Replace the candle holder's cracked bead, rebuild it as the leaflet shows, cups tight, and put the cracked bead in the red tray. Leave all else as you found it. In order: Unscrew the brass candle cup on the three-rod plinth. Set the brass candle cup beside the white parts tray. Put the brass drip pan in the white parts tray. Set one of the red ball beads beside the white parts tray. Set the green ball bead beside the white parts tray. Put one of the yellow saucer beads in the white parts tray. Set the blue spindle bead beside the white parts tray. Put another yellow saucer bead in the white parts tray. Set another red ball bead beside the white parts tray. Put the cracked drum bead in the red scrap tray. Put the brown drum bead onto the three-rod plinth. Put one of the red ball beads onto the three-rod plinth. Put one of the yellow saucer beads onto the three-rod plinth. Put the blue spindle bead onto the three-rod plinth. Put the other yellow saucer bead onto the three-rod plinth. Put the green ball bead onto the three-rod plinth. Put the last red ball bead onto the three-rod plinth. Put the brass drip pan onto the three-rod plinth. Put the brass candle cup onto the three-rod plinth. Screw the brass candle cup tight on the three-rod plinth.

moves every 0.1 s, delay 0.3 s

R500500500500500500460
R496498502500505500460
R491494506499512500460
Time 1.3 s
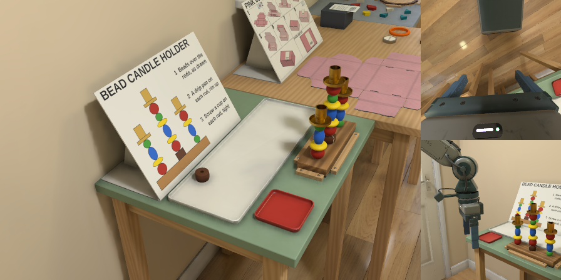C534 R638641468499600501417500445110e655536395

R482491512499522499472
R473490519500532499500
R466489523500542500500
R461487526501549500500
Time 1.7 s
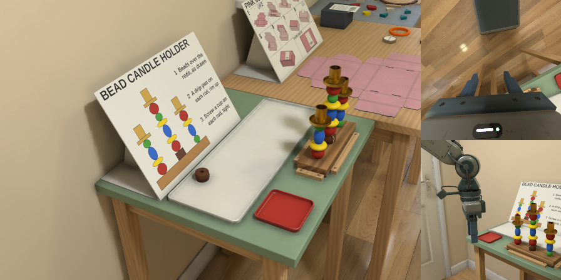C534 R634639471500600500408500461042e653537397

R458486528501552500500
R457486529501552500500
R457486529500552500500
R458486528500553500500
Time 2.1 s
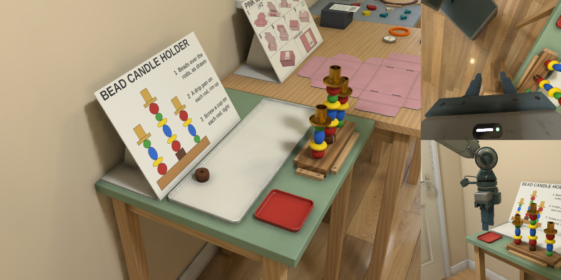C534 R617633482500600500404500530042e647539407

R458486528501553500500
R458486528501553500500
R458486529501553500500
R458486529501552500500
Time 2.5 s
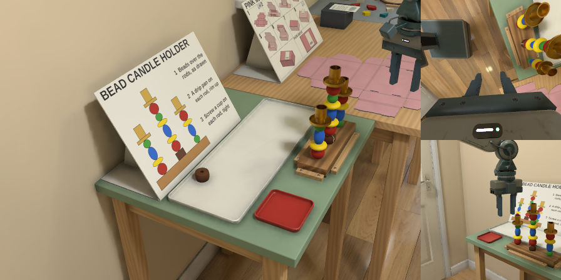C534 R599627495500600499454501589042e636546418

R460487526501549500500
R465489523501544500500
R473493518501534500500
R481498513501523500500
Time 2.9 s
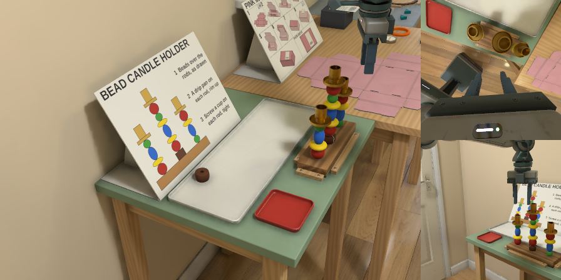C534 R581621507500600499529500596042e621557429

R490500508500513500500
R497500503500505500500
hold
hold
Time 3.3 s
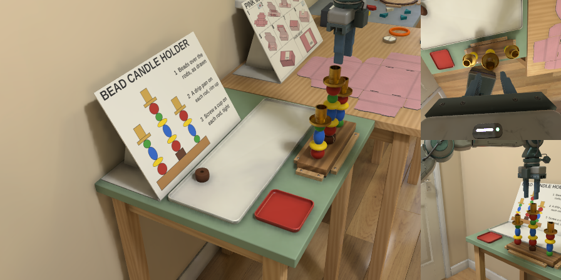C534 R572619513500600500563500578042e614566436

R500502501
R497508503
R494515504
R494520504
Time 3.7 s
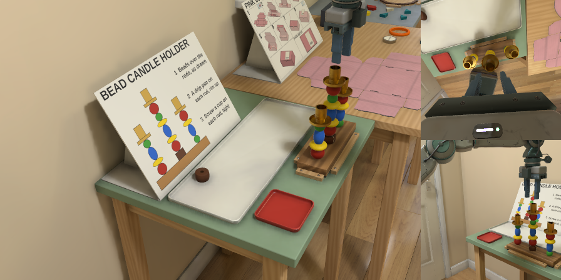C534 R572619513500600500563500577042e614566436

R496521503
R498518501
R499514500
R500507500
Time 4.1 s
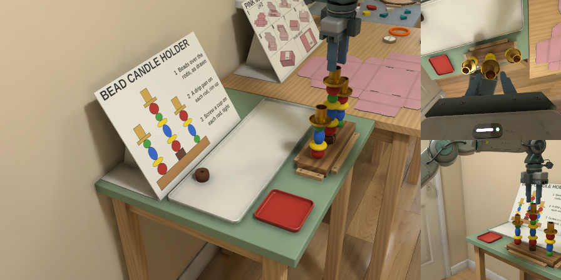C534 R570627515500600500563500577042e612569438

hold
hold
hold
R500499499500501501472
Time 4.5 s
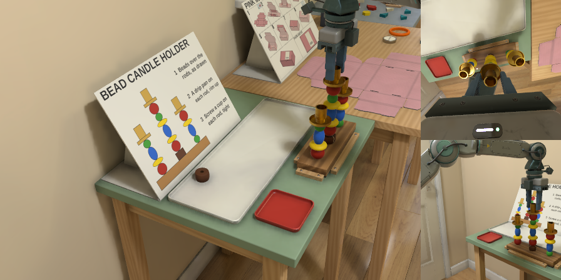C534 R570631515500600500563500577042e611570438

hold
R501500500500500500500
hold
R501500500500486500500
R501500499500463500500
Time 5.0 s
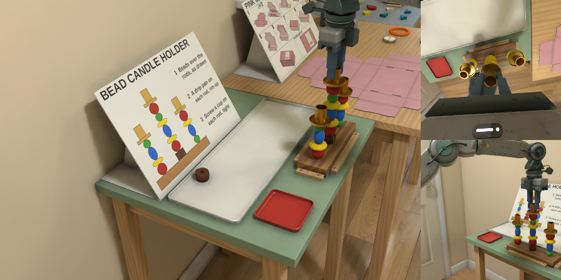C534 R570631515500600500564500577027e611569437

R501500499500447500500
R500500499500442500500
R500500500499441500500
R500500500499441500500
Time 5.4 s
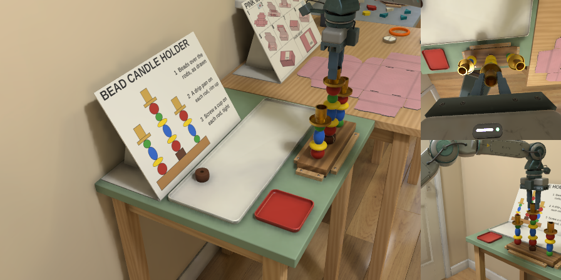C534 R570631515500600500533500595027e613568438

R501500499499441500500
R501500499499441500500
R501500500499442500500
R500500500499442500500
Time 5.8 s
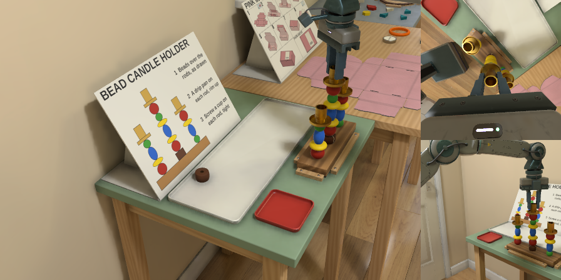C534 R570631515500600501447499585027e617568440

R500500500499441500500
R500500500499441499500
R500500500499441499500e510503509
R500500500499442500500
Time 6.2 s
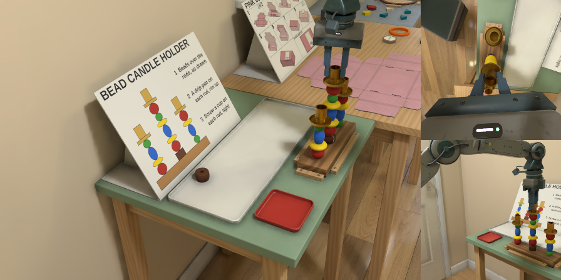C534 R570631515499600501401499513027e620568443

R500500500499442500500
R500500500500441500500
R500500500500441500500
R500500500499442500500
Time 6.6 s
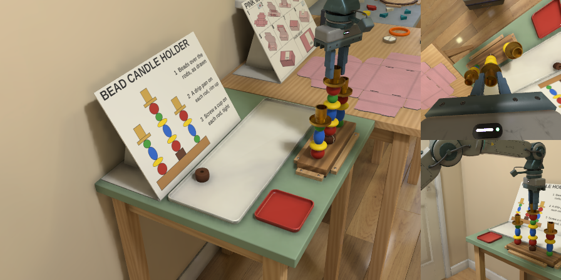C534 R570631515500600500427500432027e624569446

R500500500499442500500
R500500499499441500500
R500500499499441500500
R500500499499441500500
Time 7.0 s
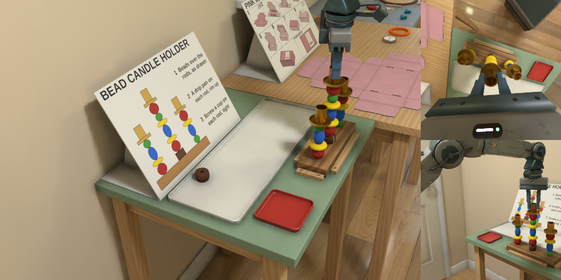C534 R570631515500600500507500400027e628570448

R500500499499441500500
R500500499499442500500
R500500499499442499500
R500500499499441499500
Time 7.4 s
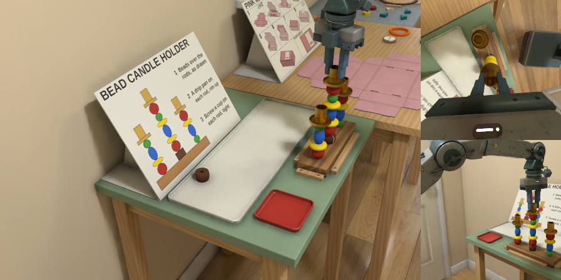C534 R570631515499600501582501443027e631571451

R500500499499454499500
R500500499500478500500
hold
hold
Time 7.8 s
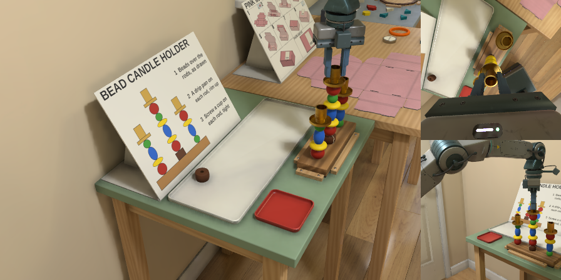C534 R570631515500600500597500525027e633573453

R500500500500500500500
hold
hold
hold
R500500499500500500511
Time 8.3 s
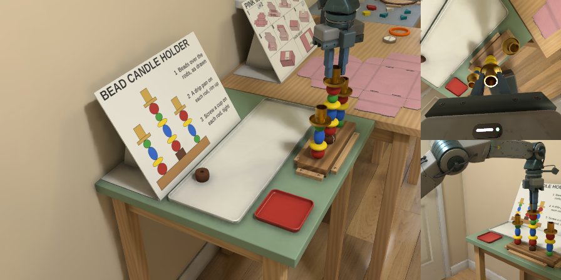C534 R570631515499600500594500535027e633573453

hold
R500499500500502500500
R500499501500521500500
R500500500500544499500
R500500499500556499500
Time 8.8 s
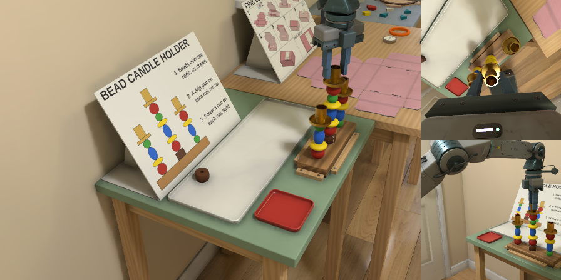C534 R570630515499600500594500534038e633573453

R500500500501558500500
R501500500501558500500
R500500500500558500500
R500499500500559500500
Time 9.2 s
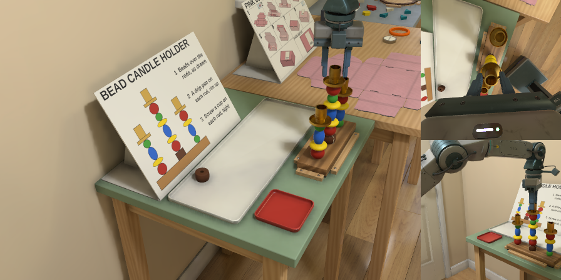C534 R570631515500600500592500461038e630571451

R500500500501559500500
R500500500501558500500
R500500500500558500500
R500500500500559500500
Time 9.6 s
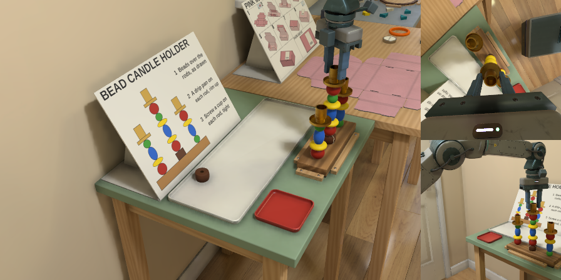C534 R570631515500600500528500404038e627569448

R500500500500559500500
R500499500500558500500
R500500500500558500500e495499496
R500500500500559499500
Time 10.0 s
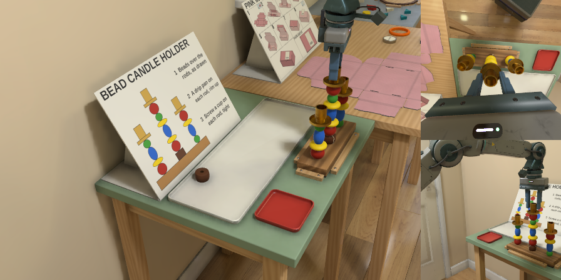C534 R570631515500600500443500418038e623568445

R501500500500559499500
R500500500501558500500
R501500499501558500500
R500500499501559500500
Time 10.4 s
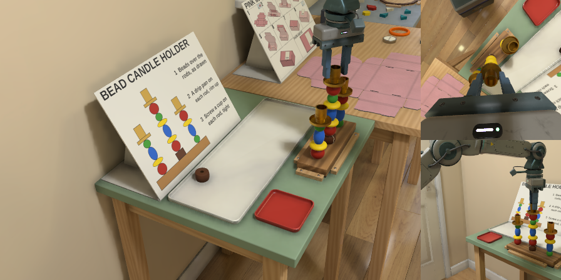C534 R570631515500600500400500492038e620568443

R500500500500559500500
R500499500500558500500
R500500500501558500500
R500500500501559500500
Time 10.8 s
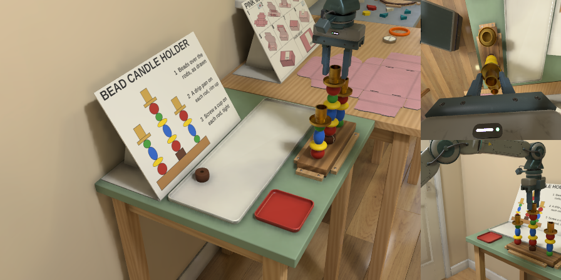C534 R570631515500600500431500572038e617568440

R500500500500559500500
R500500500500558500500
R500500500501557499500
R500500500500539499500
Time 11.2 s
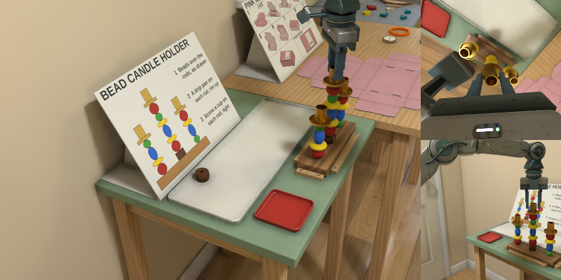C534 R570630515500600500512500599038e613568438

R500500500500515500500
hold
hold
R500500500500500500477
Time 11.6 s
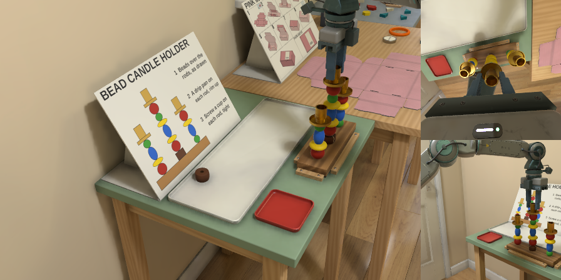C534 R570631515500600500564500577038e610569437

hold
hold
hold
R500500500500498500500
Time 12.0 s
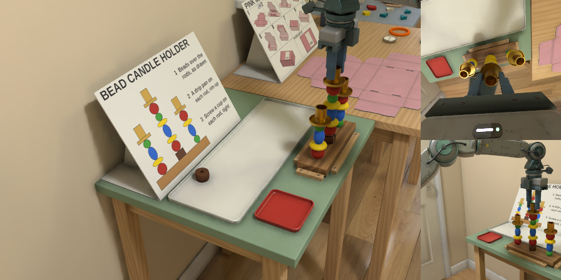C534 R570631515500600500564500577027e610569437

R500500500500480500500
R500500500500456500500
R500500500499444500500
R500500500499442500500
R500500500499442500500
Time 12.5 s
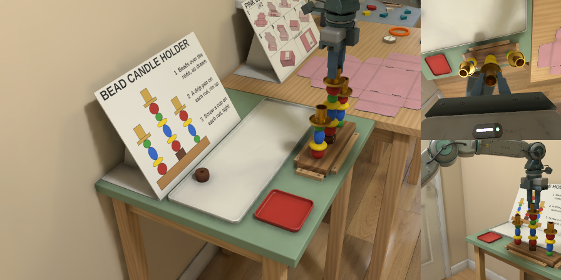C534 R570631515500600500546500589027e612569437

R500500500499441500500
R500500500499441500500e511501509
R500500500499442500500
R500500499498442500500
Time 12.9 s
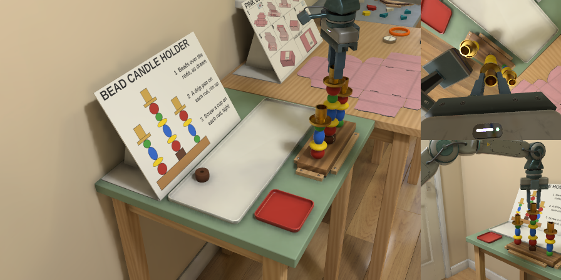C534 R570631515500600501461499592027e615568439

R500500499498441499500
R500500499499441499500
R500500499499441499500
R500500499499441499500
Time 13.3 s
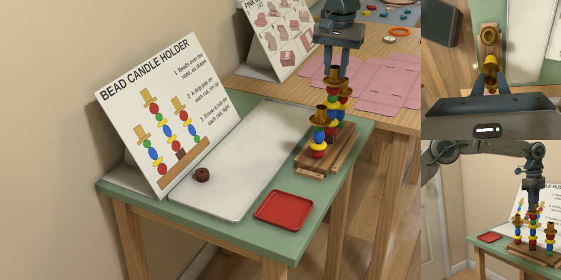C534 R570630515499600501404499528027e620568442

R500500499499442499500
R500500499499442499500
R500500500499441499500
R500500500499441499500
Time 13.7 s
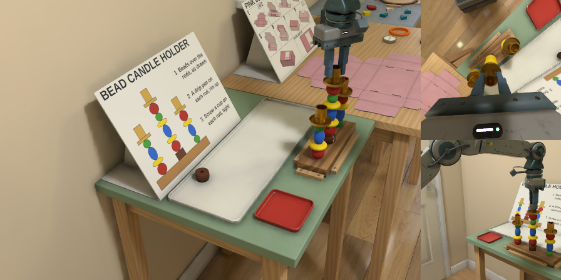C534 R570630515499600501418500443027e623568444

R500500500499442499500
R501500500499442499500
R501500500499441500500
R500500500499441500500
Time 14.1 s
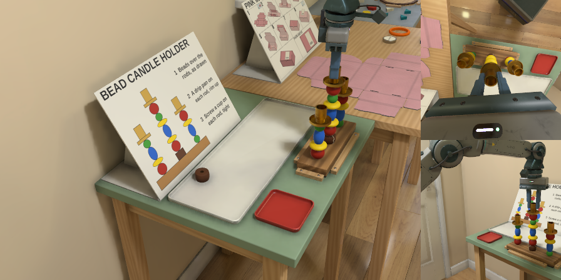C534 R569630515499600500492500400027e626570447

R500500500499442499500
R500500500499442499500
R500500500499441499500e508506509
R500500500499441499500
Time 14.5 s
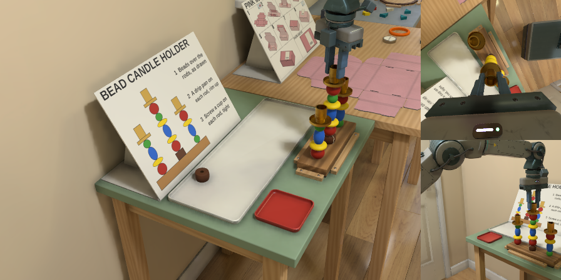C534 R569630515500600501572501431027e629571449

R501500500499443500500
R501500500499461500500
hold
R500500500500497499500
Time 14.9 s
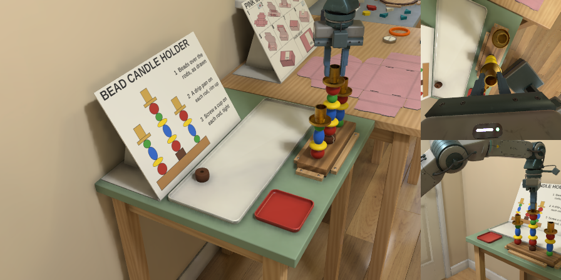C534 R570630515500600500599500512027e633573453

hold
hold
R500500500500501499511
hold
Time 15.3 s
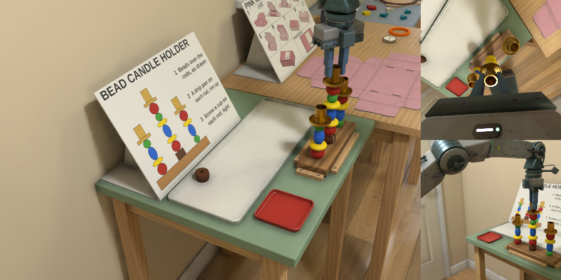C534 R570630515499600500594501535027e633573453

hold
R500500500
R500500500500501500500
R500500500500520500500
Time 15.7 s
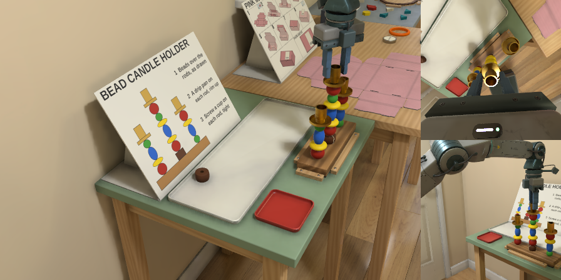C534 R570630515500600500594500535038e633573453

R500500500500543500500
R500499500500555500500
R500499500500558500500
R500500500500559499500
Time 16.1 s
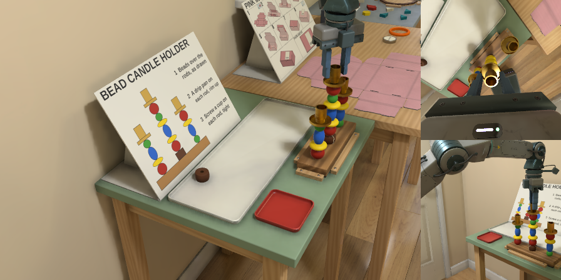C534 R570630515500600500599500514038e631572452

R500500500501559499500
R500500499501559500500
R501499499501559500500
R500500500500558500500
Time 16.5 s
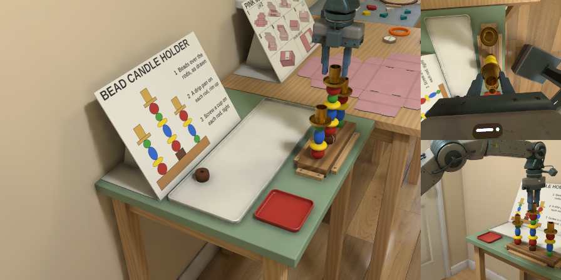C534 R570630515500600500574500433038e628571449

R500500500500558500500
R501500500501559500500e495499497
R500499500501559500500
R500500500500558500500
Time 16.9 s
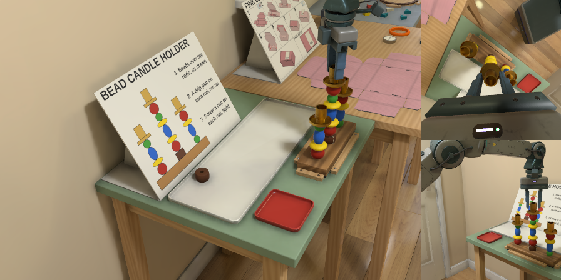C534 R569630515500600500495500400038e625569446

R500500500500558500500
R500500500500558499500
R500500500500559499500
R500501500501559500500
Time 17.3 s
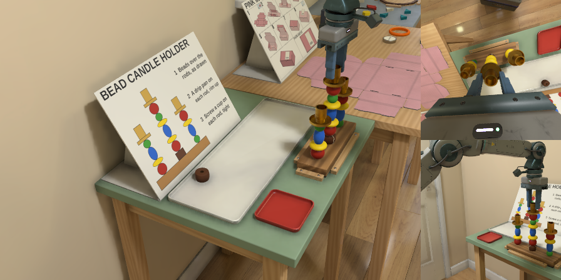C534 R570630515500600500419500441038e622569444

R500500500501558500500
R500499499501558500500
R500500500501559500500
R501500500500559500500
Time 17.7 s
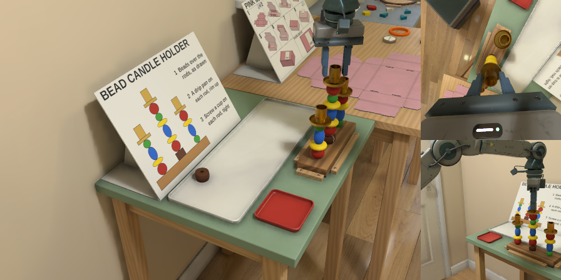C534 R570630515500600500403500525038e618569442

R500500500500558500500
R500500500501558500500
R500500499501559499500
R500500500501559500500
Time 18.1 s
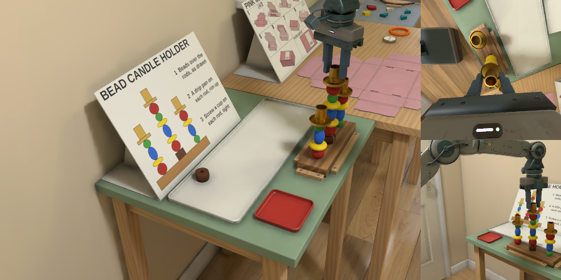C534 R570630515500600500458500591038e615569440

R500500501501557500500
R500499500500538500500
R500499500500515500500
R501500500
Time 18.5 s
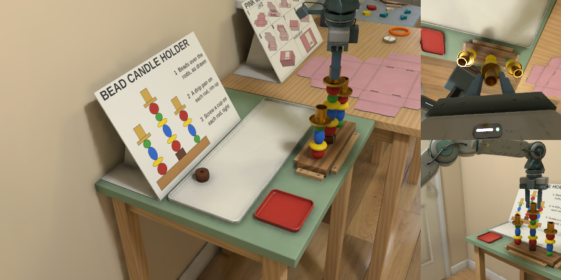C534 R570630515500600500544500590038e611569437

hold
R500500500500500500477
hold
hold
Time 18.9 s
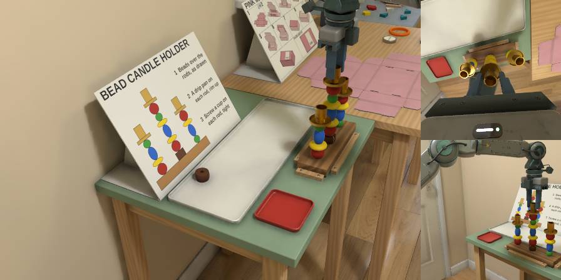C534 R570630515500600500564500577038e611569437

hold
R500500500500498500500
R500500500500480500500
R500500500499456500500
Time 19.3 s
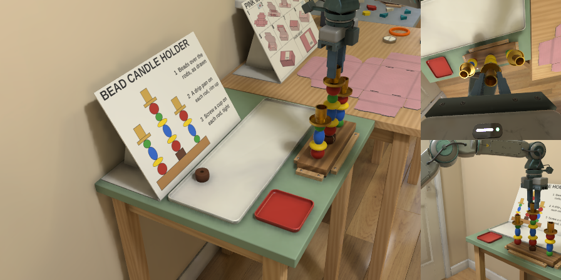C534 R570630515500600500564500577027e610569437

R500500500499444500500
R500500500499442500500
R500500500499442500500
R500500499499441500500
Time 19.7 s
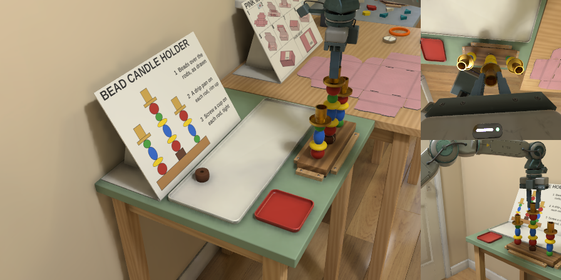C534 R570630515500600500515499599027e613569438

R500500499498441500500
R500500499498441500500
R500500499498442499500e510502509
R500500499498442499500
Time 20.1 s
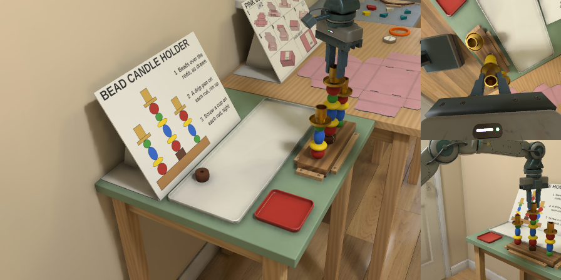C534 R570630515500600501433499574027e616568440

R500500499498441499500
R500500499498441499500
R500500499498441499500
R500500500499442499500
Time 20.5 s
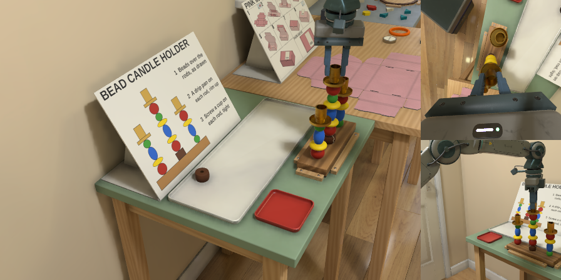C534 R570630515499600501400499495027e621568443

R500500500499442499500
R500500500499441499500
R500500499499441499500
R500500499499442500500
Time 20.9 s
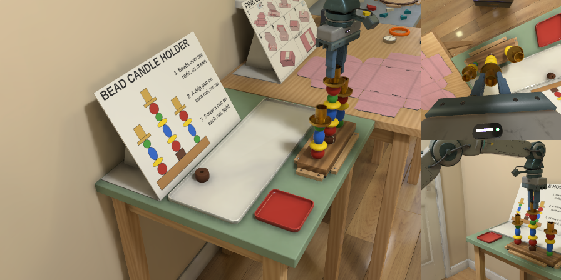C534 R570630515500600500440500420027e624569445

R500500499499442500500
R500500500499441499500
R500500500499441499500
R500500500499441499500
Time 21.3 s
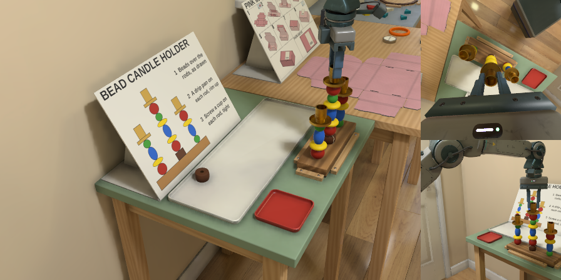C534 R570630515500600501524501403027e627569448

R500500499499441499500
R500500499499442499500
R500500499499442499500
R500500499499443499500e507508509
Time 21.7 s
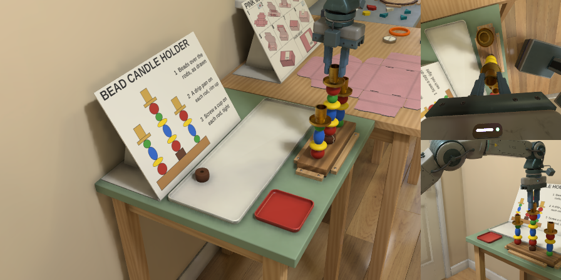C534 R570630515500600501591501458027e630571450

R500500499499461499500
R500500500499484499500
hold
hold
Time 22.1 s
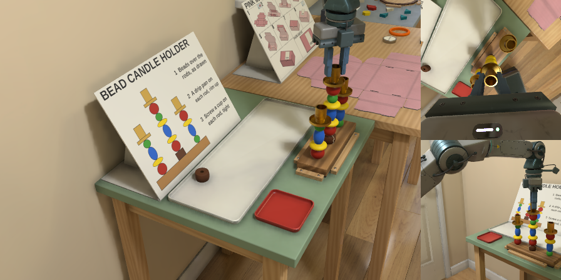C534 R570630515499600501595501532027e633573453

R500500499499501499512
hold
hold
R501500500
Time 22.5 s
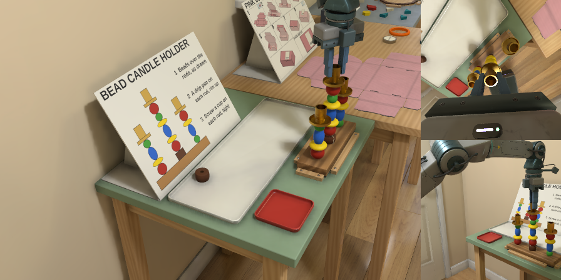C534 R570630515499600500594500535035e633573453

R501500500500501500500
R500500500500519500500
R500500500500543499500
R500500499501556499500
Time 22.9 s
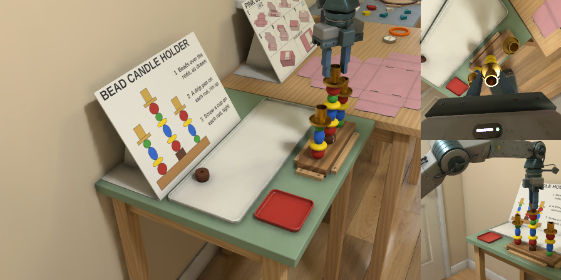C534 R570630515500600500594500534039e632574453

R500500499501559500500
R501499500501559500500
R501500501501558499500
R500500500501558499500
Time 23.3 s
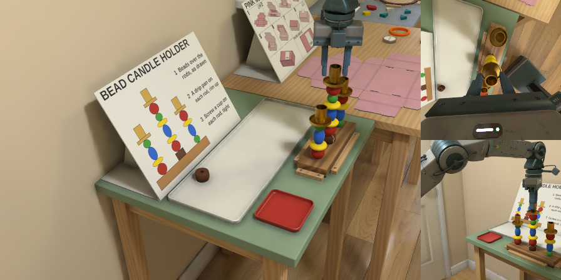C534 R570630514500600500592500461039e630571451

R500499500501559500500
R500500500501559500500
R500500500500558500500
R500500500500558500500
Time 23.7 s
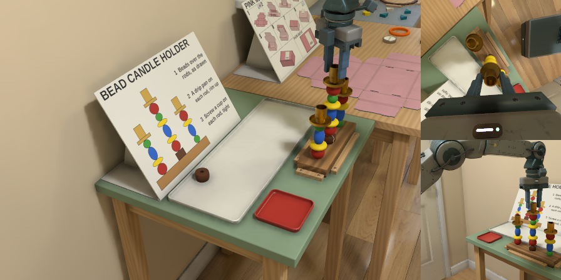C534 R570630515500600500528500404039e626570448

R500499500501559500500
R500500500501559499500
R500500499501558499500
R501501500501558500500
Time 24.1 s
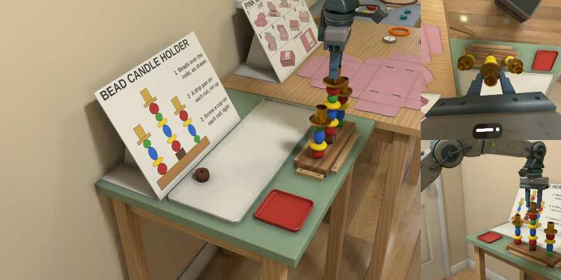C534 R570630515500600500443500418039e623569445

R501500500501559500500e496499497
R500499500500559500500
R500500500500558500500
R500500499501558500500
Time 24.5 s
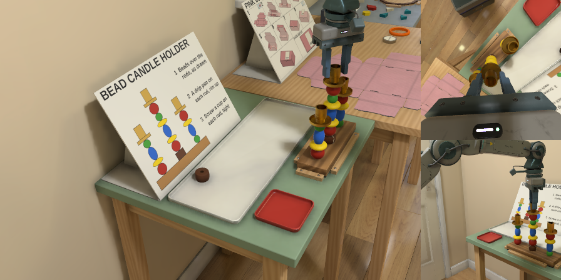C534 R570630515501600500400501492039e620568443

R500500500501558500500
R500500500501559500500
R500500500501559499500
R500499500501558499500
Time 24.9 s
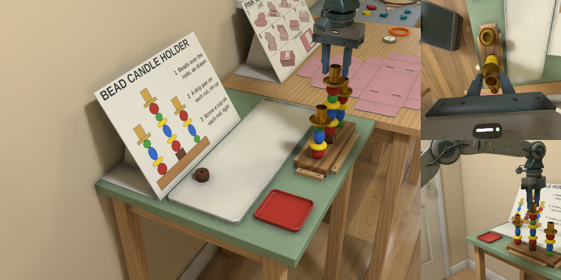C534 R570630515500600500431500572039e617568441

R500500500501558500500
R501500500501559500500
R501500500501557500500
R500500500500538500500
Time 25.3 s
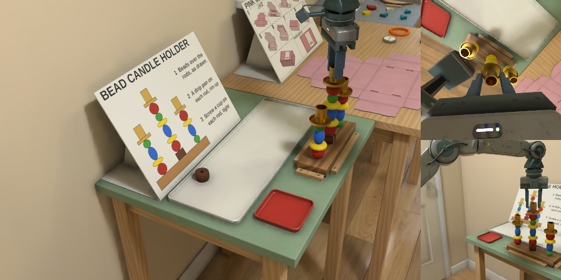C534 R570630515500600500512500599039e613569438

R500500500500515500500
hold
hold
R500500500500500500476
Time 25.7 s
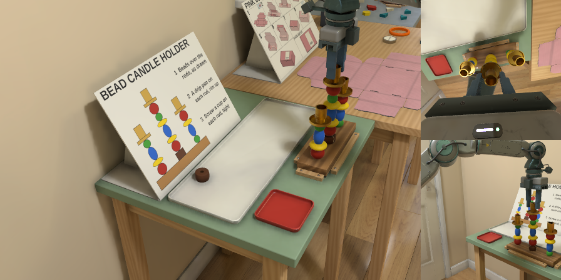C534 R570630515500600500564500577039e611569437

hold
hold
hold
R500500500500491500500
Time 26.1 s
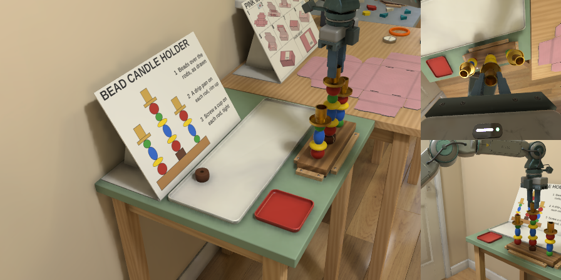C534 R570630515500600500564500577026e611569437

R500500500500468500500
R500500501499450500500
R500500501499443500500
R500500500499442500500
R500500500499443500500
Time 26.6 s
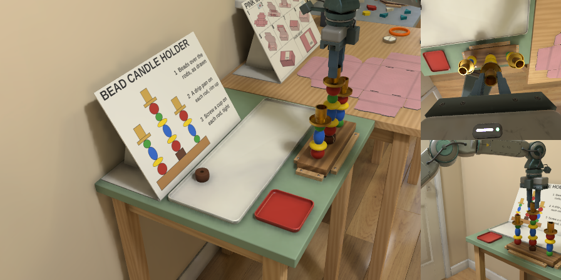C534 R570630515501600500537500593027e612569438

R500500500498443500500
R500500500498442500500
R500500499498442500500
R500500499498442500500
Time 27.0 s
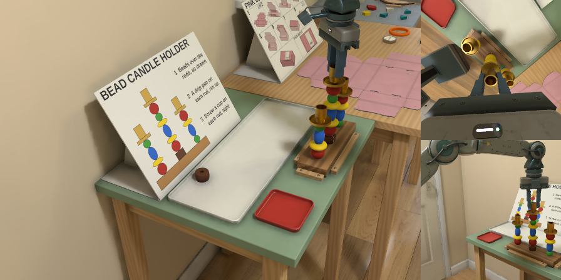C534 R570630515500600501453499588027e616568440

R500500499498442499500
R500500499499443500500
R500500499499452500500
R500500499499474500500
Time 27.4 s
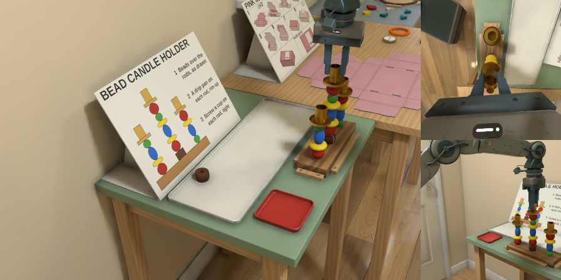C534 R570630515500600500402500520027e619568442

R501500499499492500500
hold
hold
R500499499
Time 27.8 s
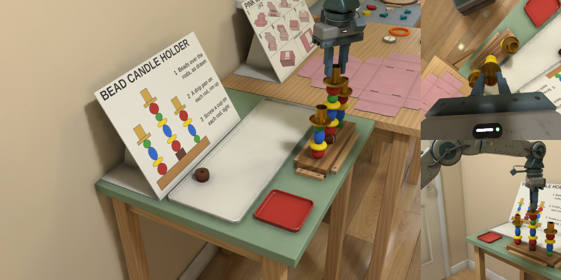C534 R570630515500600500406500465027e621568443

R500497499
R501495499
R501495499
hold
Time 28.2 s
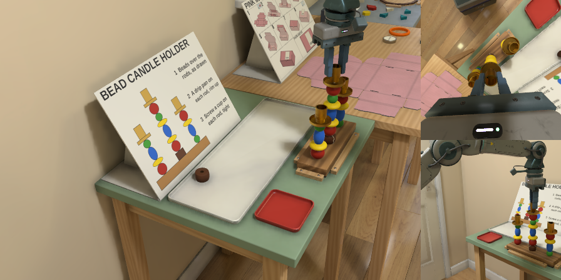C534 R570629515500600500406500465027e621568444

hold
hold
R500494499
R499489498500501499500
R492489494
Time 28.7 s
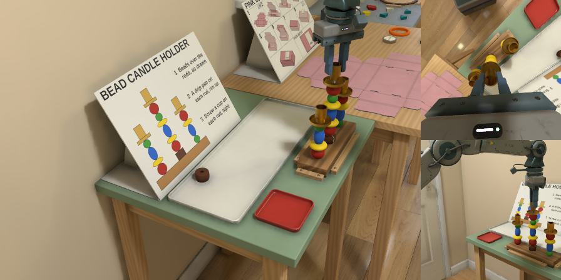C534 R570628515500600500406500465027e621568443

R483495488500502500500
R473506481500504500500
R466516475500505500500
R463522474500505500500e485504493
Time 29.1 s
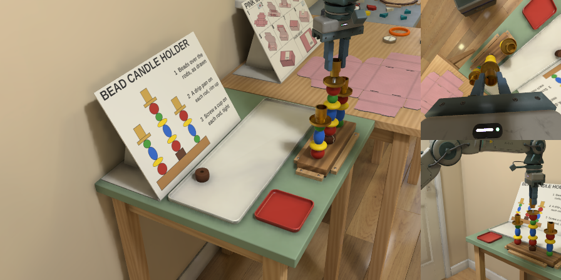C534 R567625513501600500406500466027e619569442

R464522474500505500500
R465522475501505500500
R463523473501505501500
R464524474500505501500
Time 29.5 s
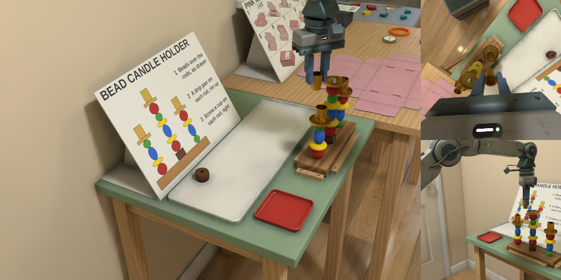C534 R552632503501600499404501473027e611570439

R465523475500505500500
R464523475500505500500
R463523474500505500500
R464523474500505501500
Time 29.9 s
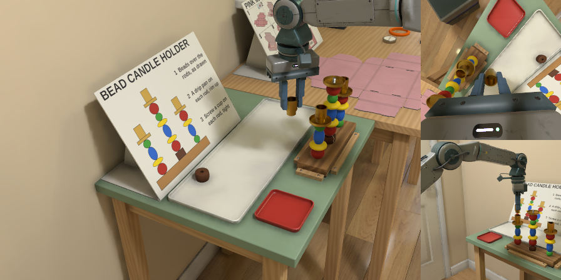C534 R536642492500600500402500481027e602575435

R465523474500505501500
R466522475500505500500
R467521476500505500500
R474517482501504500500
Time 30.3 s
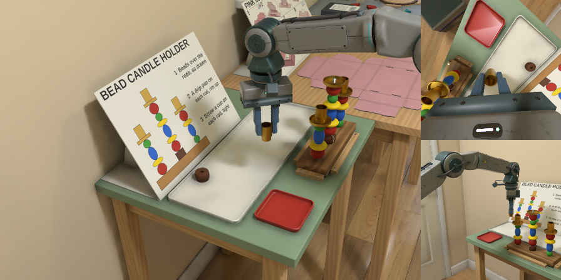C534 R520653481500600500401500488027e591585432

R483512488
R492506494500501501500
hold
R501499500
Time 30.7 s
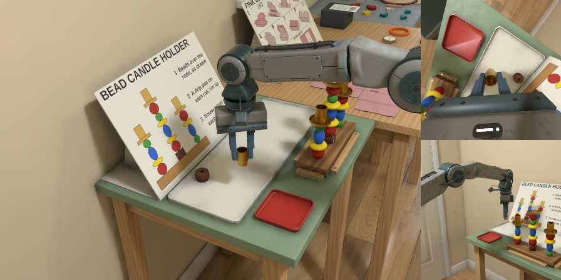C534 R507661472501600500400501495027e583595428

hold
R500500500
R500504500e500507501
R500512500e500515501
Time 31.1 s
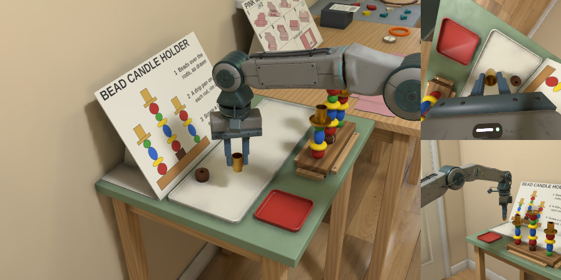C534 R506663471500600500400500495027e583595428

R501520501e500521501
R501524500e500523500
R501527500e499524500
R500526500e499524500
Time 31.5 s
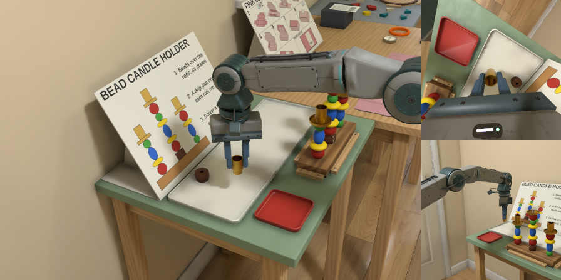C534 R506666471500600500400500495027e583601428

R500522500e500523500
R500516500e500521500
R500507500e500513500
hold
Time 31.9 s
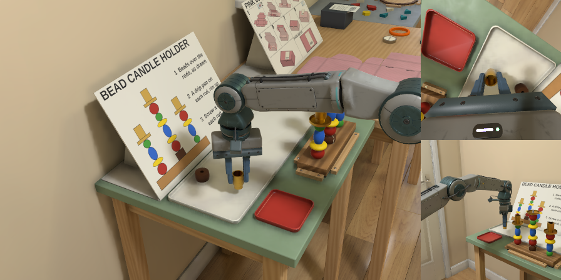C534 R506678471500600500400500495027e583611428

hold
R501502500
R501503500500499500513
hold
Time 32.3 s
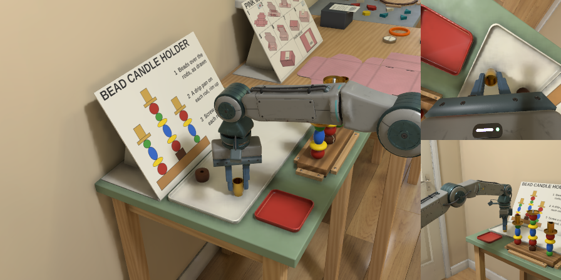C534 R506681471500600500400500495027e583614428

R500502500
hold
R500498500
R501489500500501500500
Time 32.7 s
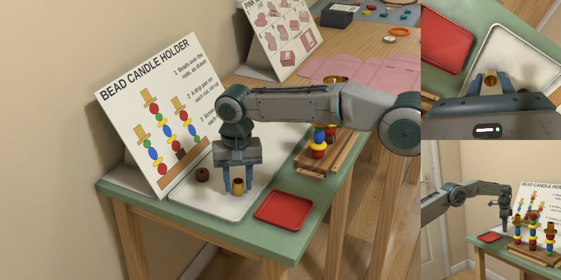C534 R506682471500600500400500494040e583614428

R503478501499503500500
R508467502498509500500
R515460504496516500529
R523457505494524501500
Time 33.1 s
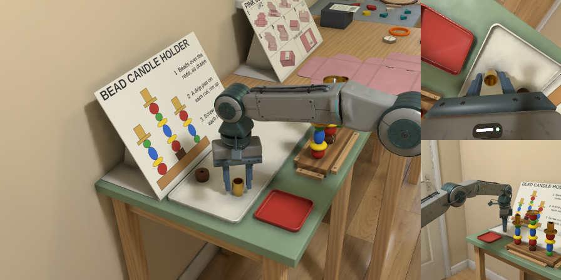C534 R507678471500600500400500496040e583613428

R529459507493529501500
R533462507492530502500
R535465507492530503500
R537467507493531504500
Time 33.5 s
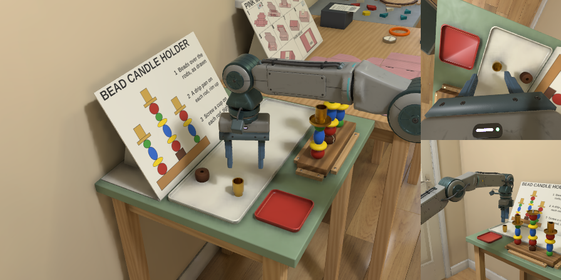C534 R514661473498600493403500524069e591602430

R539470507494531504500
R542474506495531505500
R543477507495530506500
R544479510496530507500
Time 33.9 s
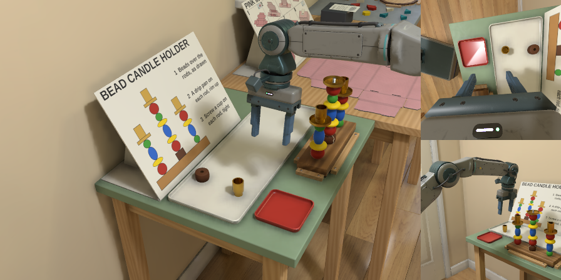C534 R530646476487598485424500565069e607583428

R543481514496531507500
R542483520497532508500
R540486526498533508500
R537489533500533508500
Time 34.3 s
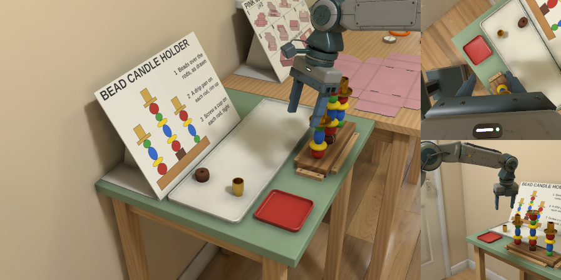C534 R549637479471595489462500592069e625568420

R533492540501533508500
R527496545502531508500
R520499546502528507500
R507505541502522505500
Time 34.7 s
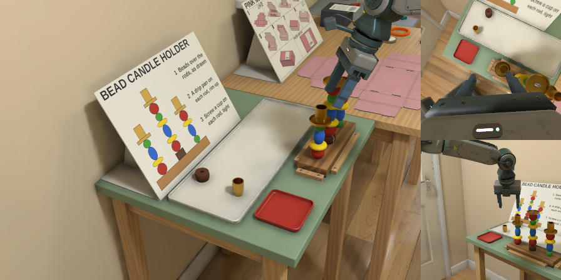C534 R566631492457590505511500599069e636562414

R495510534502515503500
R487511524502508501500
R485509515
R491505507
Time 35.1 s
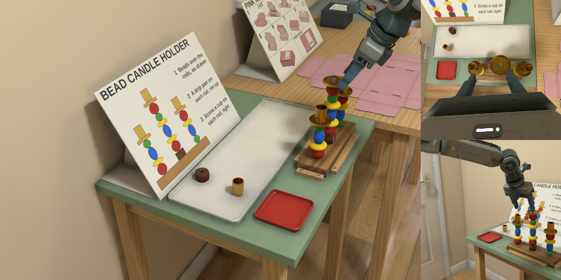C534 R573631510454586524548501588069e634565418

R497502502
hold
hold
R500499500
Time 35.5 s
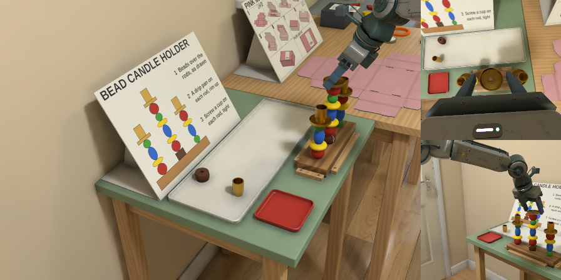C534 R568635516455585527551500586069e631567422

R501498500500501501500
hold
R500500500500500500500
hold
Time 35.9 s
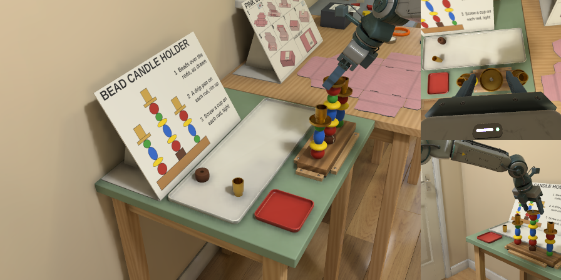C534 R568634516455585527552500586069e631567422

R500500500500500500473
hold
hold
hold
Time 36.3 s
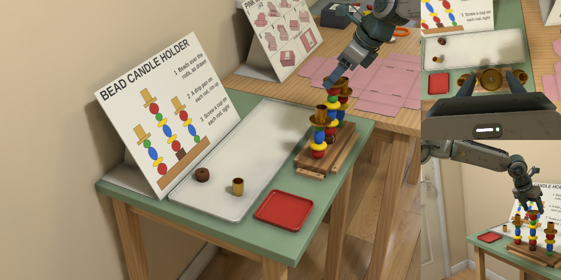C534 R568634516455585527552500585053e631567422

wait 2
R500495500
R500490500
R500486500
R499485500
R491485498
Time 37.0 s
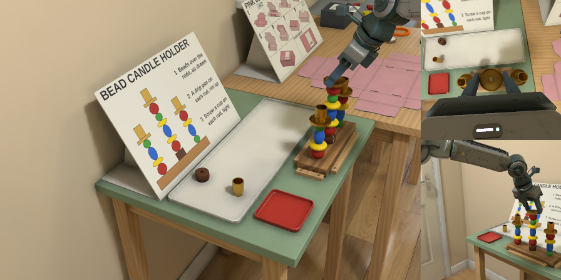C534 R568633516455585527552500585053e631567421

R480487495
R467503493
R459519493
R456530496
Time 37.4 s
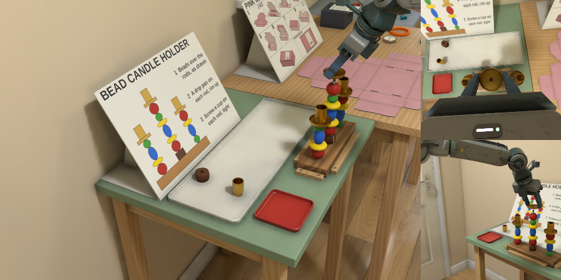C534 R565626515455585527552500585053e630567421

R458533499
R460536501
R461537502
R461536503
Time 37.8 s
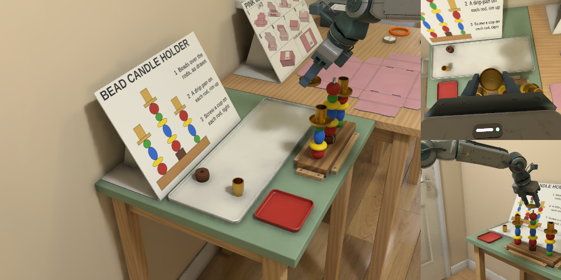C534 R548635513455585527552500585053e619574425

R462536504
R462537503
R461537503
R461537503
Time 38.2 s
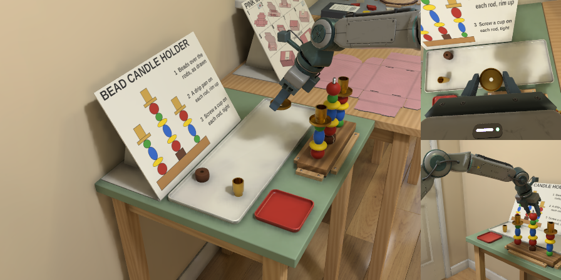C534 R531651515455585527552500585053e607585431

R463537503
R468536503
R476535503501500500500
R486530502
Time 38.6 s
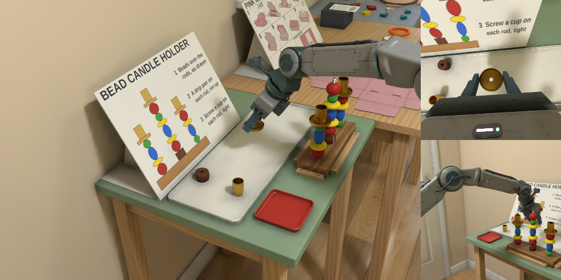C534 R514668516455585527552500585053e595603436

R494523500
R498512500
R500504500
hold
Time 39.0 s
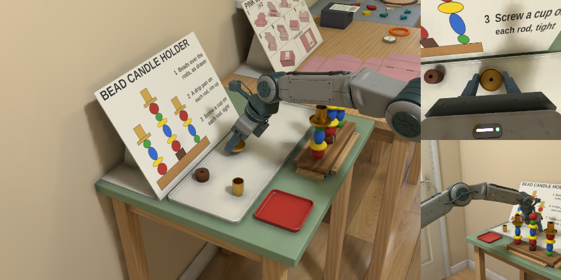C534 R504682517455585528552500585053e590615438

hold
R500500500
hold
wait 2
R500500500500500500513
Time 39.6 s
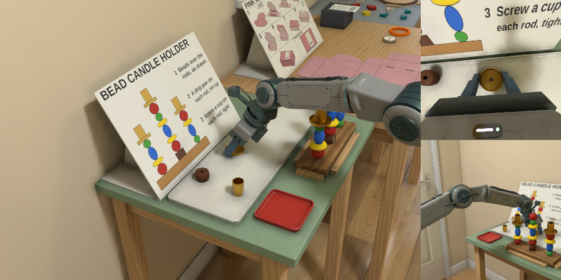C534 R504684517455585528552500585053e589615438

hold
hold
hold
hold
R503493500
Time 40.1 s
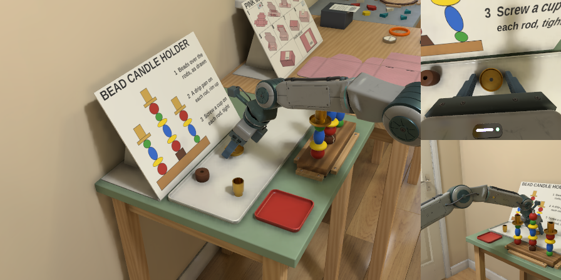C534 R504684517455585528552500585066e589616438

R506483500
R515472501
R528467501500500500482
R537464500
R541464500
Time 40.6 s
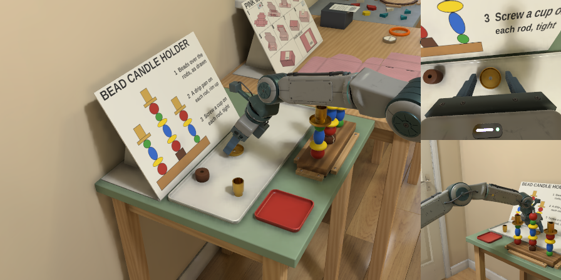C534 R507677518455585528552500585066e592610437

R542466500
R542467500
R542466501
R542466501
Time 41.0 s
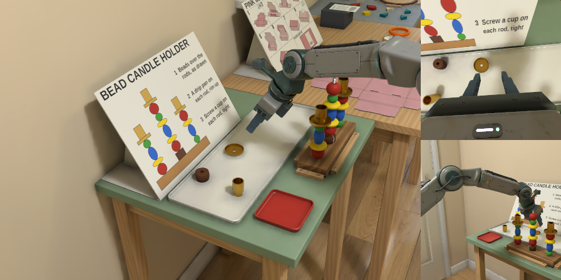C534 R524662517455584528552500585048e603591433

R542466501
R542466501499500500500
R542467501
R542468501
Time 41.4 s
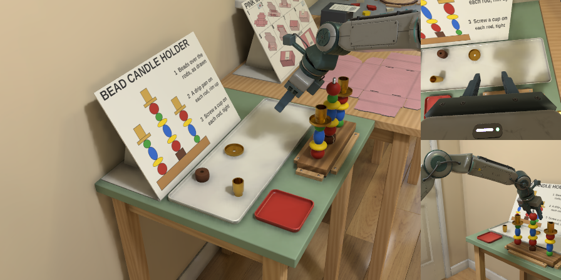C534 R543647517455585528552499585048e616578429

R544475498
R546485493
R536503491
R520520492
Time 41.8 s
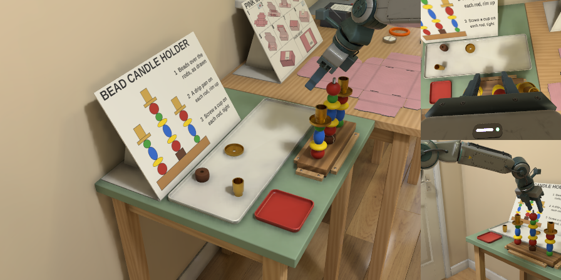C534 R562634517454585528552500585048e627569423

R502525498
R490518505
R489510506
R494504503
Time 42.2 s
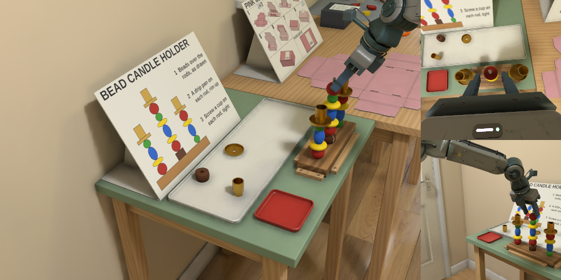C534 R571639514455585528552500585048e633566420

hold
hold
R500501500500500500474
hold
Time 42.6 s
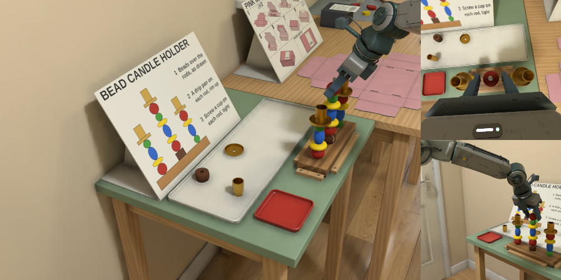C534 R568641516455585528552500585048e630568423

hold
hold
hold
hold
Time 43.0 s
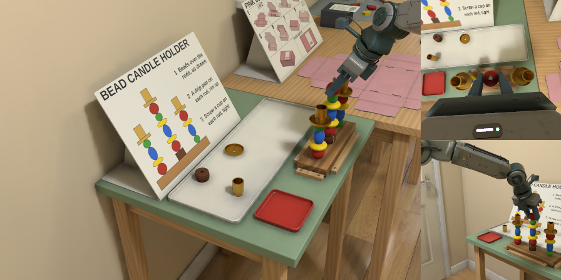C534 R568642516455585528552500585033e630568423

R500489500
R500478500
R501469500
R498467499500499500500
R488479493500496500500
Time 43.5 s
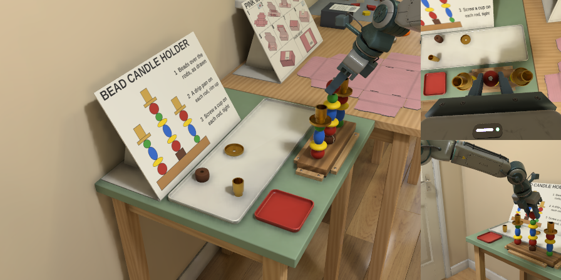C534 R568637516455585528552500585033e631567422

R476498484500492500500
R466515479500488500500
R462524476500487500500
R460528476500486500500
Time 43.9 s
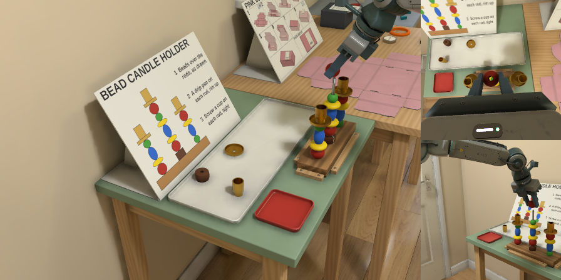C534 R563629512453585525547500588033e630567420

R460528475500486500500
R460527477500487500500
R459527477500486501500
R458527478500486501500
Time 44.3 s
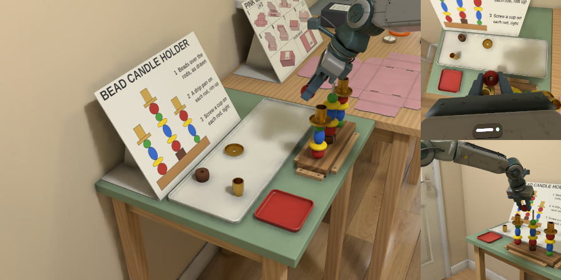C534 R546640502449585515527500596033e624570423

R458526479500487500500
R456526479500487500500
R456526481499486500500
R456525482500486501500
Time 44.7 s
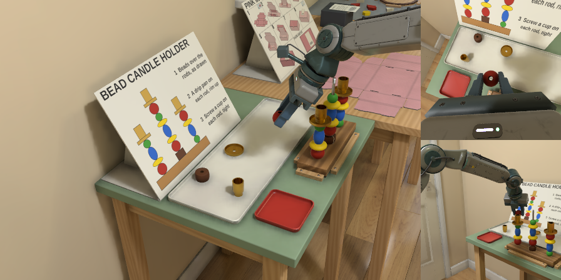C534 R527652493447585504507500600033e615578427

R456524482500486501500
R457524479500486500500
R460525476500485500500
R466524468500484501500
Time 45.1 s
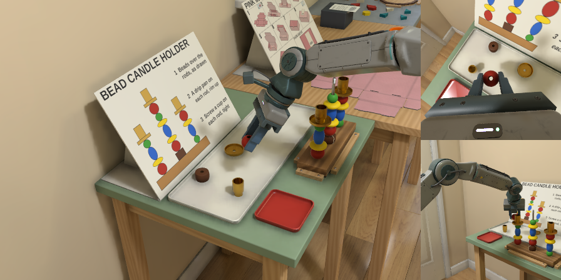C534 R508663485448585492486500599033e602591433

R476523462500483501500
R492520460500485501500
R506519463500489500500
R509519475500493500500
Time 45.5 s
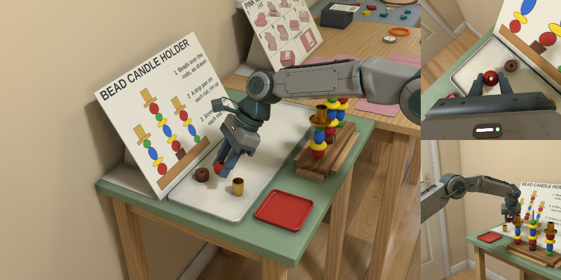C534 R493674472451585480462500593033e592605434

R505520488e502501504
R502514497499499500500
hold
R500501500
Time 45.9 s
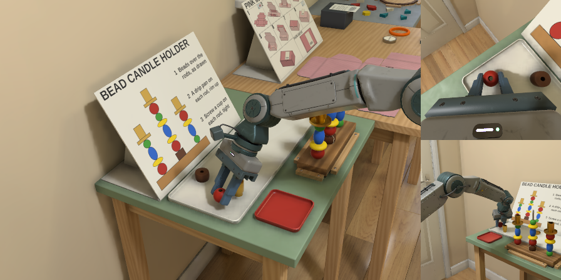C534 R494683460453585475452500588033e593602432

hold
R500501500500500499513
hold
hold
hold
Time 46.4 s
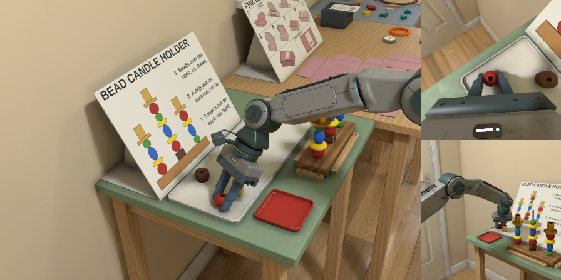C534 R495684460454585474452500588039e593603433

R500498501
R502488502500501500500
R506477504500502500500
R516467509500506500500
R525463515500510500494
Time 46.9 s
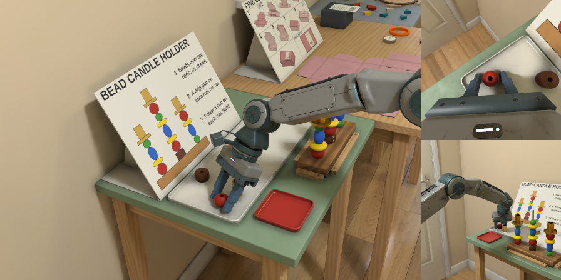C534 R495683460454585474452501588046e593602433

R531461519500513500500
R533463521500514500500
R535463522500514500500
R535463521500514500500
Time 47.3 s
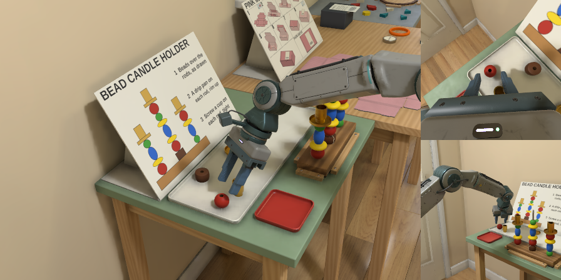C534 R503669465451585480462500592040e602589430

R536464521500514500500
R536465521500514499500
R538467523500514499500
R540470523500514500500
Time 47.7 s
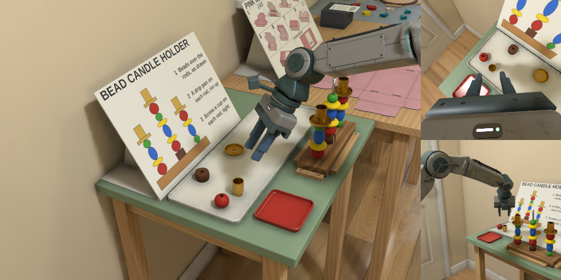C534 R518652474447585491483500599040e615576424

R543474523500515500500
R546479523500516499500
R548489522500516499500
R549499522500515500500
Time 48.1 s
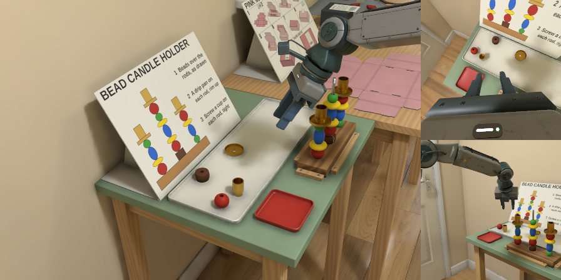C534 R536639484447585502505500600040e625567418

R549508522500515500500
R548514524500514499500
R543515530501514499500
R535514536501514500500
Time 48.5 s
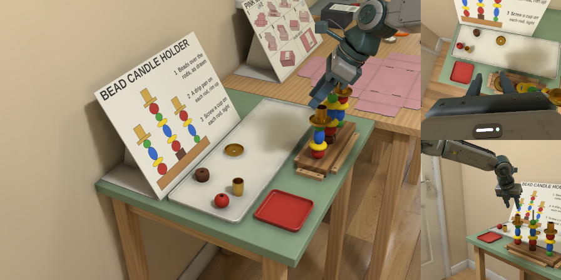C534 R557635493449585515528501596040e634562413

R515515536500511500500
R496516532500507500500
R486515524500504499500
R485511516
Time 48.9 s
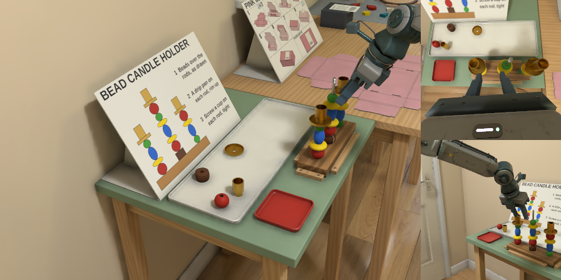C534 R574641506453585525548500588040e635564417

R490505507
R496502502
hold
hold
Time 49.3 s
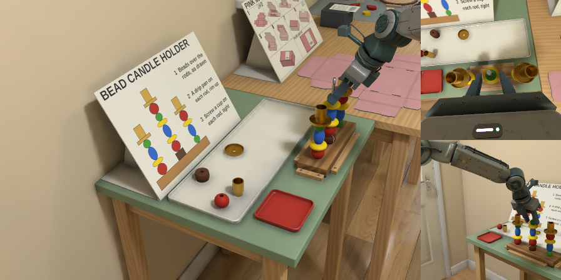C534 R569647516455585527552500586040e630569424

R500500500500500500473
hold
hold
hold
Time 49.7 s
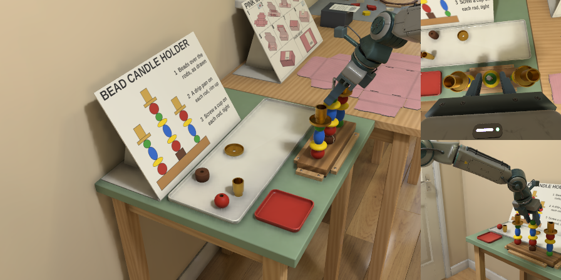C534 R568647516455585527552500586040e630569424

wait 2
R500491500
R500482500
R500472500
R500467500500500501500
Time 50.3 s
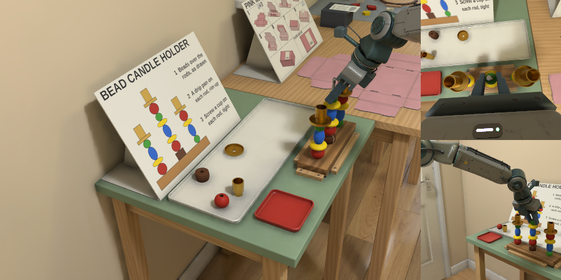C534 R569647516455585527552500586025e630569424

R500466500
R498470500500500500500
R486484499500499500500
R474501498500498500500
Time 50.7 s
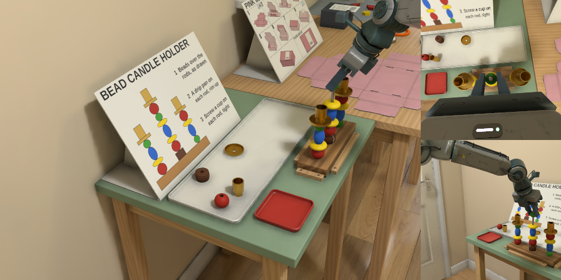C534 R569635516454585527552500586025e631567421

R464517496500498500500
R460526495500497500500
R458531494501497500500
R459532493500497500500
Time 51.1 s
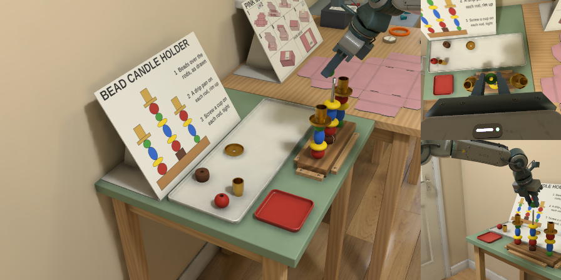C534 R561630516454585526550500587025e626569423

R461532491500497500500
R462533490501497501500
R463534487500497501500
R464534485500497500500
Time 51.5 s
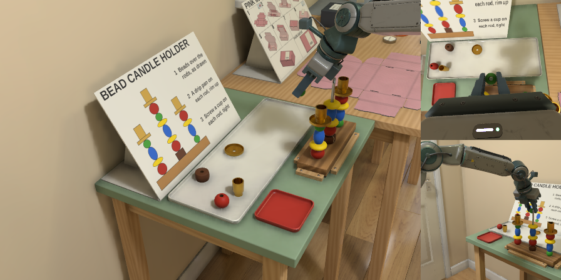C534 R543644513453585524546500589025e616577427

R465534483500497500500
R466534482501497500500
R466534482501497500500
R465533482500497501500
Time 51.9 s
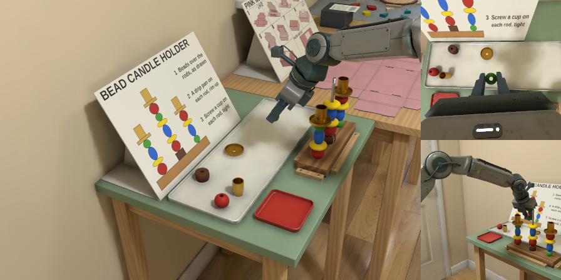C534 R526659507452585522542500591025e606585429

R467530484500497501500
R470527487500498500500
R481525491
R492522496
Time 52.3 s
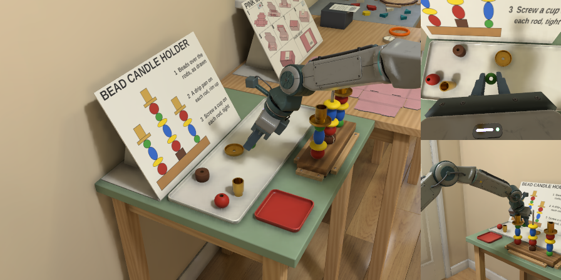C534 R511673500451585520538500593025e597594429

R499512499
hold
R500501500500499500500
R500501500
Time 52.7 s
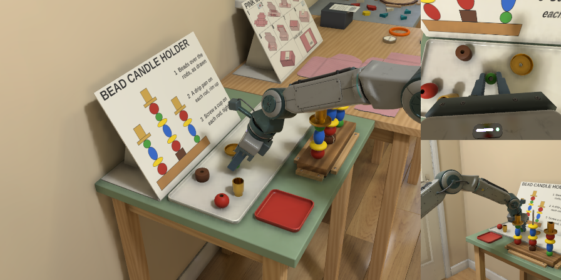C534 R504683497451585520537500593025e592600429

hold
R500501500500500500513
hold
hold
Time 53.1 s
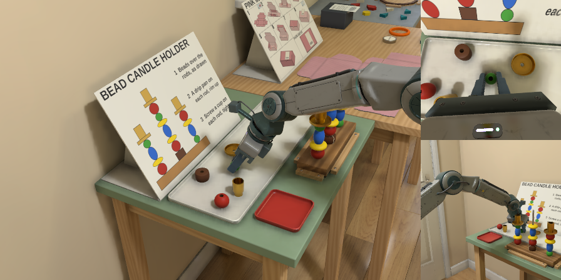C534 R504684497451585519536500593025e592600430

hold
R501498501
R503488501e505493501
R507477502500501500500e509487499
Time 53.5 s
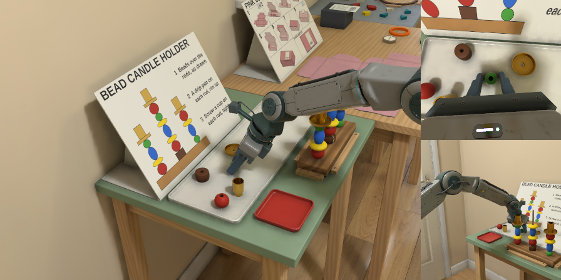C534 R504684497451585519536500593038e592600430

R517468506500502500500
R528464509500502500518
R535463511500502500500
R538464512499503500500
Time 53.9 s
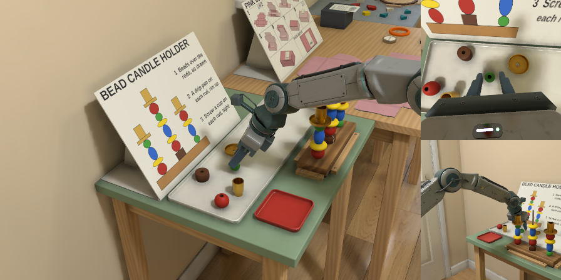C534 R507675498451585520537500593038e596595429

R538465513
R539465514500502500500
R539466516500503500500
R539468519500503499500
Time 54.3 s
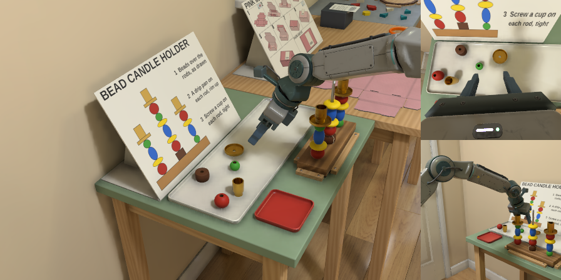C534 R524659503451585521540500591056e607583427

R538472523500503499500
R538475526500503500500
R541483528499503500500
R544491525499503500500
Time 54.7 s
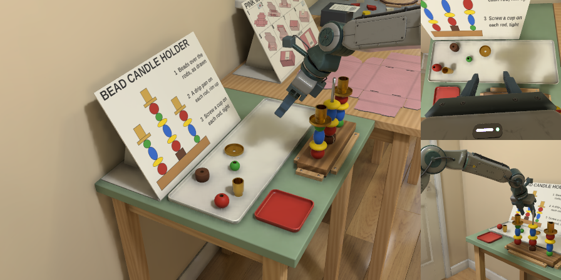C534 R541645511453585524544500590056e617576426

R545501510500503500500
R546508492500503500500
R538516485500503500500
R525522487500503500500
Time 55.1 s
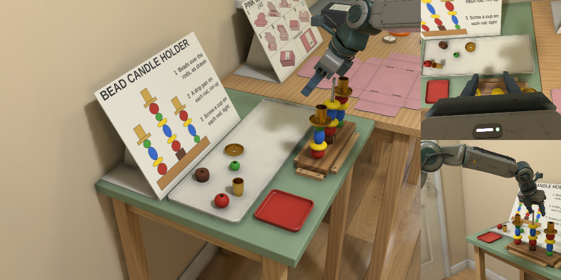C534 R560641519453585525548501587056e626572428

R505521496
R492515504
R490509505500500499500
hold
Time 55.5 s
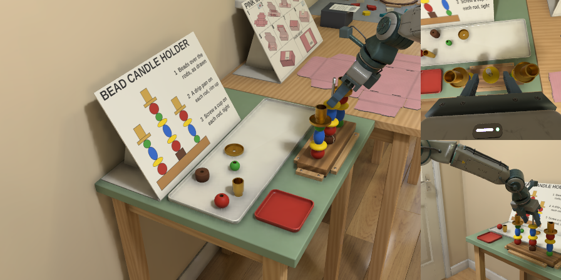C534 R571649515454584527552500586056e631568424

hold
hold
R500500500500500500474
hold
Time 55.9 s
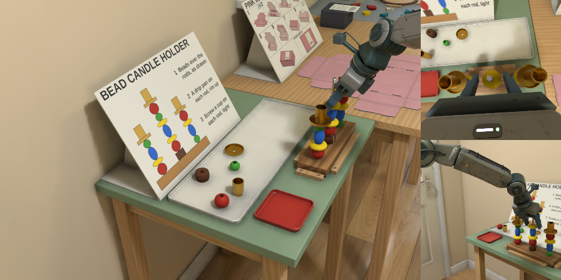C534 R568651516455585527552500586056e629570425

hold
R500500500
hold
hold
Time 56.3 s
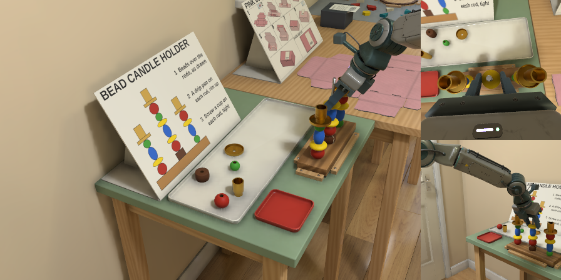C534 R568651516455585528552500586041e629570425

R500490500
R500478500
R500466500
R500460500
R500459500
R498464500
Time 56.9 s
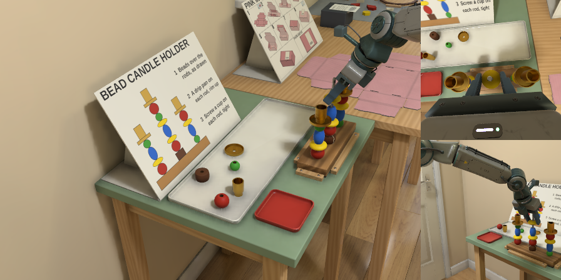C534 R568643516455585528552500585041e630568423

R489477494
R477491487500498500500
R466505483500497500500
R460515481500497500500
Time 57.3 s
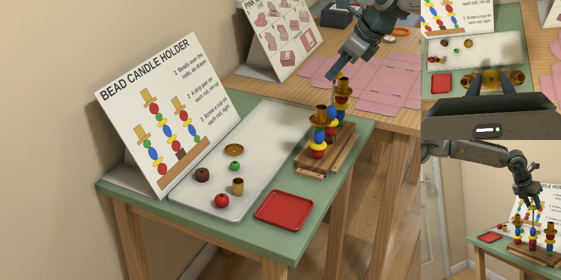C534 R566628515455585527552500586041e630567420

R459524480500497500500
R462529480500497500500
R466533481500497500500
R468535481500497501500
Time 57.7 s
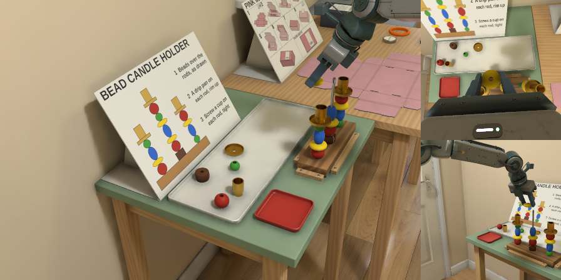C534 R550633507454585525548500588041e624569419

R469537481500497501500
R470538482500497500500
R471538482500497500500
R471538482500496500500e483514507
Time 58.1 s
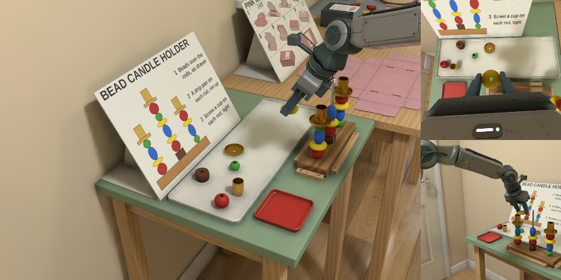C534 R535649499452585523544500590041e616573420

R471538482500496500500
R472538483500497500500
R477537485501498501500
R483534489501498501500
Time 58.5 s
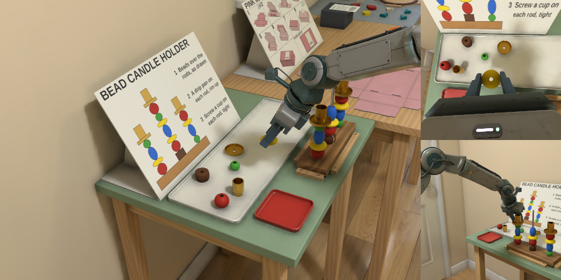C534 R522666491451585520539500592041e607580423

R491529494
R496523497
R499512499
hold
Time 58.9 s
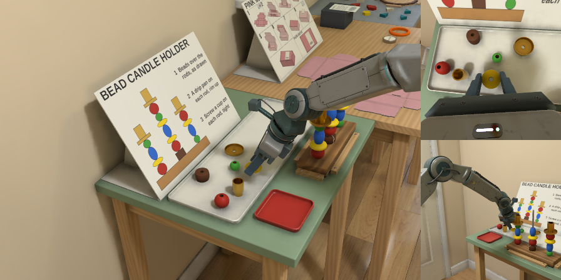C534 R514681487451585519536500593041e601587425

R500501500
hold
R500501500499500500513
hold
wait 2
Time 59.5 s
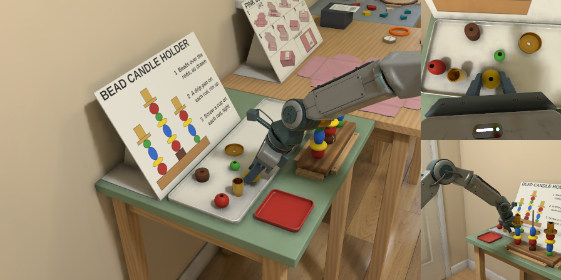C534 R514684486450585519536500593041e600588426

R501499500
R503490499
R509481497500501500500
R524480490
R539485483500502500487
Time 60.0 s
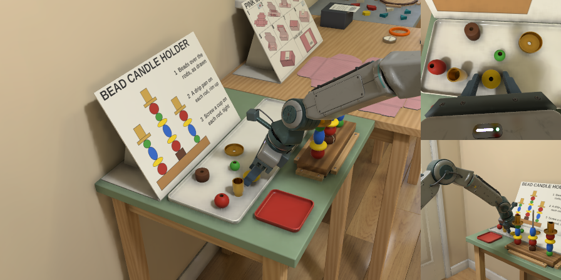C534 R514684486450585519536501593054e601587426

R547489482500503500500
R549491483500503499500
R551491487500503499500
R552490491500503500500
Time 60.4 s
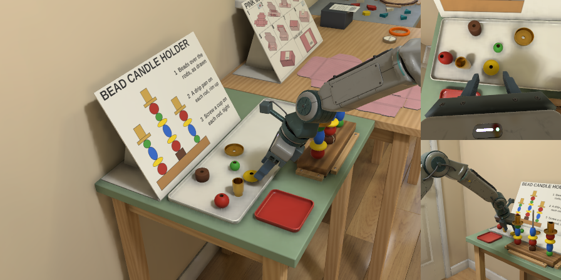C534 R526676481451585520539500592041e612575420

R551488501499503500500
R549486511499503500500
R543484522499503499500
R537482532500503499500e520496503
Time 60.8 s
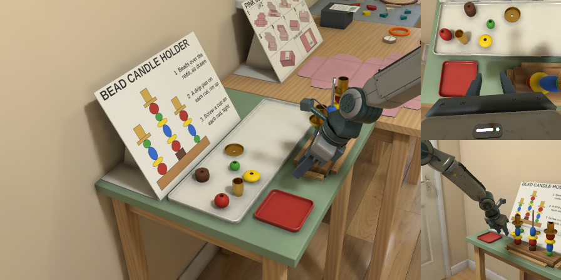C534 R548672476452584523543500590041e627565415

R530482539500503500500
R526481544500503500500
R519483546500503500500
R512485546500503500500
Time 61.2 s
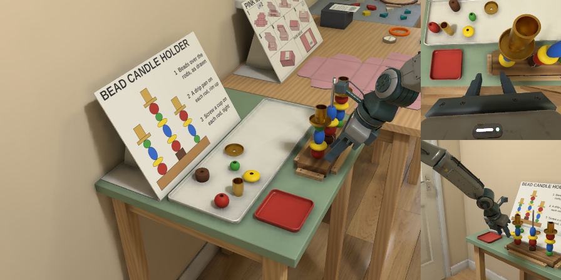C534 R566664486453585525547500588041e637563415

R502492542
R492500535500502500500
R486506525
R486507516
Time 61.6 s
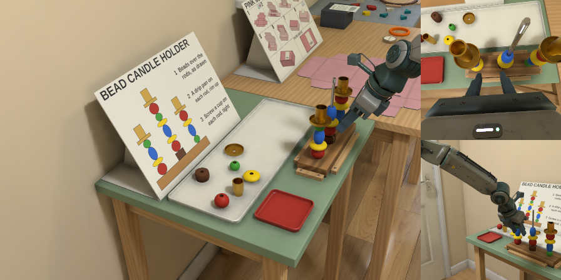C534 R574657506454585527551500586041e636566423

R491504507
R497501502
hold
R500500500
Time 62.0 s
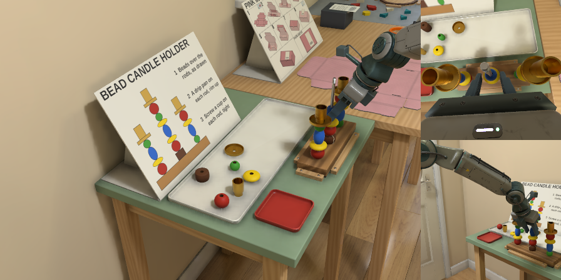C534 R569660516455585527552501586041e632571430

R500500500500500500473
R500500500
hold
hold
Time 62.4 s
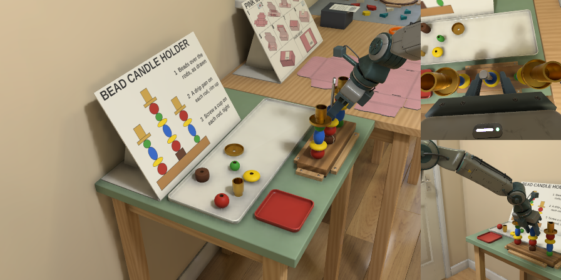C534 R569660516455585527552500585041e632571430

hold
hold
R500490500
R500479500
R500467500
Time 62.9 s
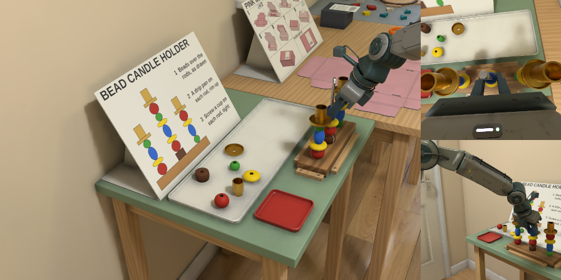C534 R569660516455585527552500585026e632571430

R500460500
R500456500
R500456501
R500460500
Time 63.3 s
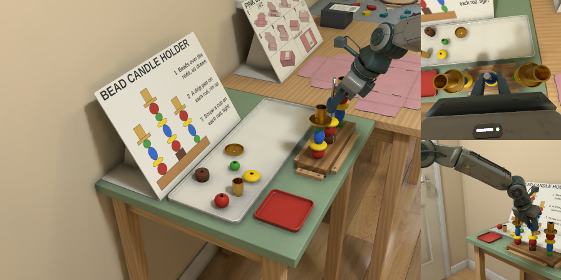C534 R569649516454585527552500585026e633568425

R498465499
R488480495500499500500
R476498490
R466515486500498500500
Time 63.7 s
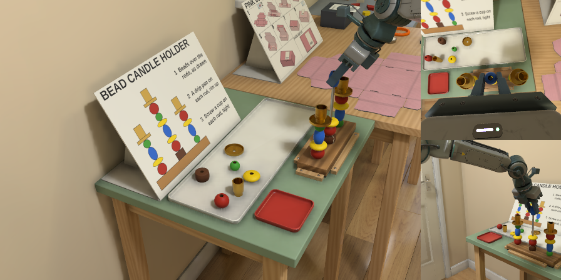C534 R569631516454585527552500586026e634566422

R463524483501497500500
R462528482501497500500
R461528482500497500500
R461528483500497500500
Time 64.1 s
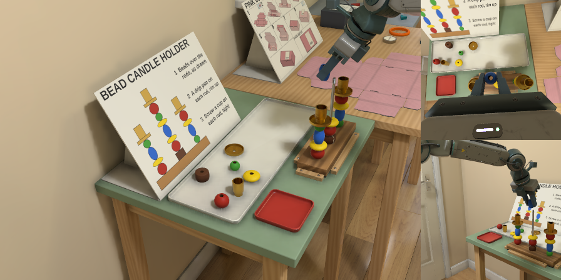C534 R557632511454585526550500587026e628568421

R462528483500497500500
R462528482500498500500
R461528482500498500500
R461528482500497501500
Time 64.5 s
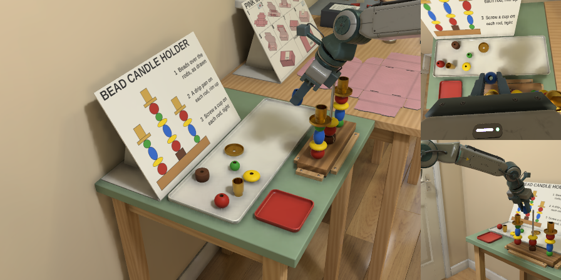C534 R540644504453585524546500589026e619573423

R462528483500497501500
R462528483500497500500e477519504
R461528482500497500500e476521503
R462528483501497500500e475523500
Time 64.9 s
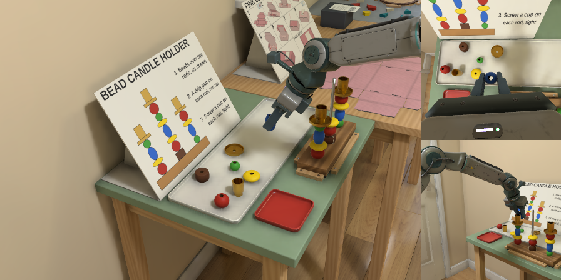C534 R523657496452585522542500591026e608580424

R463528483
R468529485500498501500
R476529489500498501500
R487526494
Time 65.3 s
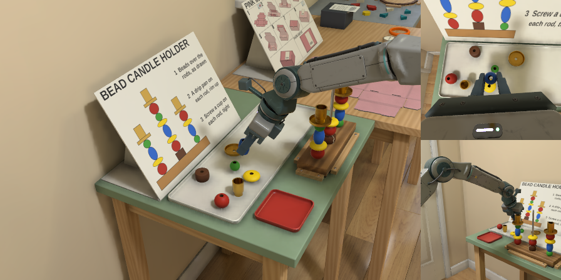C534 R506669489452585520538500592026e597590424

R494521497
R499512499
hold
hold
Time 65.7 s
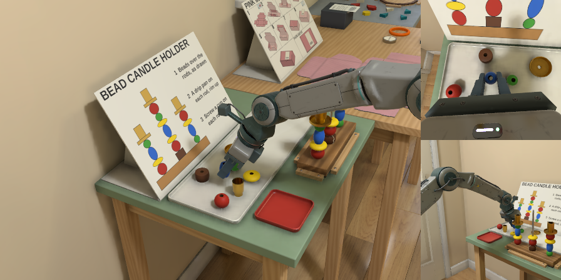C534 R497681485451585519537500593026e591598425

R500500500500500500500
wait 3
R500500500500500500513
hold
hold
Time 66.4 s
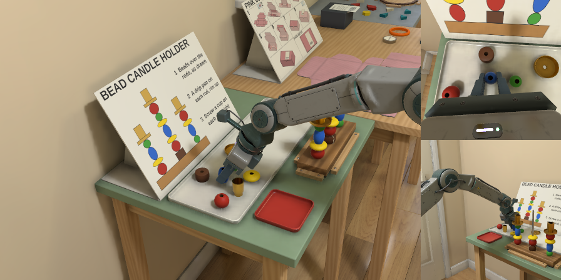C534 R497682485450584520537500593026e591598425

hold
R501496500
R503486501499500499500
R508475502
R518466503500501500500
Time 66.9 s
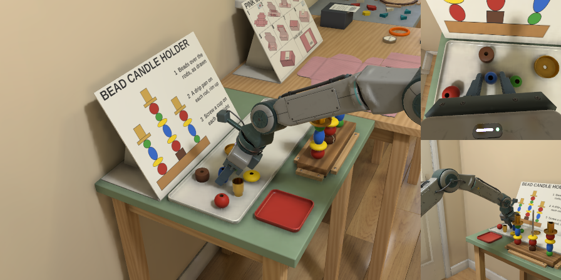C534 R497683485450584520537500593039e591597425

R528461504500501500517
R535461505500502500500
R538464507
R539465508500502500500
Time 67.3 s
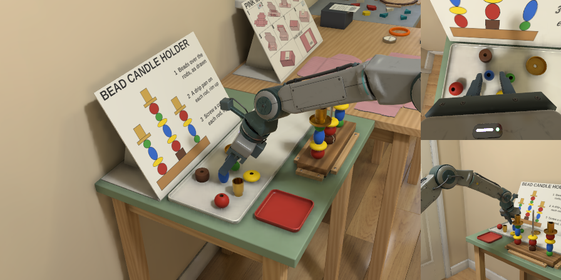C534 R502671486451585520537500593040e598588423

R539466510500502500500
R539467512500502499500
R539467516499502499500
R538468519499502500500
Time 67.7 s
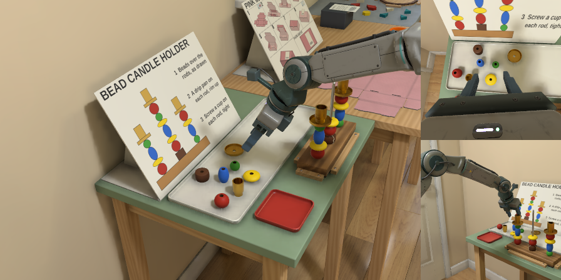C534 R519655489451585521540500592056e611576419

R538470523500503500500
R537473527
R536476531500502500500
R535479535500503500500
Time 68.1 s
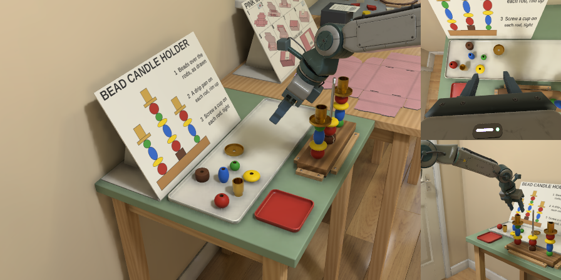C534 R536641496452585523543500590056e621569418

R535486534
R537500531499503500500
R537515525499503500500
R531532511500503500500
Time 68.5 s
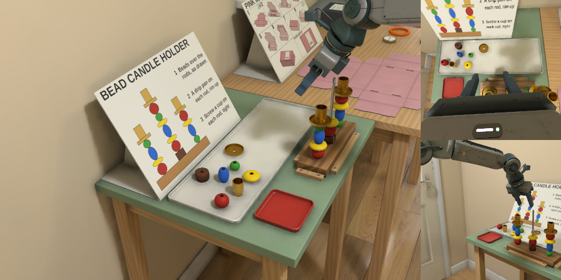C534 R552630509453585525546500589056e627569422

R523543500501503500500e511498503
R515545495
R509542496500501499500
R502539497
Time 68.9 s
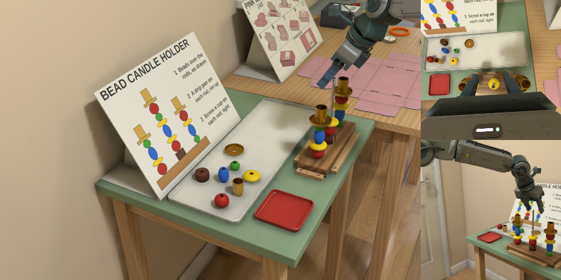C534 R567640517454585526550501587056e632569425

R498533499500501500500
R497527501
R496519502
R498510501
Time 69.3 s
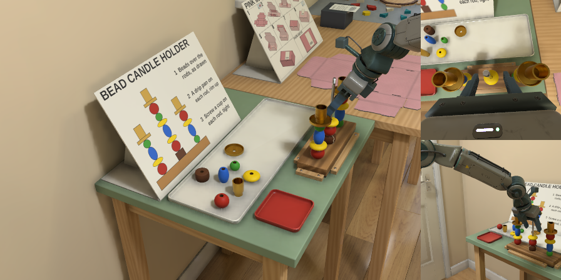C534 R569658515455585527551500586056e632571429

hold
hold
hold
R500500500500500500474
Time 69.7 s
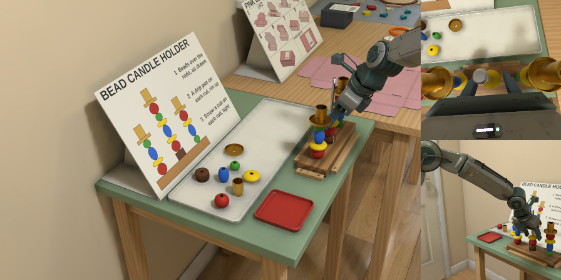C534 R568665516455585527552500585056e630573431

hold
hold
hold
hold
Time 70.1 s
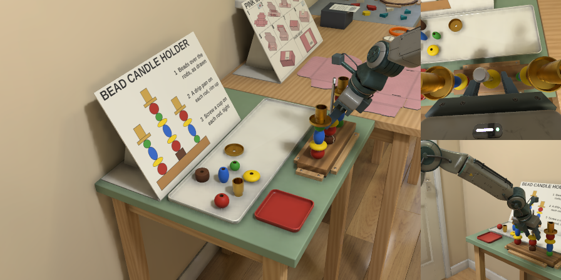C534 R568664516455585528552500585041e630573431

hold
R500488500
R500475501
R500463500
R500456500
R500452500
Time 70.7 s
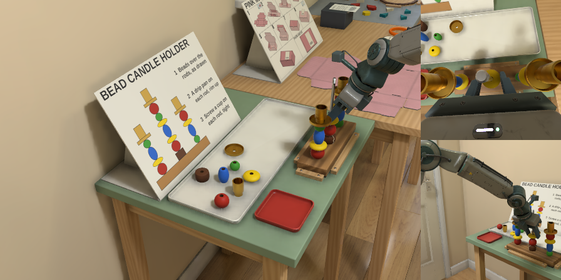C534 R568659516455585528552500585041e631571429

R499452501
R500455501
R498459499
R487473493500499500500
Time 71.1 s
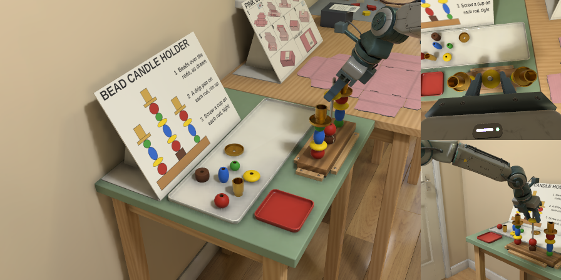C534 R568639516455585528552500586041e632568423

R474489487500497500500
R463504481500496500500
R458513477500496500500
R456518475500495500500
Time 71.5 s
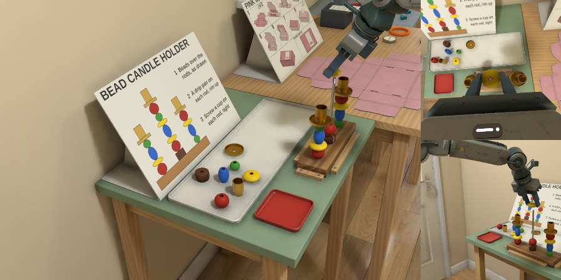C534 R563627513454585526550500587041e631567421

R456520476500495500500
R456521477500495501500
R456522477500495501500
R457524477500495500500
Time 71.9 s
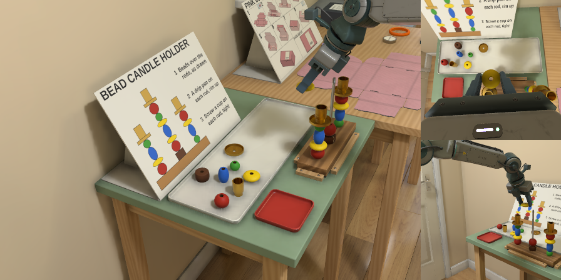C534 R544634503453585523544500590041e623569420

R458525478500495500500
R459525478500495500500e478515504
R459526479501495501500e478517505
R459528480501495501500
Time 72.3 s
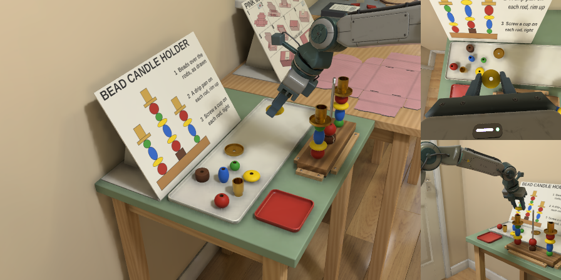C534 R524645494451585519537500593041e613575421

R459529480500495500500
R460529481500495500500
R461531482500495501500
R461531482500495501500
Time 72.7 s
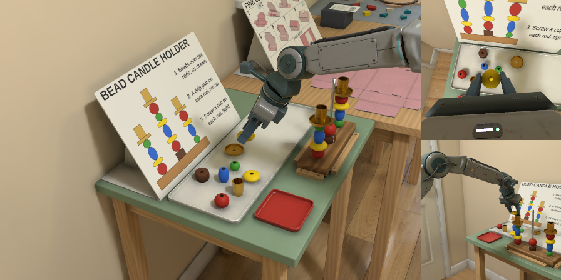C534 R506657485450585516530500595041e602584423

R462531482500496500500
R467532484500496500500
R474532488500497501500
R485529493500498501500
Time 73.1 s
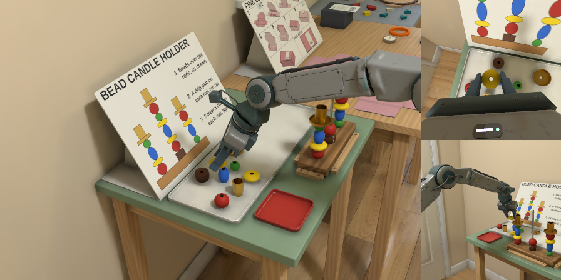C534 R489670477449585512523500597041e590597423

R494523496
R499512499
hold
R500501500
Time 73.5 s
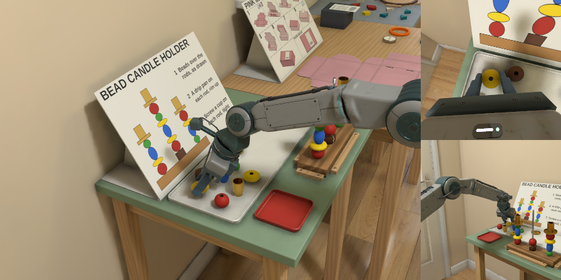C534 R481683474448585510520500598041e584607424

hold
R500501500500500500513
hold
hold
hold
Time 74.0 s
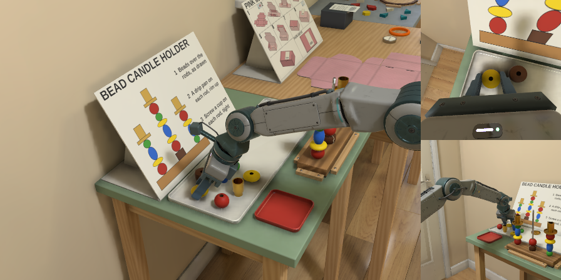C534 R481684474448585510520500598042e584608424

R500499500
R502490501
R506478502
R517468504500502500500
R527463506500503501494
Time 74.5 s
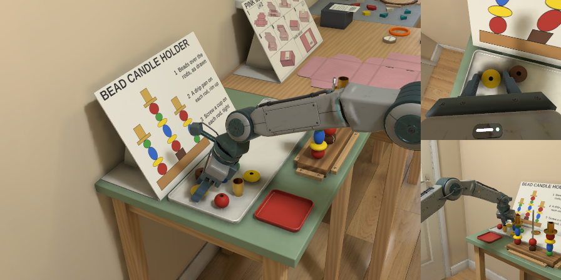C534 R481683474448585510520500598054e584607424

R534461508500503502500
R537462509500503501500
R538464508500503501500
R538465509501504501500
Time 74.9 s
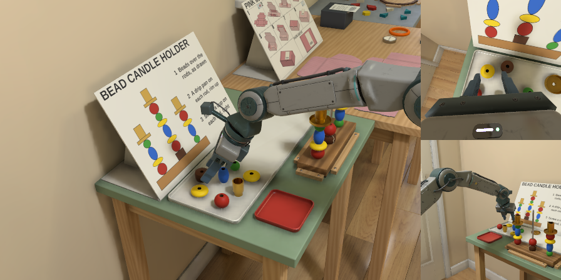C534 R492667476447584512523500597048e593592422

R539466510501504501500
R540468510500503501500
R542469511500503501500
R543471512500503501500e534478495
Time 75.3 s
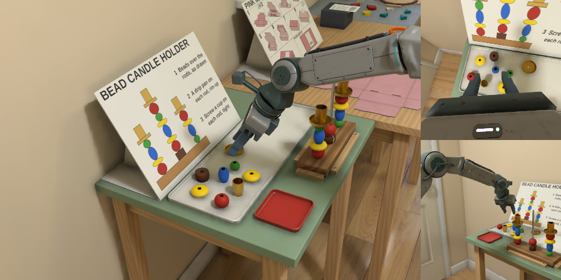C534 R509652480446582516528500596048e607578418

R544474513500504501500
R545477515500504501500
R546480515500503501500
R547484517500503501500
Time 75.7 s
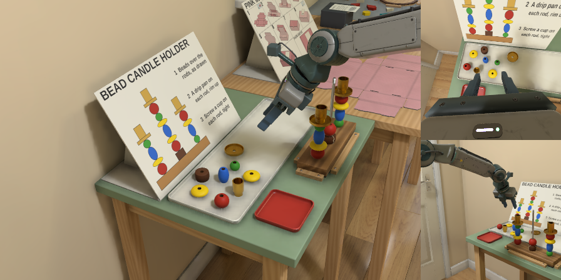C534 R528639484445581519533500594048e622568415

R548488518501504501500
R547493519501504502500
R546502521500504502500
R545512522500504501500
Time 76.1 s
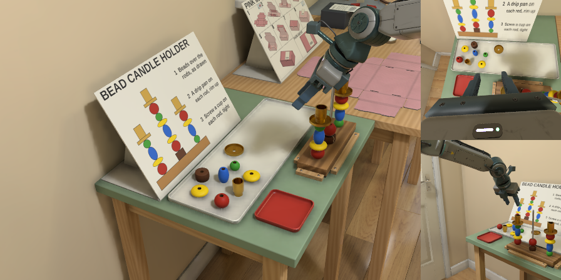C534 R548632491445580523538500592048e634562411

R538524522501504501500
R531534521501505502500
R523543520501505502500
R516546518501504502500
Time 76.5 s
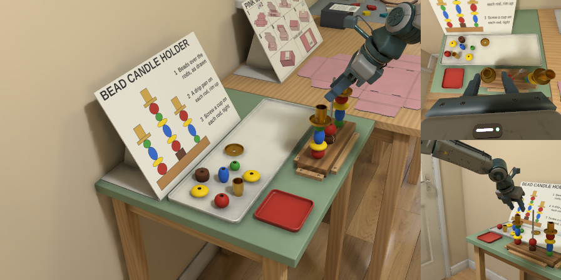C534 R568637500444578527544500590048e641561412

R508546516501503501500
R501545515501503501500
R493537515
R487529514500502500500
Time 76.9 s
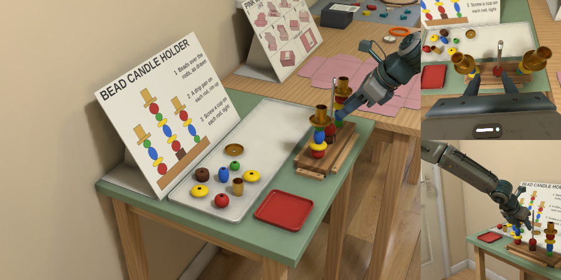C534 R575656508444576532549500587048e641565423

R484520512
R485514510
R491507506
hold
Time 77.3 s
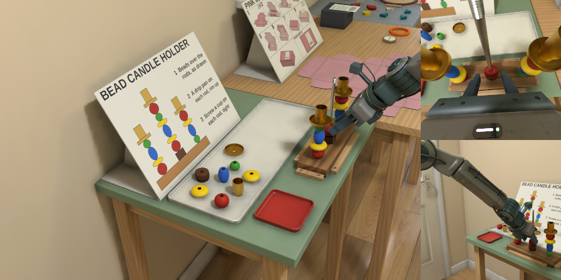C534 R570670514444576534552500585048e638572433

hold
hold
R500500500500500501474
hold
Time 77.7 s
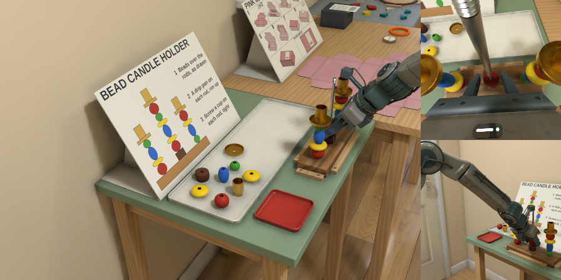C534 R568671516444576534552500585048e636574435

R501500500500500500500
hold
R500499500
hold
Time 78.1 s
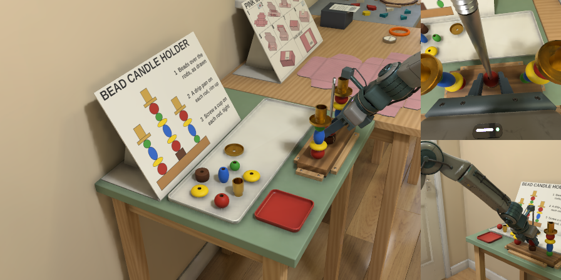C534 R568672516444576534552500585033e637574436

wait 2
R500489500
R500477500
R500466500
R500460500
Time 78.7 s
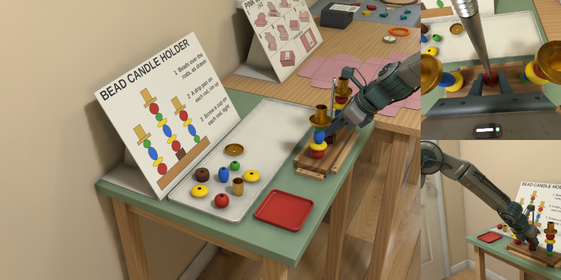C534 R568671516444576534552500585033e636573435

R501455500
R501454500
R500454501
R500455501
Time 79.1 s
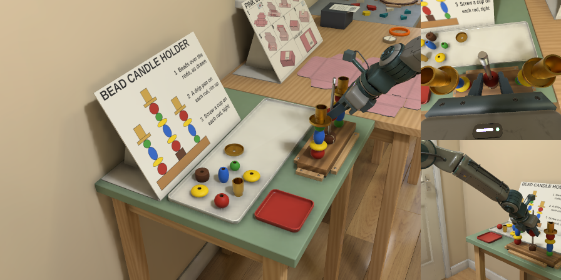C534 R568655516444576534552500585033e635568426

R500457500
R497463500
R485481498500499500500
R471500496501498500500
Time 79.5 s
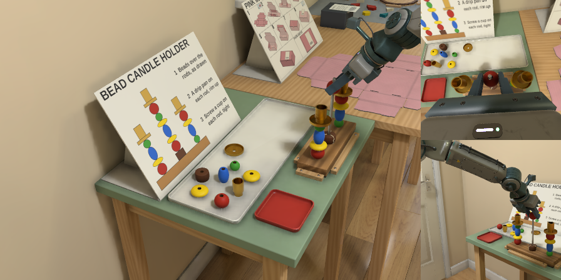C534 R568635516444576534552500586033e636564419

R460518494500497500500
R456527492500497500500
R454531492500497500500
R453531492501497500500e477517514
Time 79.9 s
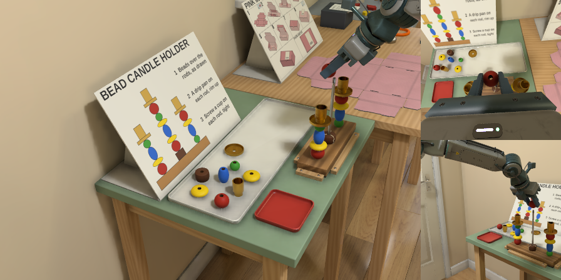C534 R560630515443576533550500587033e631566420

R454532492501497501500
R455531492500497501500
R454531492500497500500
R454531492500497500500
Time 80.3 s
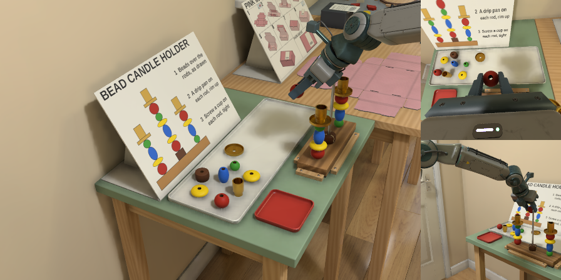C534 R539643512442576530546500589033e621574426

R454531492500497501500
R454530492501497501500
R454531492501497500500
R456531492500498500500
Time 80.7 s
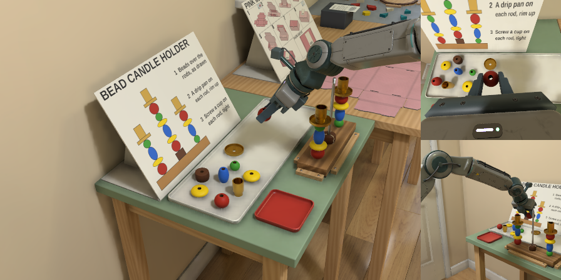C534 R519657509441576527542500591033e608585431

R461532493500498501500
R468532495500498501500
R481530497
R492525499
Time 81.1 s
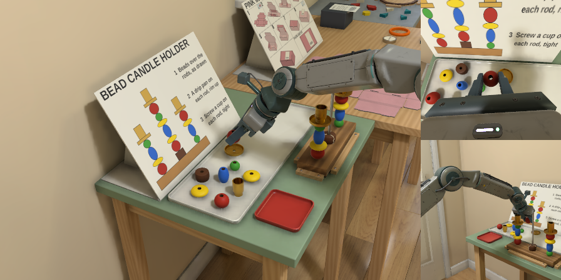C534 R499671505440576524538500593033e594601433

R498513500
hold
hold
R501501500500499500513
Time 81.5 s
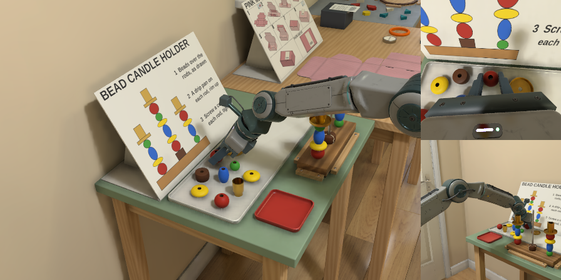C534 R492683504439575524537500593033e590610435

hold
R500500500
hold
R500498500
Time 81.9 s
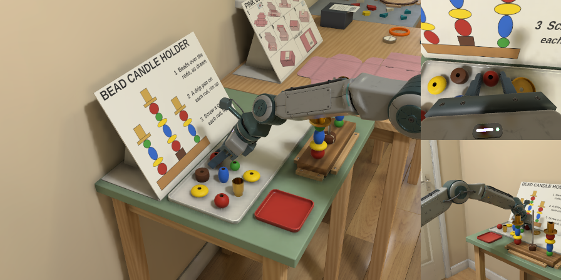C534 R492683504438575523536500593046e590610435

R503489501
R507477502500501500500
R518467505
R529464507500501500505
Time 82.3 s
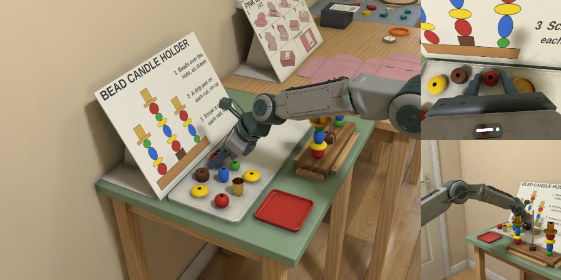C534 R492681504439575523536500593046e590609435

R537462509501502500500
R539463509500502500500
R540465510500502500500
R541466511500502501500
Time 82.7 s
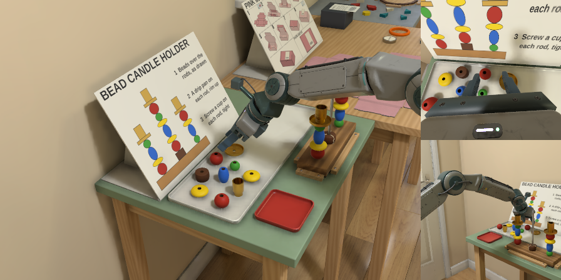C534 R504666507439575525538500592051e599595433

R541466511500502501500
R542466512500502500500
R542467511500502500500
R543469511500502500500
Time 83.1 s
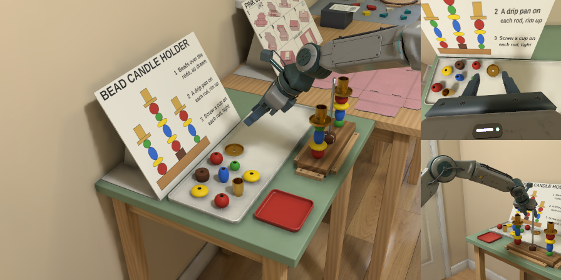C534 R522651511439574528541500591051e612582431

R544471513500502500500
R545474513500502500500
R548485511500503501500
R548499508500503501500
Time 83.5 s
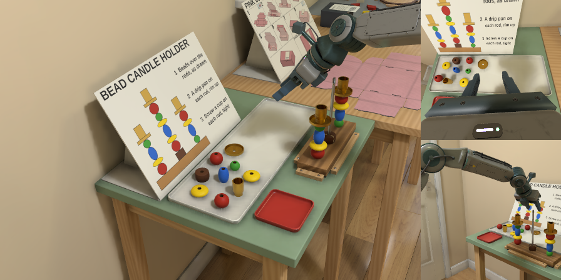C534 R541637516439574530544500590051e623573427

R542519503500503501500
R533536498
R525547494500502500500e516499508
R518550492500503500500
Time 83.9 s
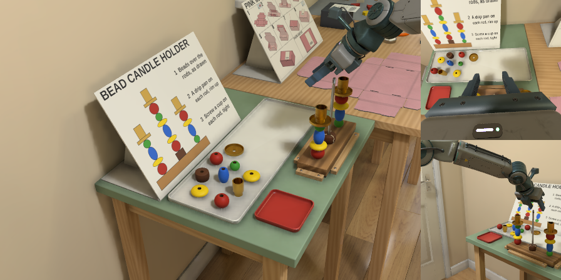C534 R561637519440573533548500588051e634568425

R512549492
R507546494500501500500
R503541498501501501500
R499536500
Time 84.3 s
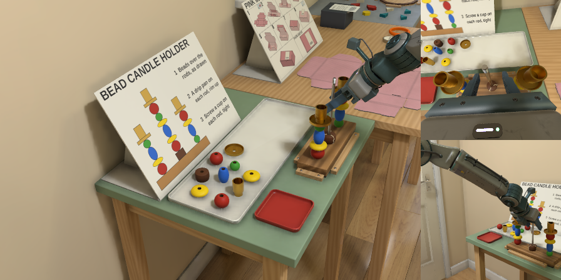C534 R569658516441572535551500586051e640569430

R496529501
R495522502
R497512501
hold
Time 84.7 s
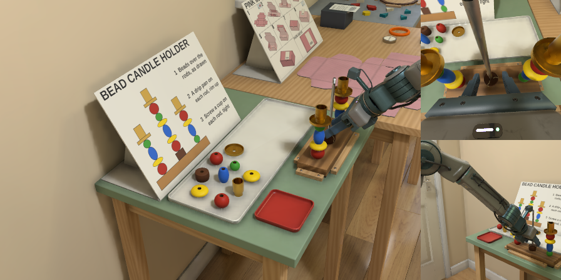C534 R569674516440572536551500586051e643575440

R500500500
hold
R500500500500500500474
hold
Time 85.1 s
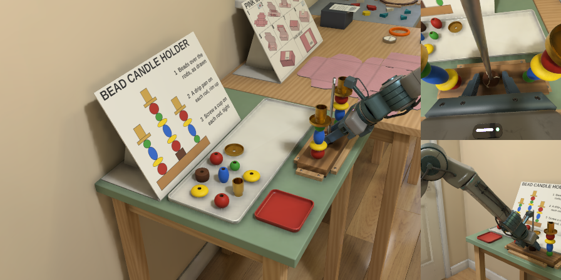C534 R568677516440572536551500586051e644577442

hold
hold
hold
hold
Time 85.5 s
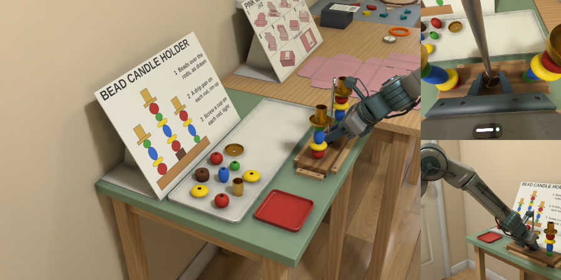C534 R568677516440572536551500586036e644577442

R500490500
R500480500499501500500
R500469500
R500463501
R501459500
R500458500
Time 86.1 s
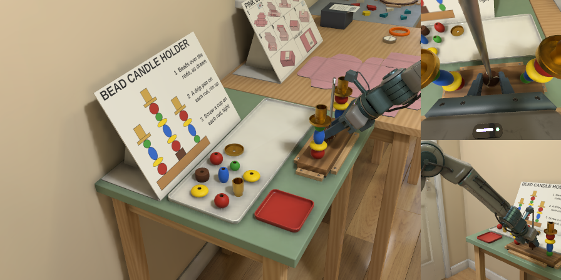C534 R568669516441572536552501585036e641573436

R500458500
R500458500
R500458501
R500458501
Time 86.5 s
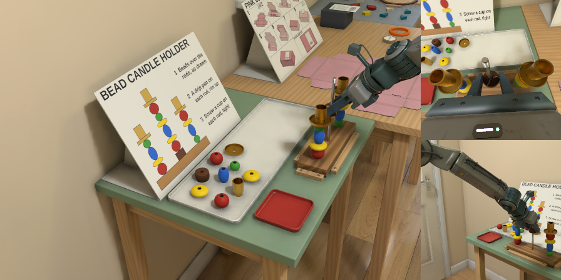C534 R568651516441572536552500585036e638567426

R500461501
R500465498
R497478487501496499500
R493491472500492500500
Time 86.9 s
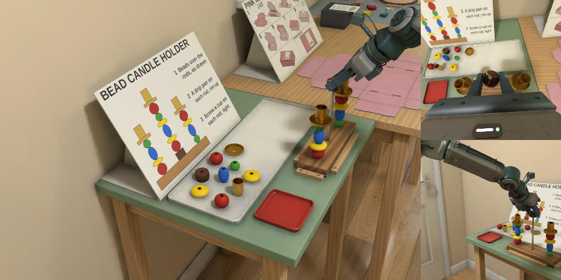C534 R568633516440572536552501585036e639564419

R491505461500489500500
R490515455500487500500
R488521453500486500500
R488523454499486500500
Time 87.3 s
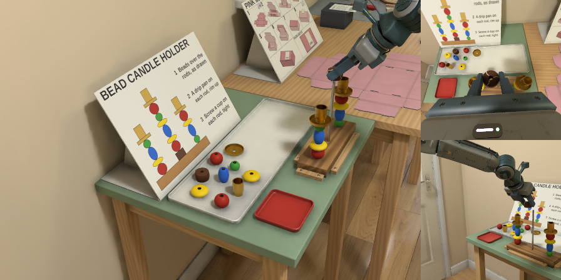C534 R566628506437572530543500590036e641561413

R487525455499486500500
R487527456499486500500
R486530459500486500500
R485532462500486500500
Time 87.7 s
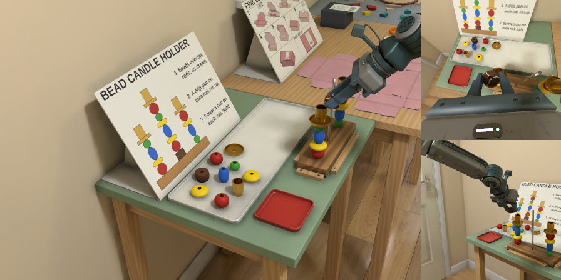C534 R560638486433572516524500597036e643559409

R483534465499486500500
R481535467499486500500
R477535470500486500500
R473534473500486500500
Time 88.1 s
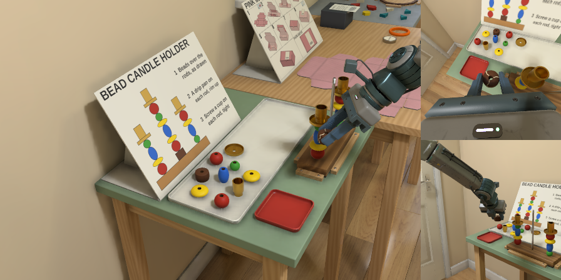C534 R553652469431572502503500600036e640560412

R469533477500486500500
R467532482500487501500
R470531486500489501500
R476530491500491500500
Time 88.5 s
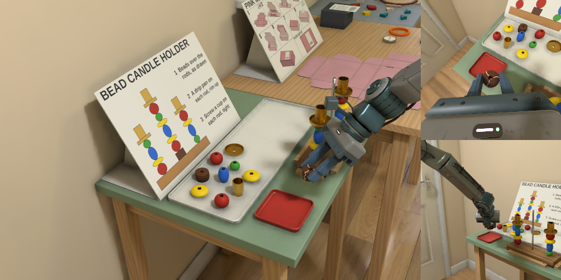C534 R541667457432572487481500598036e631567422

R485526495500495500500
R494521499500498500500
R499511500
hold
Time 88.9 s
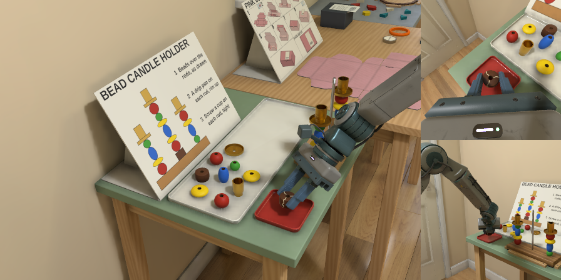C534 R530680453434572478468500595036e622576432

hold
hold
R500501500
R500502500500500500513
hold
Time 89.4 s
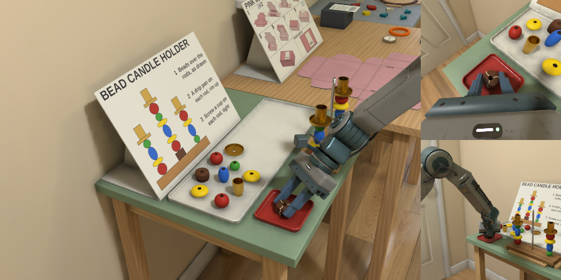C534 R530683453435572478468500595036e621578433

hold
hold
R500499500
R498489501500501500500
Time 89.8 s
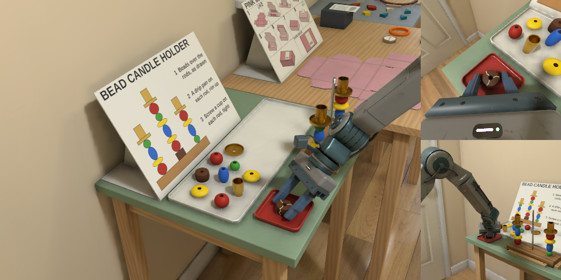C534 R530684453435572478468500595049e621578434

R493478504500503500500
R481471510500507500500
R469469516500511500500
R461471521500513500500
R458475526500515500500
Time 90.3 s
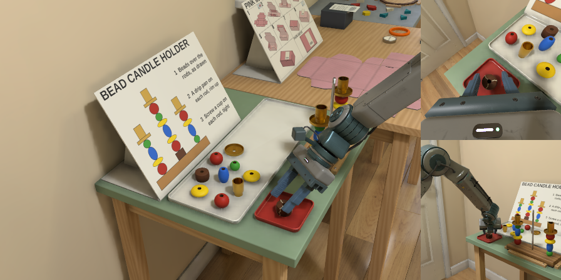C534 R526676455433572481473500596049e620576429

R458485532501516500500
R458496535501516500500
R458507536500516501500
R459516535500515501500
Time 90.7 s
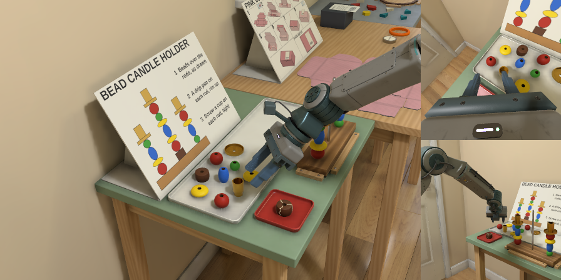C534 R509665466431572496494500600049e611578425

R461520533501515500500
R464521530501514500500
R472520522501511500500
R482517515501508501500
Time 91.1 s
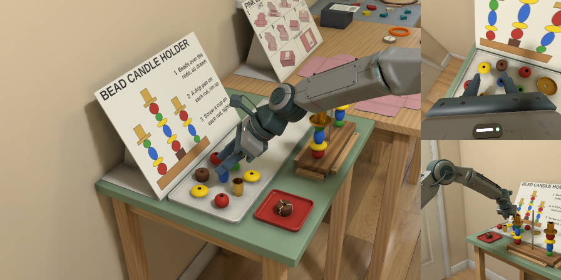C534 R491670482432572511516501599049e594593425

R491509508501504501500
hold
hold
hold
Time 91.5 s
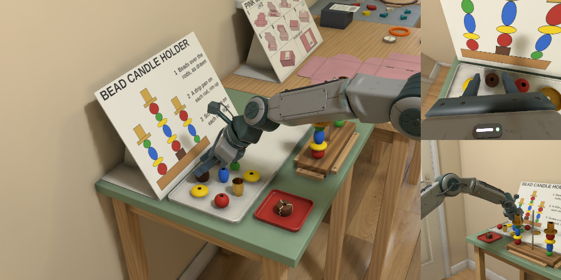C534 R482677489433572519528500596049e586605425

hold
hold
R501507500
R501515500
R500516500
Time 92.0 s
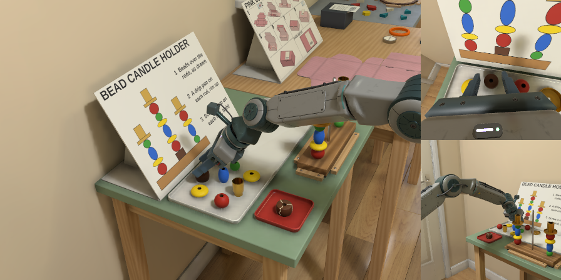C534 R482677489433572519528500596049e586605425

R500512499
R501506500
hold
hold
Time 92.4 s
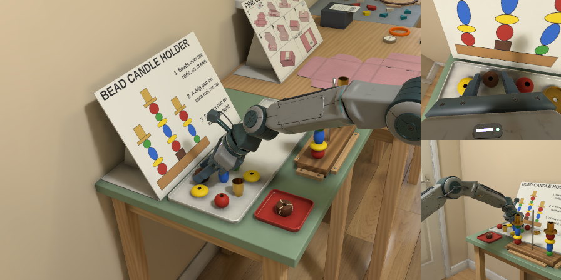C534 R482683488433572519528500596049e585607426

R500500500500500500476
hold
hold
hold
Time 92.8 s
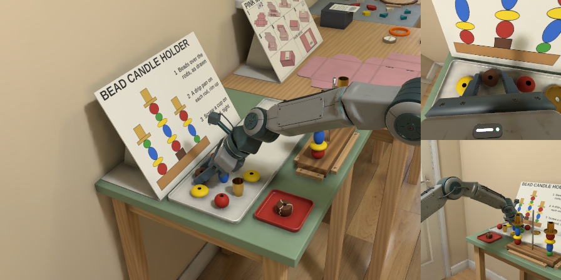C534 R483683489433572519528500596037e585607426

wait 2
R502489500
R505478501500501500500
R514467505500502500500
R523464508500502500500
R531462511499503500500
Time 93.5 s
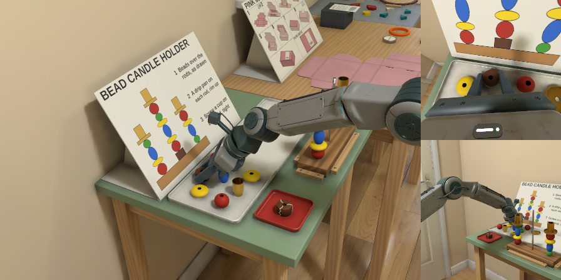C534 R483680489433572520528500596036e586604425

R535464512499504499500
R537465513500504499500
R538466513500503500500
R539467513500503500500
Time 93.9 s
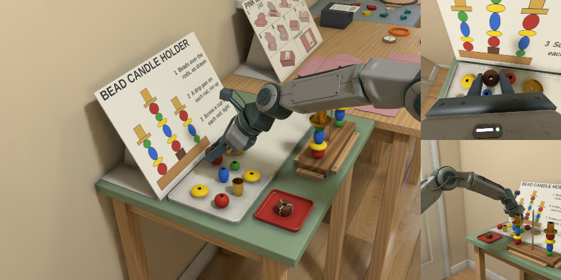C534 R494665492434572522532501595036e595591423

R539469513500504499500
R540471514500504499500
R542473515500504500500
R544476515500504500500
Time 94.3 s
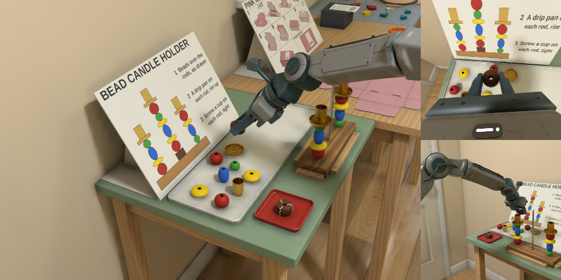C534 R511650498435572526537500593036e606579420

R545479515500504500500
R546485516499503500500
R548489517499503500500
R548490517500504500500
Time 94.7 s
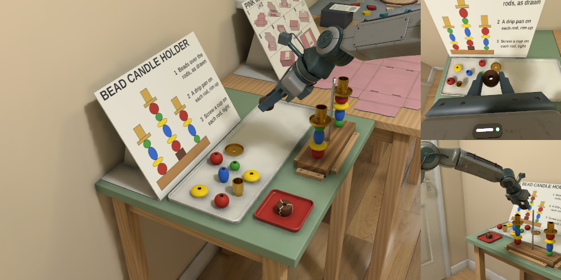C534 R530639504437572530543500590036e617571417

R548488515500504499500
R546486514500503499500
R542484514500503500500
R532489511500503500500
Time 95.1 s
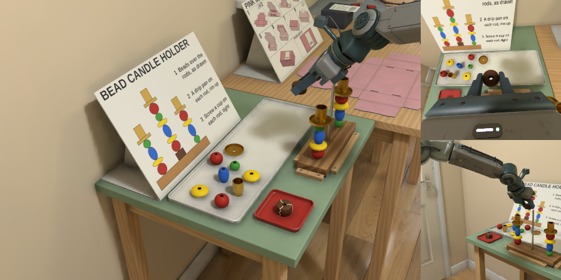C534 R551634511439572533548500588036e627566416

R521496507500502500500
R510500503
hold
R500500500
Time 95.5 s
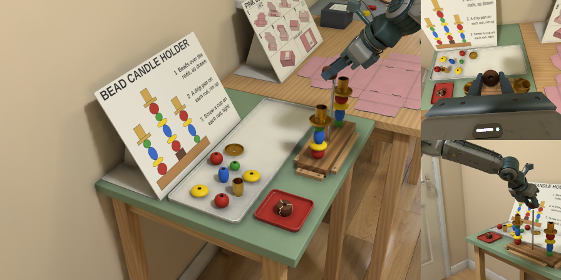C534 R567628515440572536551500586036e633563415

hold
hold
R500502501
R499504501
R499507501
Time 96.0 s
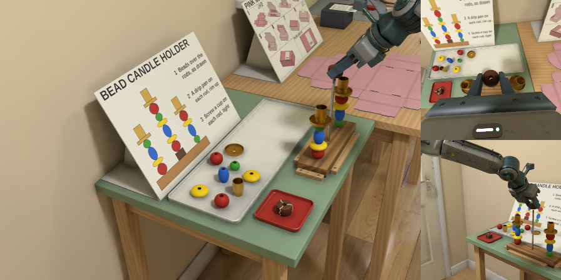C534 R569628516441572536552500586036e634563415

R500508500
hold
R500503500
hold
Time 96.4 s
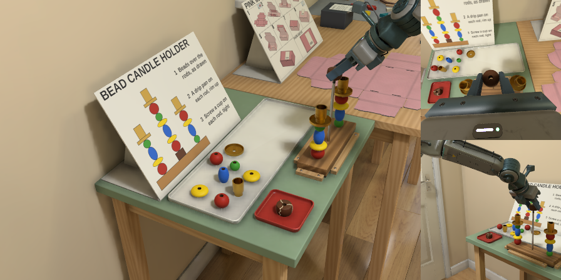C534 R568631516441572536552500586036e633564416

hold
R500510500
R500521500
R500532500
R500539500
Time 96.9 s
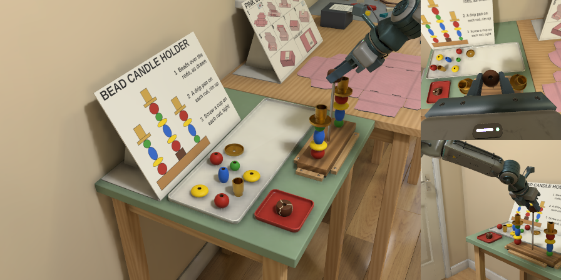C534 R568632516441572536552500586036e633564417

R500543500
R500543499
R500543499
R500543500
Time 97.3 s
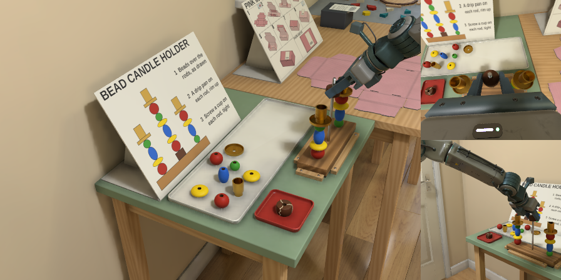C534 R568647516440572536552500586036e632567422

R500542500
R500538500
R500529499
R501519500
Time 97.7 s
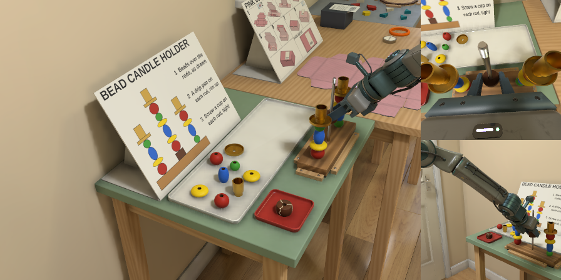C534 R568666516441572536552500585036e631572431

R500508500
R500502500
hold
hold
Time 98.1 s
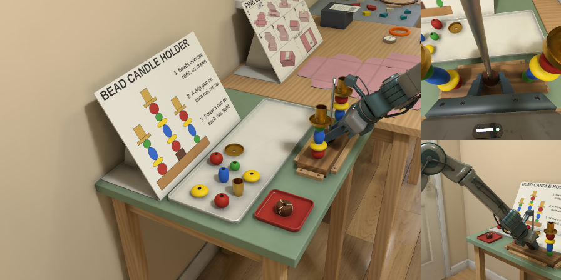C534 R569677516441572536552500585036e631576436

R500500500500500500513
hold
hold
hold
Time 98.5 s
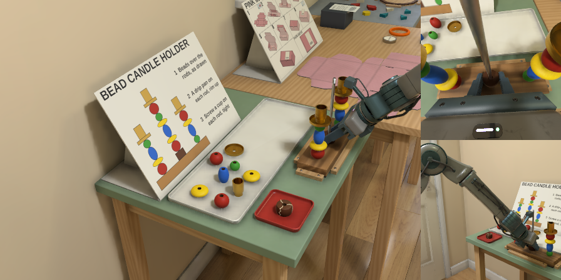C534 R569677516441572536552500585049e631576436

R500498499
R503489496
R507479491
R511472480
R512470468499499500500
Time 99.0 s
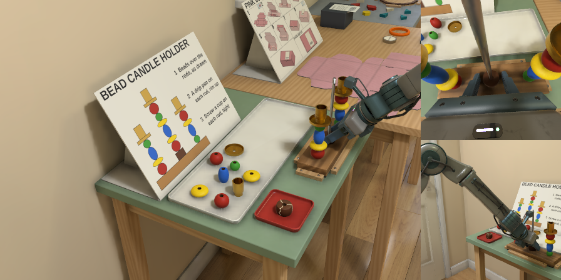C534 R569675515441572536552500585049e631574435

R511476456499498500500
R507485450500498499500
R496490449500497499500
R484492451499497499500
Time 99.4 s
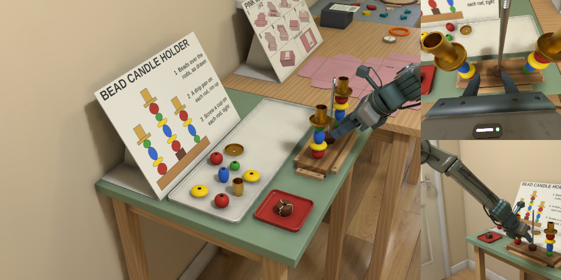C534 R573664502440572535551500586049e637565421

R469495461499497499500
R457497473499497499500
R449500486499497499500
R446501496500497499500
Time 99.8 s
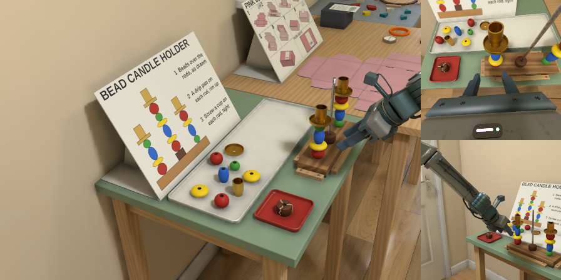C534 R567660482440573532547500588049e640559409

R446503503
R447504507500498500500
R448506511500498500500
R449508515500498499500
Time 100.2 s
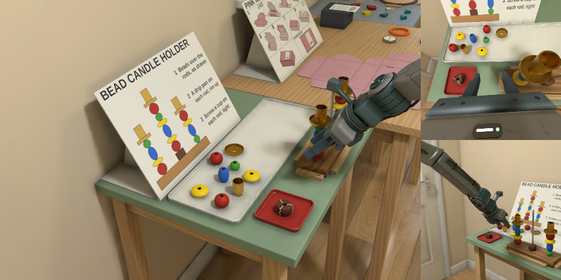C534 R544660479440574530544500590049e628564412

R450509518500498499500
R451511521500498500500
R453513525500498500500
R455514527500498500500
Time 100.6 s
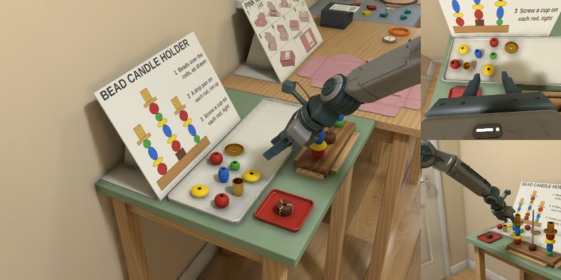C534 R521664486440575527541500591049e609574416

R457514529500498500500
R462514529
R471514523500499501500
R481512516500499501500
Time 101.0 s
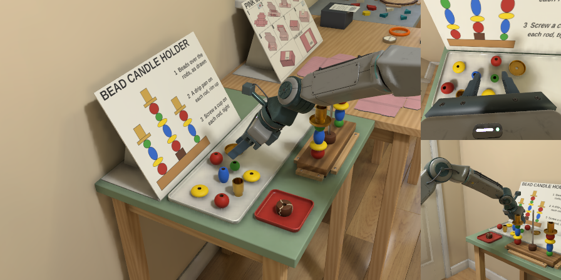C534 R501670497440576525538500593049e593593423

R492507510
R498502504
hold
hold
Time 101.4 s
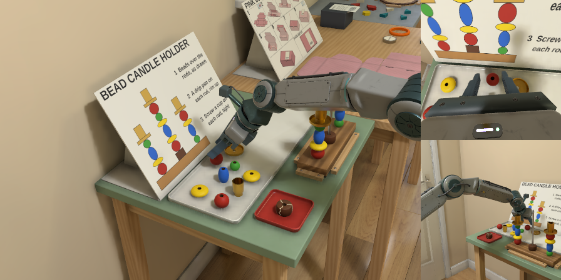C534 R492675504439576524537500593049e587607429

R500510501
R500519501
R500521501
R500516500
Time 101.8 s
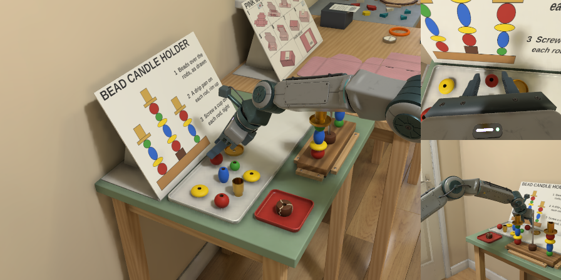C534 R492676504439575524537500593049e586608429

R500509500
hold
R501499500
R501500500500500500473
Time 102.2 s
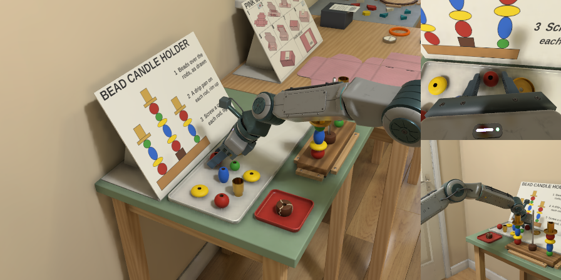C534 R492683504439576524537500593049e586611430

R500500500
hold
hold
hold
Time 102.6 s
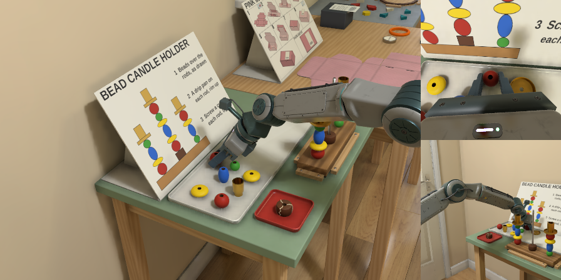C534 R492683504439575524537500593033e586611430

hold
R502489500
R506478501
R518470504500501500500
R529469507500502500500
R537469508500502500500
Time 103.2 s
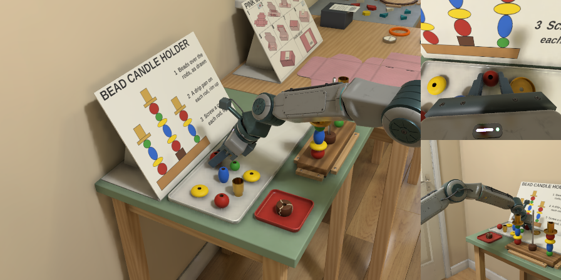C534 R492680504439575524537500593033e587608430

R541471509500502500500
R542472510499503499500
R543472509499503499500
R542472509500503500500
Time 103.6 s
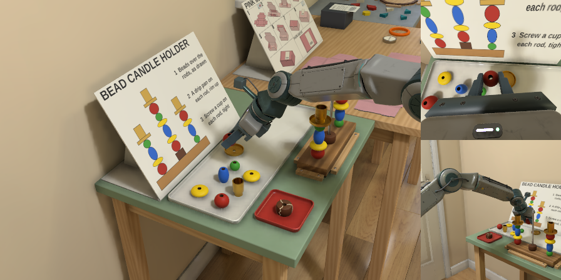C534 R506667507439575526539500592033e597593428

R542471509500503500500
R542471508
R541471507500502499500
R541470508500503500500
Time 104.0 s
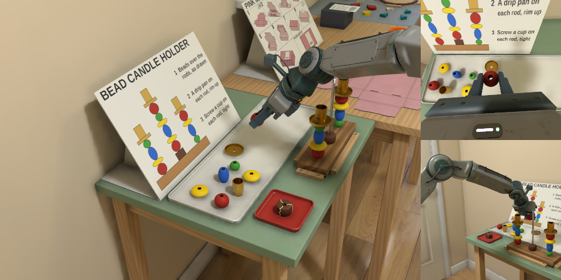C534 R524655511440575529543500590033e608581425

R541469508500503500500
R541469508499503500500
R541470507499503500500
R541473505500503499500
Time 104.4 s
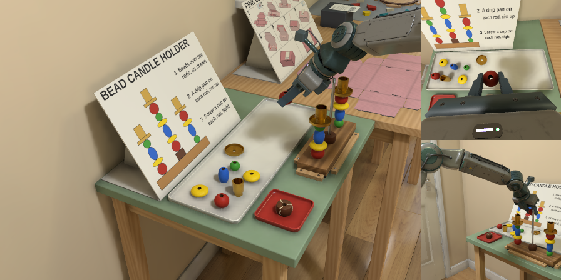C534 R542642514442575531547500588033e619572421

R539477503500502499500
R531489501500502500500
R521500500
R510503499
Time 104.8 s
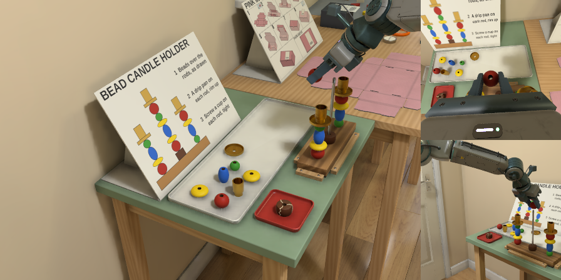C534 R561629516443576533550500586033e628566417

hold
hold
hold
R500502500
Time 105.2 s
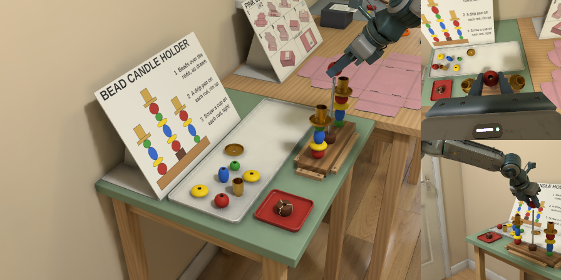C534 R568628516444575534552500586033e631564416

R500504500
R500507500
R500508500
R500506500
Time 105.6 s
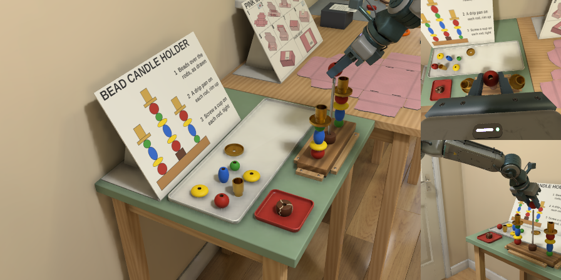C534 R568629516444575534552500586033e631564416

R500502500
hold
hold
R500511500
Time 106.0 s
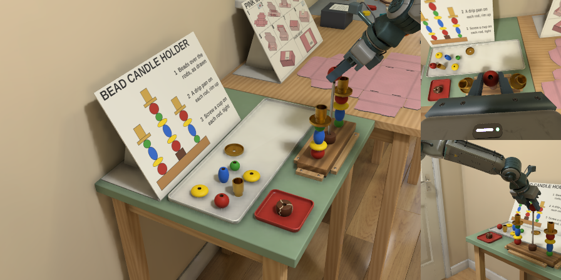C534 R568631516444575534552500586033e631564416

R500524500
R500536500
R500542500
R500546500
R500547500
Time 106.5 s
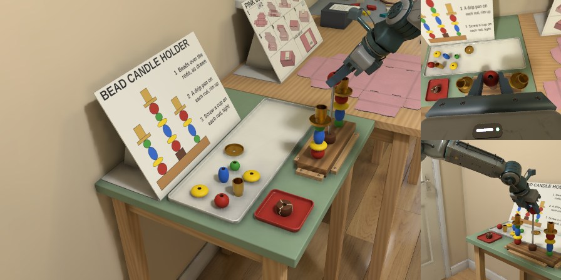C534 R568638516444575534552500586033e630566419

R501546500
R501543500
R500533499
R500521499
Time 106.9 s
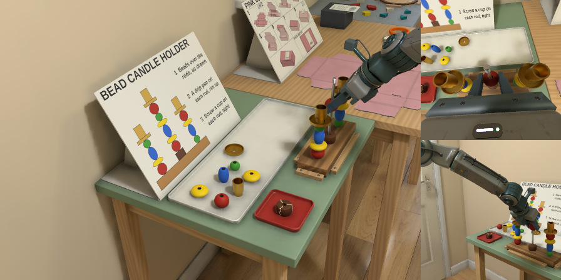C534 R568658516444575534552500586033e628570426

R501510499
R500503500
hold
hold
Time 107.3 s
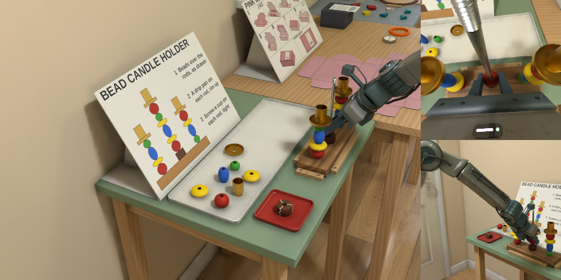C534 R568671516444576534552500585033e628574431

R500500500500500500513
hold
hold
hold
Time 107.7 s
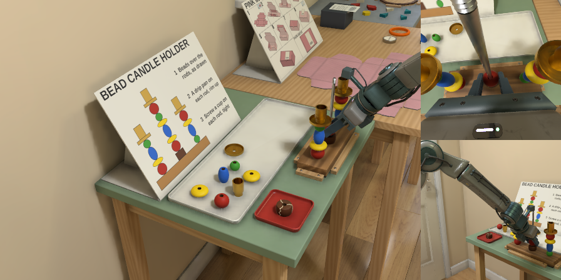C534 R568672516444576534552500585046e628574431

R501498499
R504489497
R507479492
R513473480500499499500
R517472469499498499508
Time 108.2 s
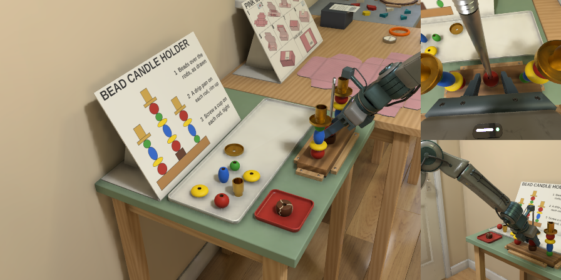C534 R569670516444576534552500585046e628573430

R516479459499497499500
R511488452499496498500
R495494451499495498500
R479497454498494498500
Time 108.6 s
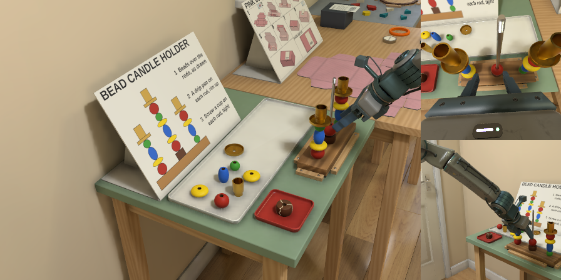C534 R575659503444576532550500587054e635564417

R466501460498494497500
R459502465499495498500
R455502471499496498500
R453503476499496498500
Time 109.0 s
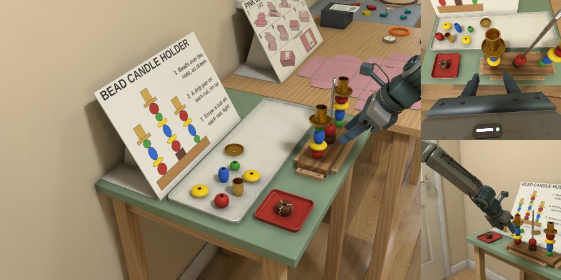C534 R567657483444579526543500590054e637559407

R451504479499496498500
R451504481499496499500
R450505484500496499500
R449507487500496498500
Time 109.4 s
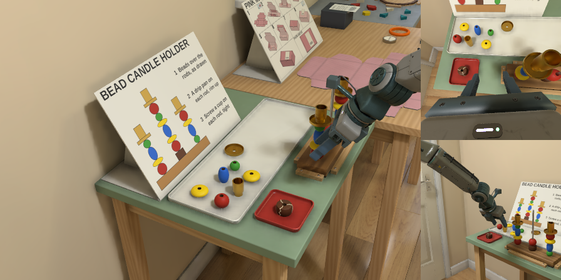C534 R547659473445581522537500593054e627562405

R448509491499496498500
R448511494499496499500
R449513498500496499500
R450514501500496499500
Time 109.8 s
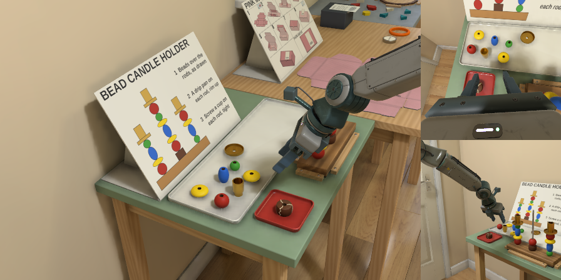C534 R524662467446582518531500595054e612569406

R450516505500496499500
R451517509500496499500
R453518512500496499500
R457518514500497499500
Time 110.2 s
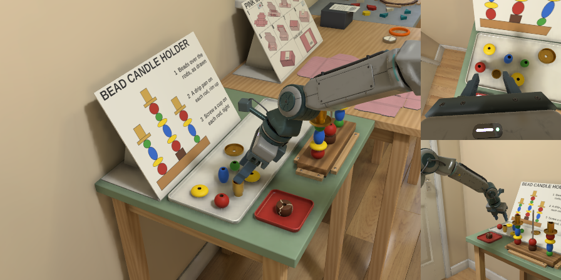C534 R502668468447584514525500597054e595583409

R468517512500498500500
R479514508500498500500
R490507505
hold
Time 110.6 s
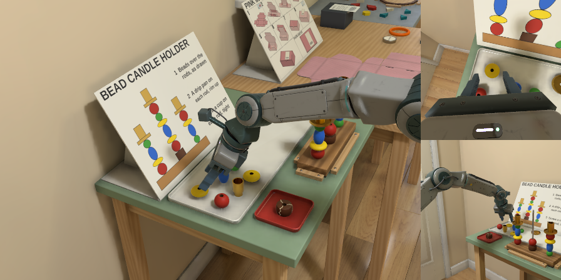C534 R484676472449585511520500598054e582602415

hold
hold
R500507500
R500513500
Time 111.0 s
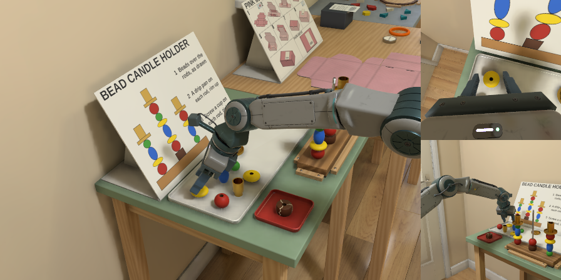C534 R481678474448585510519500598054e580607417

R500515500
R500511500
R500506500
hold
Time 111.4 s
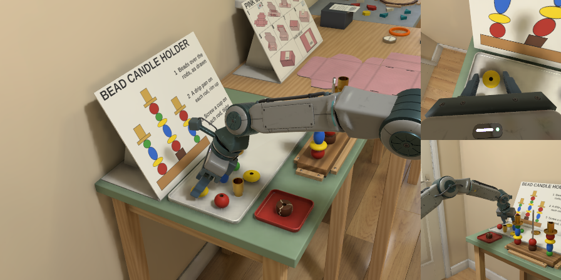C534 R481682474448585510520500598054e580608417

hold
R501499500500500500476
hold
hold
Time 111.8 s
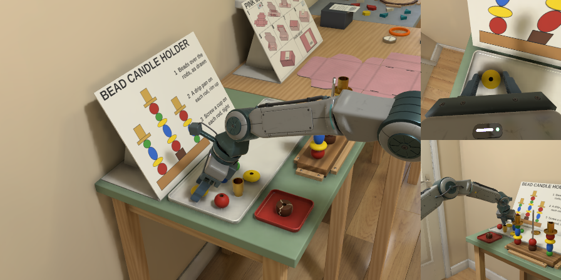C534 R481684474448585510520500598054e579609418

hold
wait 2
R502489501
R506477503500501500500
R517468508500502500500
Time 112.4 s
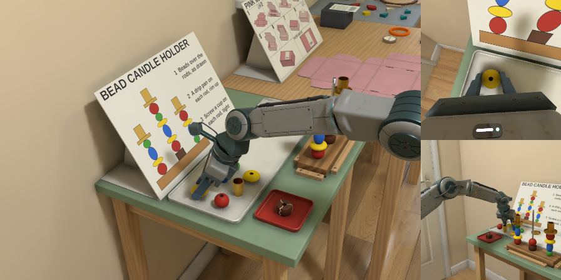C534 R481684474448585510520500598041e579609418

R528466513500503500500
R536466517500504500500
R540468518499505500500
R541470519499505500500
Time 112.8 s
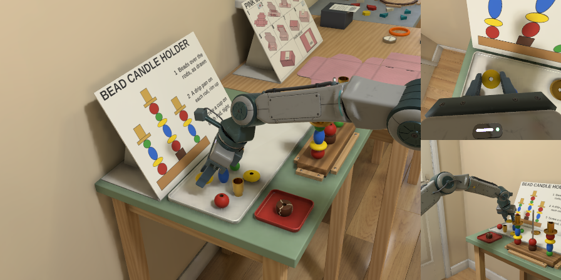C534 R488672477448585512522500598041e585599416

R541470519500505499500
R541471519500505499500
R541472519500505500500
R542472521500505500500
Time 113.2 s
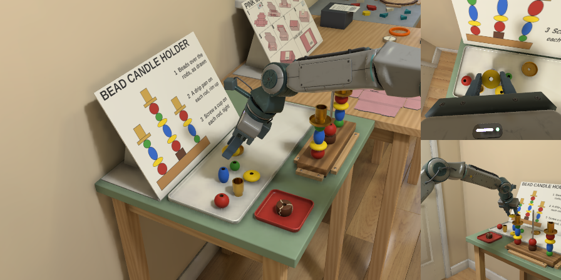C534 R506658485449585516530500596041e596585416

R542473521500505499500
R543475522500505499500
R543476522500505500500
R544478523500505500500
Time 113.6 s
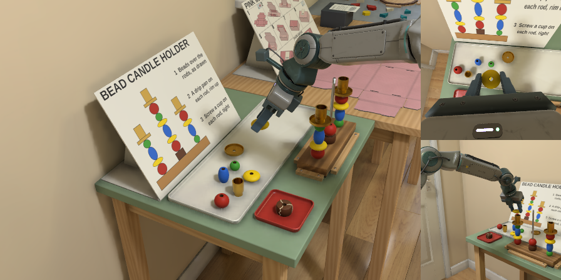C534 R524646493451585520537500593041e607576415

R544480523499505500500
R544481524500505500500
R544481525500505500500
R544482524500505499500
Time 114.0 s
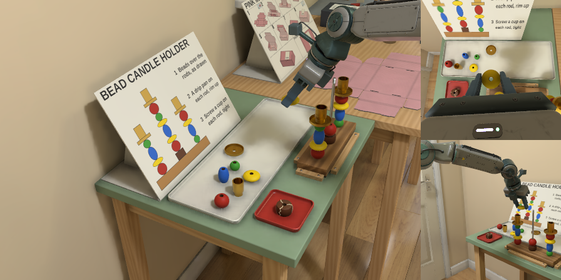C534 R544636503452585523544500590041e617570415

R541485523500505499500
R532493518500503500500
R521501512500502500500
R510504506
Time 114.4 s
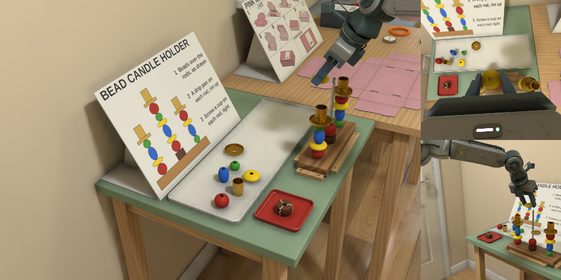C534 R563628513454585527550500586041e624567417

hold
hold
hold
hold
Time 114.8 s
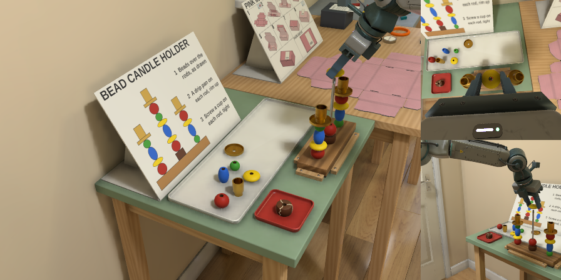C534 R569629516455585527552500585041e626567418

R499501500
R498503499
R499506499
R500508500
hold
R500502500
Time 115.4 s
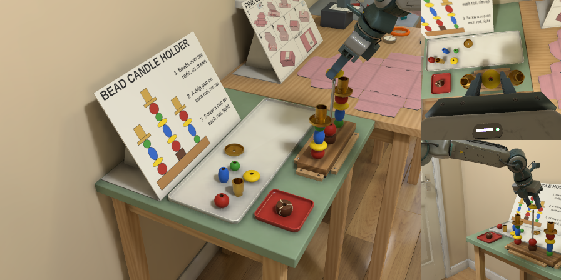C534 R568630516455585527552500586041e625567418

hold
hold
R500509500
R500519500
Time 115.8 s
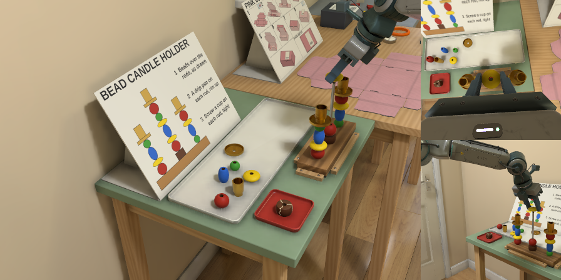C534 R568632516455585527552500585041e625567418

R500529500
R500535499
R500539499
R500540500
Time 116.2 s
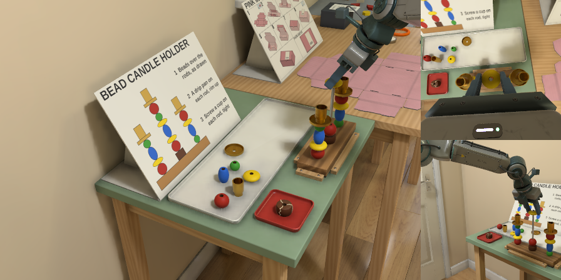C534 R568639516455585527552500585041e624568420

R500538500
R500534500e493509509
R500525500e494507507
R500517499e497505505
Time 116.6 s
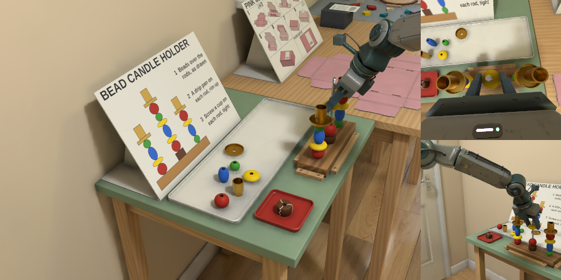C534 R568656516455585527552500585041e622571424

R500508499e499502503
Re499501501
hold
hold
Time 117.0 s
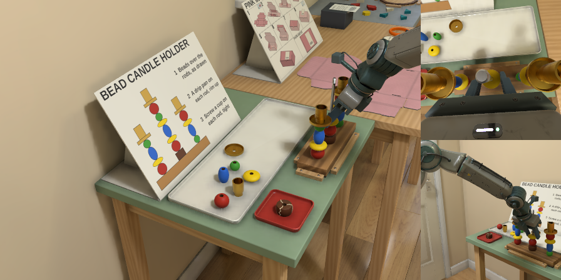C534 R568664516455585528552500585041e621574426

R500499500500500501513
hold
R500500500500500500500
R500500500
R504497496
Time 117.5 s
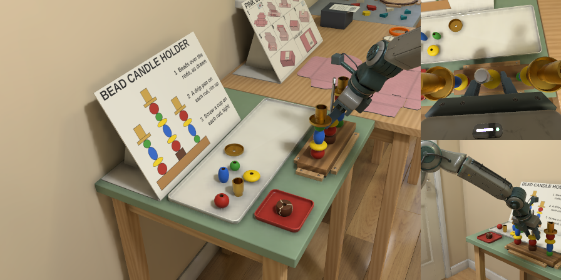C534 R568664516454585528552500585054e621574426

R513493490
R515491477500499500500
R511493461
R501497450500498500485
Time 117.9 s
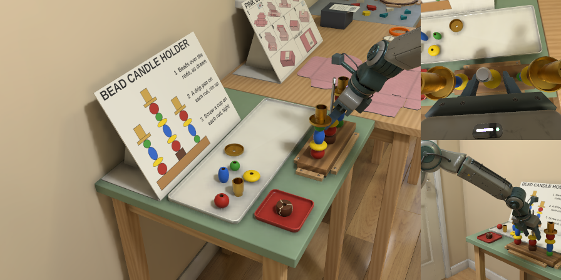C534 R569664514455585527552500585054e623572424

R489503448500497500500
R479508450499497500500
R471509453499497500500
R463508464500497499500
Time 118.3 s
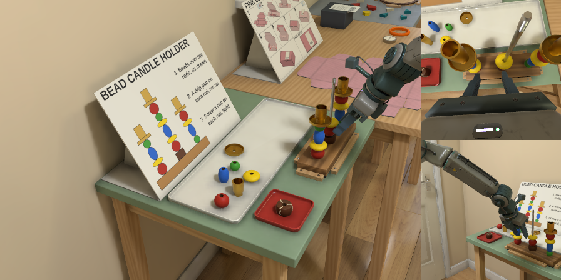C534 R572661497454584527550500587039e629564412

R454507479500496499500
R447506492500497500500
R446505501500497500500
R445505505500497500500
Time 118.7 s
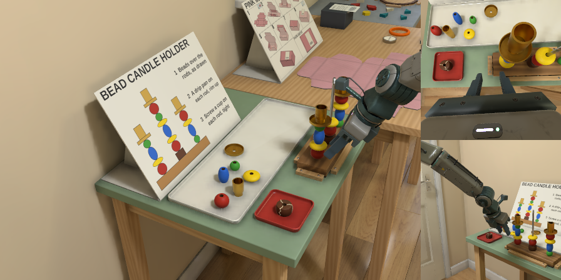C534 R557665480453585524546500589039e624564407

R445505507500497501500
R445505506500498501500
R445505506500498500500
R445506506500497500500
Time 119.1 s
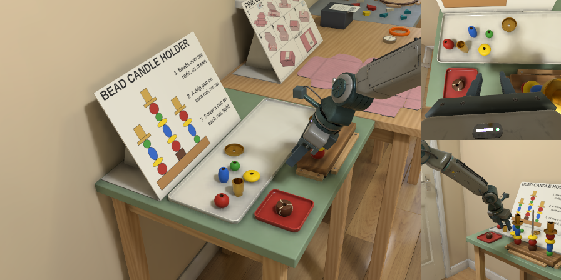C534 R533667480452585522542500591039e608573410

R447506507
R454506506501498501500
R466507504501498501500
R481505502
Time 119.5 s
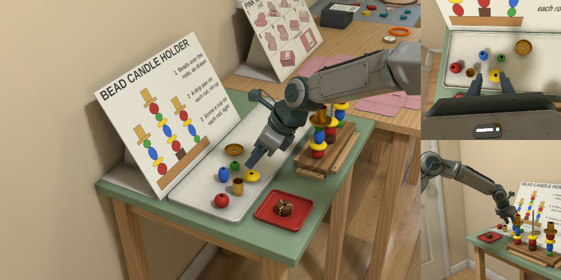C534 R509670483452585519538501592039e592588413

R492502501
hold
hold
hold
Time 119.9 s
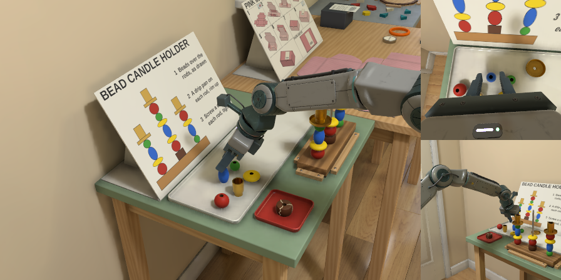C534 R497673485451585519536500593039e586596415

hold
R501506501
R501514501
R500519500
R500519500
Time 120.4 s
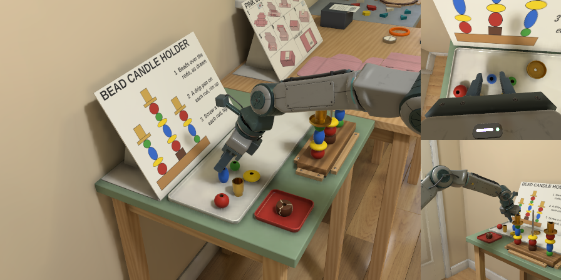C534 R496673485450585519536500593039e586597416

R501515501
R501512501
hold
hold
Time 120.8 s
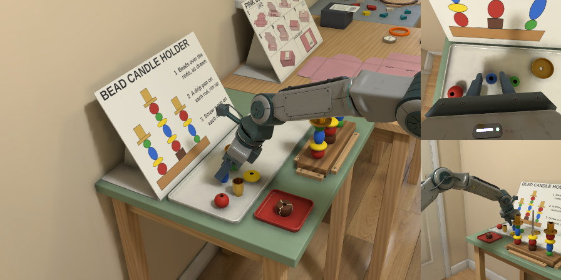C534 R496680485450585519537500593039e585599417

R500499500
R500500500500500500475
hold
hold
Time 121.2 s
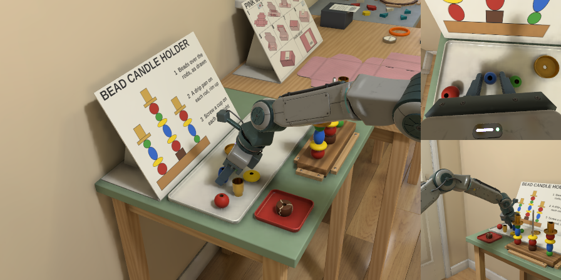C534 R497683485450585519537500593039e585600417

hold
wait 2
R502489500
R505478502
R516470507500501500500
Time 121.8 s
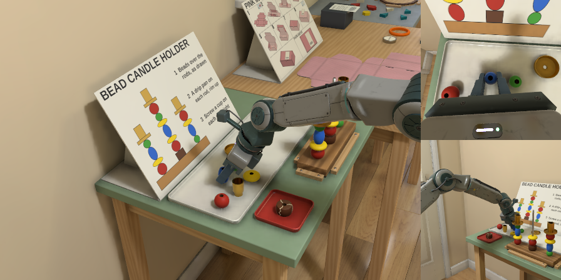C534 R497683485451585519537500593026e585600417

R527469512
R535469516500502500500
R538471517499503500500
R540472518499503499500
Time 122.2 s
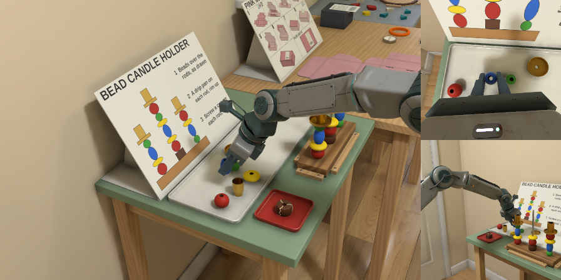C534 R501673487451585520537500593026e590592416

R540472518500503499500
R540473517500503500500
R539473517500503500500
R540472518500503500500
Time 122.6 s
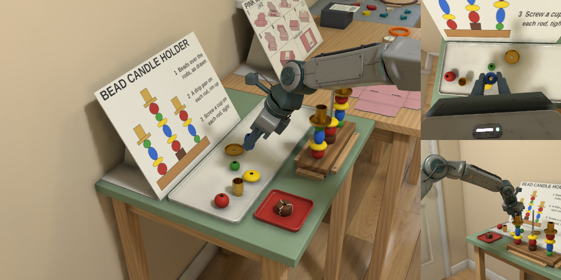C534 R518660494452585522541500591026e601582417

R540472518
R540472518500502500500
R539473518500503499500
R539473518500503499500
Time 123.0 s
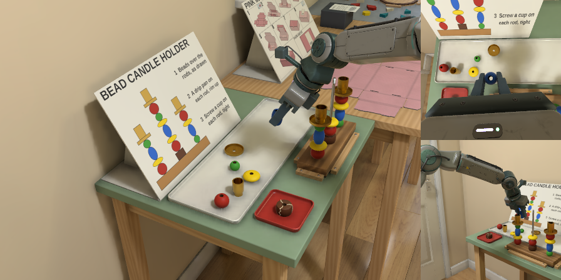C534 R536648502452584524545500589026e611574416

R539472518499503500500
R539473517499503500500
R536476516500503500500
R528486513
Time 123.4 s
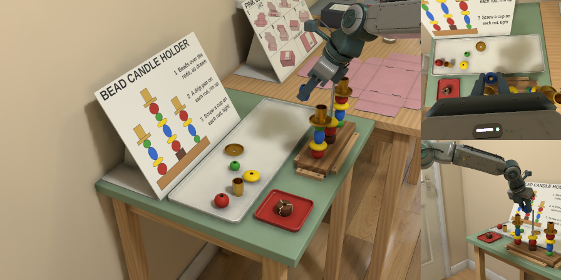C534 R553636509454585526548500588026e620569417

R519495509500501500500
R509500505
hold
R500500500
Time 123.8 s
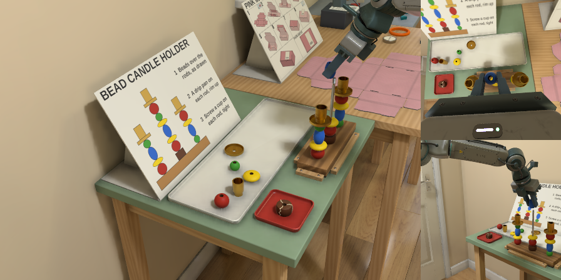C534 R567628515454585527551500586026e625567417

hold
hold
R499502500
R499504499
R500507499
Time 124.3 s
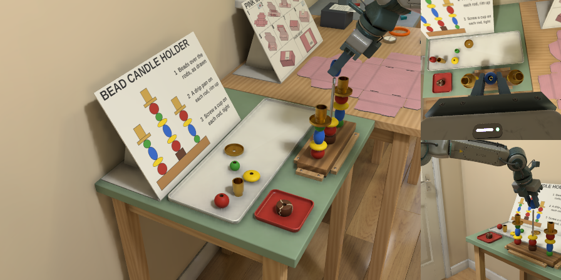C534 R569628516454585527552500586026e625567418

R500508500
hold
R500502500
hold
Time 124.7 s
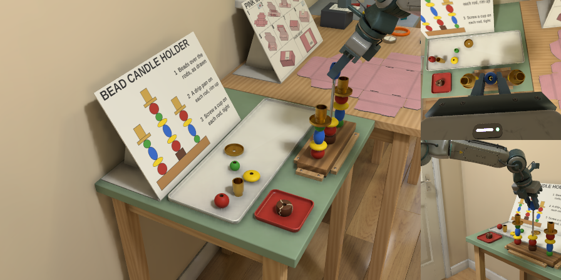C534 R569630516454585527552500586026e625568418

hold
R500510500
R500522500
R500535500
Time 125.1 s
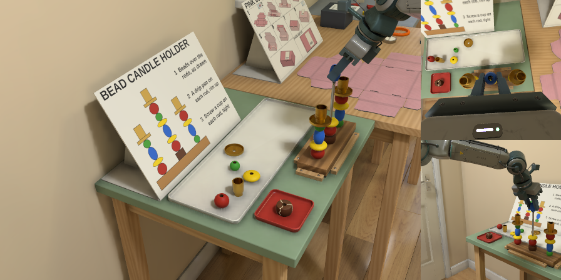C534 R569631516454585527552500586026e625568418

R500541500
R500544500
R501542500
R500532500
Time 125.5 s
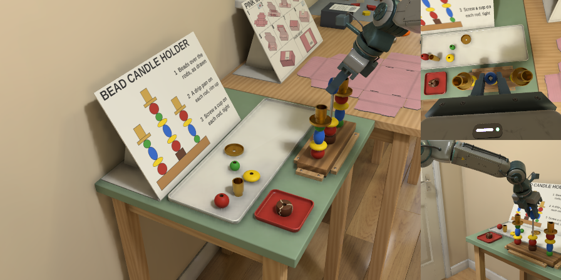C534 R568645516454585527552500586026e623569420

R500520499
R500509499
hold
R500500500
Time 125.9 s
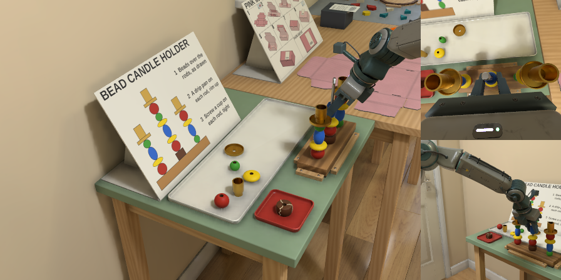C534 R568659516454585527552500586026e621572424

hold
R500500500500500500513
hold
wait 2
R502499499
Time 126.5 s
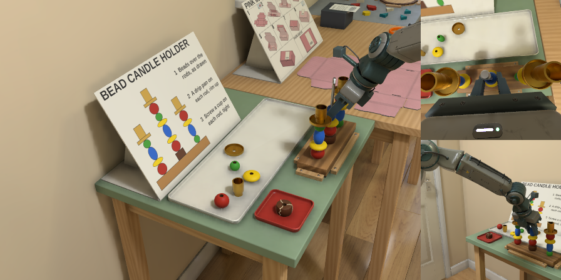C534 R569660516455585527552500586039e621572424

R508496493
R515492484
R514495469500499500500
R507502457500498500515
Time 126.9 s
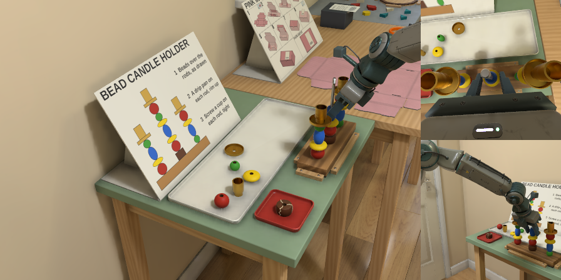C534 R570659514455585527552500586039e622571423

R495510451500497500500
R485515452500497500500
R475517455500497499500
R469515458500497499500
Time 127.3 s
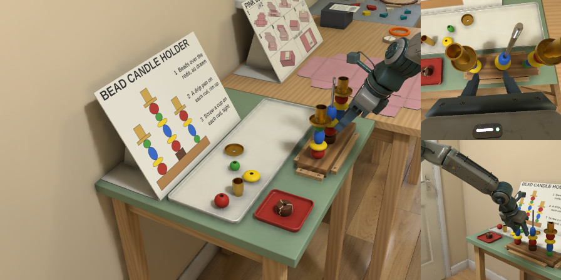C534 R572660498453584526550500587054e629564413

R461512466500496500500
R454509476500496500500
R449509489499497500500
R447510499499497500500
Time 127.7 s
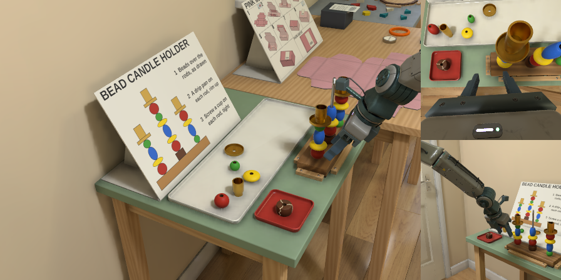C534 R559666480453585524545500589054e626563408

R448511507500497500500
R449512512501497500500
R451512515500497501500
R454513517500497501500
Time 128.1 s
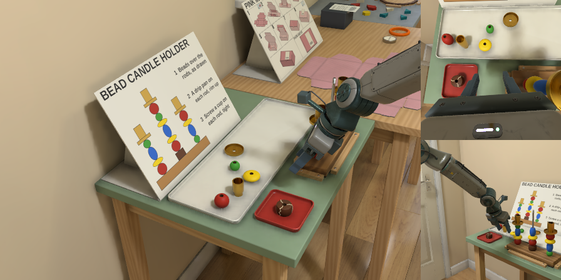C534 R536670479452585521541500591054e611571410

R465512515
R476510510500499500500
R489505506500499501500
hold
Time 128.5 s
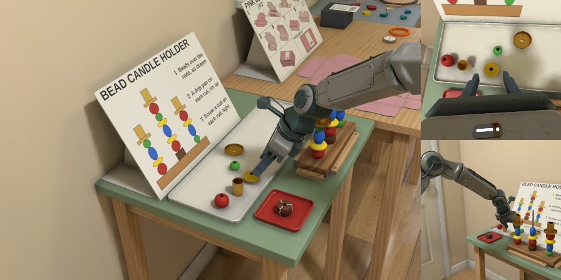C534 R517676485451585520537500593054e597584416

hold
hold
R500507500
R500514500
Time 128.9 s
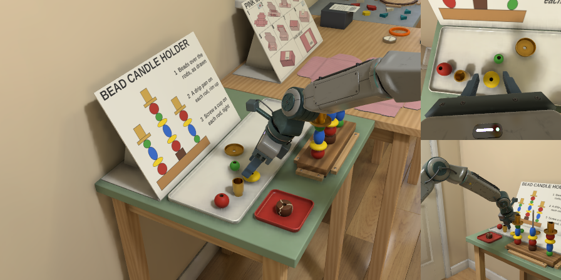C534 R514678486450585519536500593054e595587417

R500515500
R500511500
R500506500
hold
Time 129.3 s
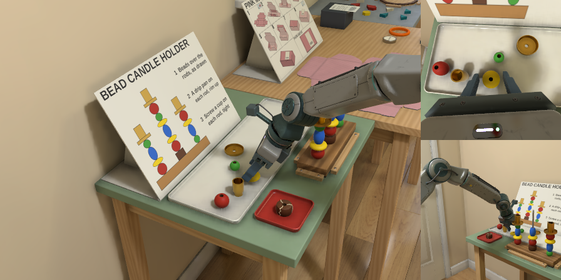C534 R514682487450585519537500593054e594589419

hold
R501500500500500500476
hold
hold
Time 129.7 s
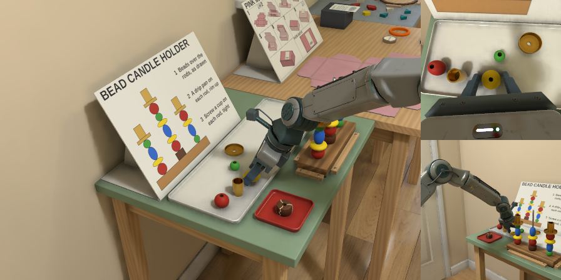C534 R514684487450585519536500593054e594589419

hold
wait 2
R501489501
R504478502
R512467506500501499500
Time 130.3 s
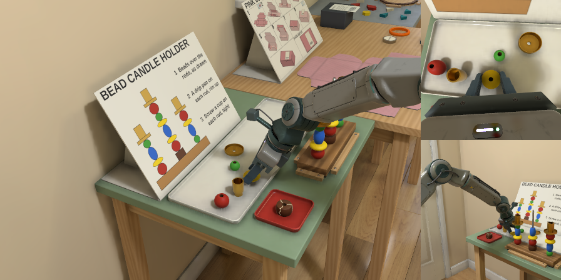C534 R514684487450585519536500593041e594589419

R520462510500502499500
R526460514500503500500
R530461516500503500500
R531462516500503500500
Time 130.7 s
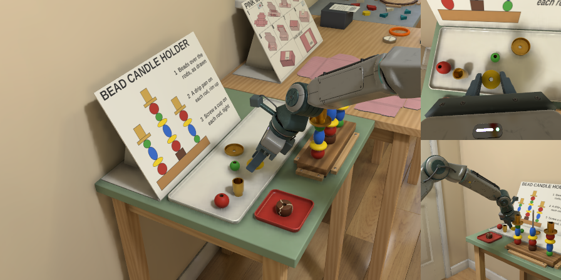C534 R519671489451585520538500593041e598583416

R532463517500503500500
R532463517500503500500
R531463517500503500500
R531463517500504500500
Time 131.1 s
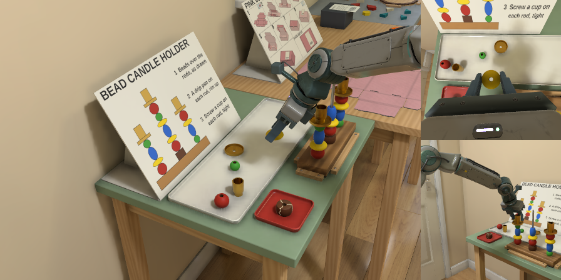C534 R532654496452585522542500591041e608575414

R533465518500504499500
R535468520500503499500
R537472522500503500500
R538478523500503500500
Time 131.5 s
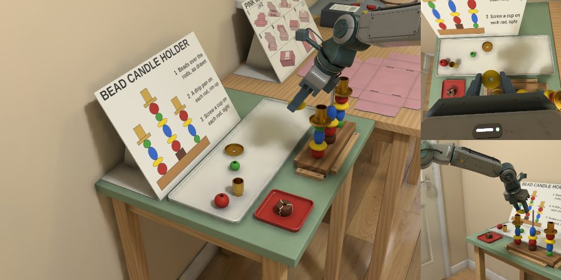C534 R546638503453585525547500588041e616570413

R537484523500503500500
R529494518
R518501512500501500500
R508503506500501500500
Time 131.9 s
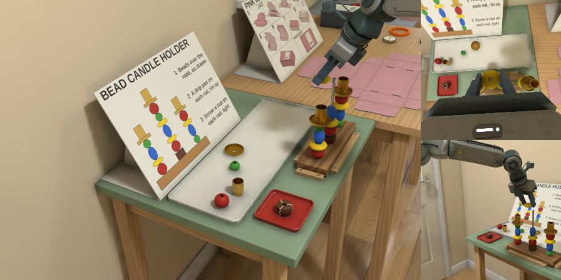C534 R563628513455585527551499586041e623567416

hold
hold
hold
R500502500
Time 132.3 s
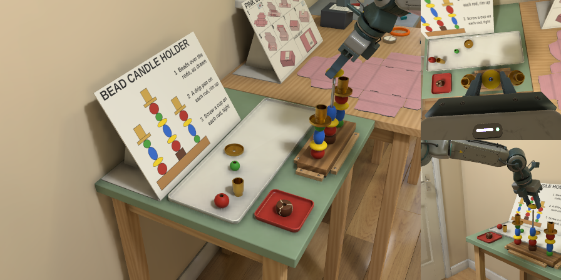C534 R568629516455585528552500585041e624568417

R500505500
R500508500
R501508500
R501505500
hold
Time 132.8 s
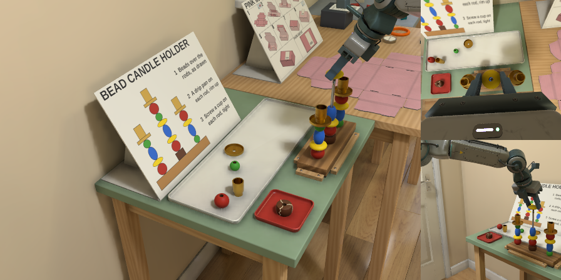C534 R568631516455585528552500585041e624568418

R500500500
hold
R500502500
R500511500
R500522500
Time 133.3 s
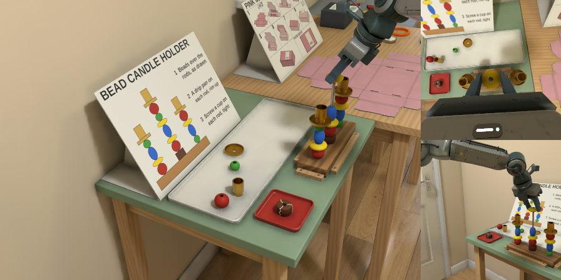C534 R568632516455585528552500585041e624568418

R500533500
R500538500
R500532500
R500521500
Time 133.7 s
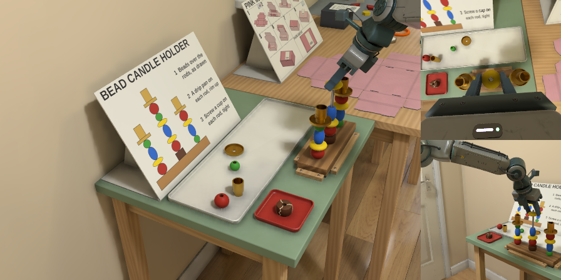C534 R568641516455585528552500585041e623569419

R501510499
hold
R500500500
R500500500
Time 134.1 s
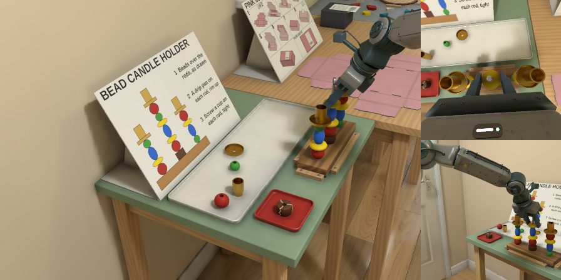C534 R568651516455585528552500585041e622571422

R500500500499500500513
hold
R500500500500500500500
hold
R500498500
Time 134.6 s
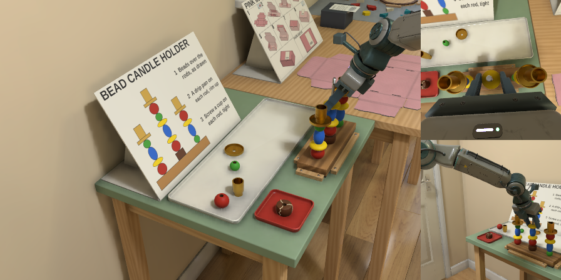C534 R568651516455585527552500585054e621571422

R502488499
R500478500
R485476509500498500500
R467482518500497500484
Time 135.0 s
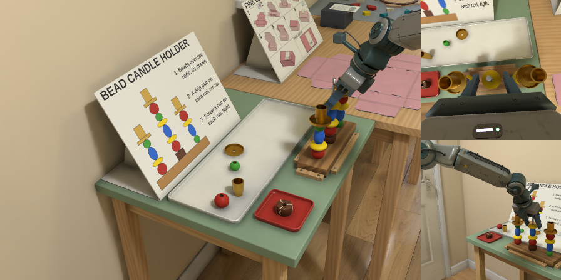C534 R568649516455585527552500585054e622570421

R456490518500497500500
R453495509500497500500
R456502489500497500500e478514499
R461510473500496501500e483503486
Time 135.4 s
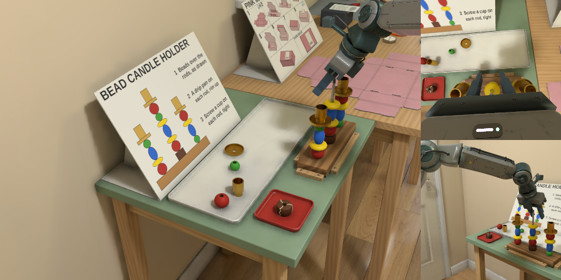C534 R557641522454585526549500587038e616576426

R464519470501497501500e485502486
R463529477501497500500
R461536480500497500500
R461535480500497500500
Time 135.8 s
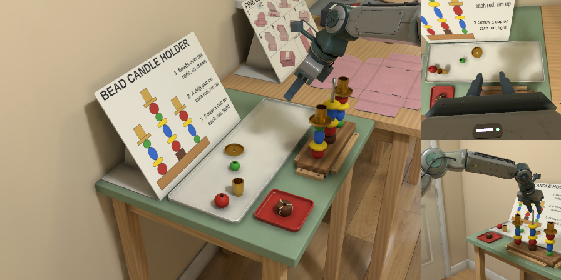C534 R539645514452585524545500590038e608580424

R461535480500497500500
R461535481500497500500
R462535481500497501500
R464532482500497501500
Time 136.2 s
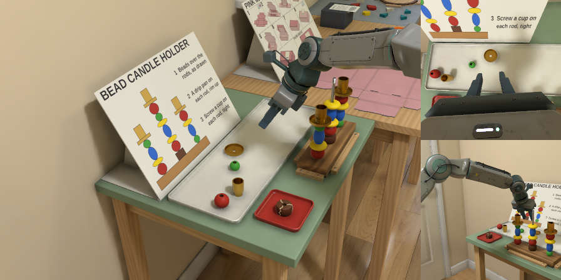C534 R521661505452585521540500591038e598588423

R473527486
R482520490500499500500
R492510495
R498504499
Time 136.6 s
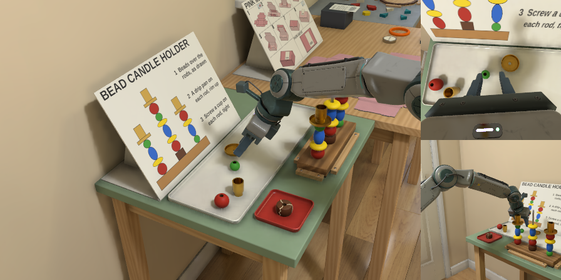C534 R506675498451585519537500593038e589598423

hold
hold
R500506500
R500513500
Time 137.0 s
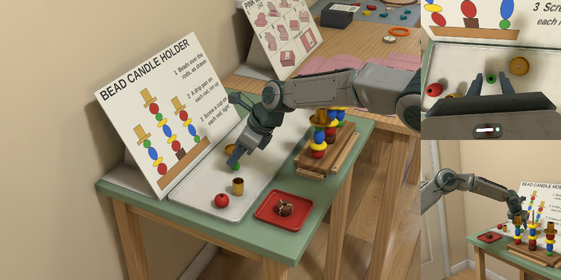C534 R504678497451585519536500593038e588600423

R500515500
R500512500
hold
R501502500
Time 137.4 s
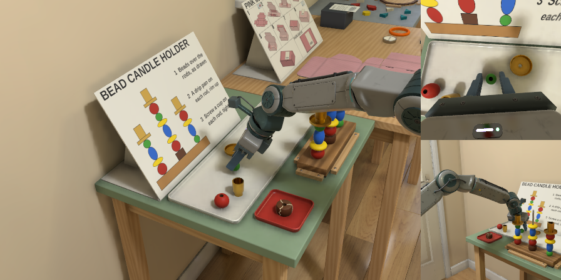C534 R504682497451585519536500593038e587601424

hold
R500500500500500500476
hold
hold
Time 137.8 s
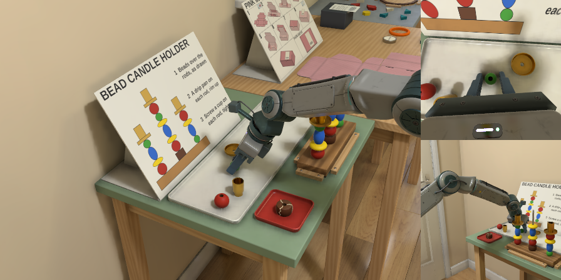C534 R504684497451585519537500593038e587602424

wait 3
R502489500
R506478502
R518471508501501500500
R531471514500502500500
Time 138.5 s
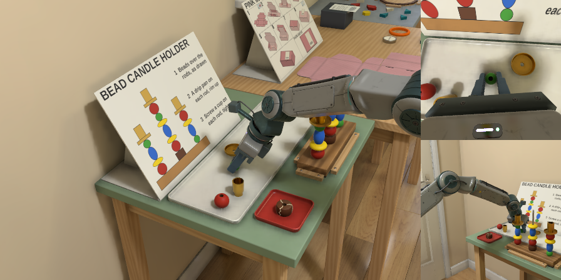C534 R504684497451585519536500593025e587601424

R537467515500503500500
R536464514500503500500
R535463513500503500500
R536464513499503500500
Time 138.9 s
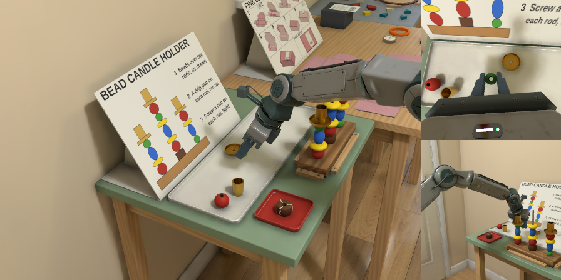C534 R514671501451585520538500592025e595591423

R537464512500503500500
R538466512500503499500
R539467512500503499500
R539468512500503500500
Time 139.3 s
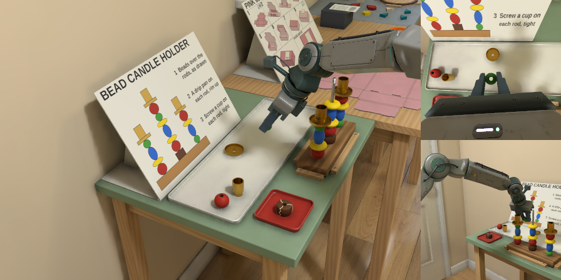C534 R529655506452585523543500590025e605581421

R541468511500503500500
R542470511499503500500
R541472511499503500500
R539475510500503500500
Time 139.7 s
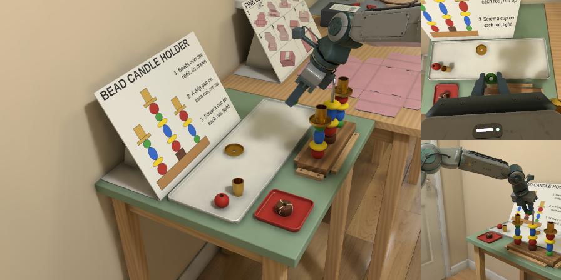C534 R547641511453584525547500588025e615573419

R531484507500503499500
R522494505
R510500503
R504500501
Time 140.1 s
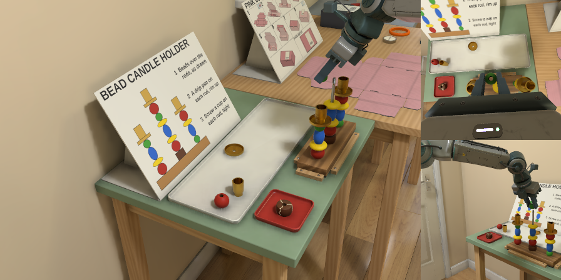C534 R564629515454584527551500586025e623568417

hold
hold
R499502501
R499505501
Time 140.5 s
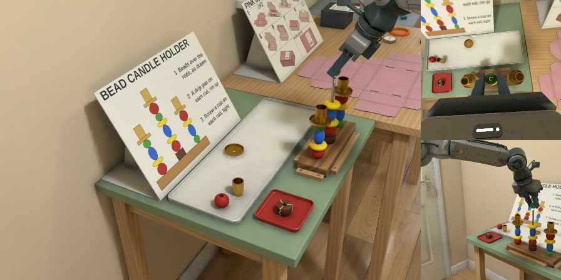C534 R569629516455585527552500586025e624568417

R499508500
R500508500
R500505500
R500504500
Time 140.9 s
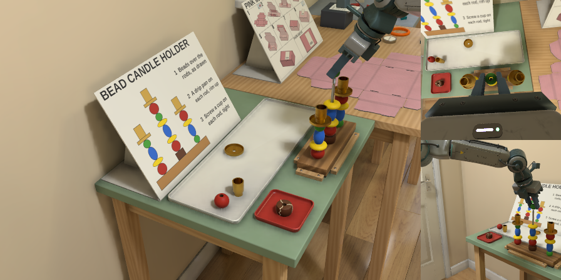C534 R568631516455585527552500586025e623568418

hold
hold
R500508500
R500518500500501501500
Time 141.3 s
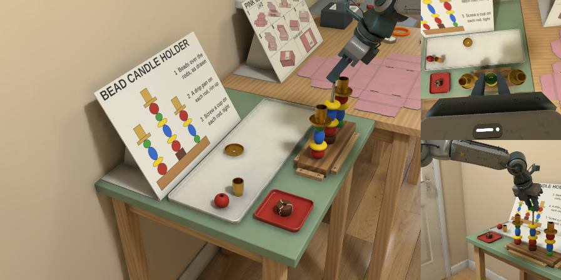C534 R568632516455585527552500586025e623568418

R500527500
R500531500
R500526500
R500517500
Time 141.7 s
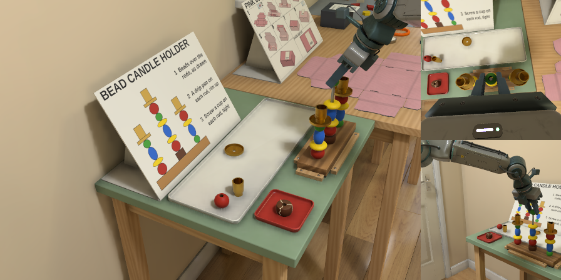C534 R568639516454585528552500585025e623569419

R500508500
hold
hold
hold
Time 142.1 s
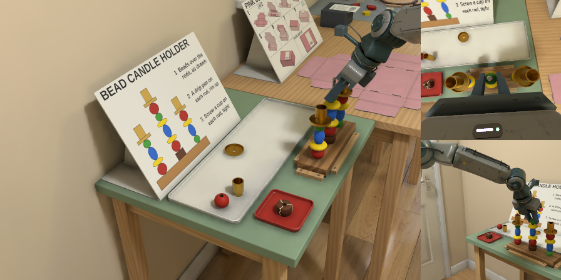C534 R568647516454585528552500585025e622570421

R500500500500499500513
hold
hold
hold
R505497497
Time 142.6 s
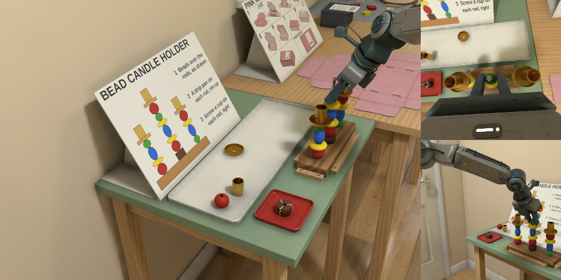C534 R568647516454585527552500586038e622570421

R513492490
R516489478501497500500
R511492464500493500500
R496489459500489500508
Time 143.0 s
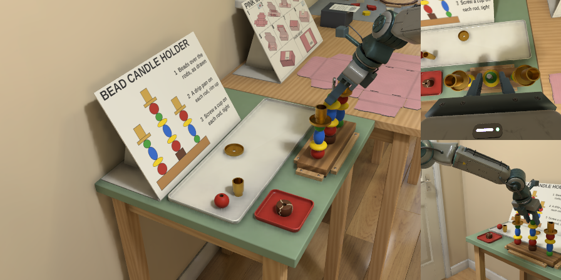C534 R571646514454585527552500586038e624568419

R476481464500486499500
R462479470499484499500
R455484474499483500500
R453495475500483500500
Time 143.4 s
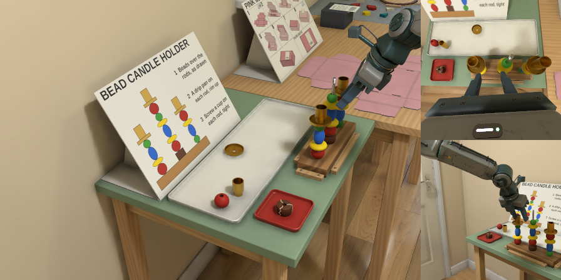C534 R569640498451584521538499592046e630562410

R452508475500483500500e477511505
R453518476500484500500
R455524477500485500500
R457527477499485501500
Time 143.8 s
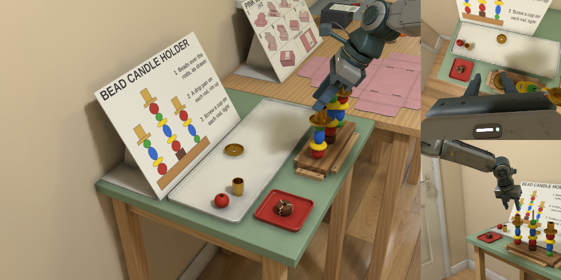C534 R548637487448585508513499599046e623565410

R458529478499486501500
R459530479500486500500
R459529478500486500500
R459530477500486501500
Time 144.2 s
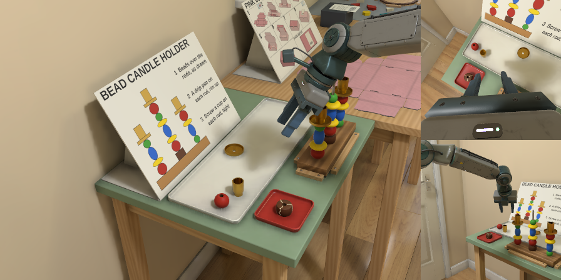C534 R529649478447585495491500600046e612573415

R459530478500486501500
R460529479500486500500
R461529479500486500500
R467526482500488501500
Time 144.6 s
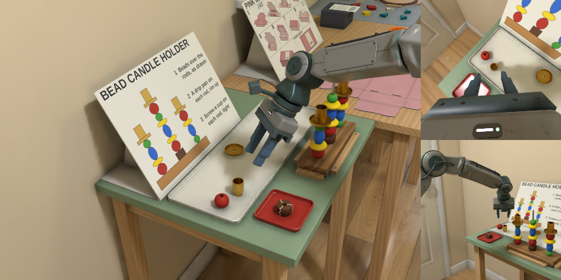C534 R510662468450585484470500595046e600584420

R476521487500492501500
R487513493500495501500
R495505497
R500501500500500500500
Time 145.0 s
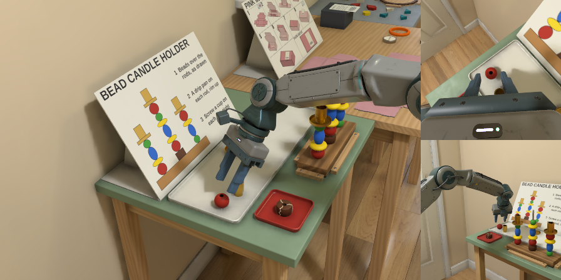C534 R496673461453585475453500588046e590598423

hold
hold
R500509500
R500518500
R500521501
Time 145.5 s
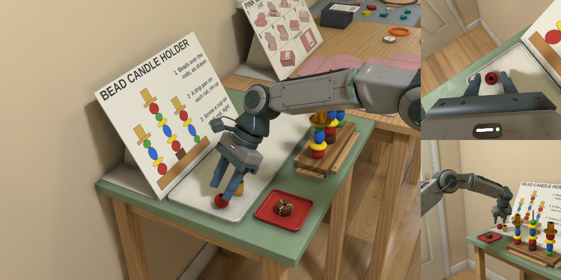C534 R495675460454585475452500588046e589599424

R500517501
R500510500
hold
hold
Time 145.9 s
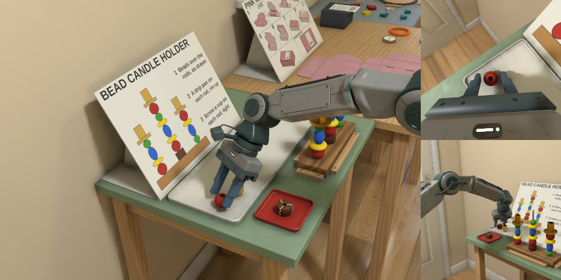C534 R495682460454585474452500588046e587602425

R501499500500500500476
hold
hold
hold
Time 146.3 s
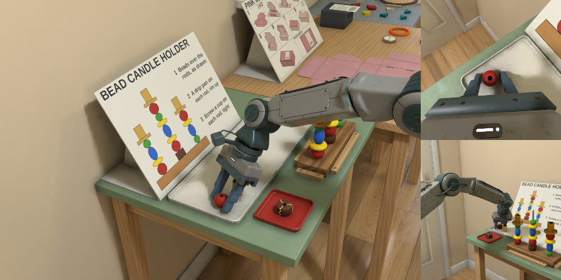C534 R495684460454585475452500588046e587603425

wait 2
R499489502500501500500
R497478508500502500500
R494473522500507500500
R495474536500512500500
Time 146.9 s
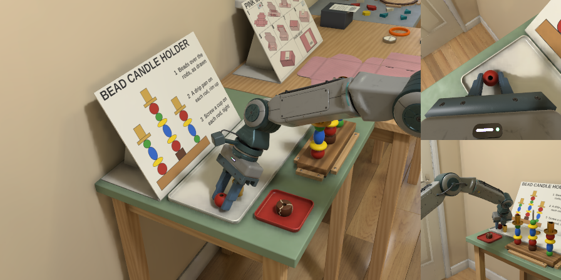C534 R495683460454585475452500588033e588602425

R508474540500515500500
R524473537500516501500
R535472530500516501500
R541474525500515500500
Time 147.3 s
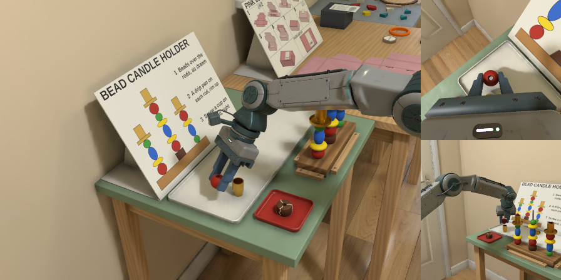C534 R494672471451585481463500593033e589602428

R543475521501515499500
R545476521501514499500
R544476520500514500500
R544476522500514500500e521476489
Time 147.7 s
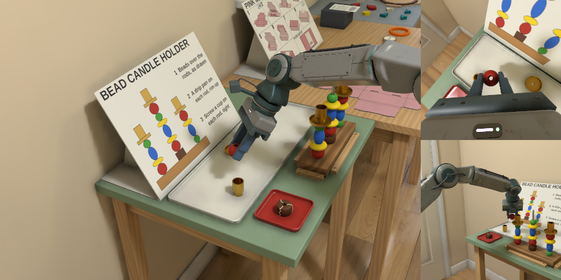C534 R509660484447584493487500599033e600587425

R543475522500514499500
R543475522500514499500
R544475524500514500500
R543475524500514500500
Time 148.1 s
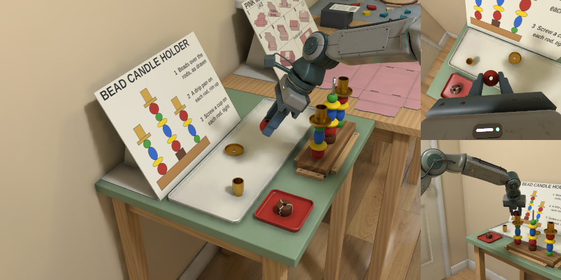C534 R529650493447584505508500600033e610576420

R541475524500514500500
R541475525500514499500
R541475525500514499500
R537477524500513500500
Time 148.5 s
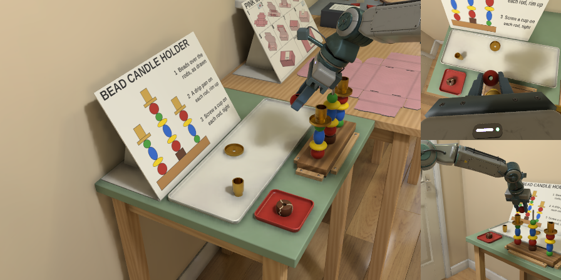C534 R548639503449584516529500596033e619570417

R529486519500510500500
R520496513500507500500
R510500507500504500500
hold
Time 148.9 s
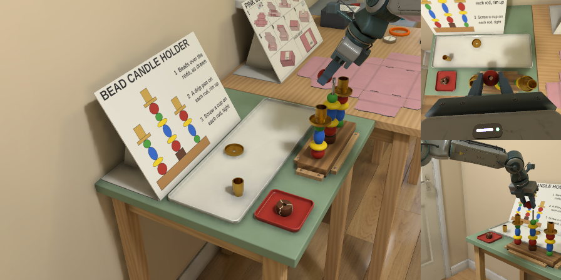C534 R565629513453585526548500588033e623567417

hold
hold
hold
R499502500
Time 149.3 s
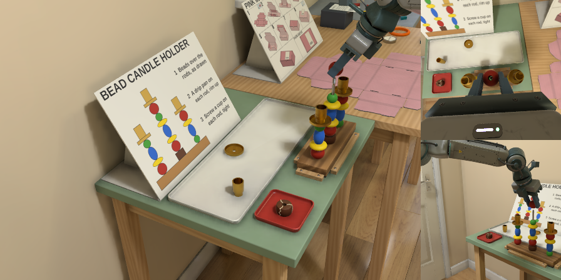C534 R569628516455585528552500585033e624567417

R499505500
R499507500
R500508500
R500505500
hold
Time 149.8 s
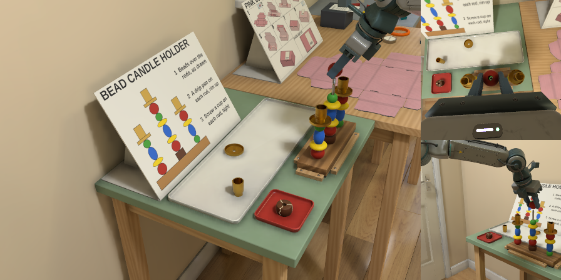C534 R569630516455585528552500585033e624568417

hold
R500511500
R500522500
R500524500
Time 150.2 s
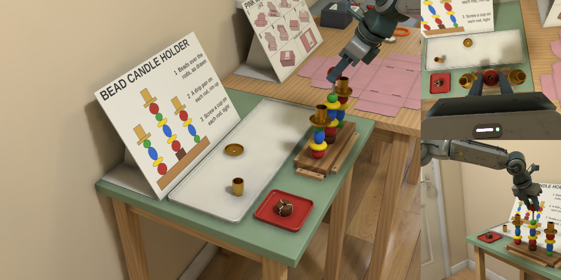C534 R568632516455585528552500585033e623568417

R500518500
R500510500
R501504500
hold
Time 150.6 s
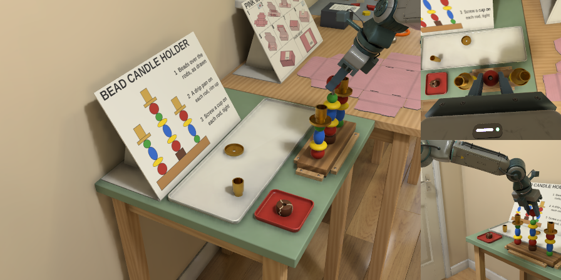C534 R568640516455585528552500585033e623569419

R500500500
R500500500500500500513
hold
hold
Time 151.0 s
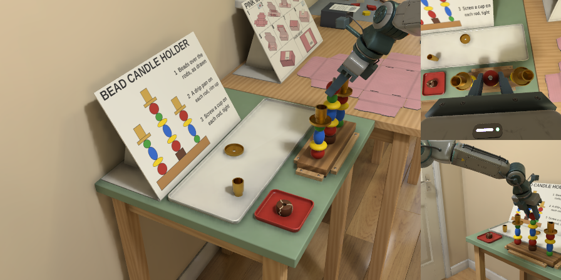C534 R568641516455585528552500585033e622569419

hold
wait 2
R501499499
R509494495
R514488493
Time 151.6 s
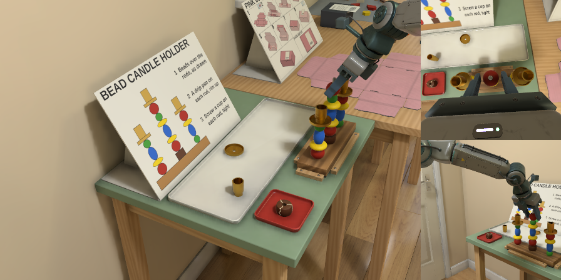C534 R569641516455585528552500585046e622569419

R500483503
R479486514
R461498512
R453509503500500500520
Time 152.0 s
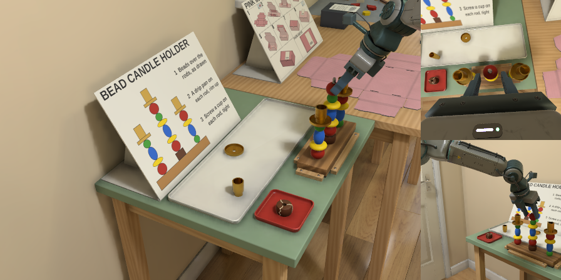C534 R571637515454584528552500585046e625567417

R451520498
R453528498
R455531499
R456532499
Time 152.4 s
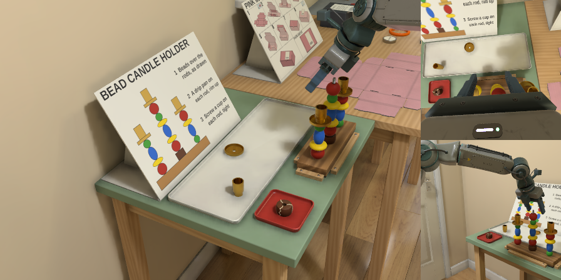C534 R552640518455585527552500586066e614575422

R456534499
R457534499
R457533500
R457533500
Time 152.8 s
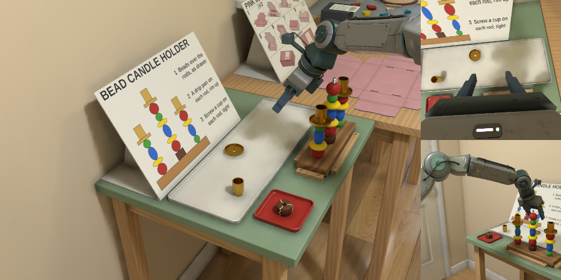C534 R533654517455585527552500586066e602587427

R458533500
R461531500
R470526500
R480519500
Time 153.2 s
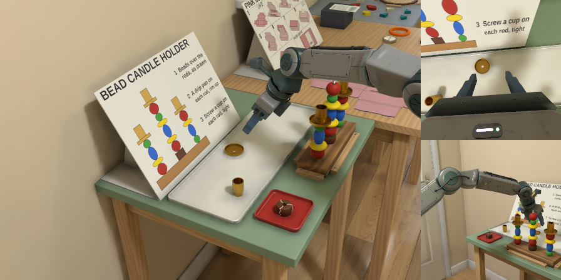C534 R514669518455585527552500586066e591603431

R491509500
R497503500
R500500500500500500500
hold
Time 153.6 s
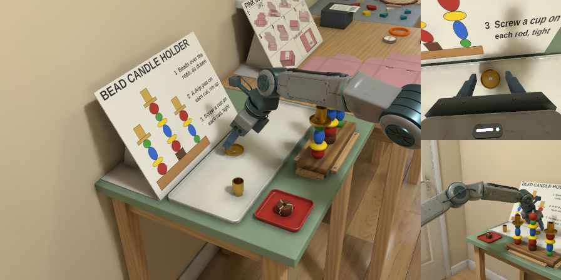C534 R504678518455585527552500586066e586615434

hold
R500506499
R500513499
R500515499
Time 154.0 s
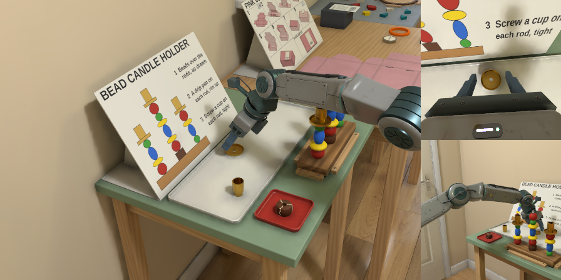C534 R504678518455585527552500586066e586616434

R500511500
R500506500
hold
hold
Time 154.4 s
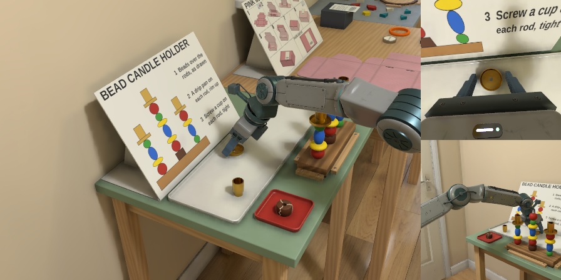C534 R504683517455585527552500586066e586617434

R500500500500500500476
hold
hold
hold
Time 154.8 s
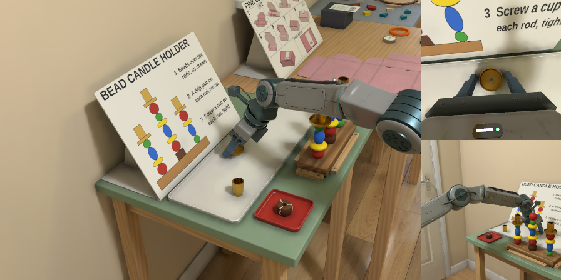C534 R504684517455585527552500586054e586617434

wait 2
R502489500
R506477500
R517466499
R529463499
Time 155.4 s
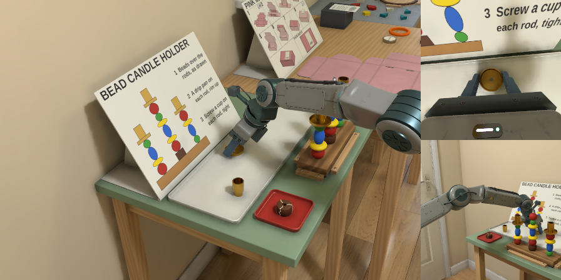C534 R504682518455585527552500586053e586616434

R537462500
R540464500
R541465500
R541464500e522467488
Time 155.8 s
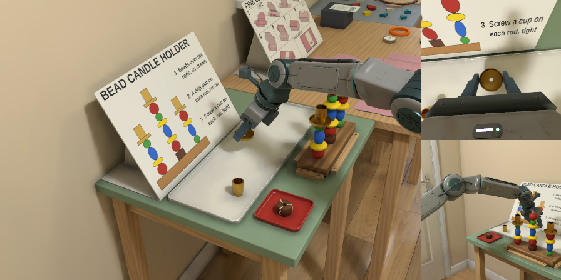C534 R515667517454585528552500585053e592601430

R540464501
R539463500
R539462501
R537461500
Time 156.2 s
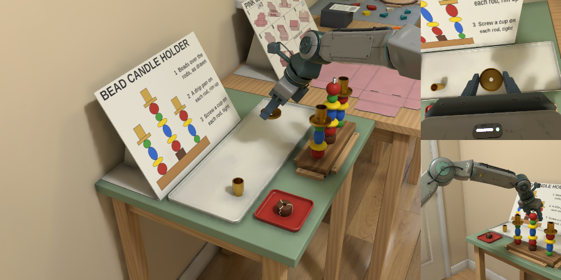C534 R533652517454585528552500586053e602585425

R535460501
R536461501
R539470500
R541482498
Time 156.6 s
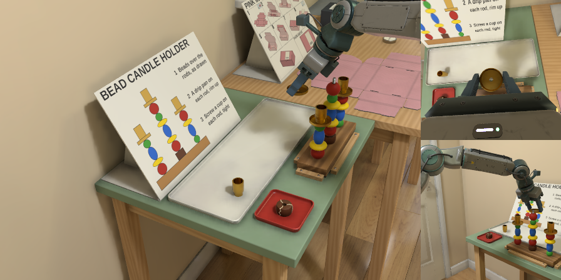C534 R549635517455585528552500586053e613575421

R533497498
R521508498
R509510499
R503503500
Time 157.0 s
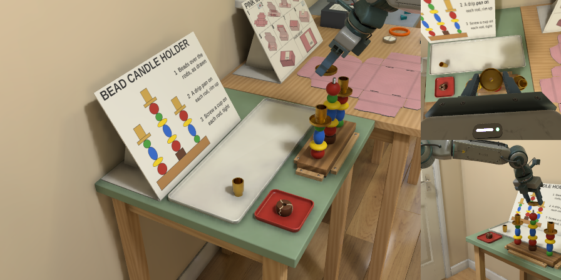C534 R566626516454585528552500585053e622568417

hold
hold
R499502501
R499504501
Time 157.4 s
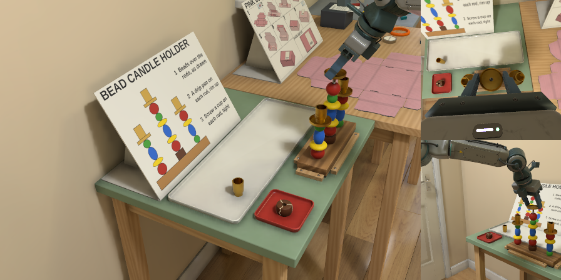C534 R568629516455585528552500585053e623568417

R499507501
R500508500
hold
hold
hold
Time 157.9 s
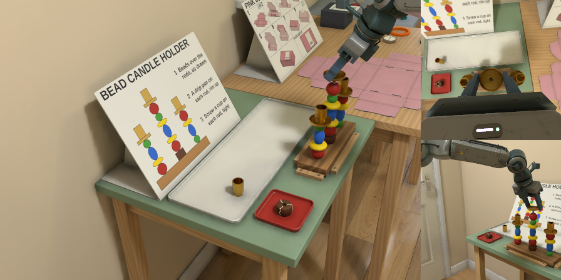C534 R568631516455585528552500586053e623568418

R500504500
R500508500
hold
hold
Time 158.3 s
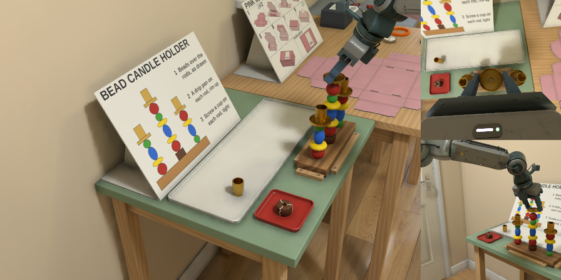C534 R568632516455585528552500585053e623568418

R500500500
hold
R500500500500500500513
hold
hold
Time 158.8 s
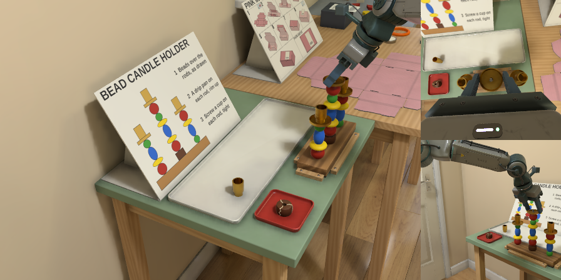C534 R568634516455585528552500585053e622569418

hold
R501499500
R503490497500499500500
R502480492499496499500
R493480479498486497500
R481489468498476495473
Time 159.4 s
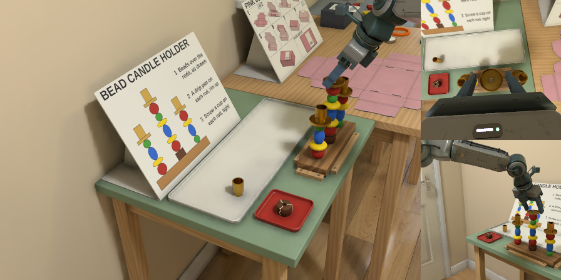C534 R568633516455585527552500586066e623568417

R471502463498470493500
R466513461498467491500
R464520462499465491500
R465522465500464491500
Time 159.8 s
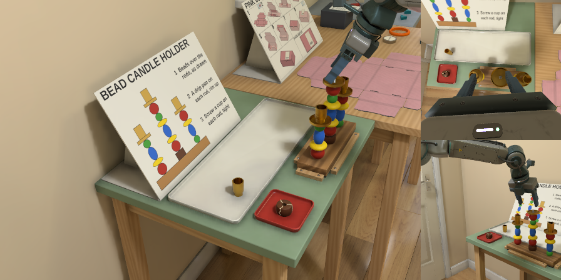C534 R563627506454588514528499596040e623568417

R465525469501464491500
R465529473503464491500
R466533479504464492500
R467536485505464493500
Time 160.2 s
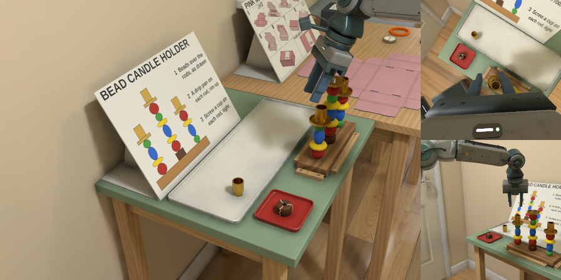C534 R547635490466594492475500597039e613575421

R466538488506465493500
R465536487507465494500
R464534485507465496500
R463533484508466497500
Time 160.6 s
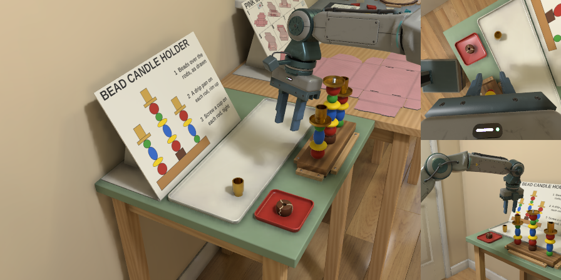C534 R532650482485598485428500570039e598590426

R464530484508468498500
R467526485507471499500
R475521490506478500500
R484516493504486500500
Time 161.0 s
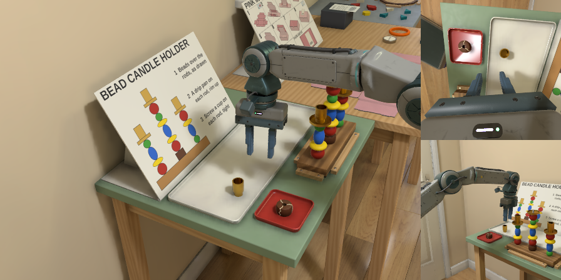C534 R516665475498600492403500524039e585606426

R493508497502494501500
hold
R500499500500500500500
hold
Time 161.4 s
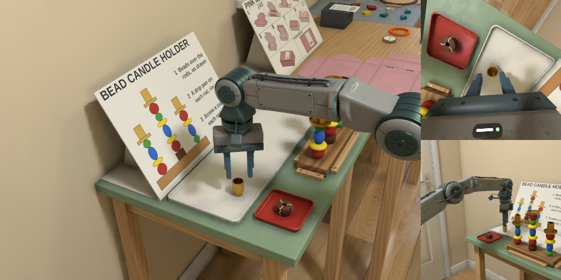C534 R506674471500600500400500495039e580614424

hold
R500507500
R500516499
R500518498
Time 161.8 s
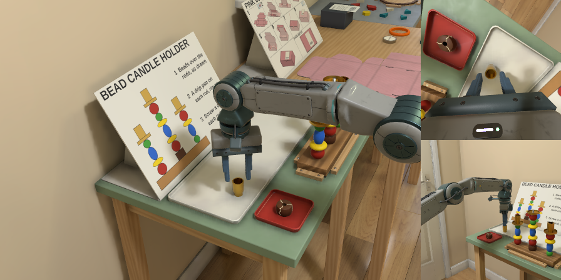C534 R506674471500600500400500495039e580614424

R501513499
R501507500
hold
hold
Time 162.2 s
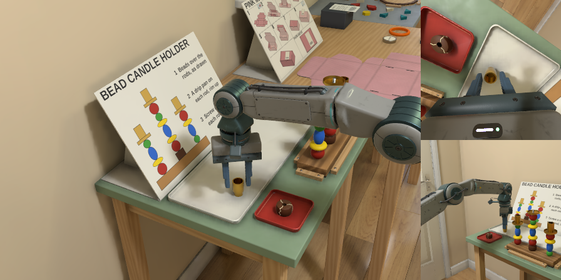C534 R506680471500600500400500495039e580614423

R500499500500500501476
hold
R500500500500500500500
hold
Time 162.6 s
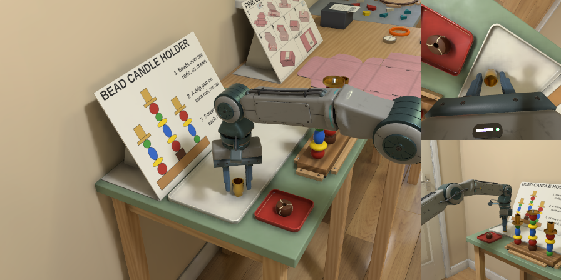C534 R506681471500600500400500495039e580614423

R500500500
hold
hold
R500498500
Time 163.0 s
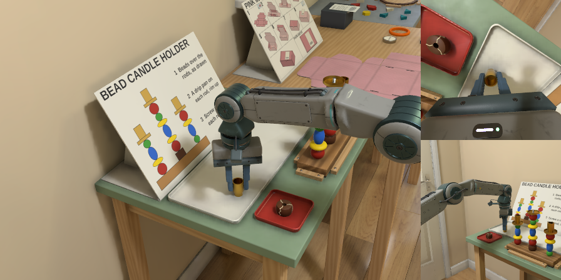C534 R506681471500600500400500495027e580614423

R500491500e498492498
R500482500e498482498
R500477500e499477499
R500480500e500480500
R500486500e500486500
hold
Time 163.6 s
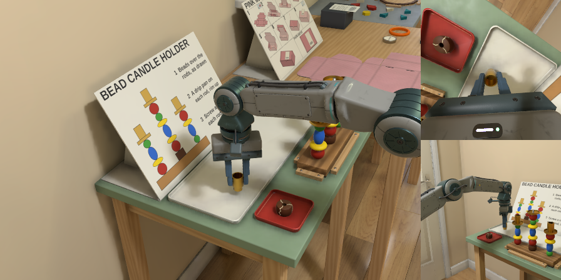C534 R506675471500600500400500495027e579608423

hold
hold
hold
hold
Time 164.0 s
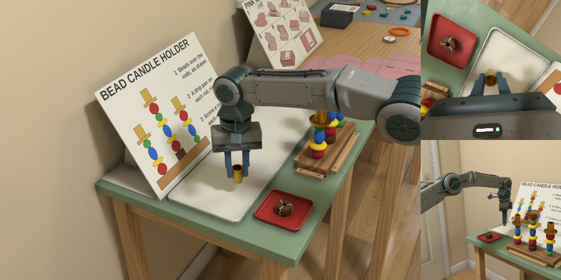C534 R506671471500600500400500495027e579604423

R506493502500493500500
R512486505500484500500
R520479508500473500500
R526475512500463500500
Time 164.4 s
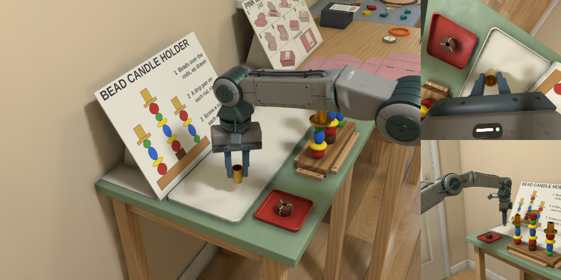C534 R507670471500600500400500491027e580603423

R532470515499455500500
R536468518499450499500
R537469520500448499500
R537469520500447500500
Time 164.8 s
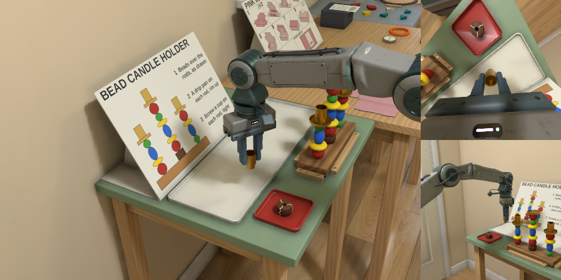C534 R518660476499600500419499442027e589590424

R537469521499447500500
R536470523499447499500
R536472525500447499500
R536473525500448500500
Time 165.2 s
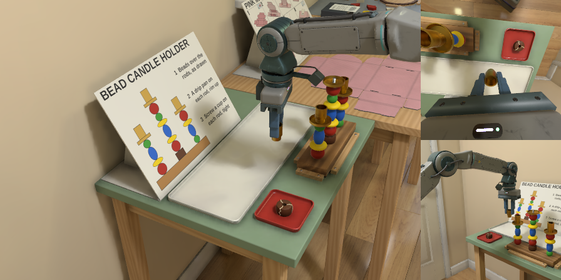C534 R534646484499600500485500401027e602578429

R536473526499448500500
R536474527499447500500
R535476529500447500500
R534478530500448500500
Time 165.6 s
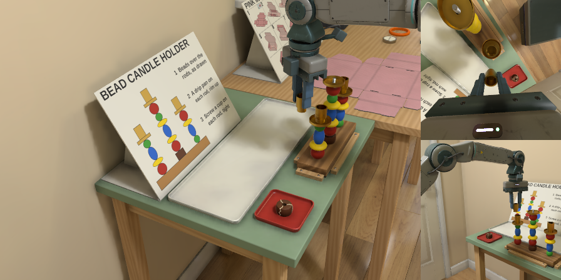C534 R550634495500600500560500420027e614574435

R529483530500453500500
R524489529499459500500
R517498522500470500500
R510505514500481500500
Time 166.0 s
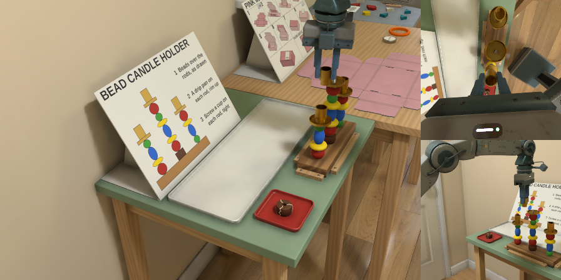C534 R565625508500600500599500483027e622574442

R504504506500491500500
hold
hold
hold
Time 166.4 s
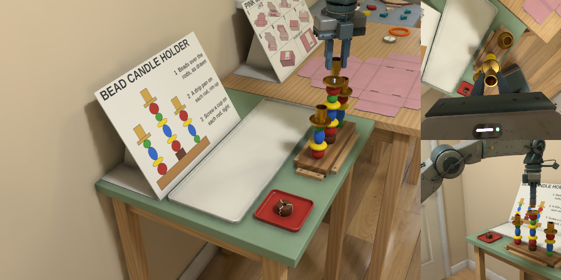C534 R570625515500600500599500515027e624578446

hold
R500503500
R500507499
R500510500
R500511500
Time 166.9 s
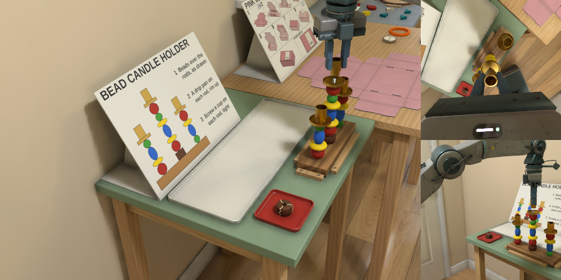C534 R570626515500600500599500515027e624578446

hold
R500502499
hold
hold
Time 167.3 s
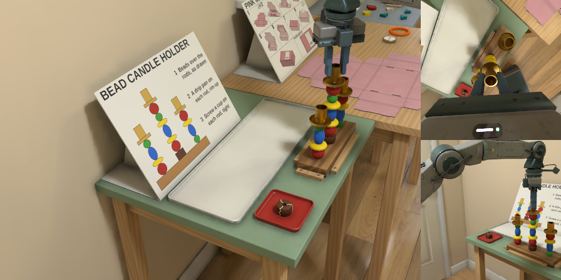C534 R570630515499600500599501515027e625577446

R500500500500524499500
R500500500500549499500
R501500500501558499500
R501500500501558498500
R501500500500558498500
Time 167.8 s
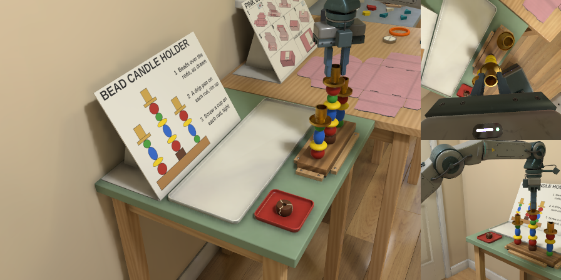C534 R570630515499600500600501490027e624577445

R501500500500559498500
R501500500501559498500
R501500499500558498500
R501500499500558498500
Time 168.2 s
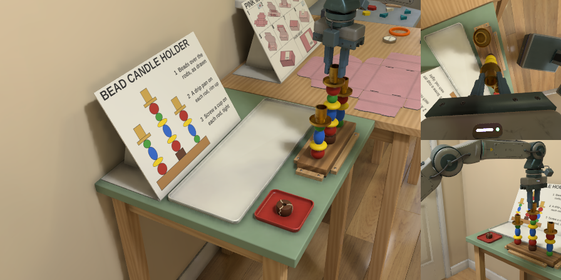C534 R570630515499600500556500417027e621577443

R501500499500559498500
R501500499500559499500
R501500499500558499500
R501500499500558499500
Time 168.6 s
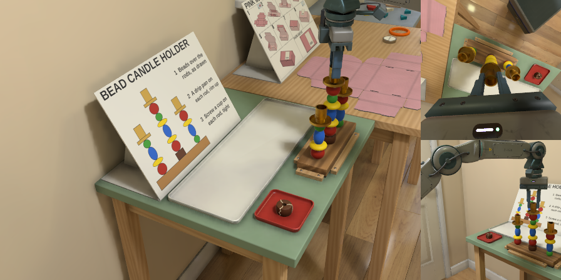C534 R570630515499600500471500404027e618577441

R501500499500559498500
R501500499500559498500
R501500499501559498500
R501500499501559498500
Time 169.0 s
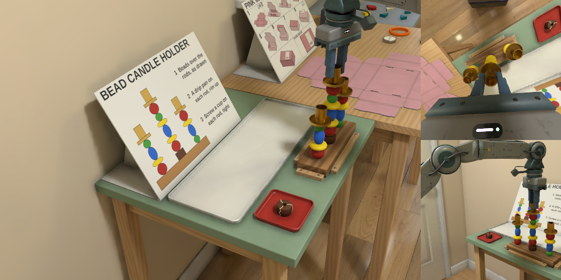C534 R570630515499600500408499462027e615577440

R501500499500558498500
R501500499500558498500
R501500499500559498500
R501500499500559498500
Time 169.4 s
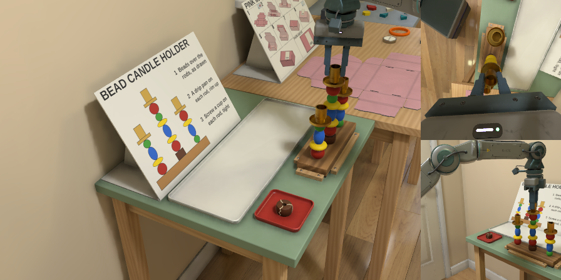C534 R570630515499600500412499548027e612577438

R501500499500558498500
R501500499500558498500e489506495
R501500499500559498500
R501500499500559498500
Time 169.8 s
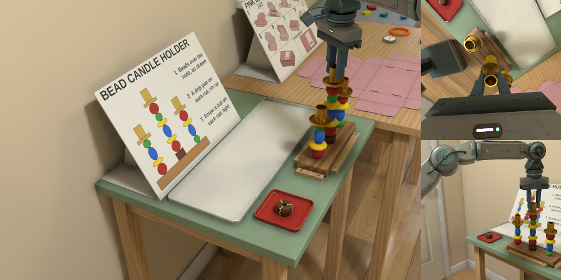C534 R570630515499600500481500598027e609578436

R501500499500554498500
R501500499500534498500
hold
R501500500500502499500
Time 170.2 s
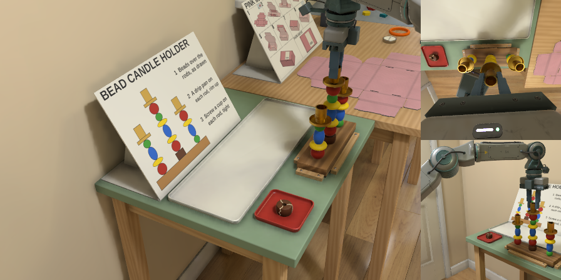C534 R570630515499600500563500577027e606580434

hold
hold
R501500500500500499512
hold
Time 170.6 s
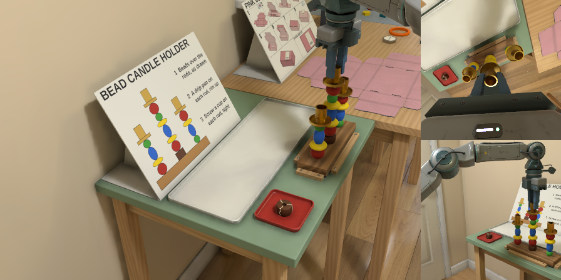C534 R570630515499600500578500563026e605580434

hold
hold
R499500499500495500500
R500500500500475500500
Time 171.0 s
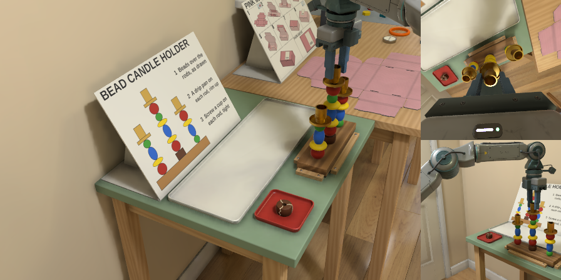C534 R570630515500600500578500563038e605580434

R500500500499454500500
R501500500499444500500
R501500500499441500500
R500499500499441500500
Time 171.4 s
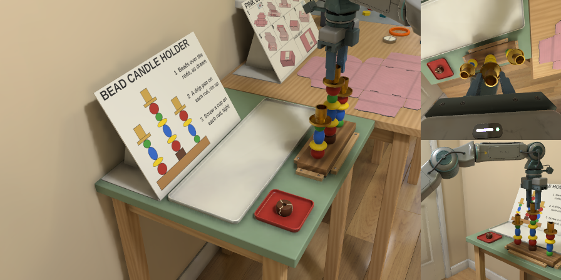C534 R570631515500600500550500586038e606580435

R500500501499442500500
R500500500499442501500
R500500500499441501500
R500500500500441500500
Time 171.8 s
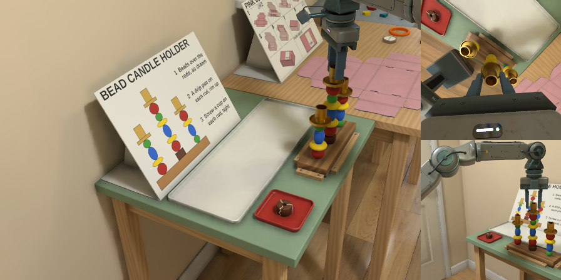C534 R570630515501600500465501594038e610579437

R500500500500442500500
R500499499499442500500
R500500500499441500500
R500500500499441500500
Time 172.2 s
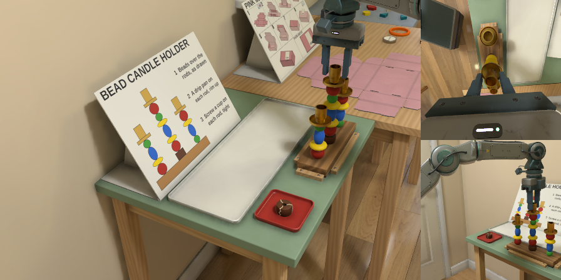C534 R570630515501600500405500532038e613577438

R500500500499442500500
R500500500499442500500
R500500500499441500500
R501500500499441500500
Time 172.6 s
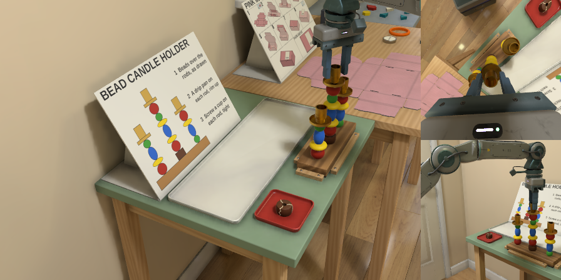C534 R570630515501600500415501447038e616577440

R500500500499442500500
R500500500499442500500
R500500500499441500500
R500500500499441501500
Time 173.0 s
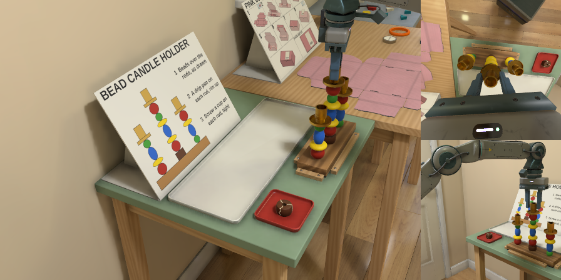C534 R570630515501600500487500401038e619577442

R500500500499442501500
R500500500499442500500
R500500500500441500500e503500502
R500500500500441500500
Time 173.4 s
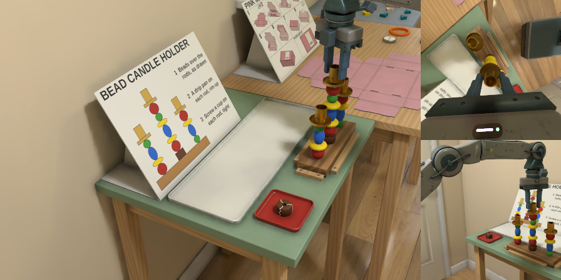C534 R570630515500600500569500427038e622577444

R501499500499446500500
R500500500499466500500
hold
hold
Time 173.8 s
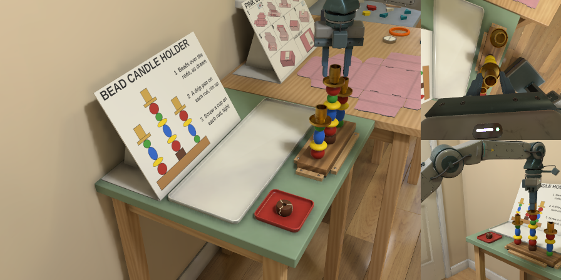C534 R570630515501600500600499505038e624578446

hold
R500500500500500500476
R500500500
hold
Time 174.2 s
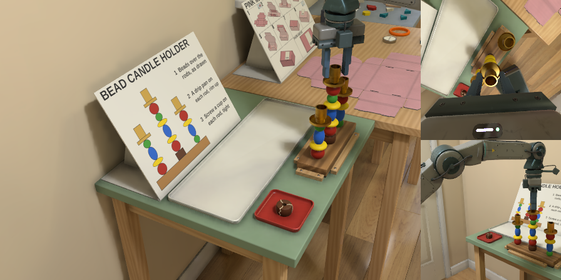C534 R570630515501600500599499516038e624578446

hold
R500500500500504500500
R500500501500525500500
R500500501501547500500
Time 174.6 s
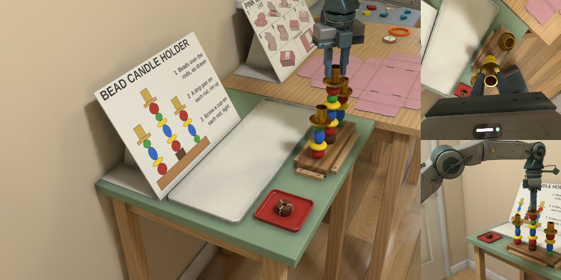C534 R570630515500600500599500516027e624578446

R500500501501557500500
R501500501501558499500
R501500501501558499500
R501500501501559499500
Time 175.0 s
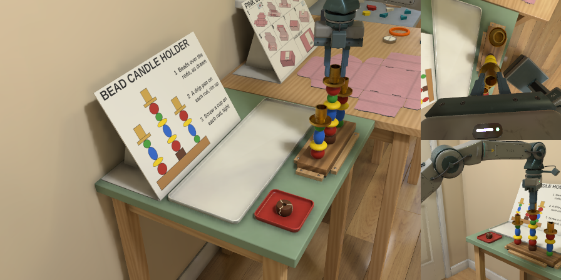C534 R570630515500600499591500459027e623578445

R501500500501559499500
R501500500501559498500
R501500500501559498500
R501500500501558498500
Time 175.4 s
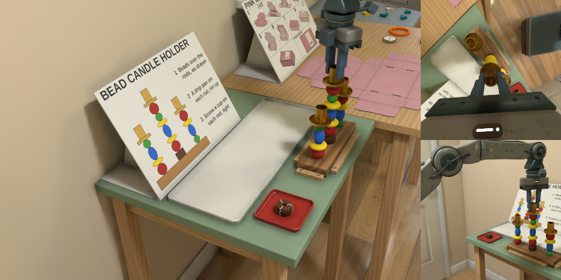C534 R569631515499600500526500403027e620577443

R502500500500558499500
R502500500500559499500
R501500500500559499500
R501500499500559498500
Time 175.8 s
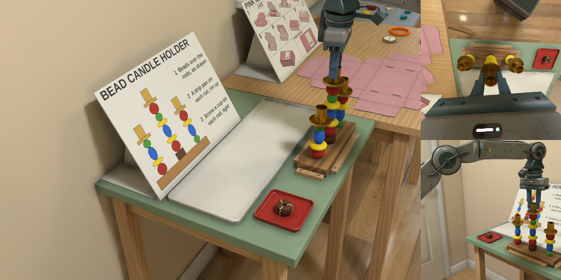C534 R570631515499600500442499419027e617577441

R501500499500559498500
R501500499500558499500
R501500499500558498500
R501500499500559498500
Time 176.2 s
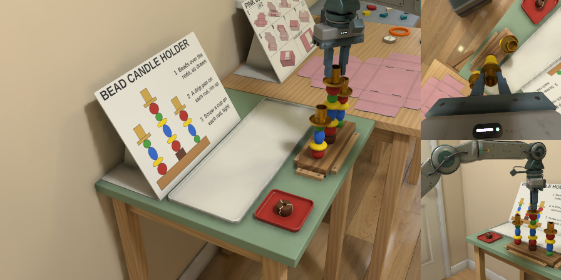C534 R570631515499600500400499495027e614577439

R501500499500559498500
R501500499500558498500
R501500500500558498500
R501500500500559498500
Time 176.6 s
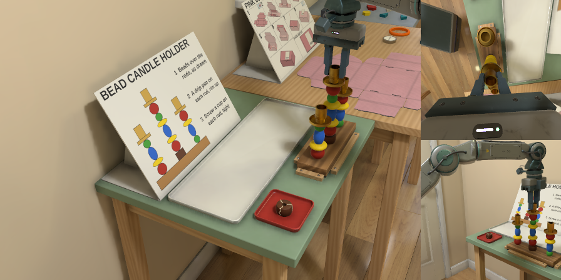C534 R570631515499600500433499574027e611578437

R500500500500559498500
R501500500500558499500
R501500500500558499500
R501500500500555499500
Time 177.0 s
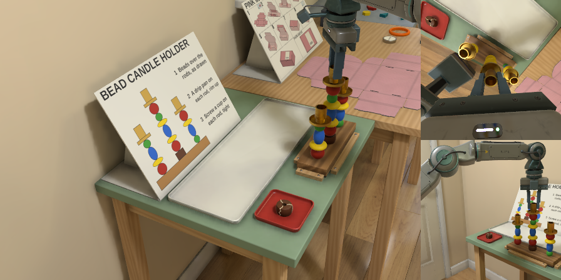C534 R570631515499600500514500599027e608579436

R500500500500534499500
R500500500500512499500
hold
hold
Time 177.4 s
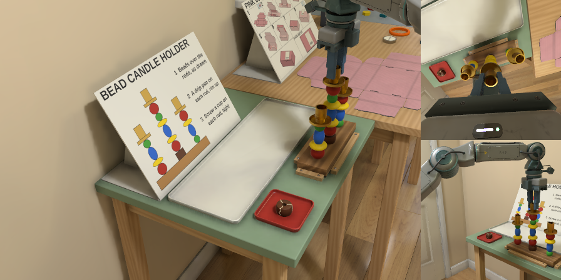C534 R570631515499600500577500564027e606580434

R501500501500500499511
hold
R500500500
hold
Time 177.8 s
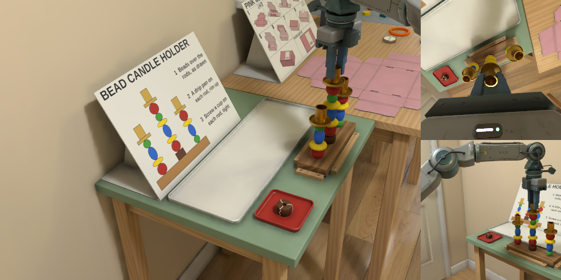C534 R570631515499600501578500563038e606580434

R500500499499496500500
R500500500499475500500
R500500501500453500500
R500499500500444500500
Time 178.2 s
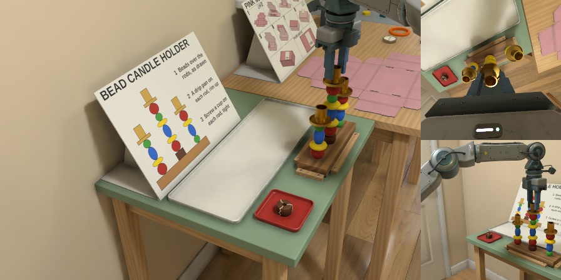C534 R570631515500600500576500565038e606580435

R500499499499442500500
R500500500499441500500
R501501501499441500500e504499502
R501500500499442500500
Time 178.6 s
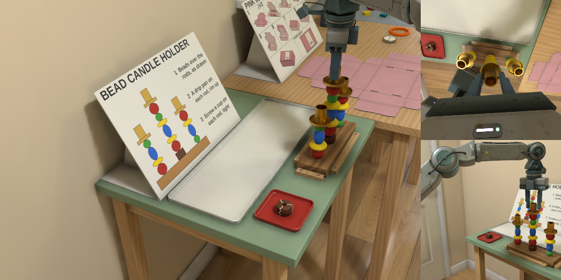C534 R570631515500600500509500600038e608579436

R500500500499442500500
R500500500499441501500
R500500500499441501500
R500500500499441500500
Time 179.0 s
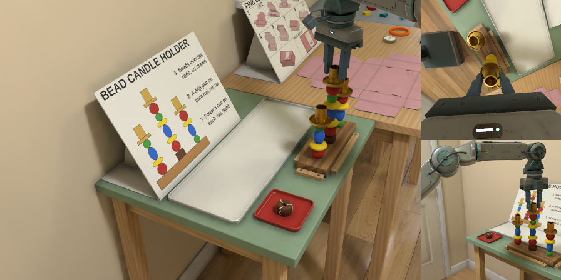C534 R570631515501600500428501570038e611578437

R500500500499442500500
R500500500499442500500
R500499500500441500500
R500500500499441501500
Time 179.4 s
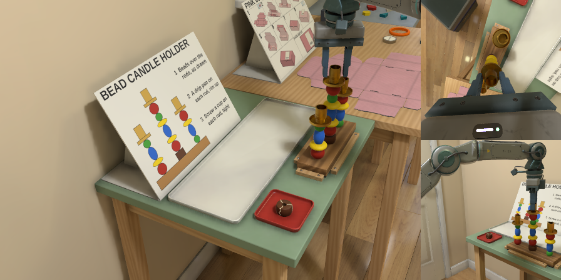C534 R570631515500600500401500488038e614578439

R500500500499442500500
R501500500499442500500
R500500499499441500500
R500500500499441500500
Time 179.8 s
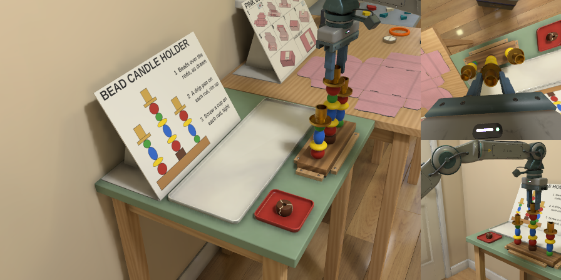C534 R570631515501600500446500416038e617577441

R500500500499442501500
R500500500499442501500
R500500500500442500500
R500500500500441500500
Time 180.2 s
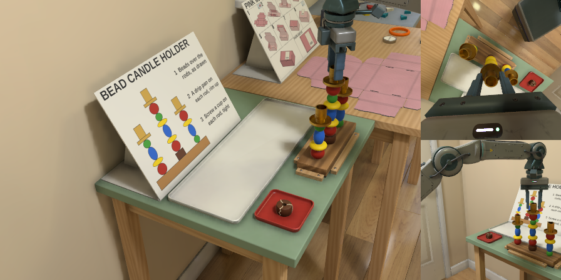C534 R570631515500600499531499405038e620577443

R500500500499441500500
R500500500499442500500
R500500500499446500500
R500499500500466501500
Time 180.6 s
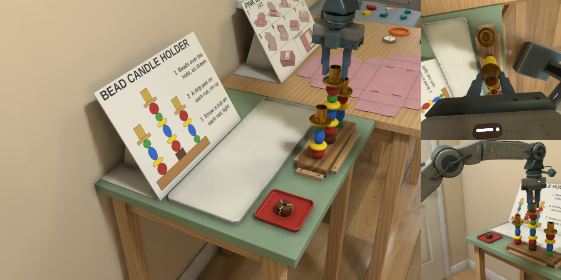C534 R570631515501600500593499464038e623578445

R500500500500488501500
R500500500
hold
R500500500500500500477
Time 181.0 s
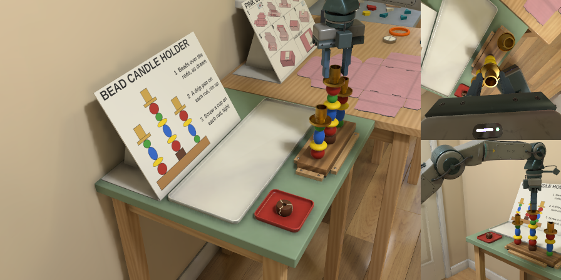C534 R570631515500600500599500516038e625578447

hold
hold
hold
R500500500500504500500
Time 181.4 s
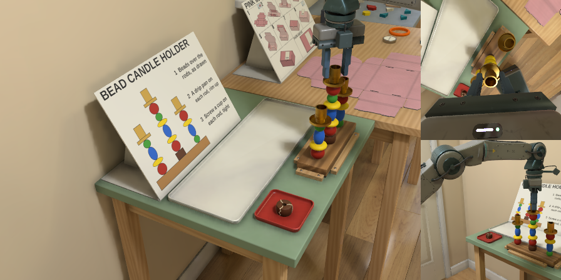C534 R570631515500600500599500516027e625578447

R500500500500525500500
R500500499501547499500
R500500499501557499500
R500500499501558499500
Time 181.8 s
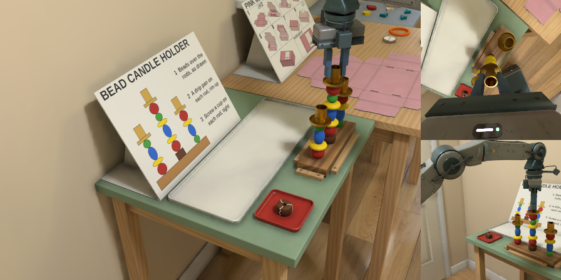C534 R570631515500600500600500500027e624578446

R500500499501558499500
R500500500501559499500
R500500500501559499500
R500500500501559498500
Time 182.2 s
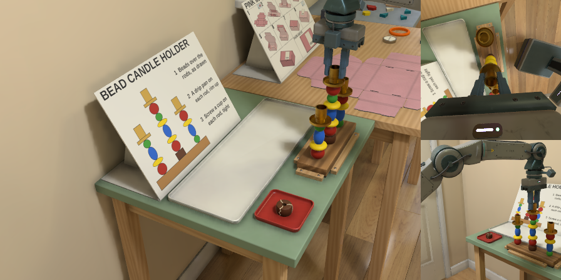C534 R570631515499600500565500424027e622577444

R500500500501558498500
R500500500501558499500
R500500500501559499500
R500500500501559499500
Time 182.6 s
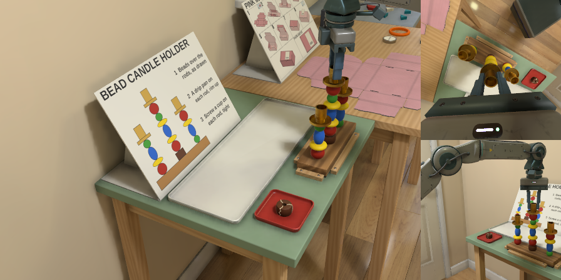C534 R570631515500600500482500402027e619577442

R500500500501559499500
R500500500501558499500
R500500500501558498500
R500500500501559498500
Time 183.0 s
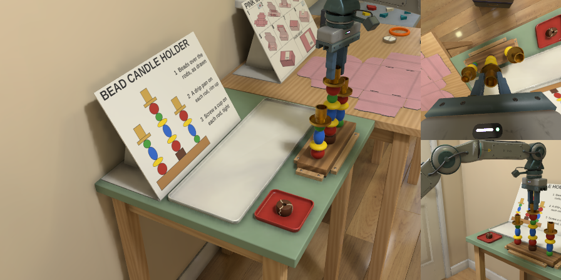C534 R570631515499600500412499452027e616577440

R500500500501559498500
R501500500501558498500
R501500500501558498500
R501500500500559498500
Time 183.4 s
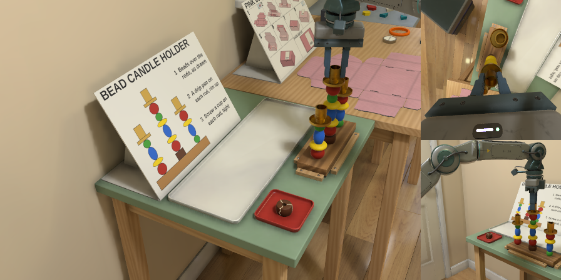C534 R570631515499600500407499538027e613577438

R501500500500559498500
R501500500500559498500e488506496
R501500500500559498500
R501500500500558498500
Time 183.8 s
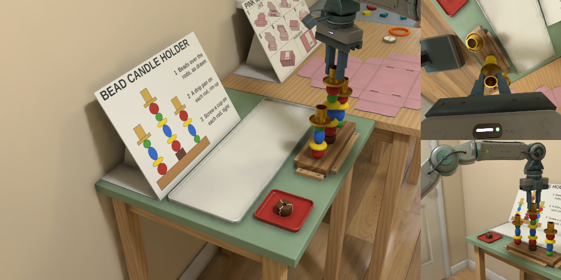C534 R569631515499600500470500596027e610578437

R501500499500558498500
R501499499500555498500
R501499499500534499500
R501499499500512499500
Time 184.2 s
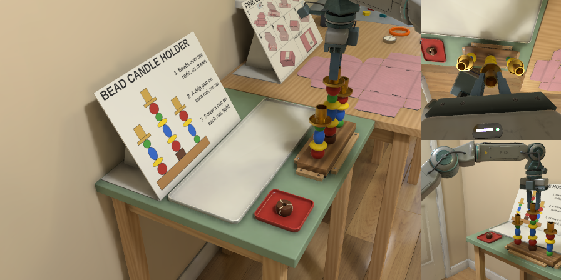C534 R569631515499600500555500583027e606580435

hold
hold
R501499499500499499511
hold
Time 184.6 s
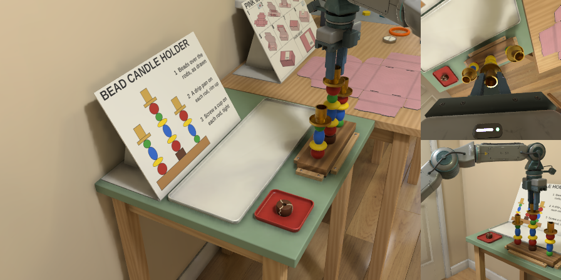C534 R570631515499600500578500562027e605580434

hold
hold
R500501500500496500500
R500500500499477500500
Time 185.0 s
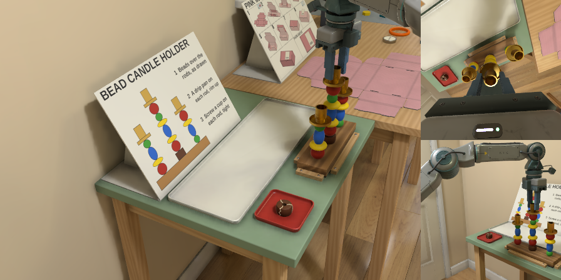C534 R570631515500600500578500563038e605580434

R500500500499456500500
R500500501499445500500
R500500500500444500500
R500500500500444500500
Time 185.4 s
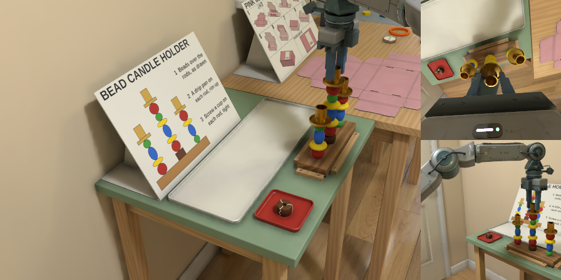C534 R570631515500600500552500585038e606580435

R501499500499444500500
R500500500499444500500
R500500500499444501500
R500499500499444501500
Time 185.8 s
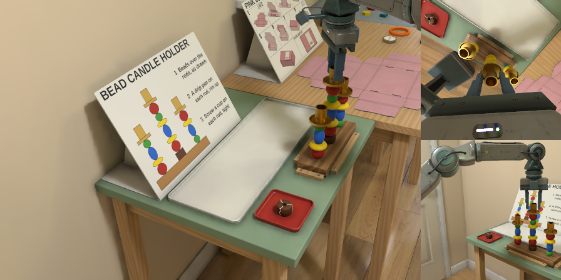C534 R570631515501600500470500595038e609579437

R501499501499444500500
R500500500499444500500
R500500499499444500500
R500500500499444500500
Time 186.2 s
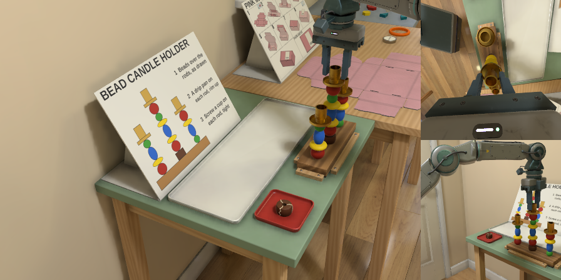C534 R570631515500600500409500541038e612578438

R500500500499448500500
R500501500499468500500
R500500500500489500500
hold
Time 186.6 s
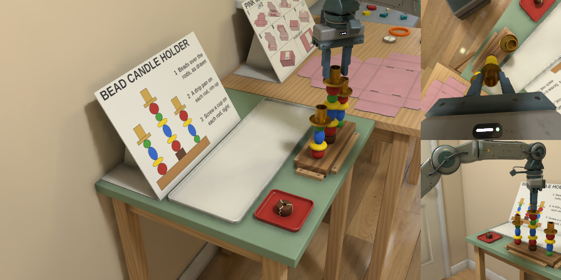C534 R570631515501600500408501460038e615577440

R500500499500500500500
hold
R500500500500500500477
hold
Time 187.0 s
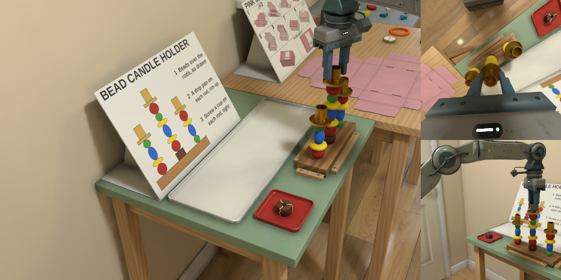C534 R570631515501600500413501451038e616577440

hold
hold
R500500500500504500500
R500500500500523500500
R500500500501544500500
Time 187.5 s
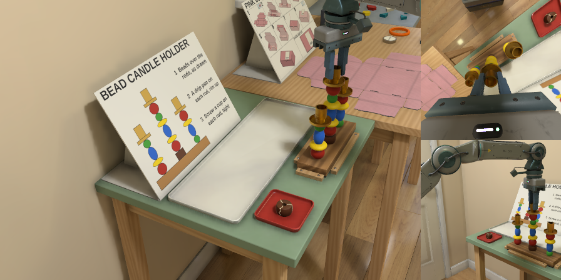C534 R570631515501600500413501451027e616577440

R500500500501554500500
R500500500501555500500
R500500500501555499500
R500500500501553499500
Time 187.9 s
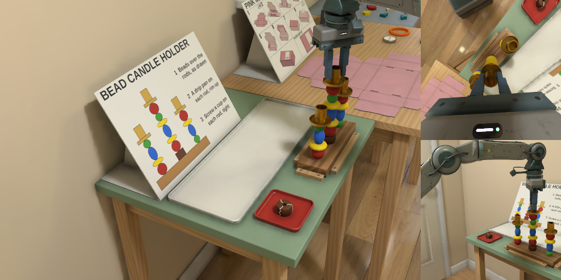C534 R570631515500600499400500494027e614578439

R501500500501538499500
R501500500501522499500
R501500500501515499500
R501500500501513499500
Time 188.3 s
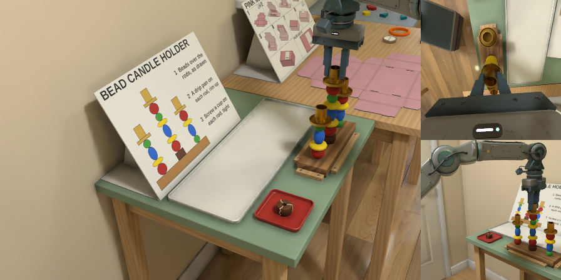C534 R570631515499600499425500566027e612578438

R501500500501513499500e494502496
R501500500501513499500
R501500500501513499500
R501500499500513499500
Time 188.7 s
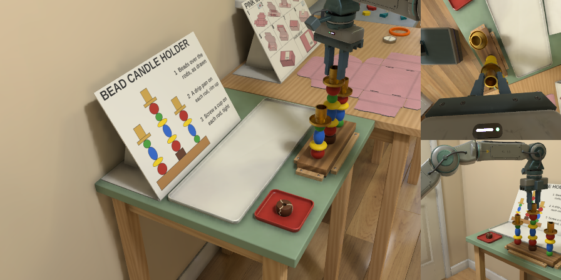C534 R570631515499600499442500582027e610578437

R501500499500510499500
R501500499500506499500
R501500499500505499500
R501500499500505499500
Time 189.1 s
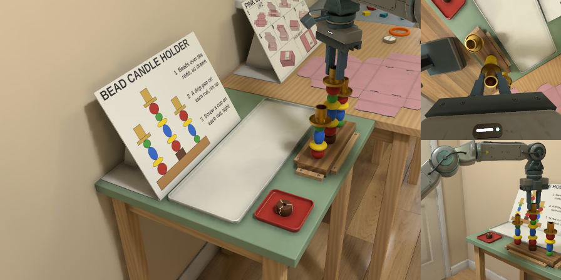C534 R570631515499600500459500591027e609579436

R501500499500505499500
R501500499500504499500
R501500500500504499500
R501500500500505499500
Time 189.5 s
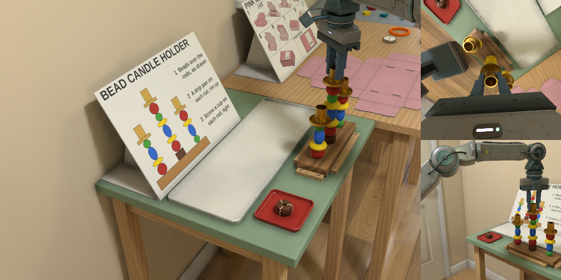C534 R570631515499600500466500594027e609579436

R500500500500499500500
hold
hold
hold
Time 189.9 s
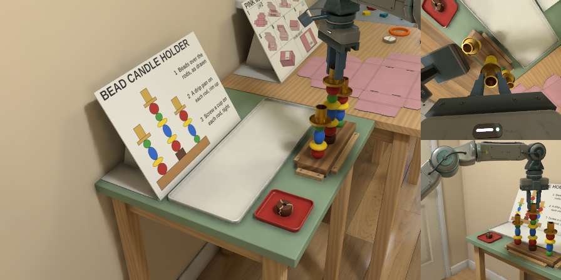C534 R570631515499600500471500596027e609579436

hold
R500500500500503500500
R500500500500506500500
R500500500500505500500
R500500500500503500523
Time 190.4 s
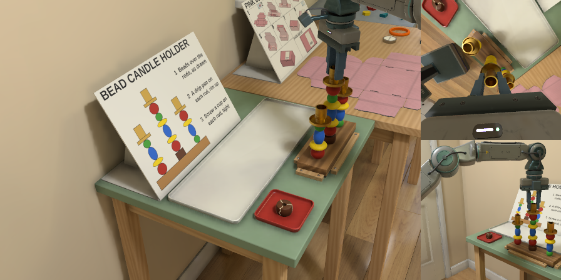C534 R569631515499600500470500595027e609579436

hold
hold
hold
R501497500
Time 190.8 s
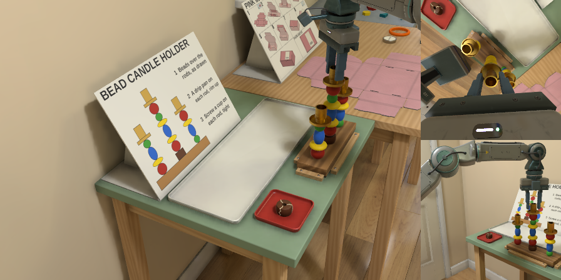C534 R569631515499600500474500597050e609579436

R501488499
R502476497
R507466489500499500500
R514462480500498500500
R522472468500498500500
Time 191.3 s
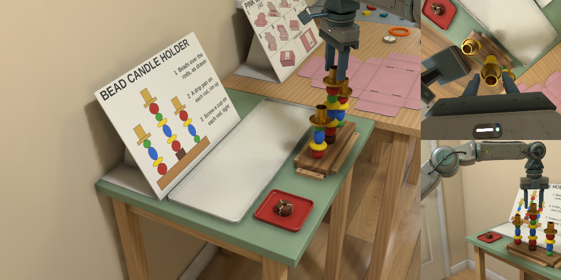C534 R570628514499600500475500597050e610578436

R528486460500497500500
R531494456500497500500
R530495458500497500500
R524495467
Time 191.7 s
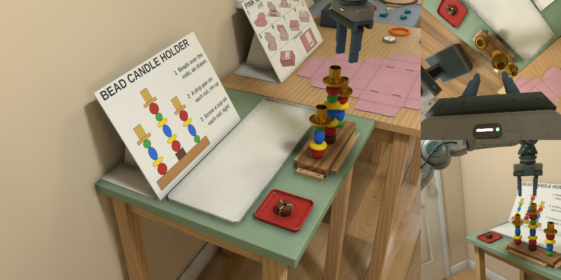C534 R577615504499600500472500596050e617564422

R516496477499499499500
R508498488499499499500
hold
hold
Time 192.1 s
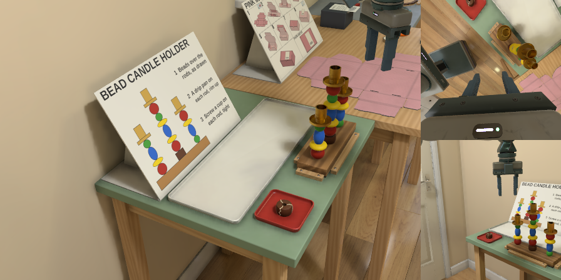C534 R588613487499600500469499595050e628553408

hold
hold
hold
hold
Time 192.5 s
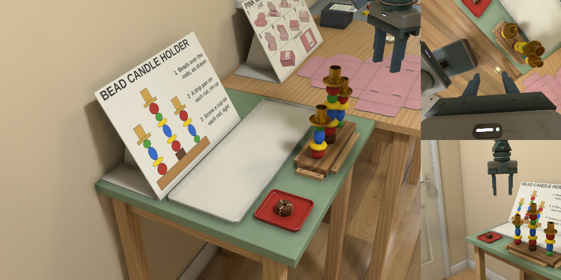C534 R589612486499600500468500595050e629552407

hold
hold
hold
hold
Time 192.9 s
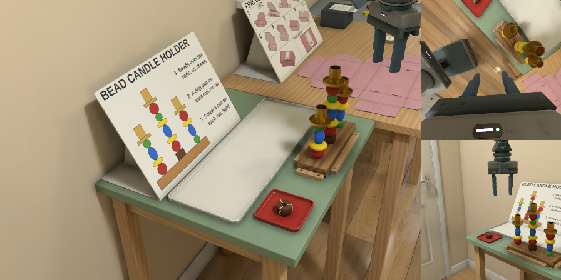C534 R589612486499600500468500595050e629552407

hold
hold
hold
hold
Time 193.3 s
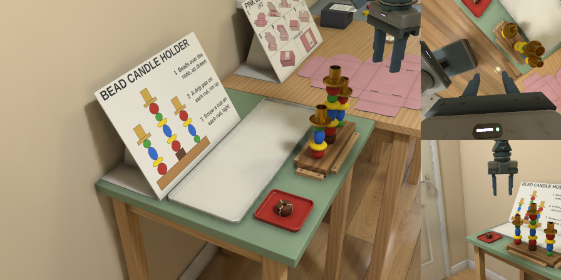C534 R589612486499600500468500595050e629552407

done
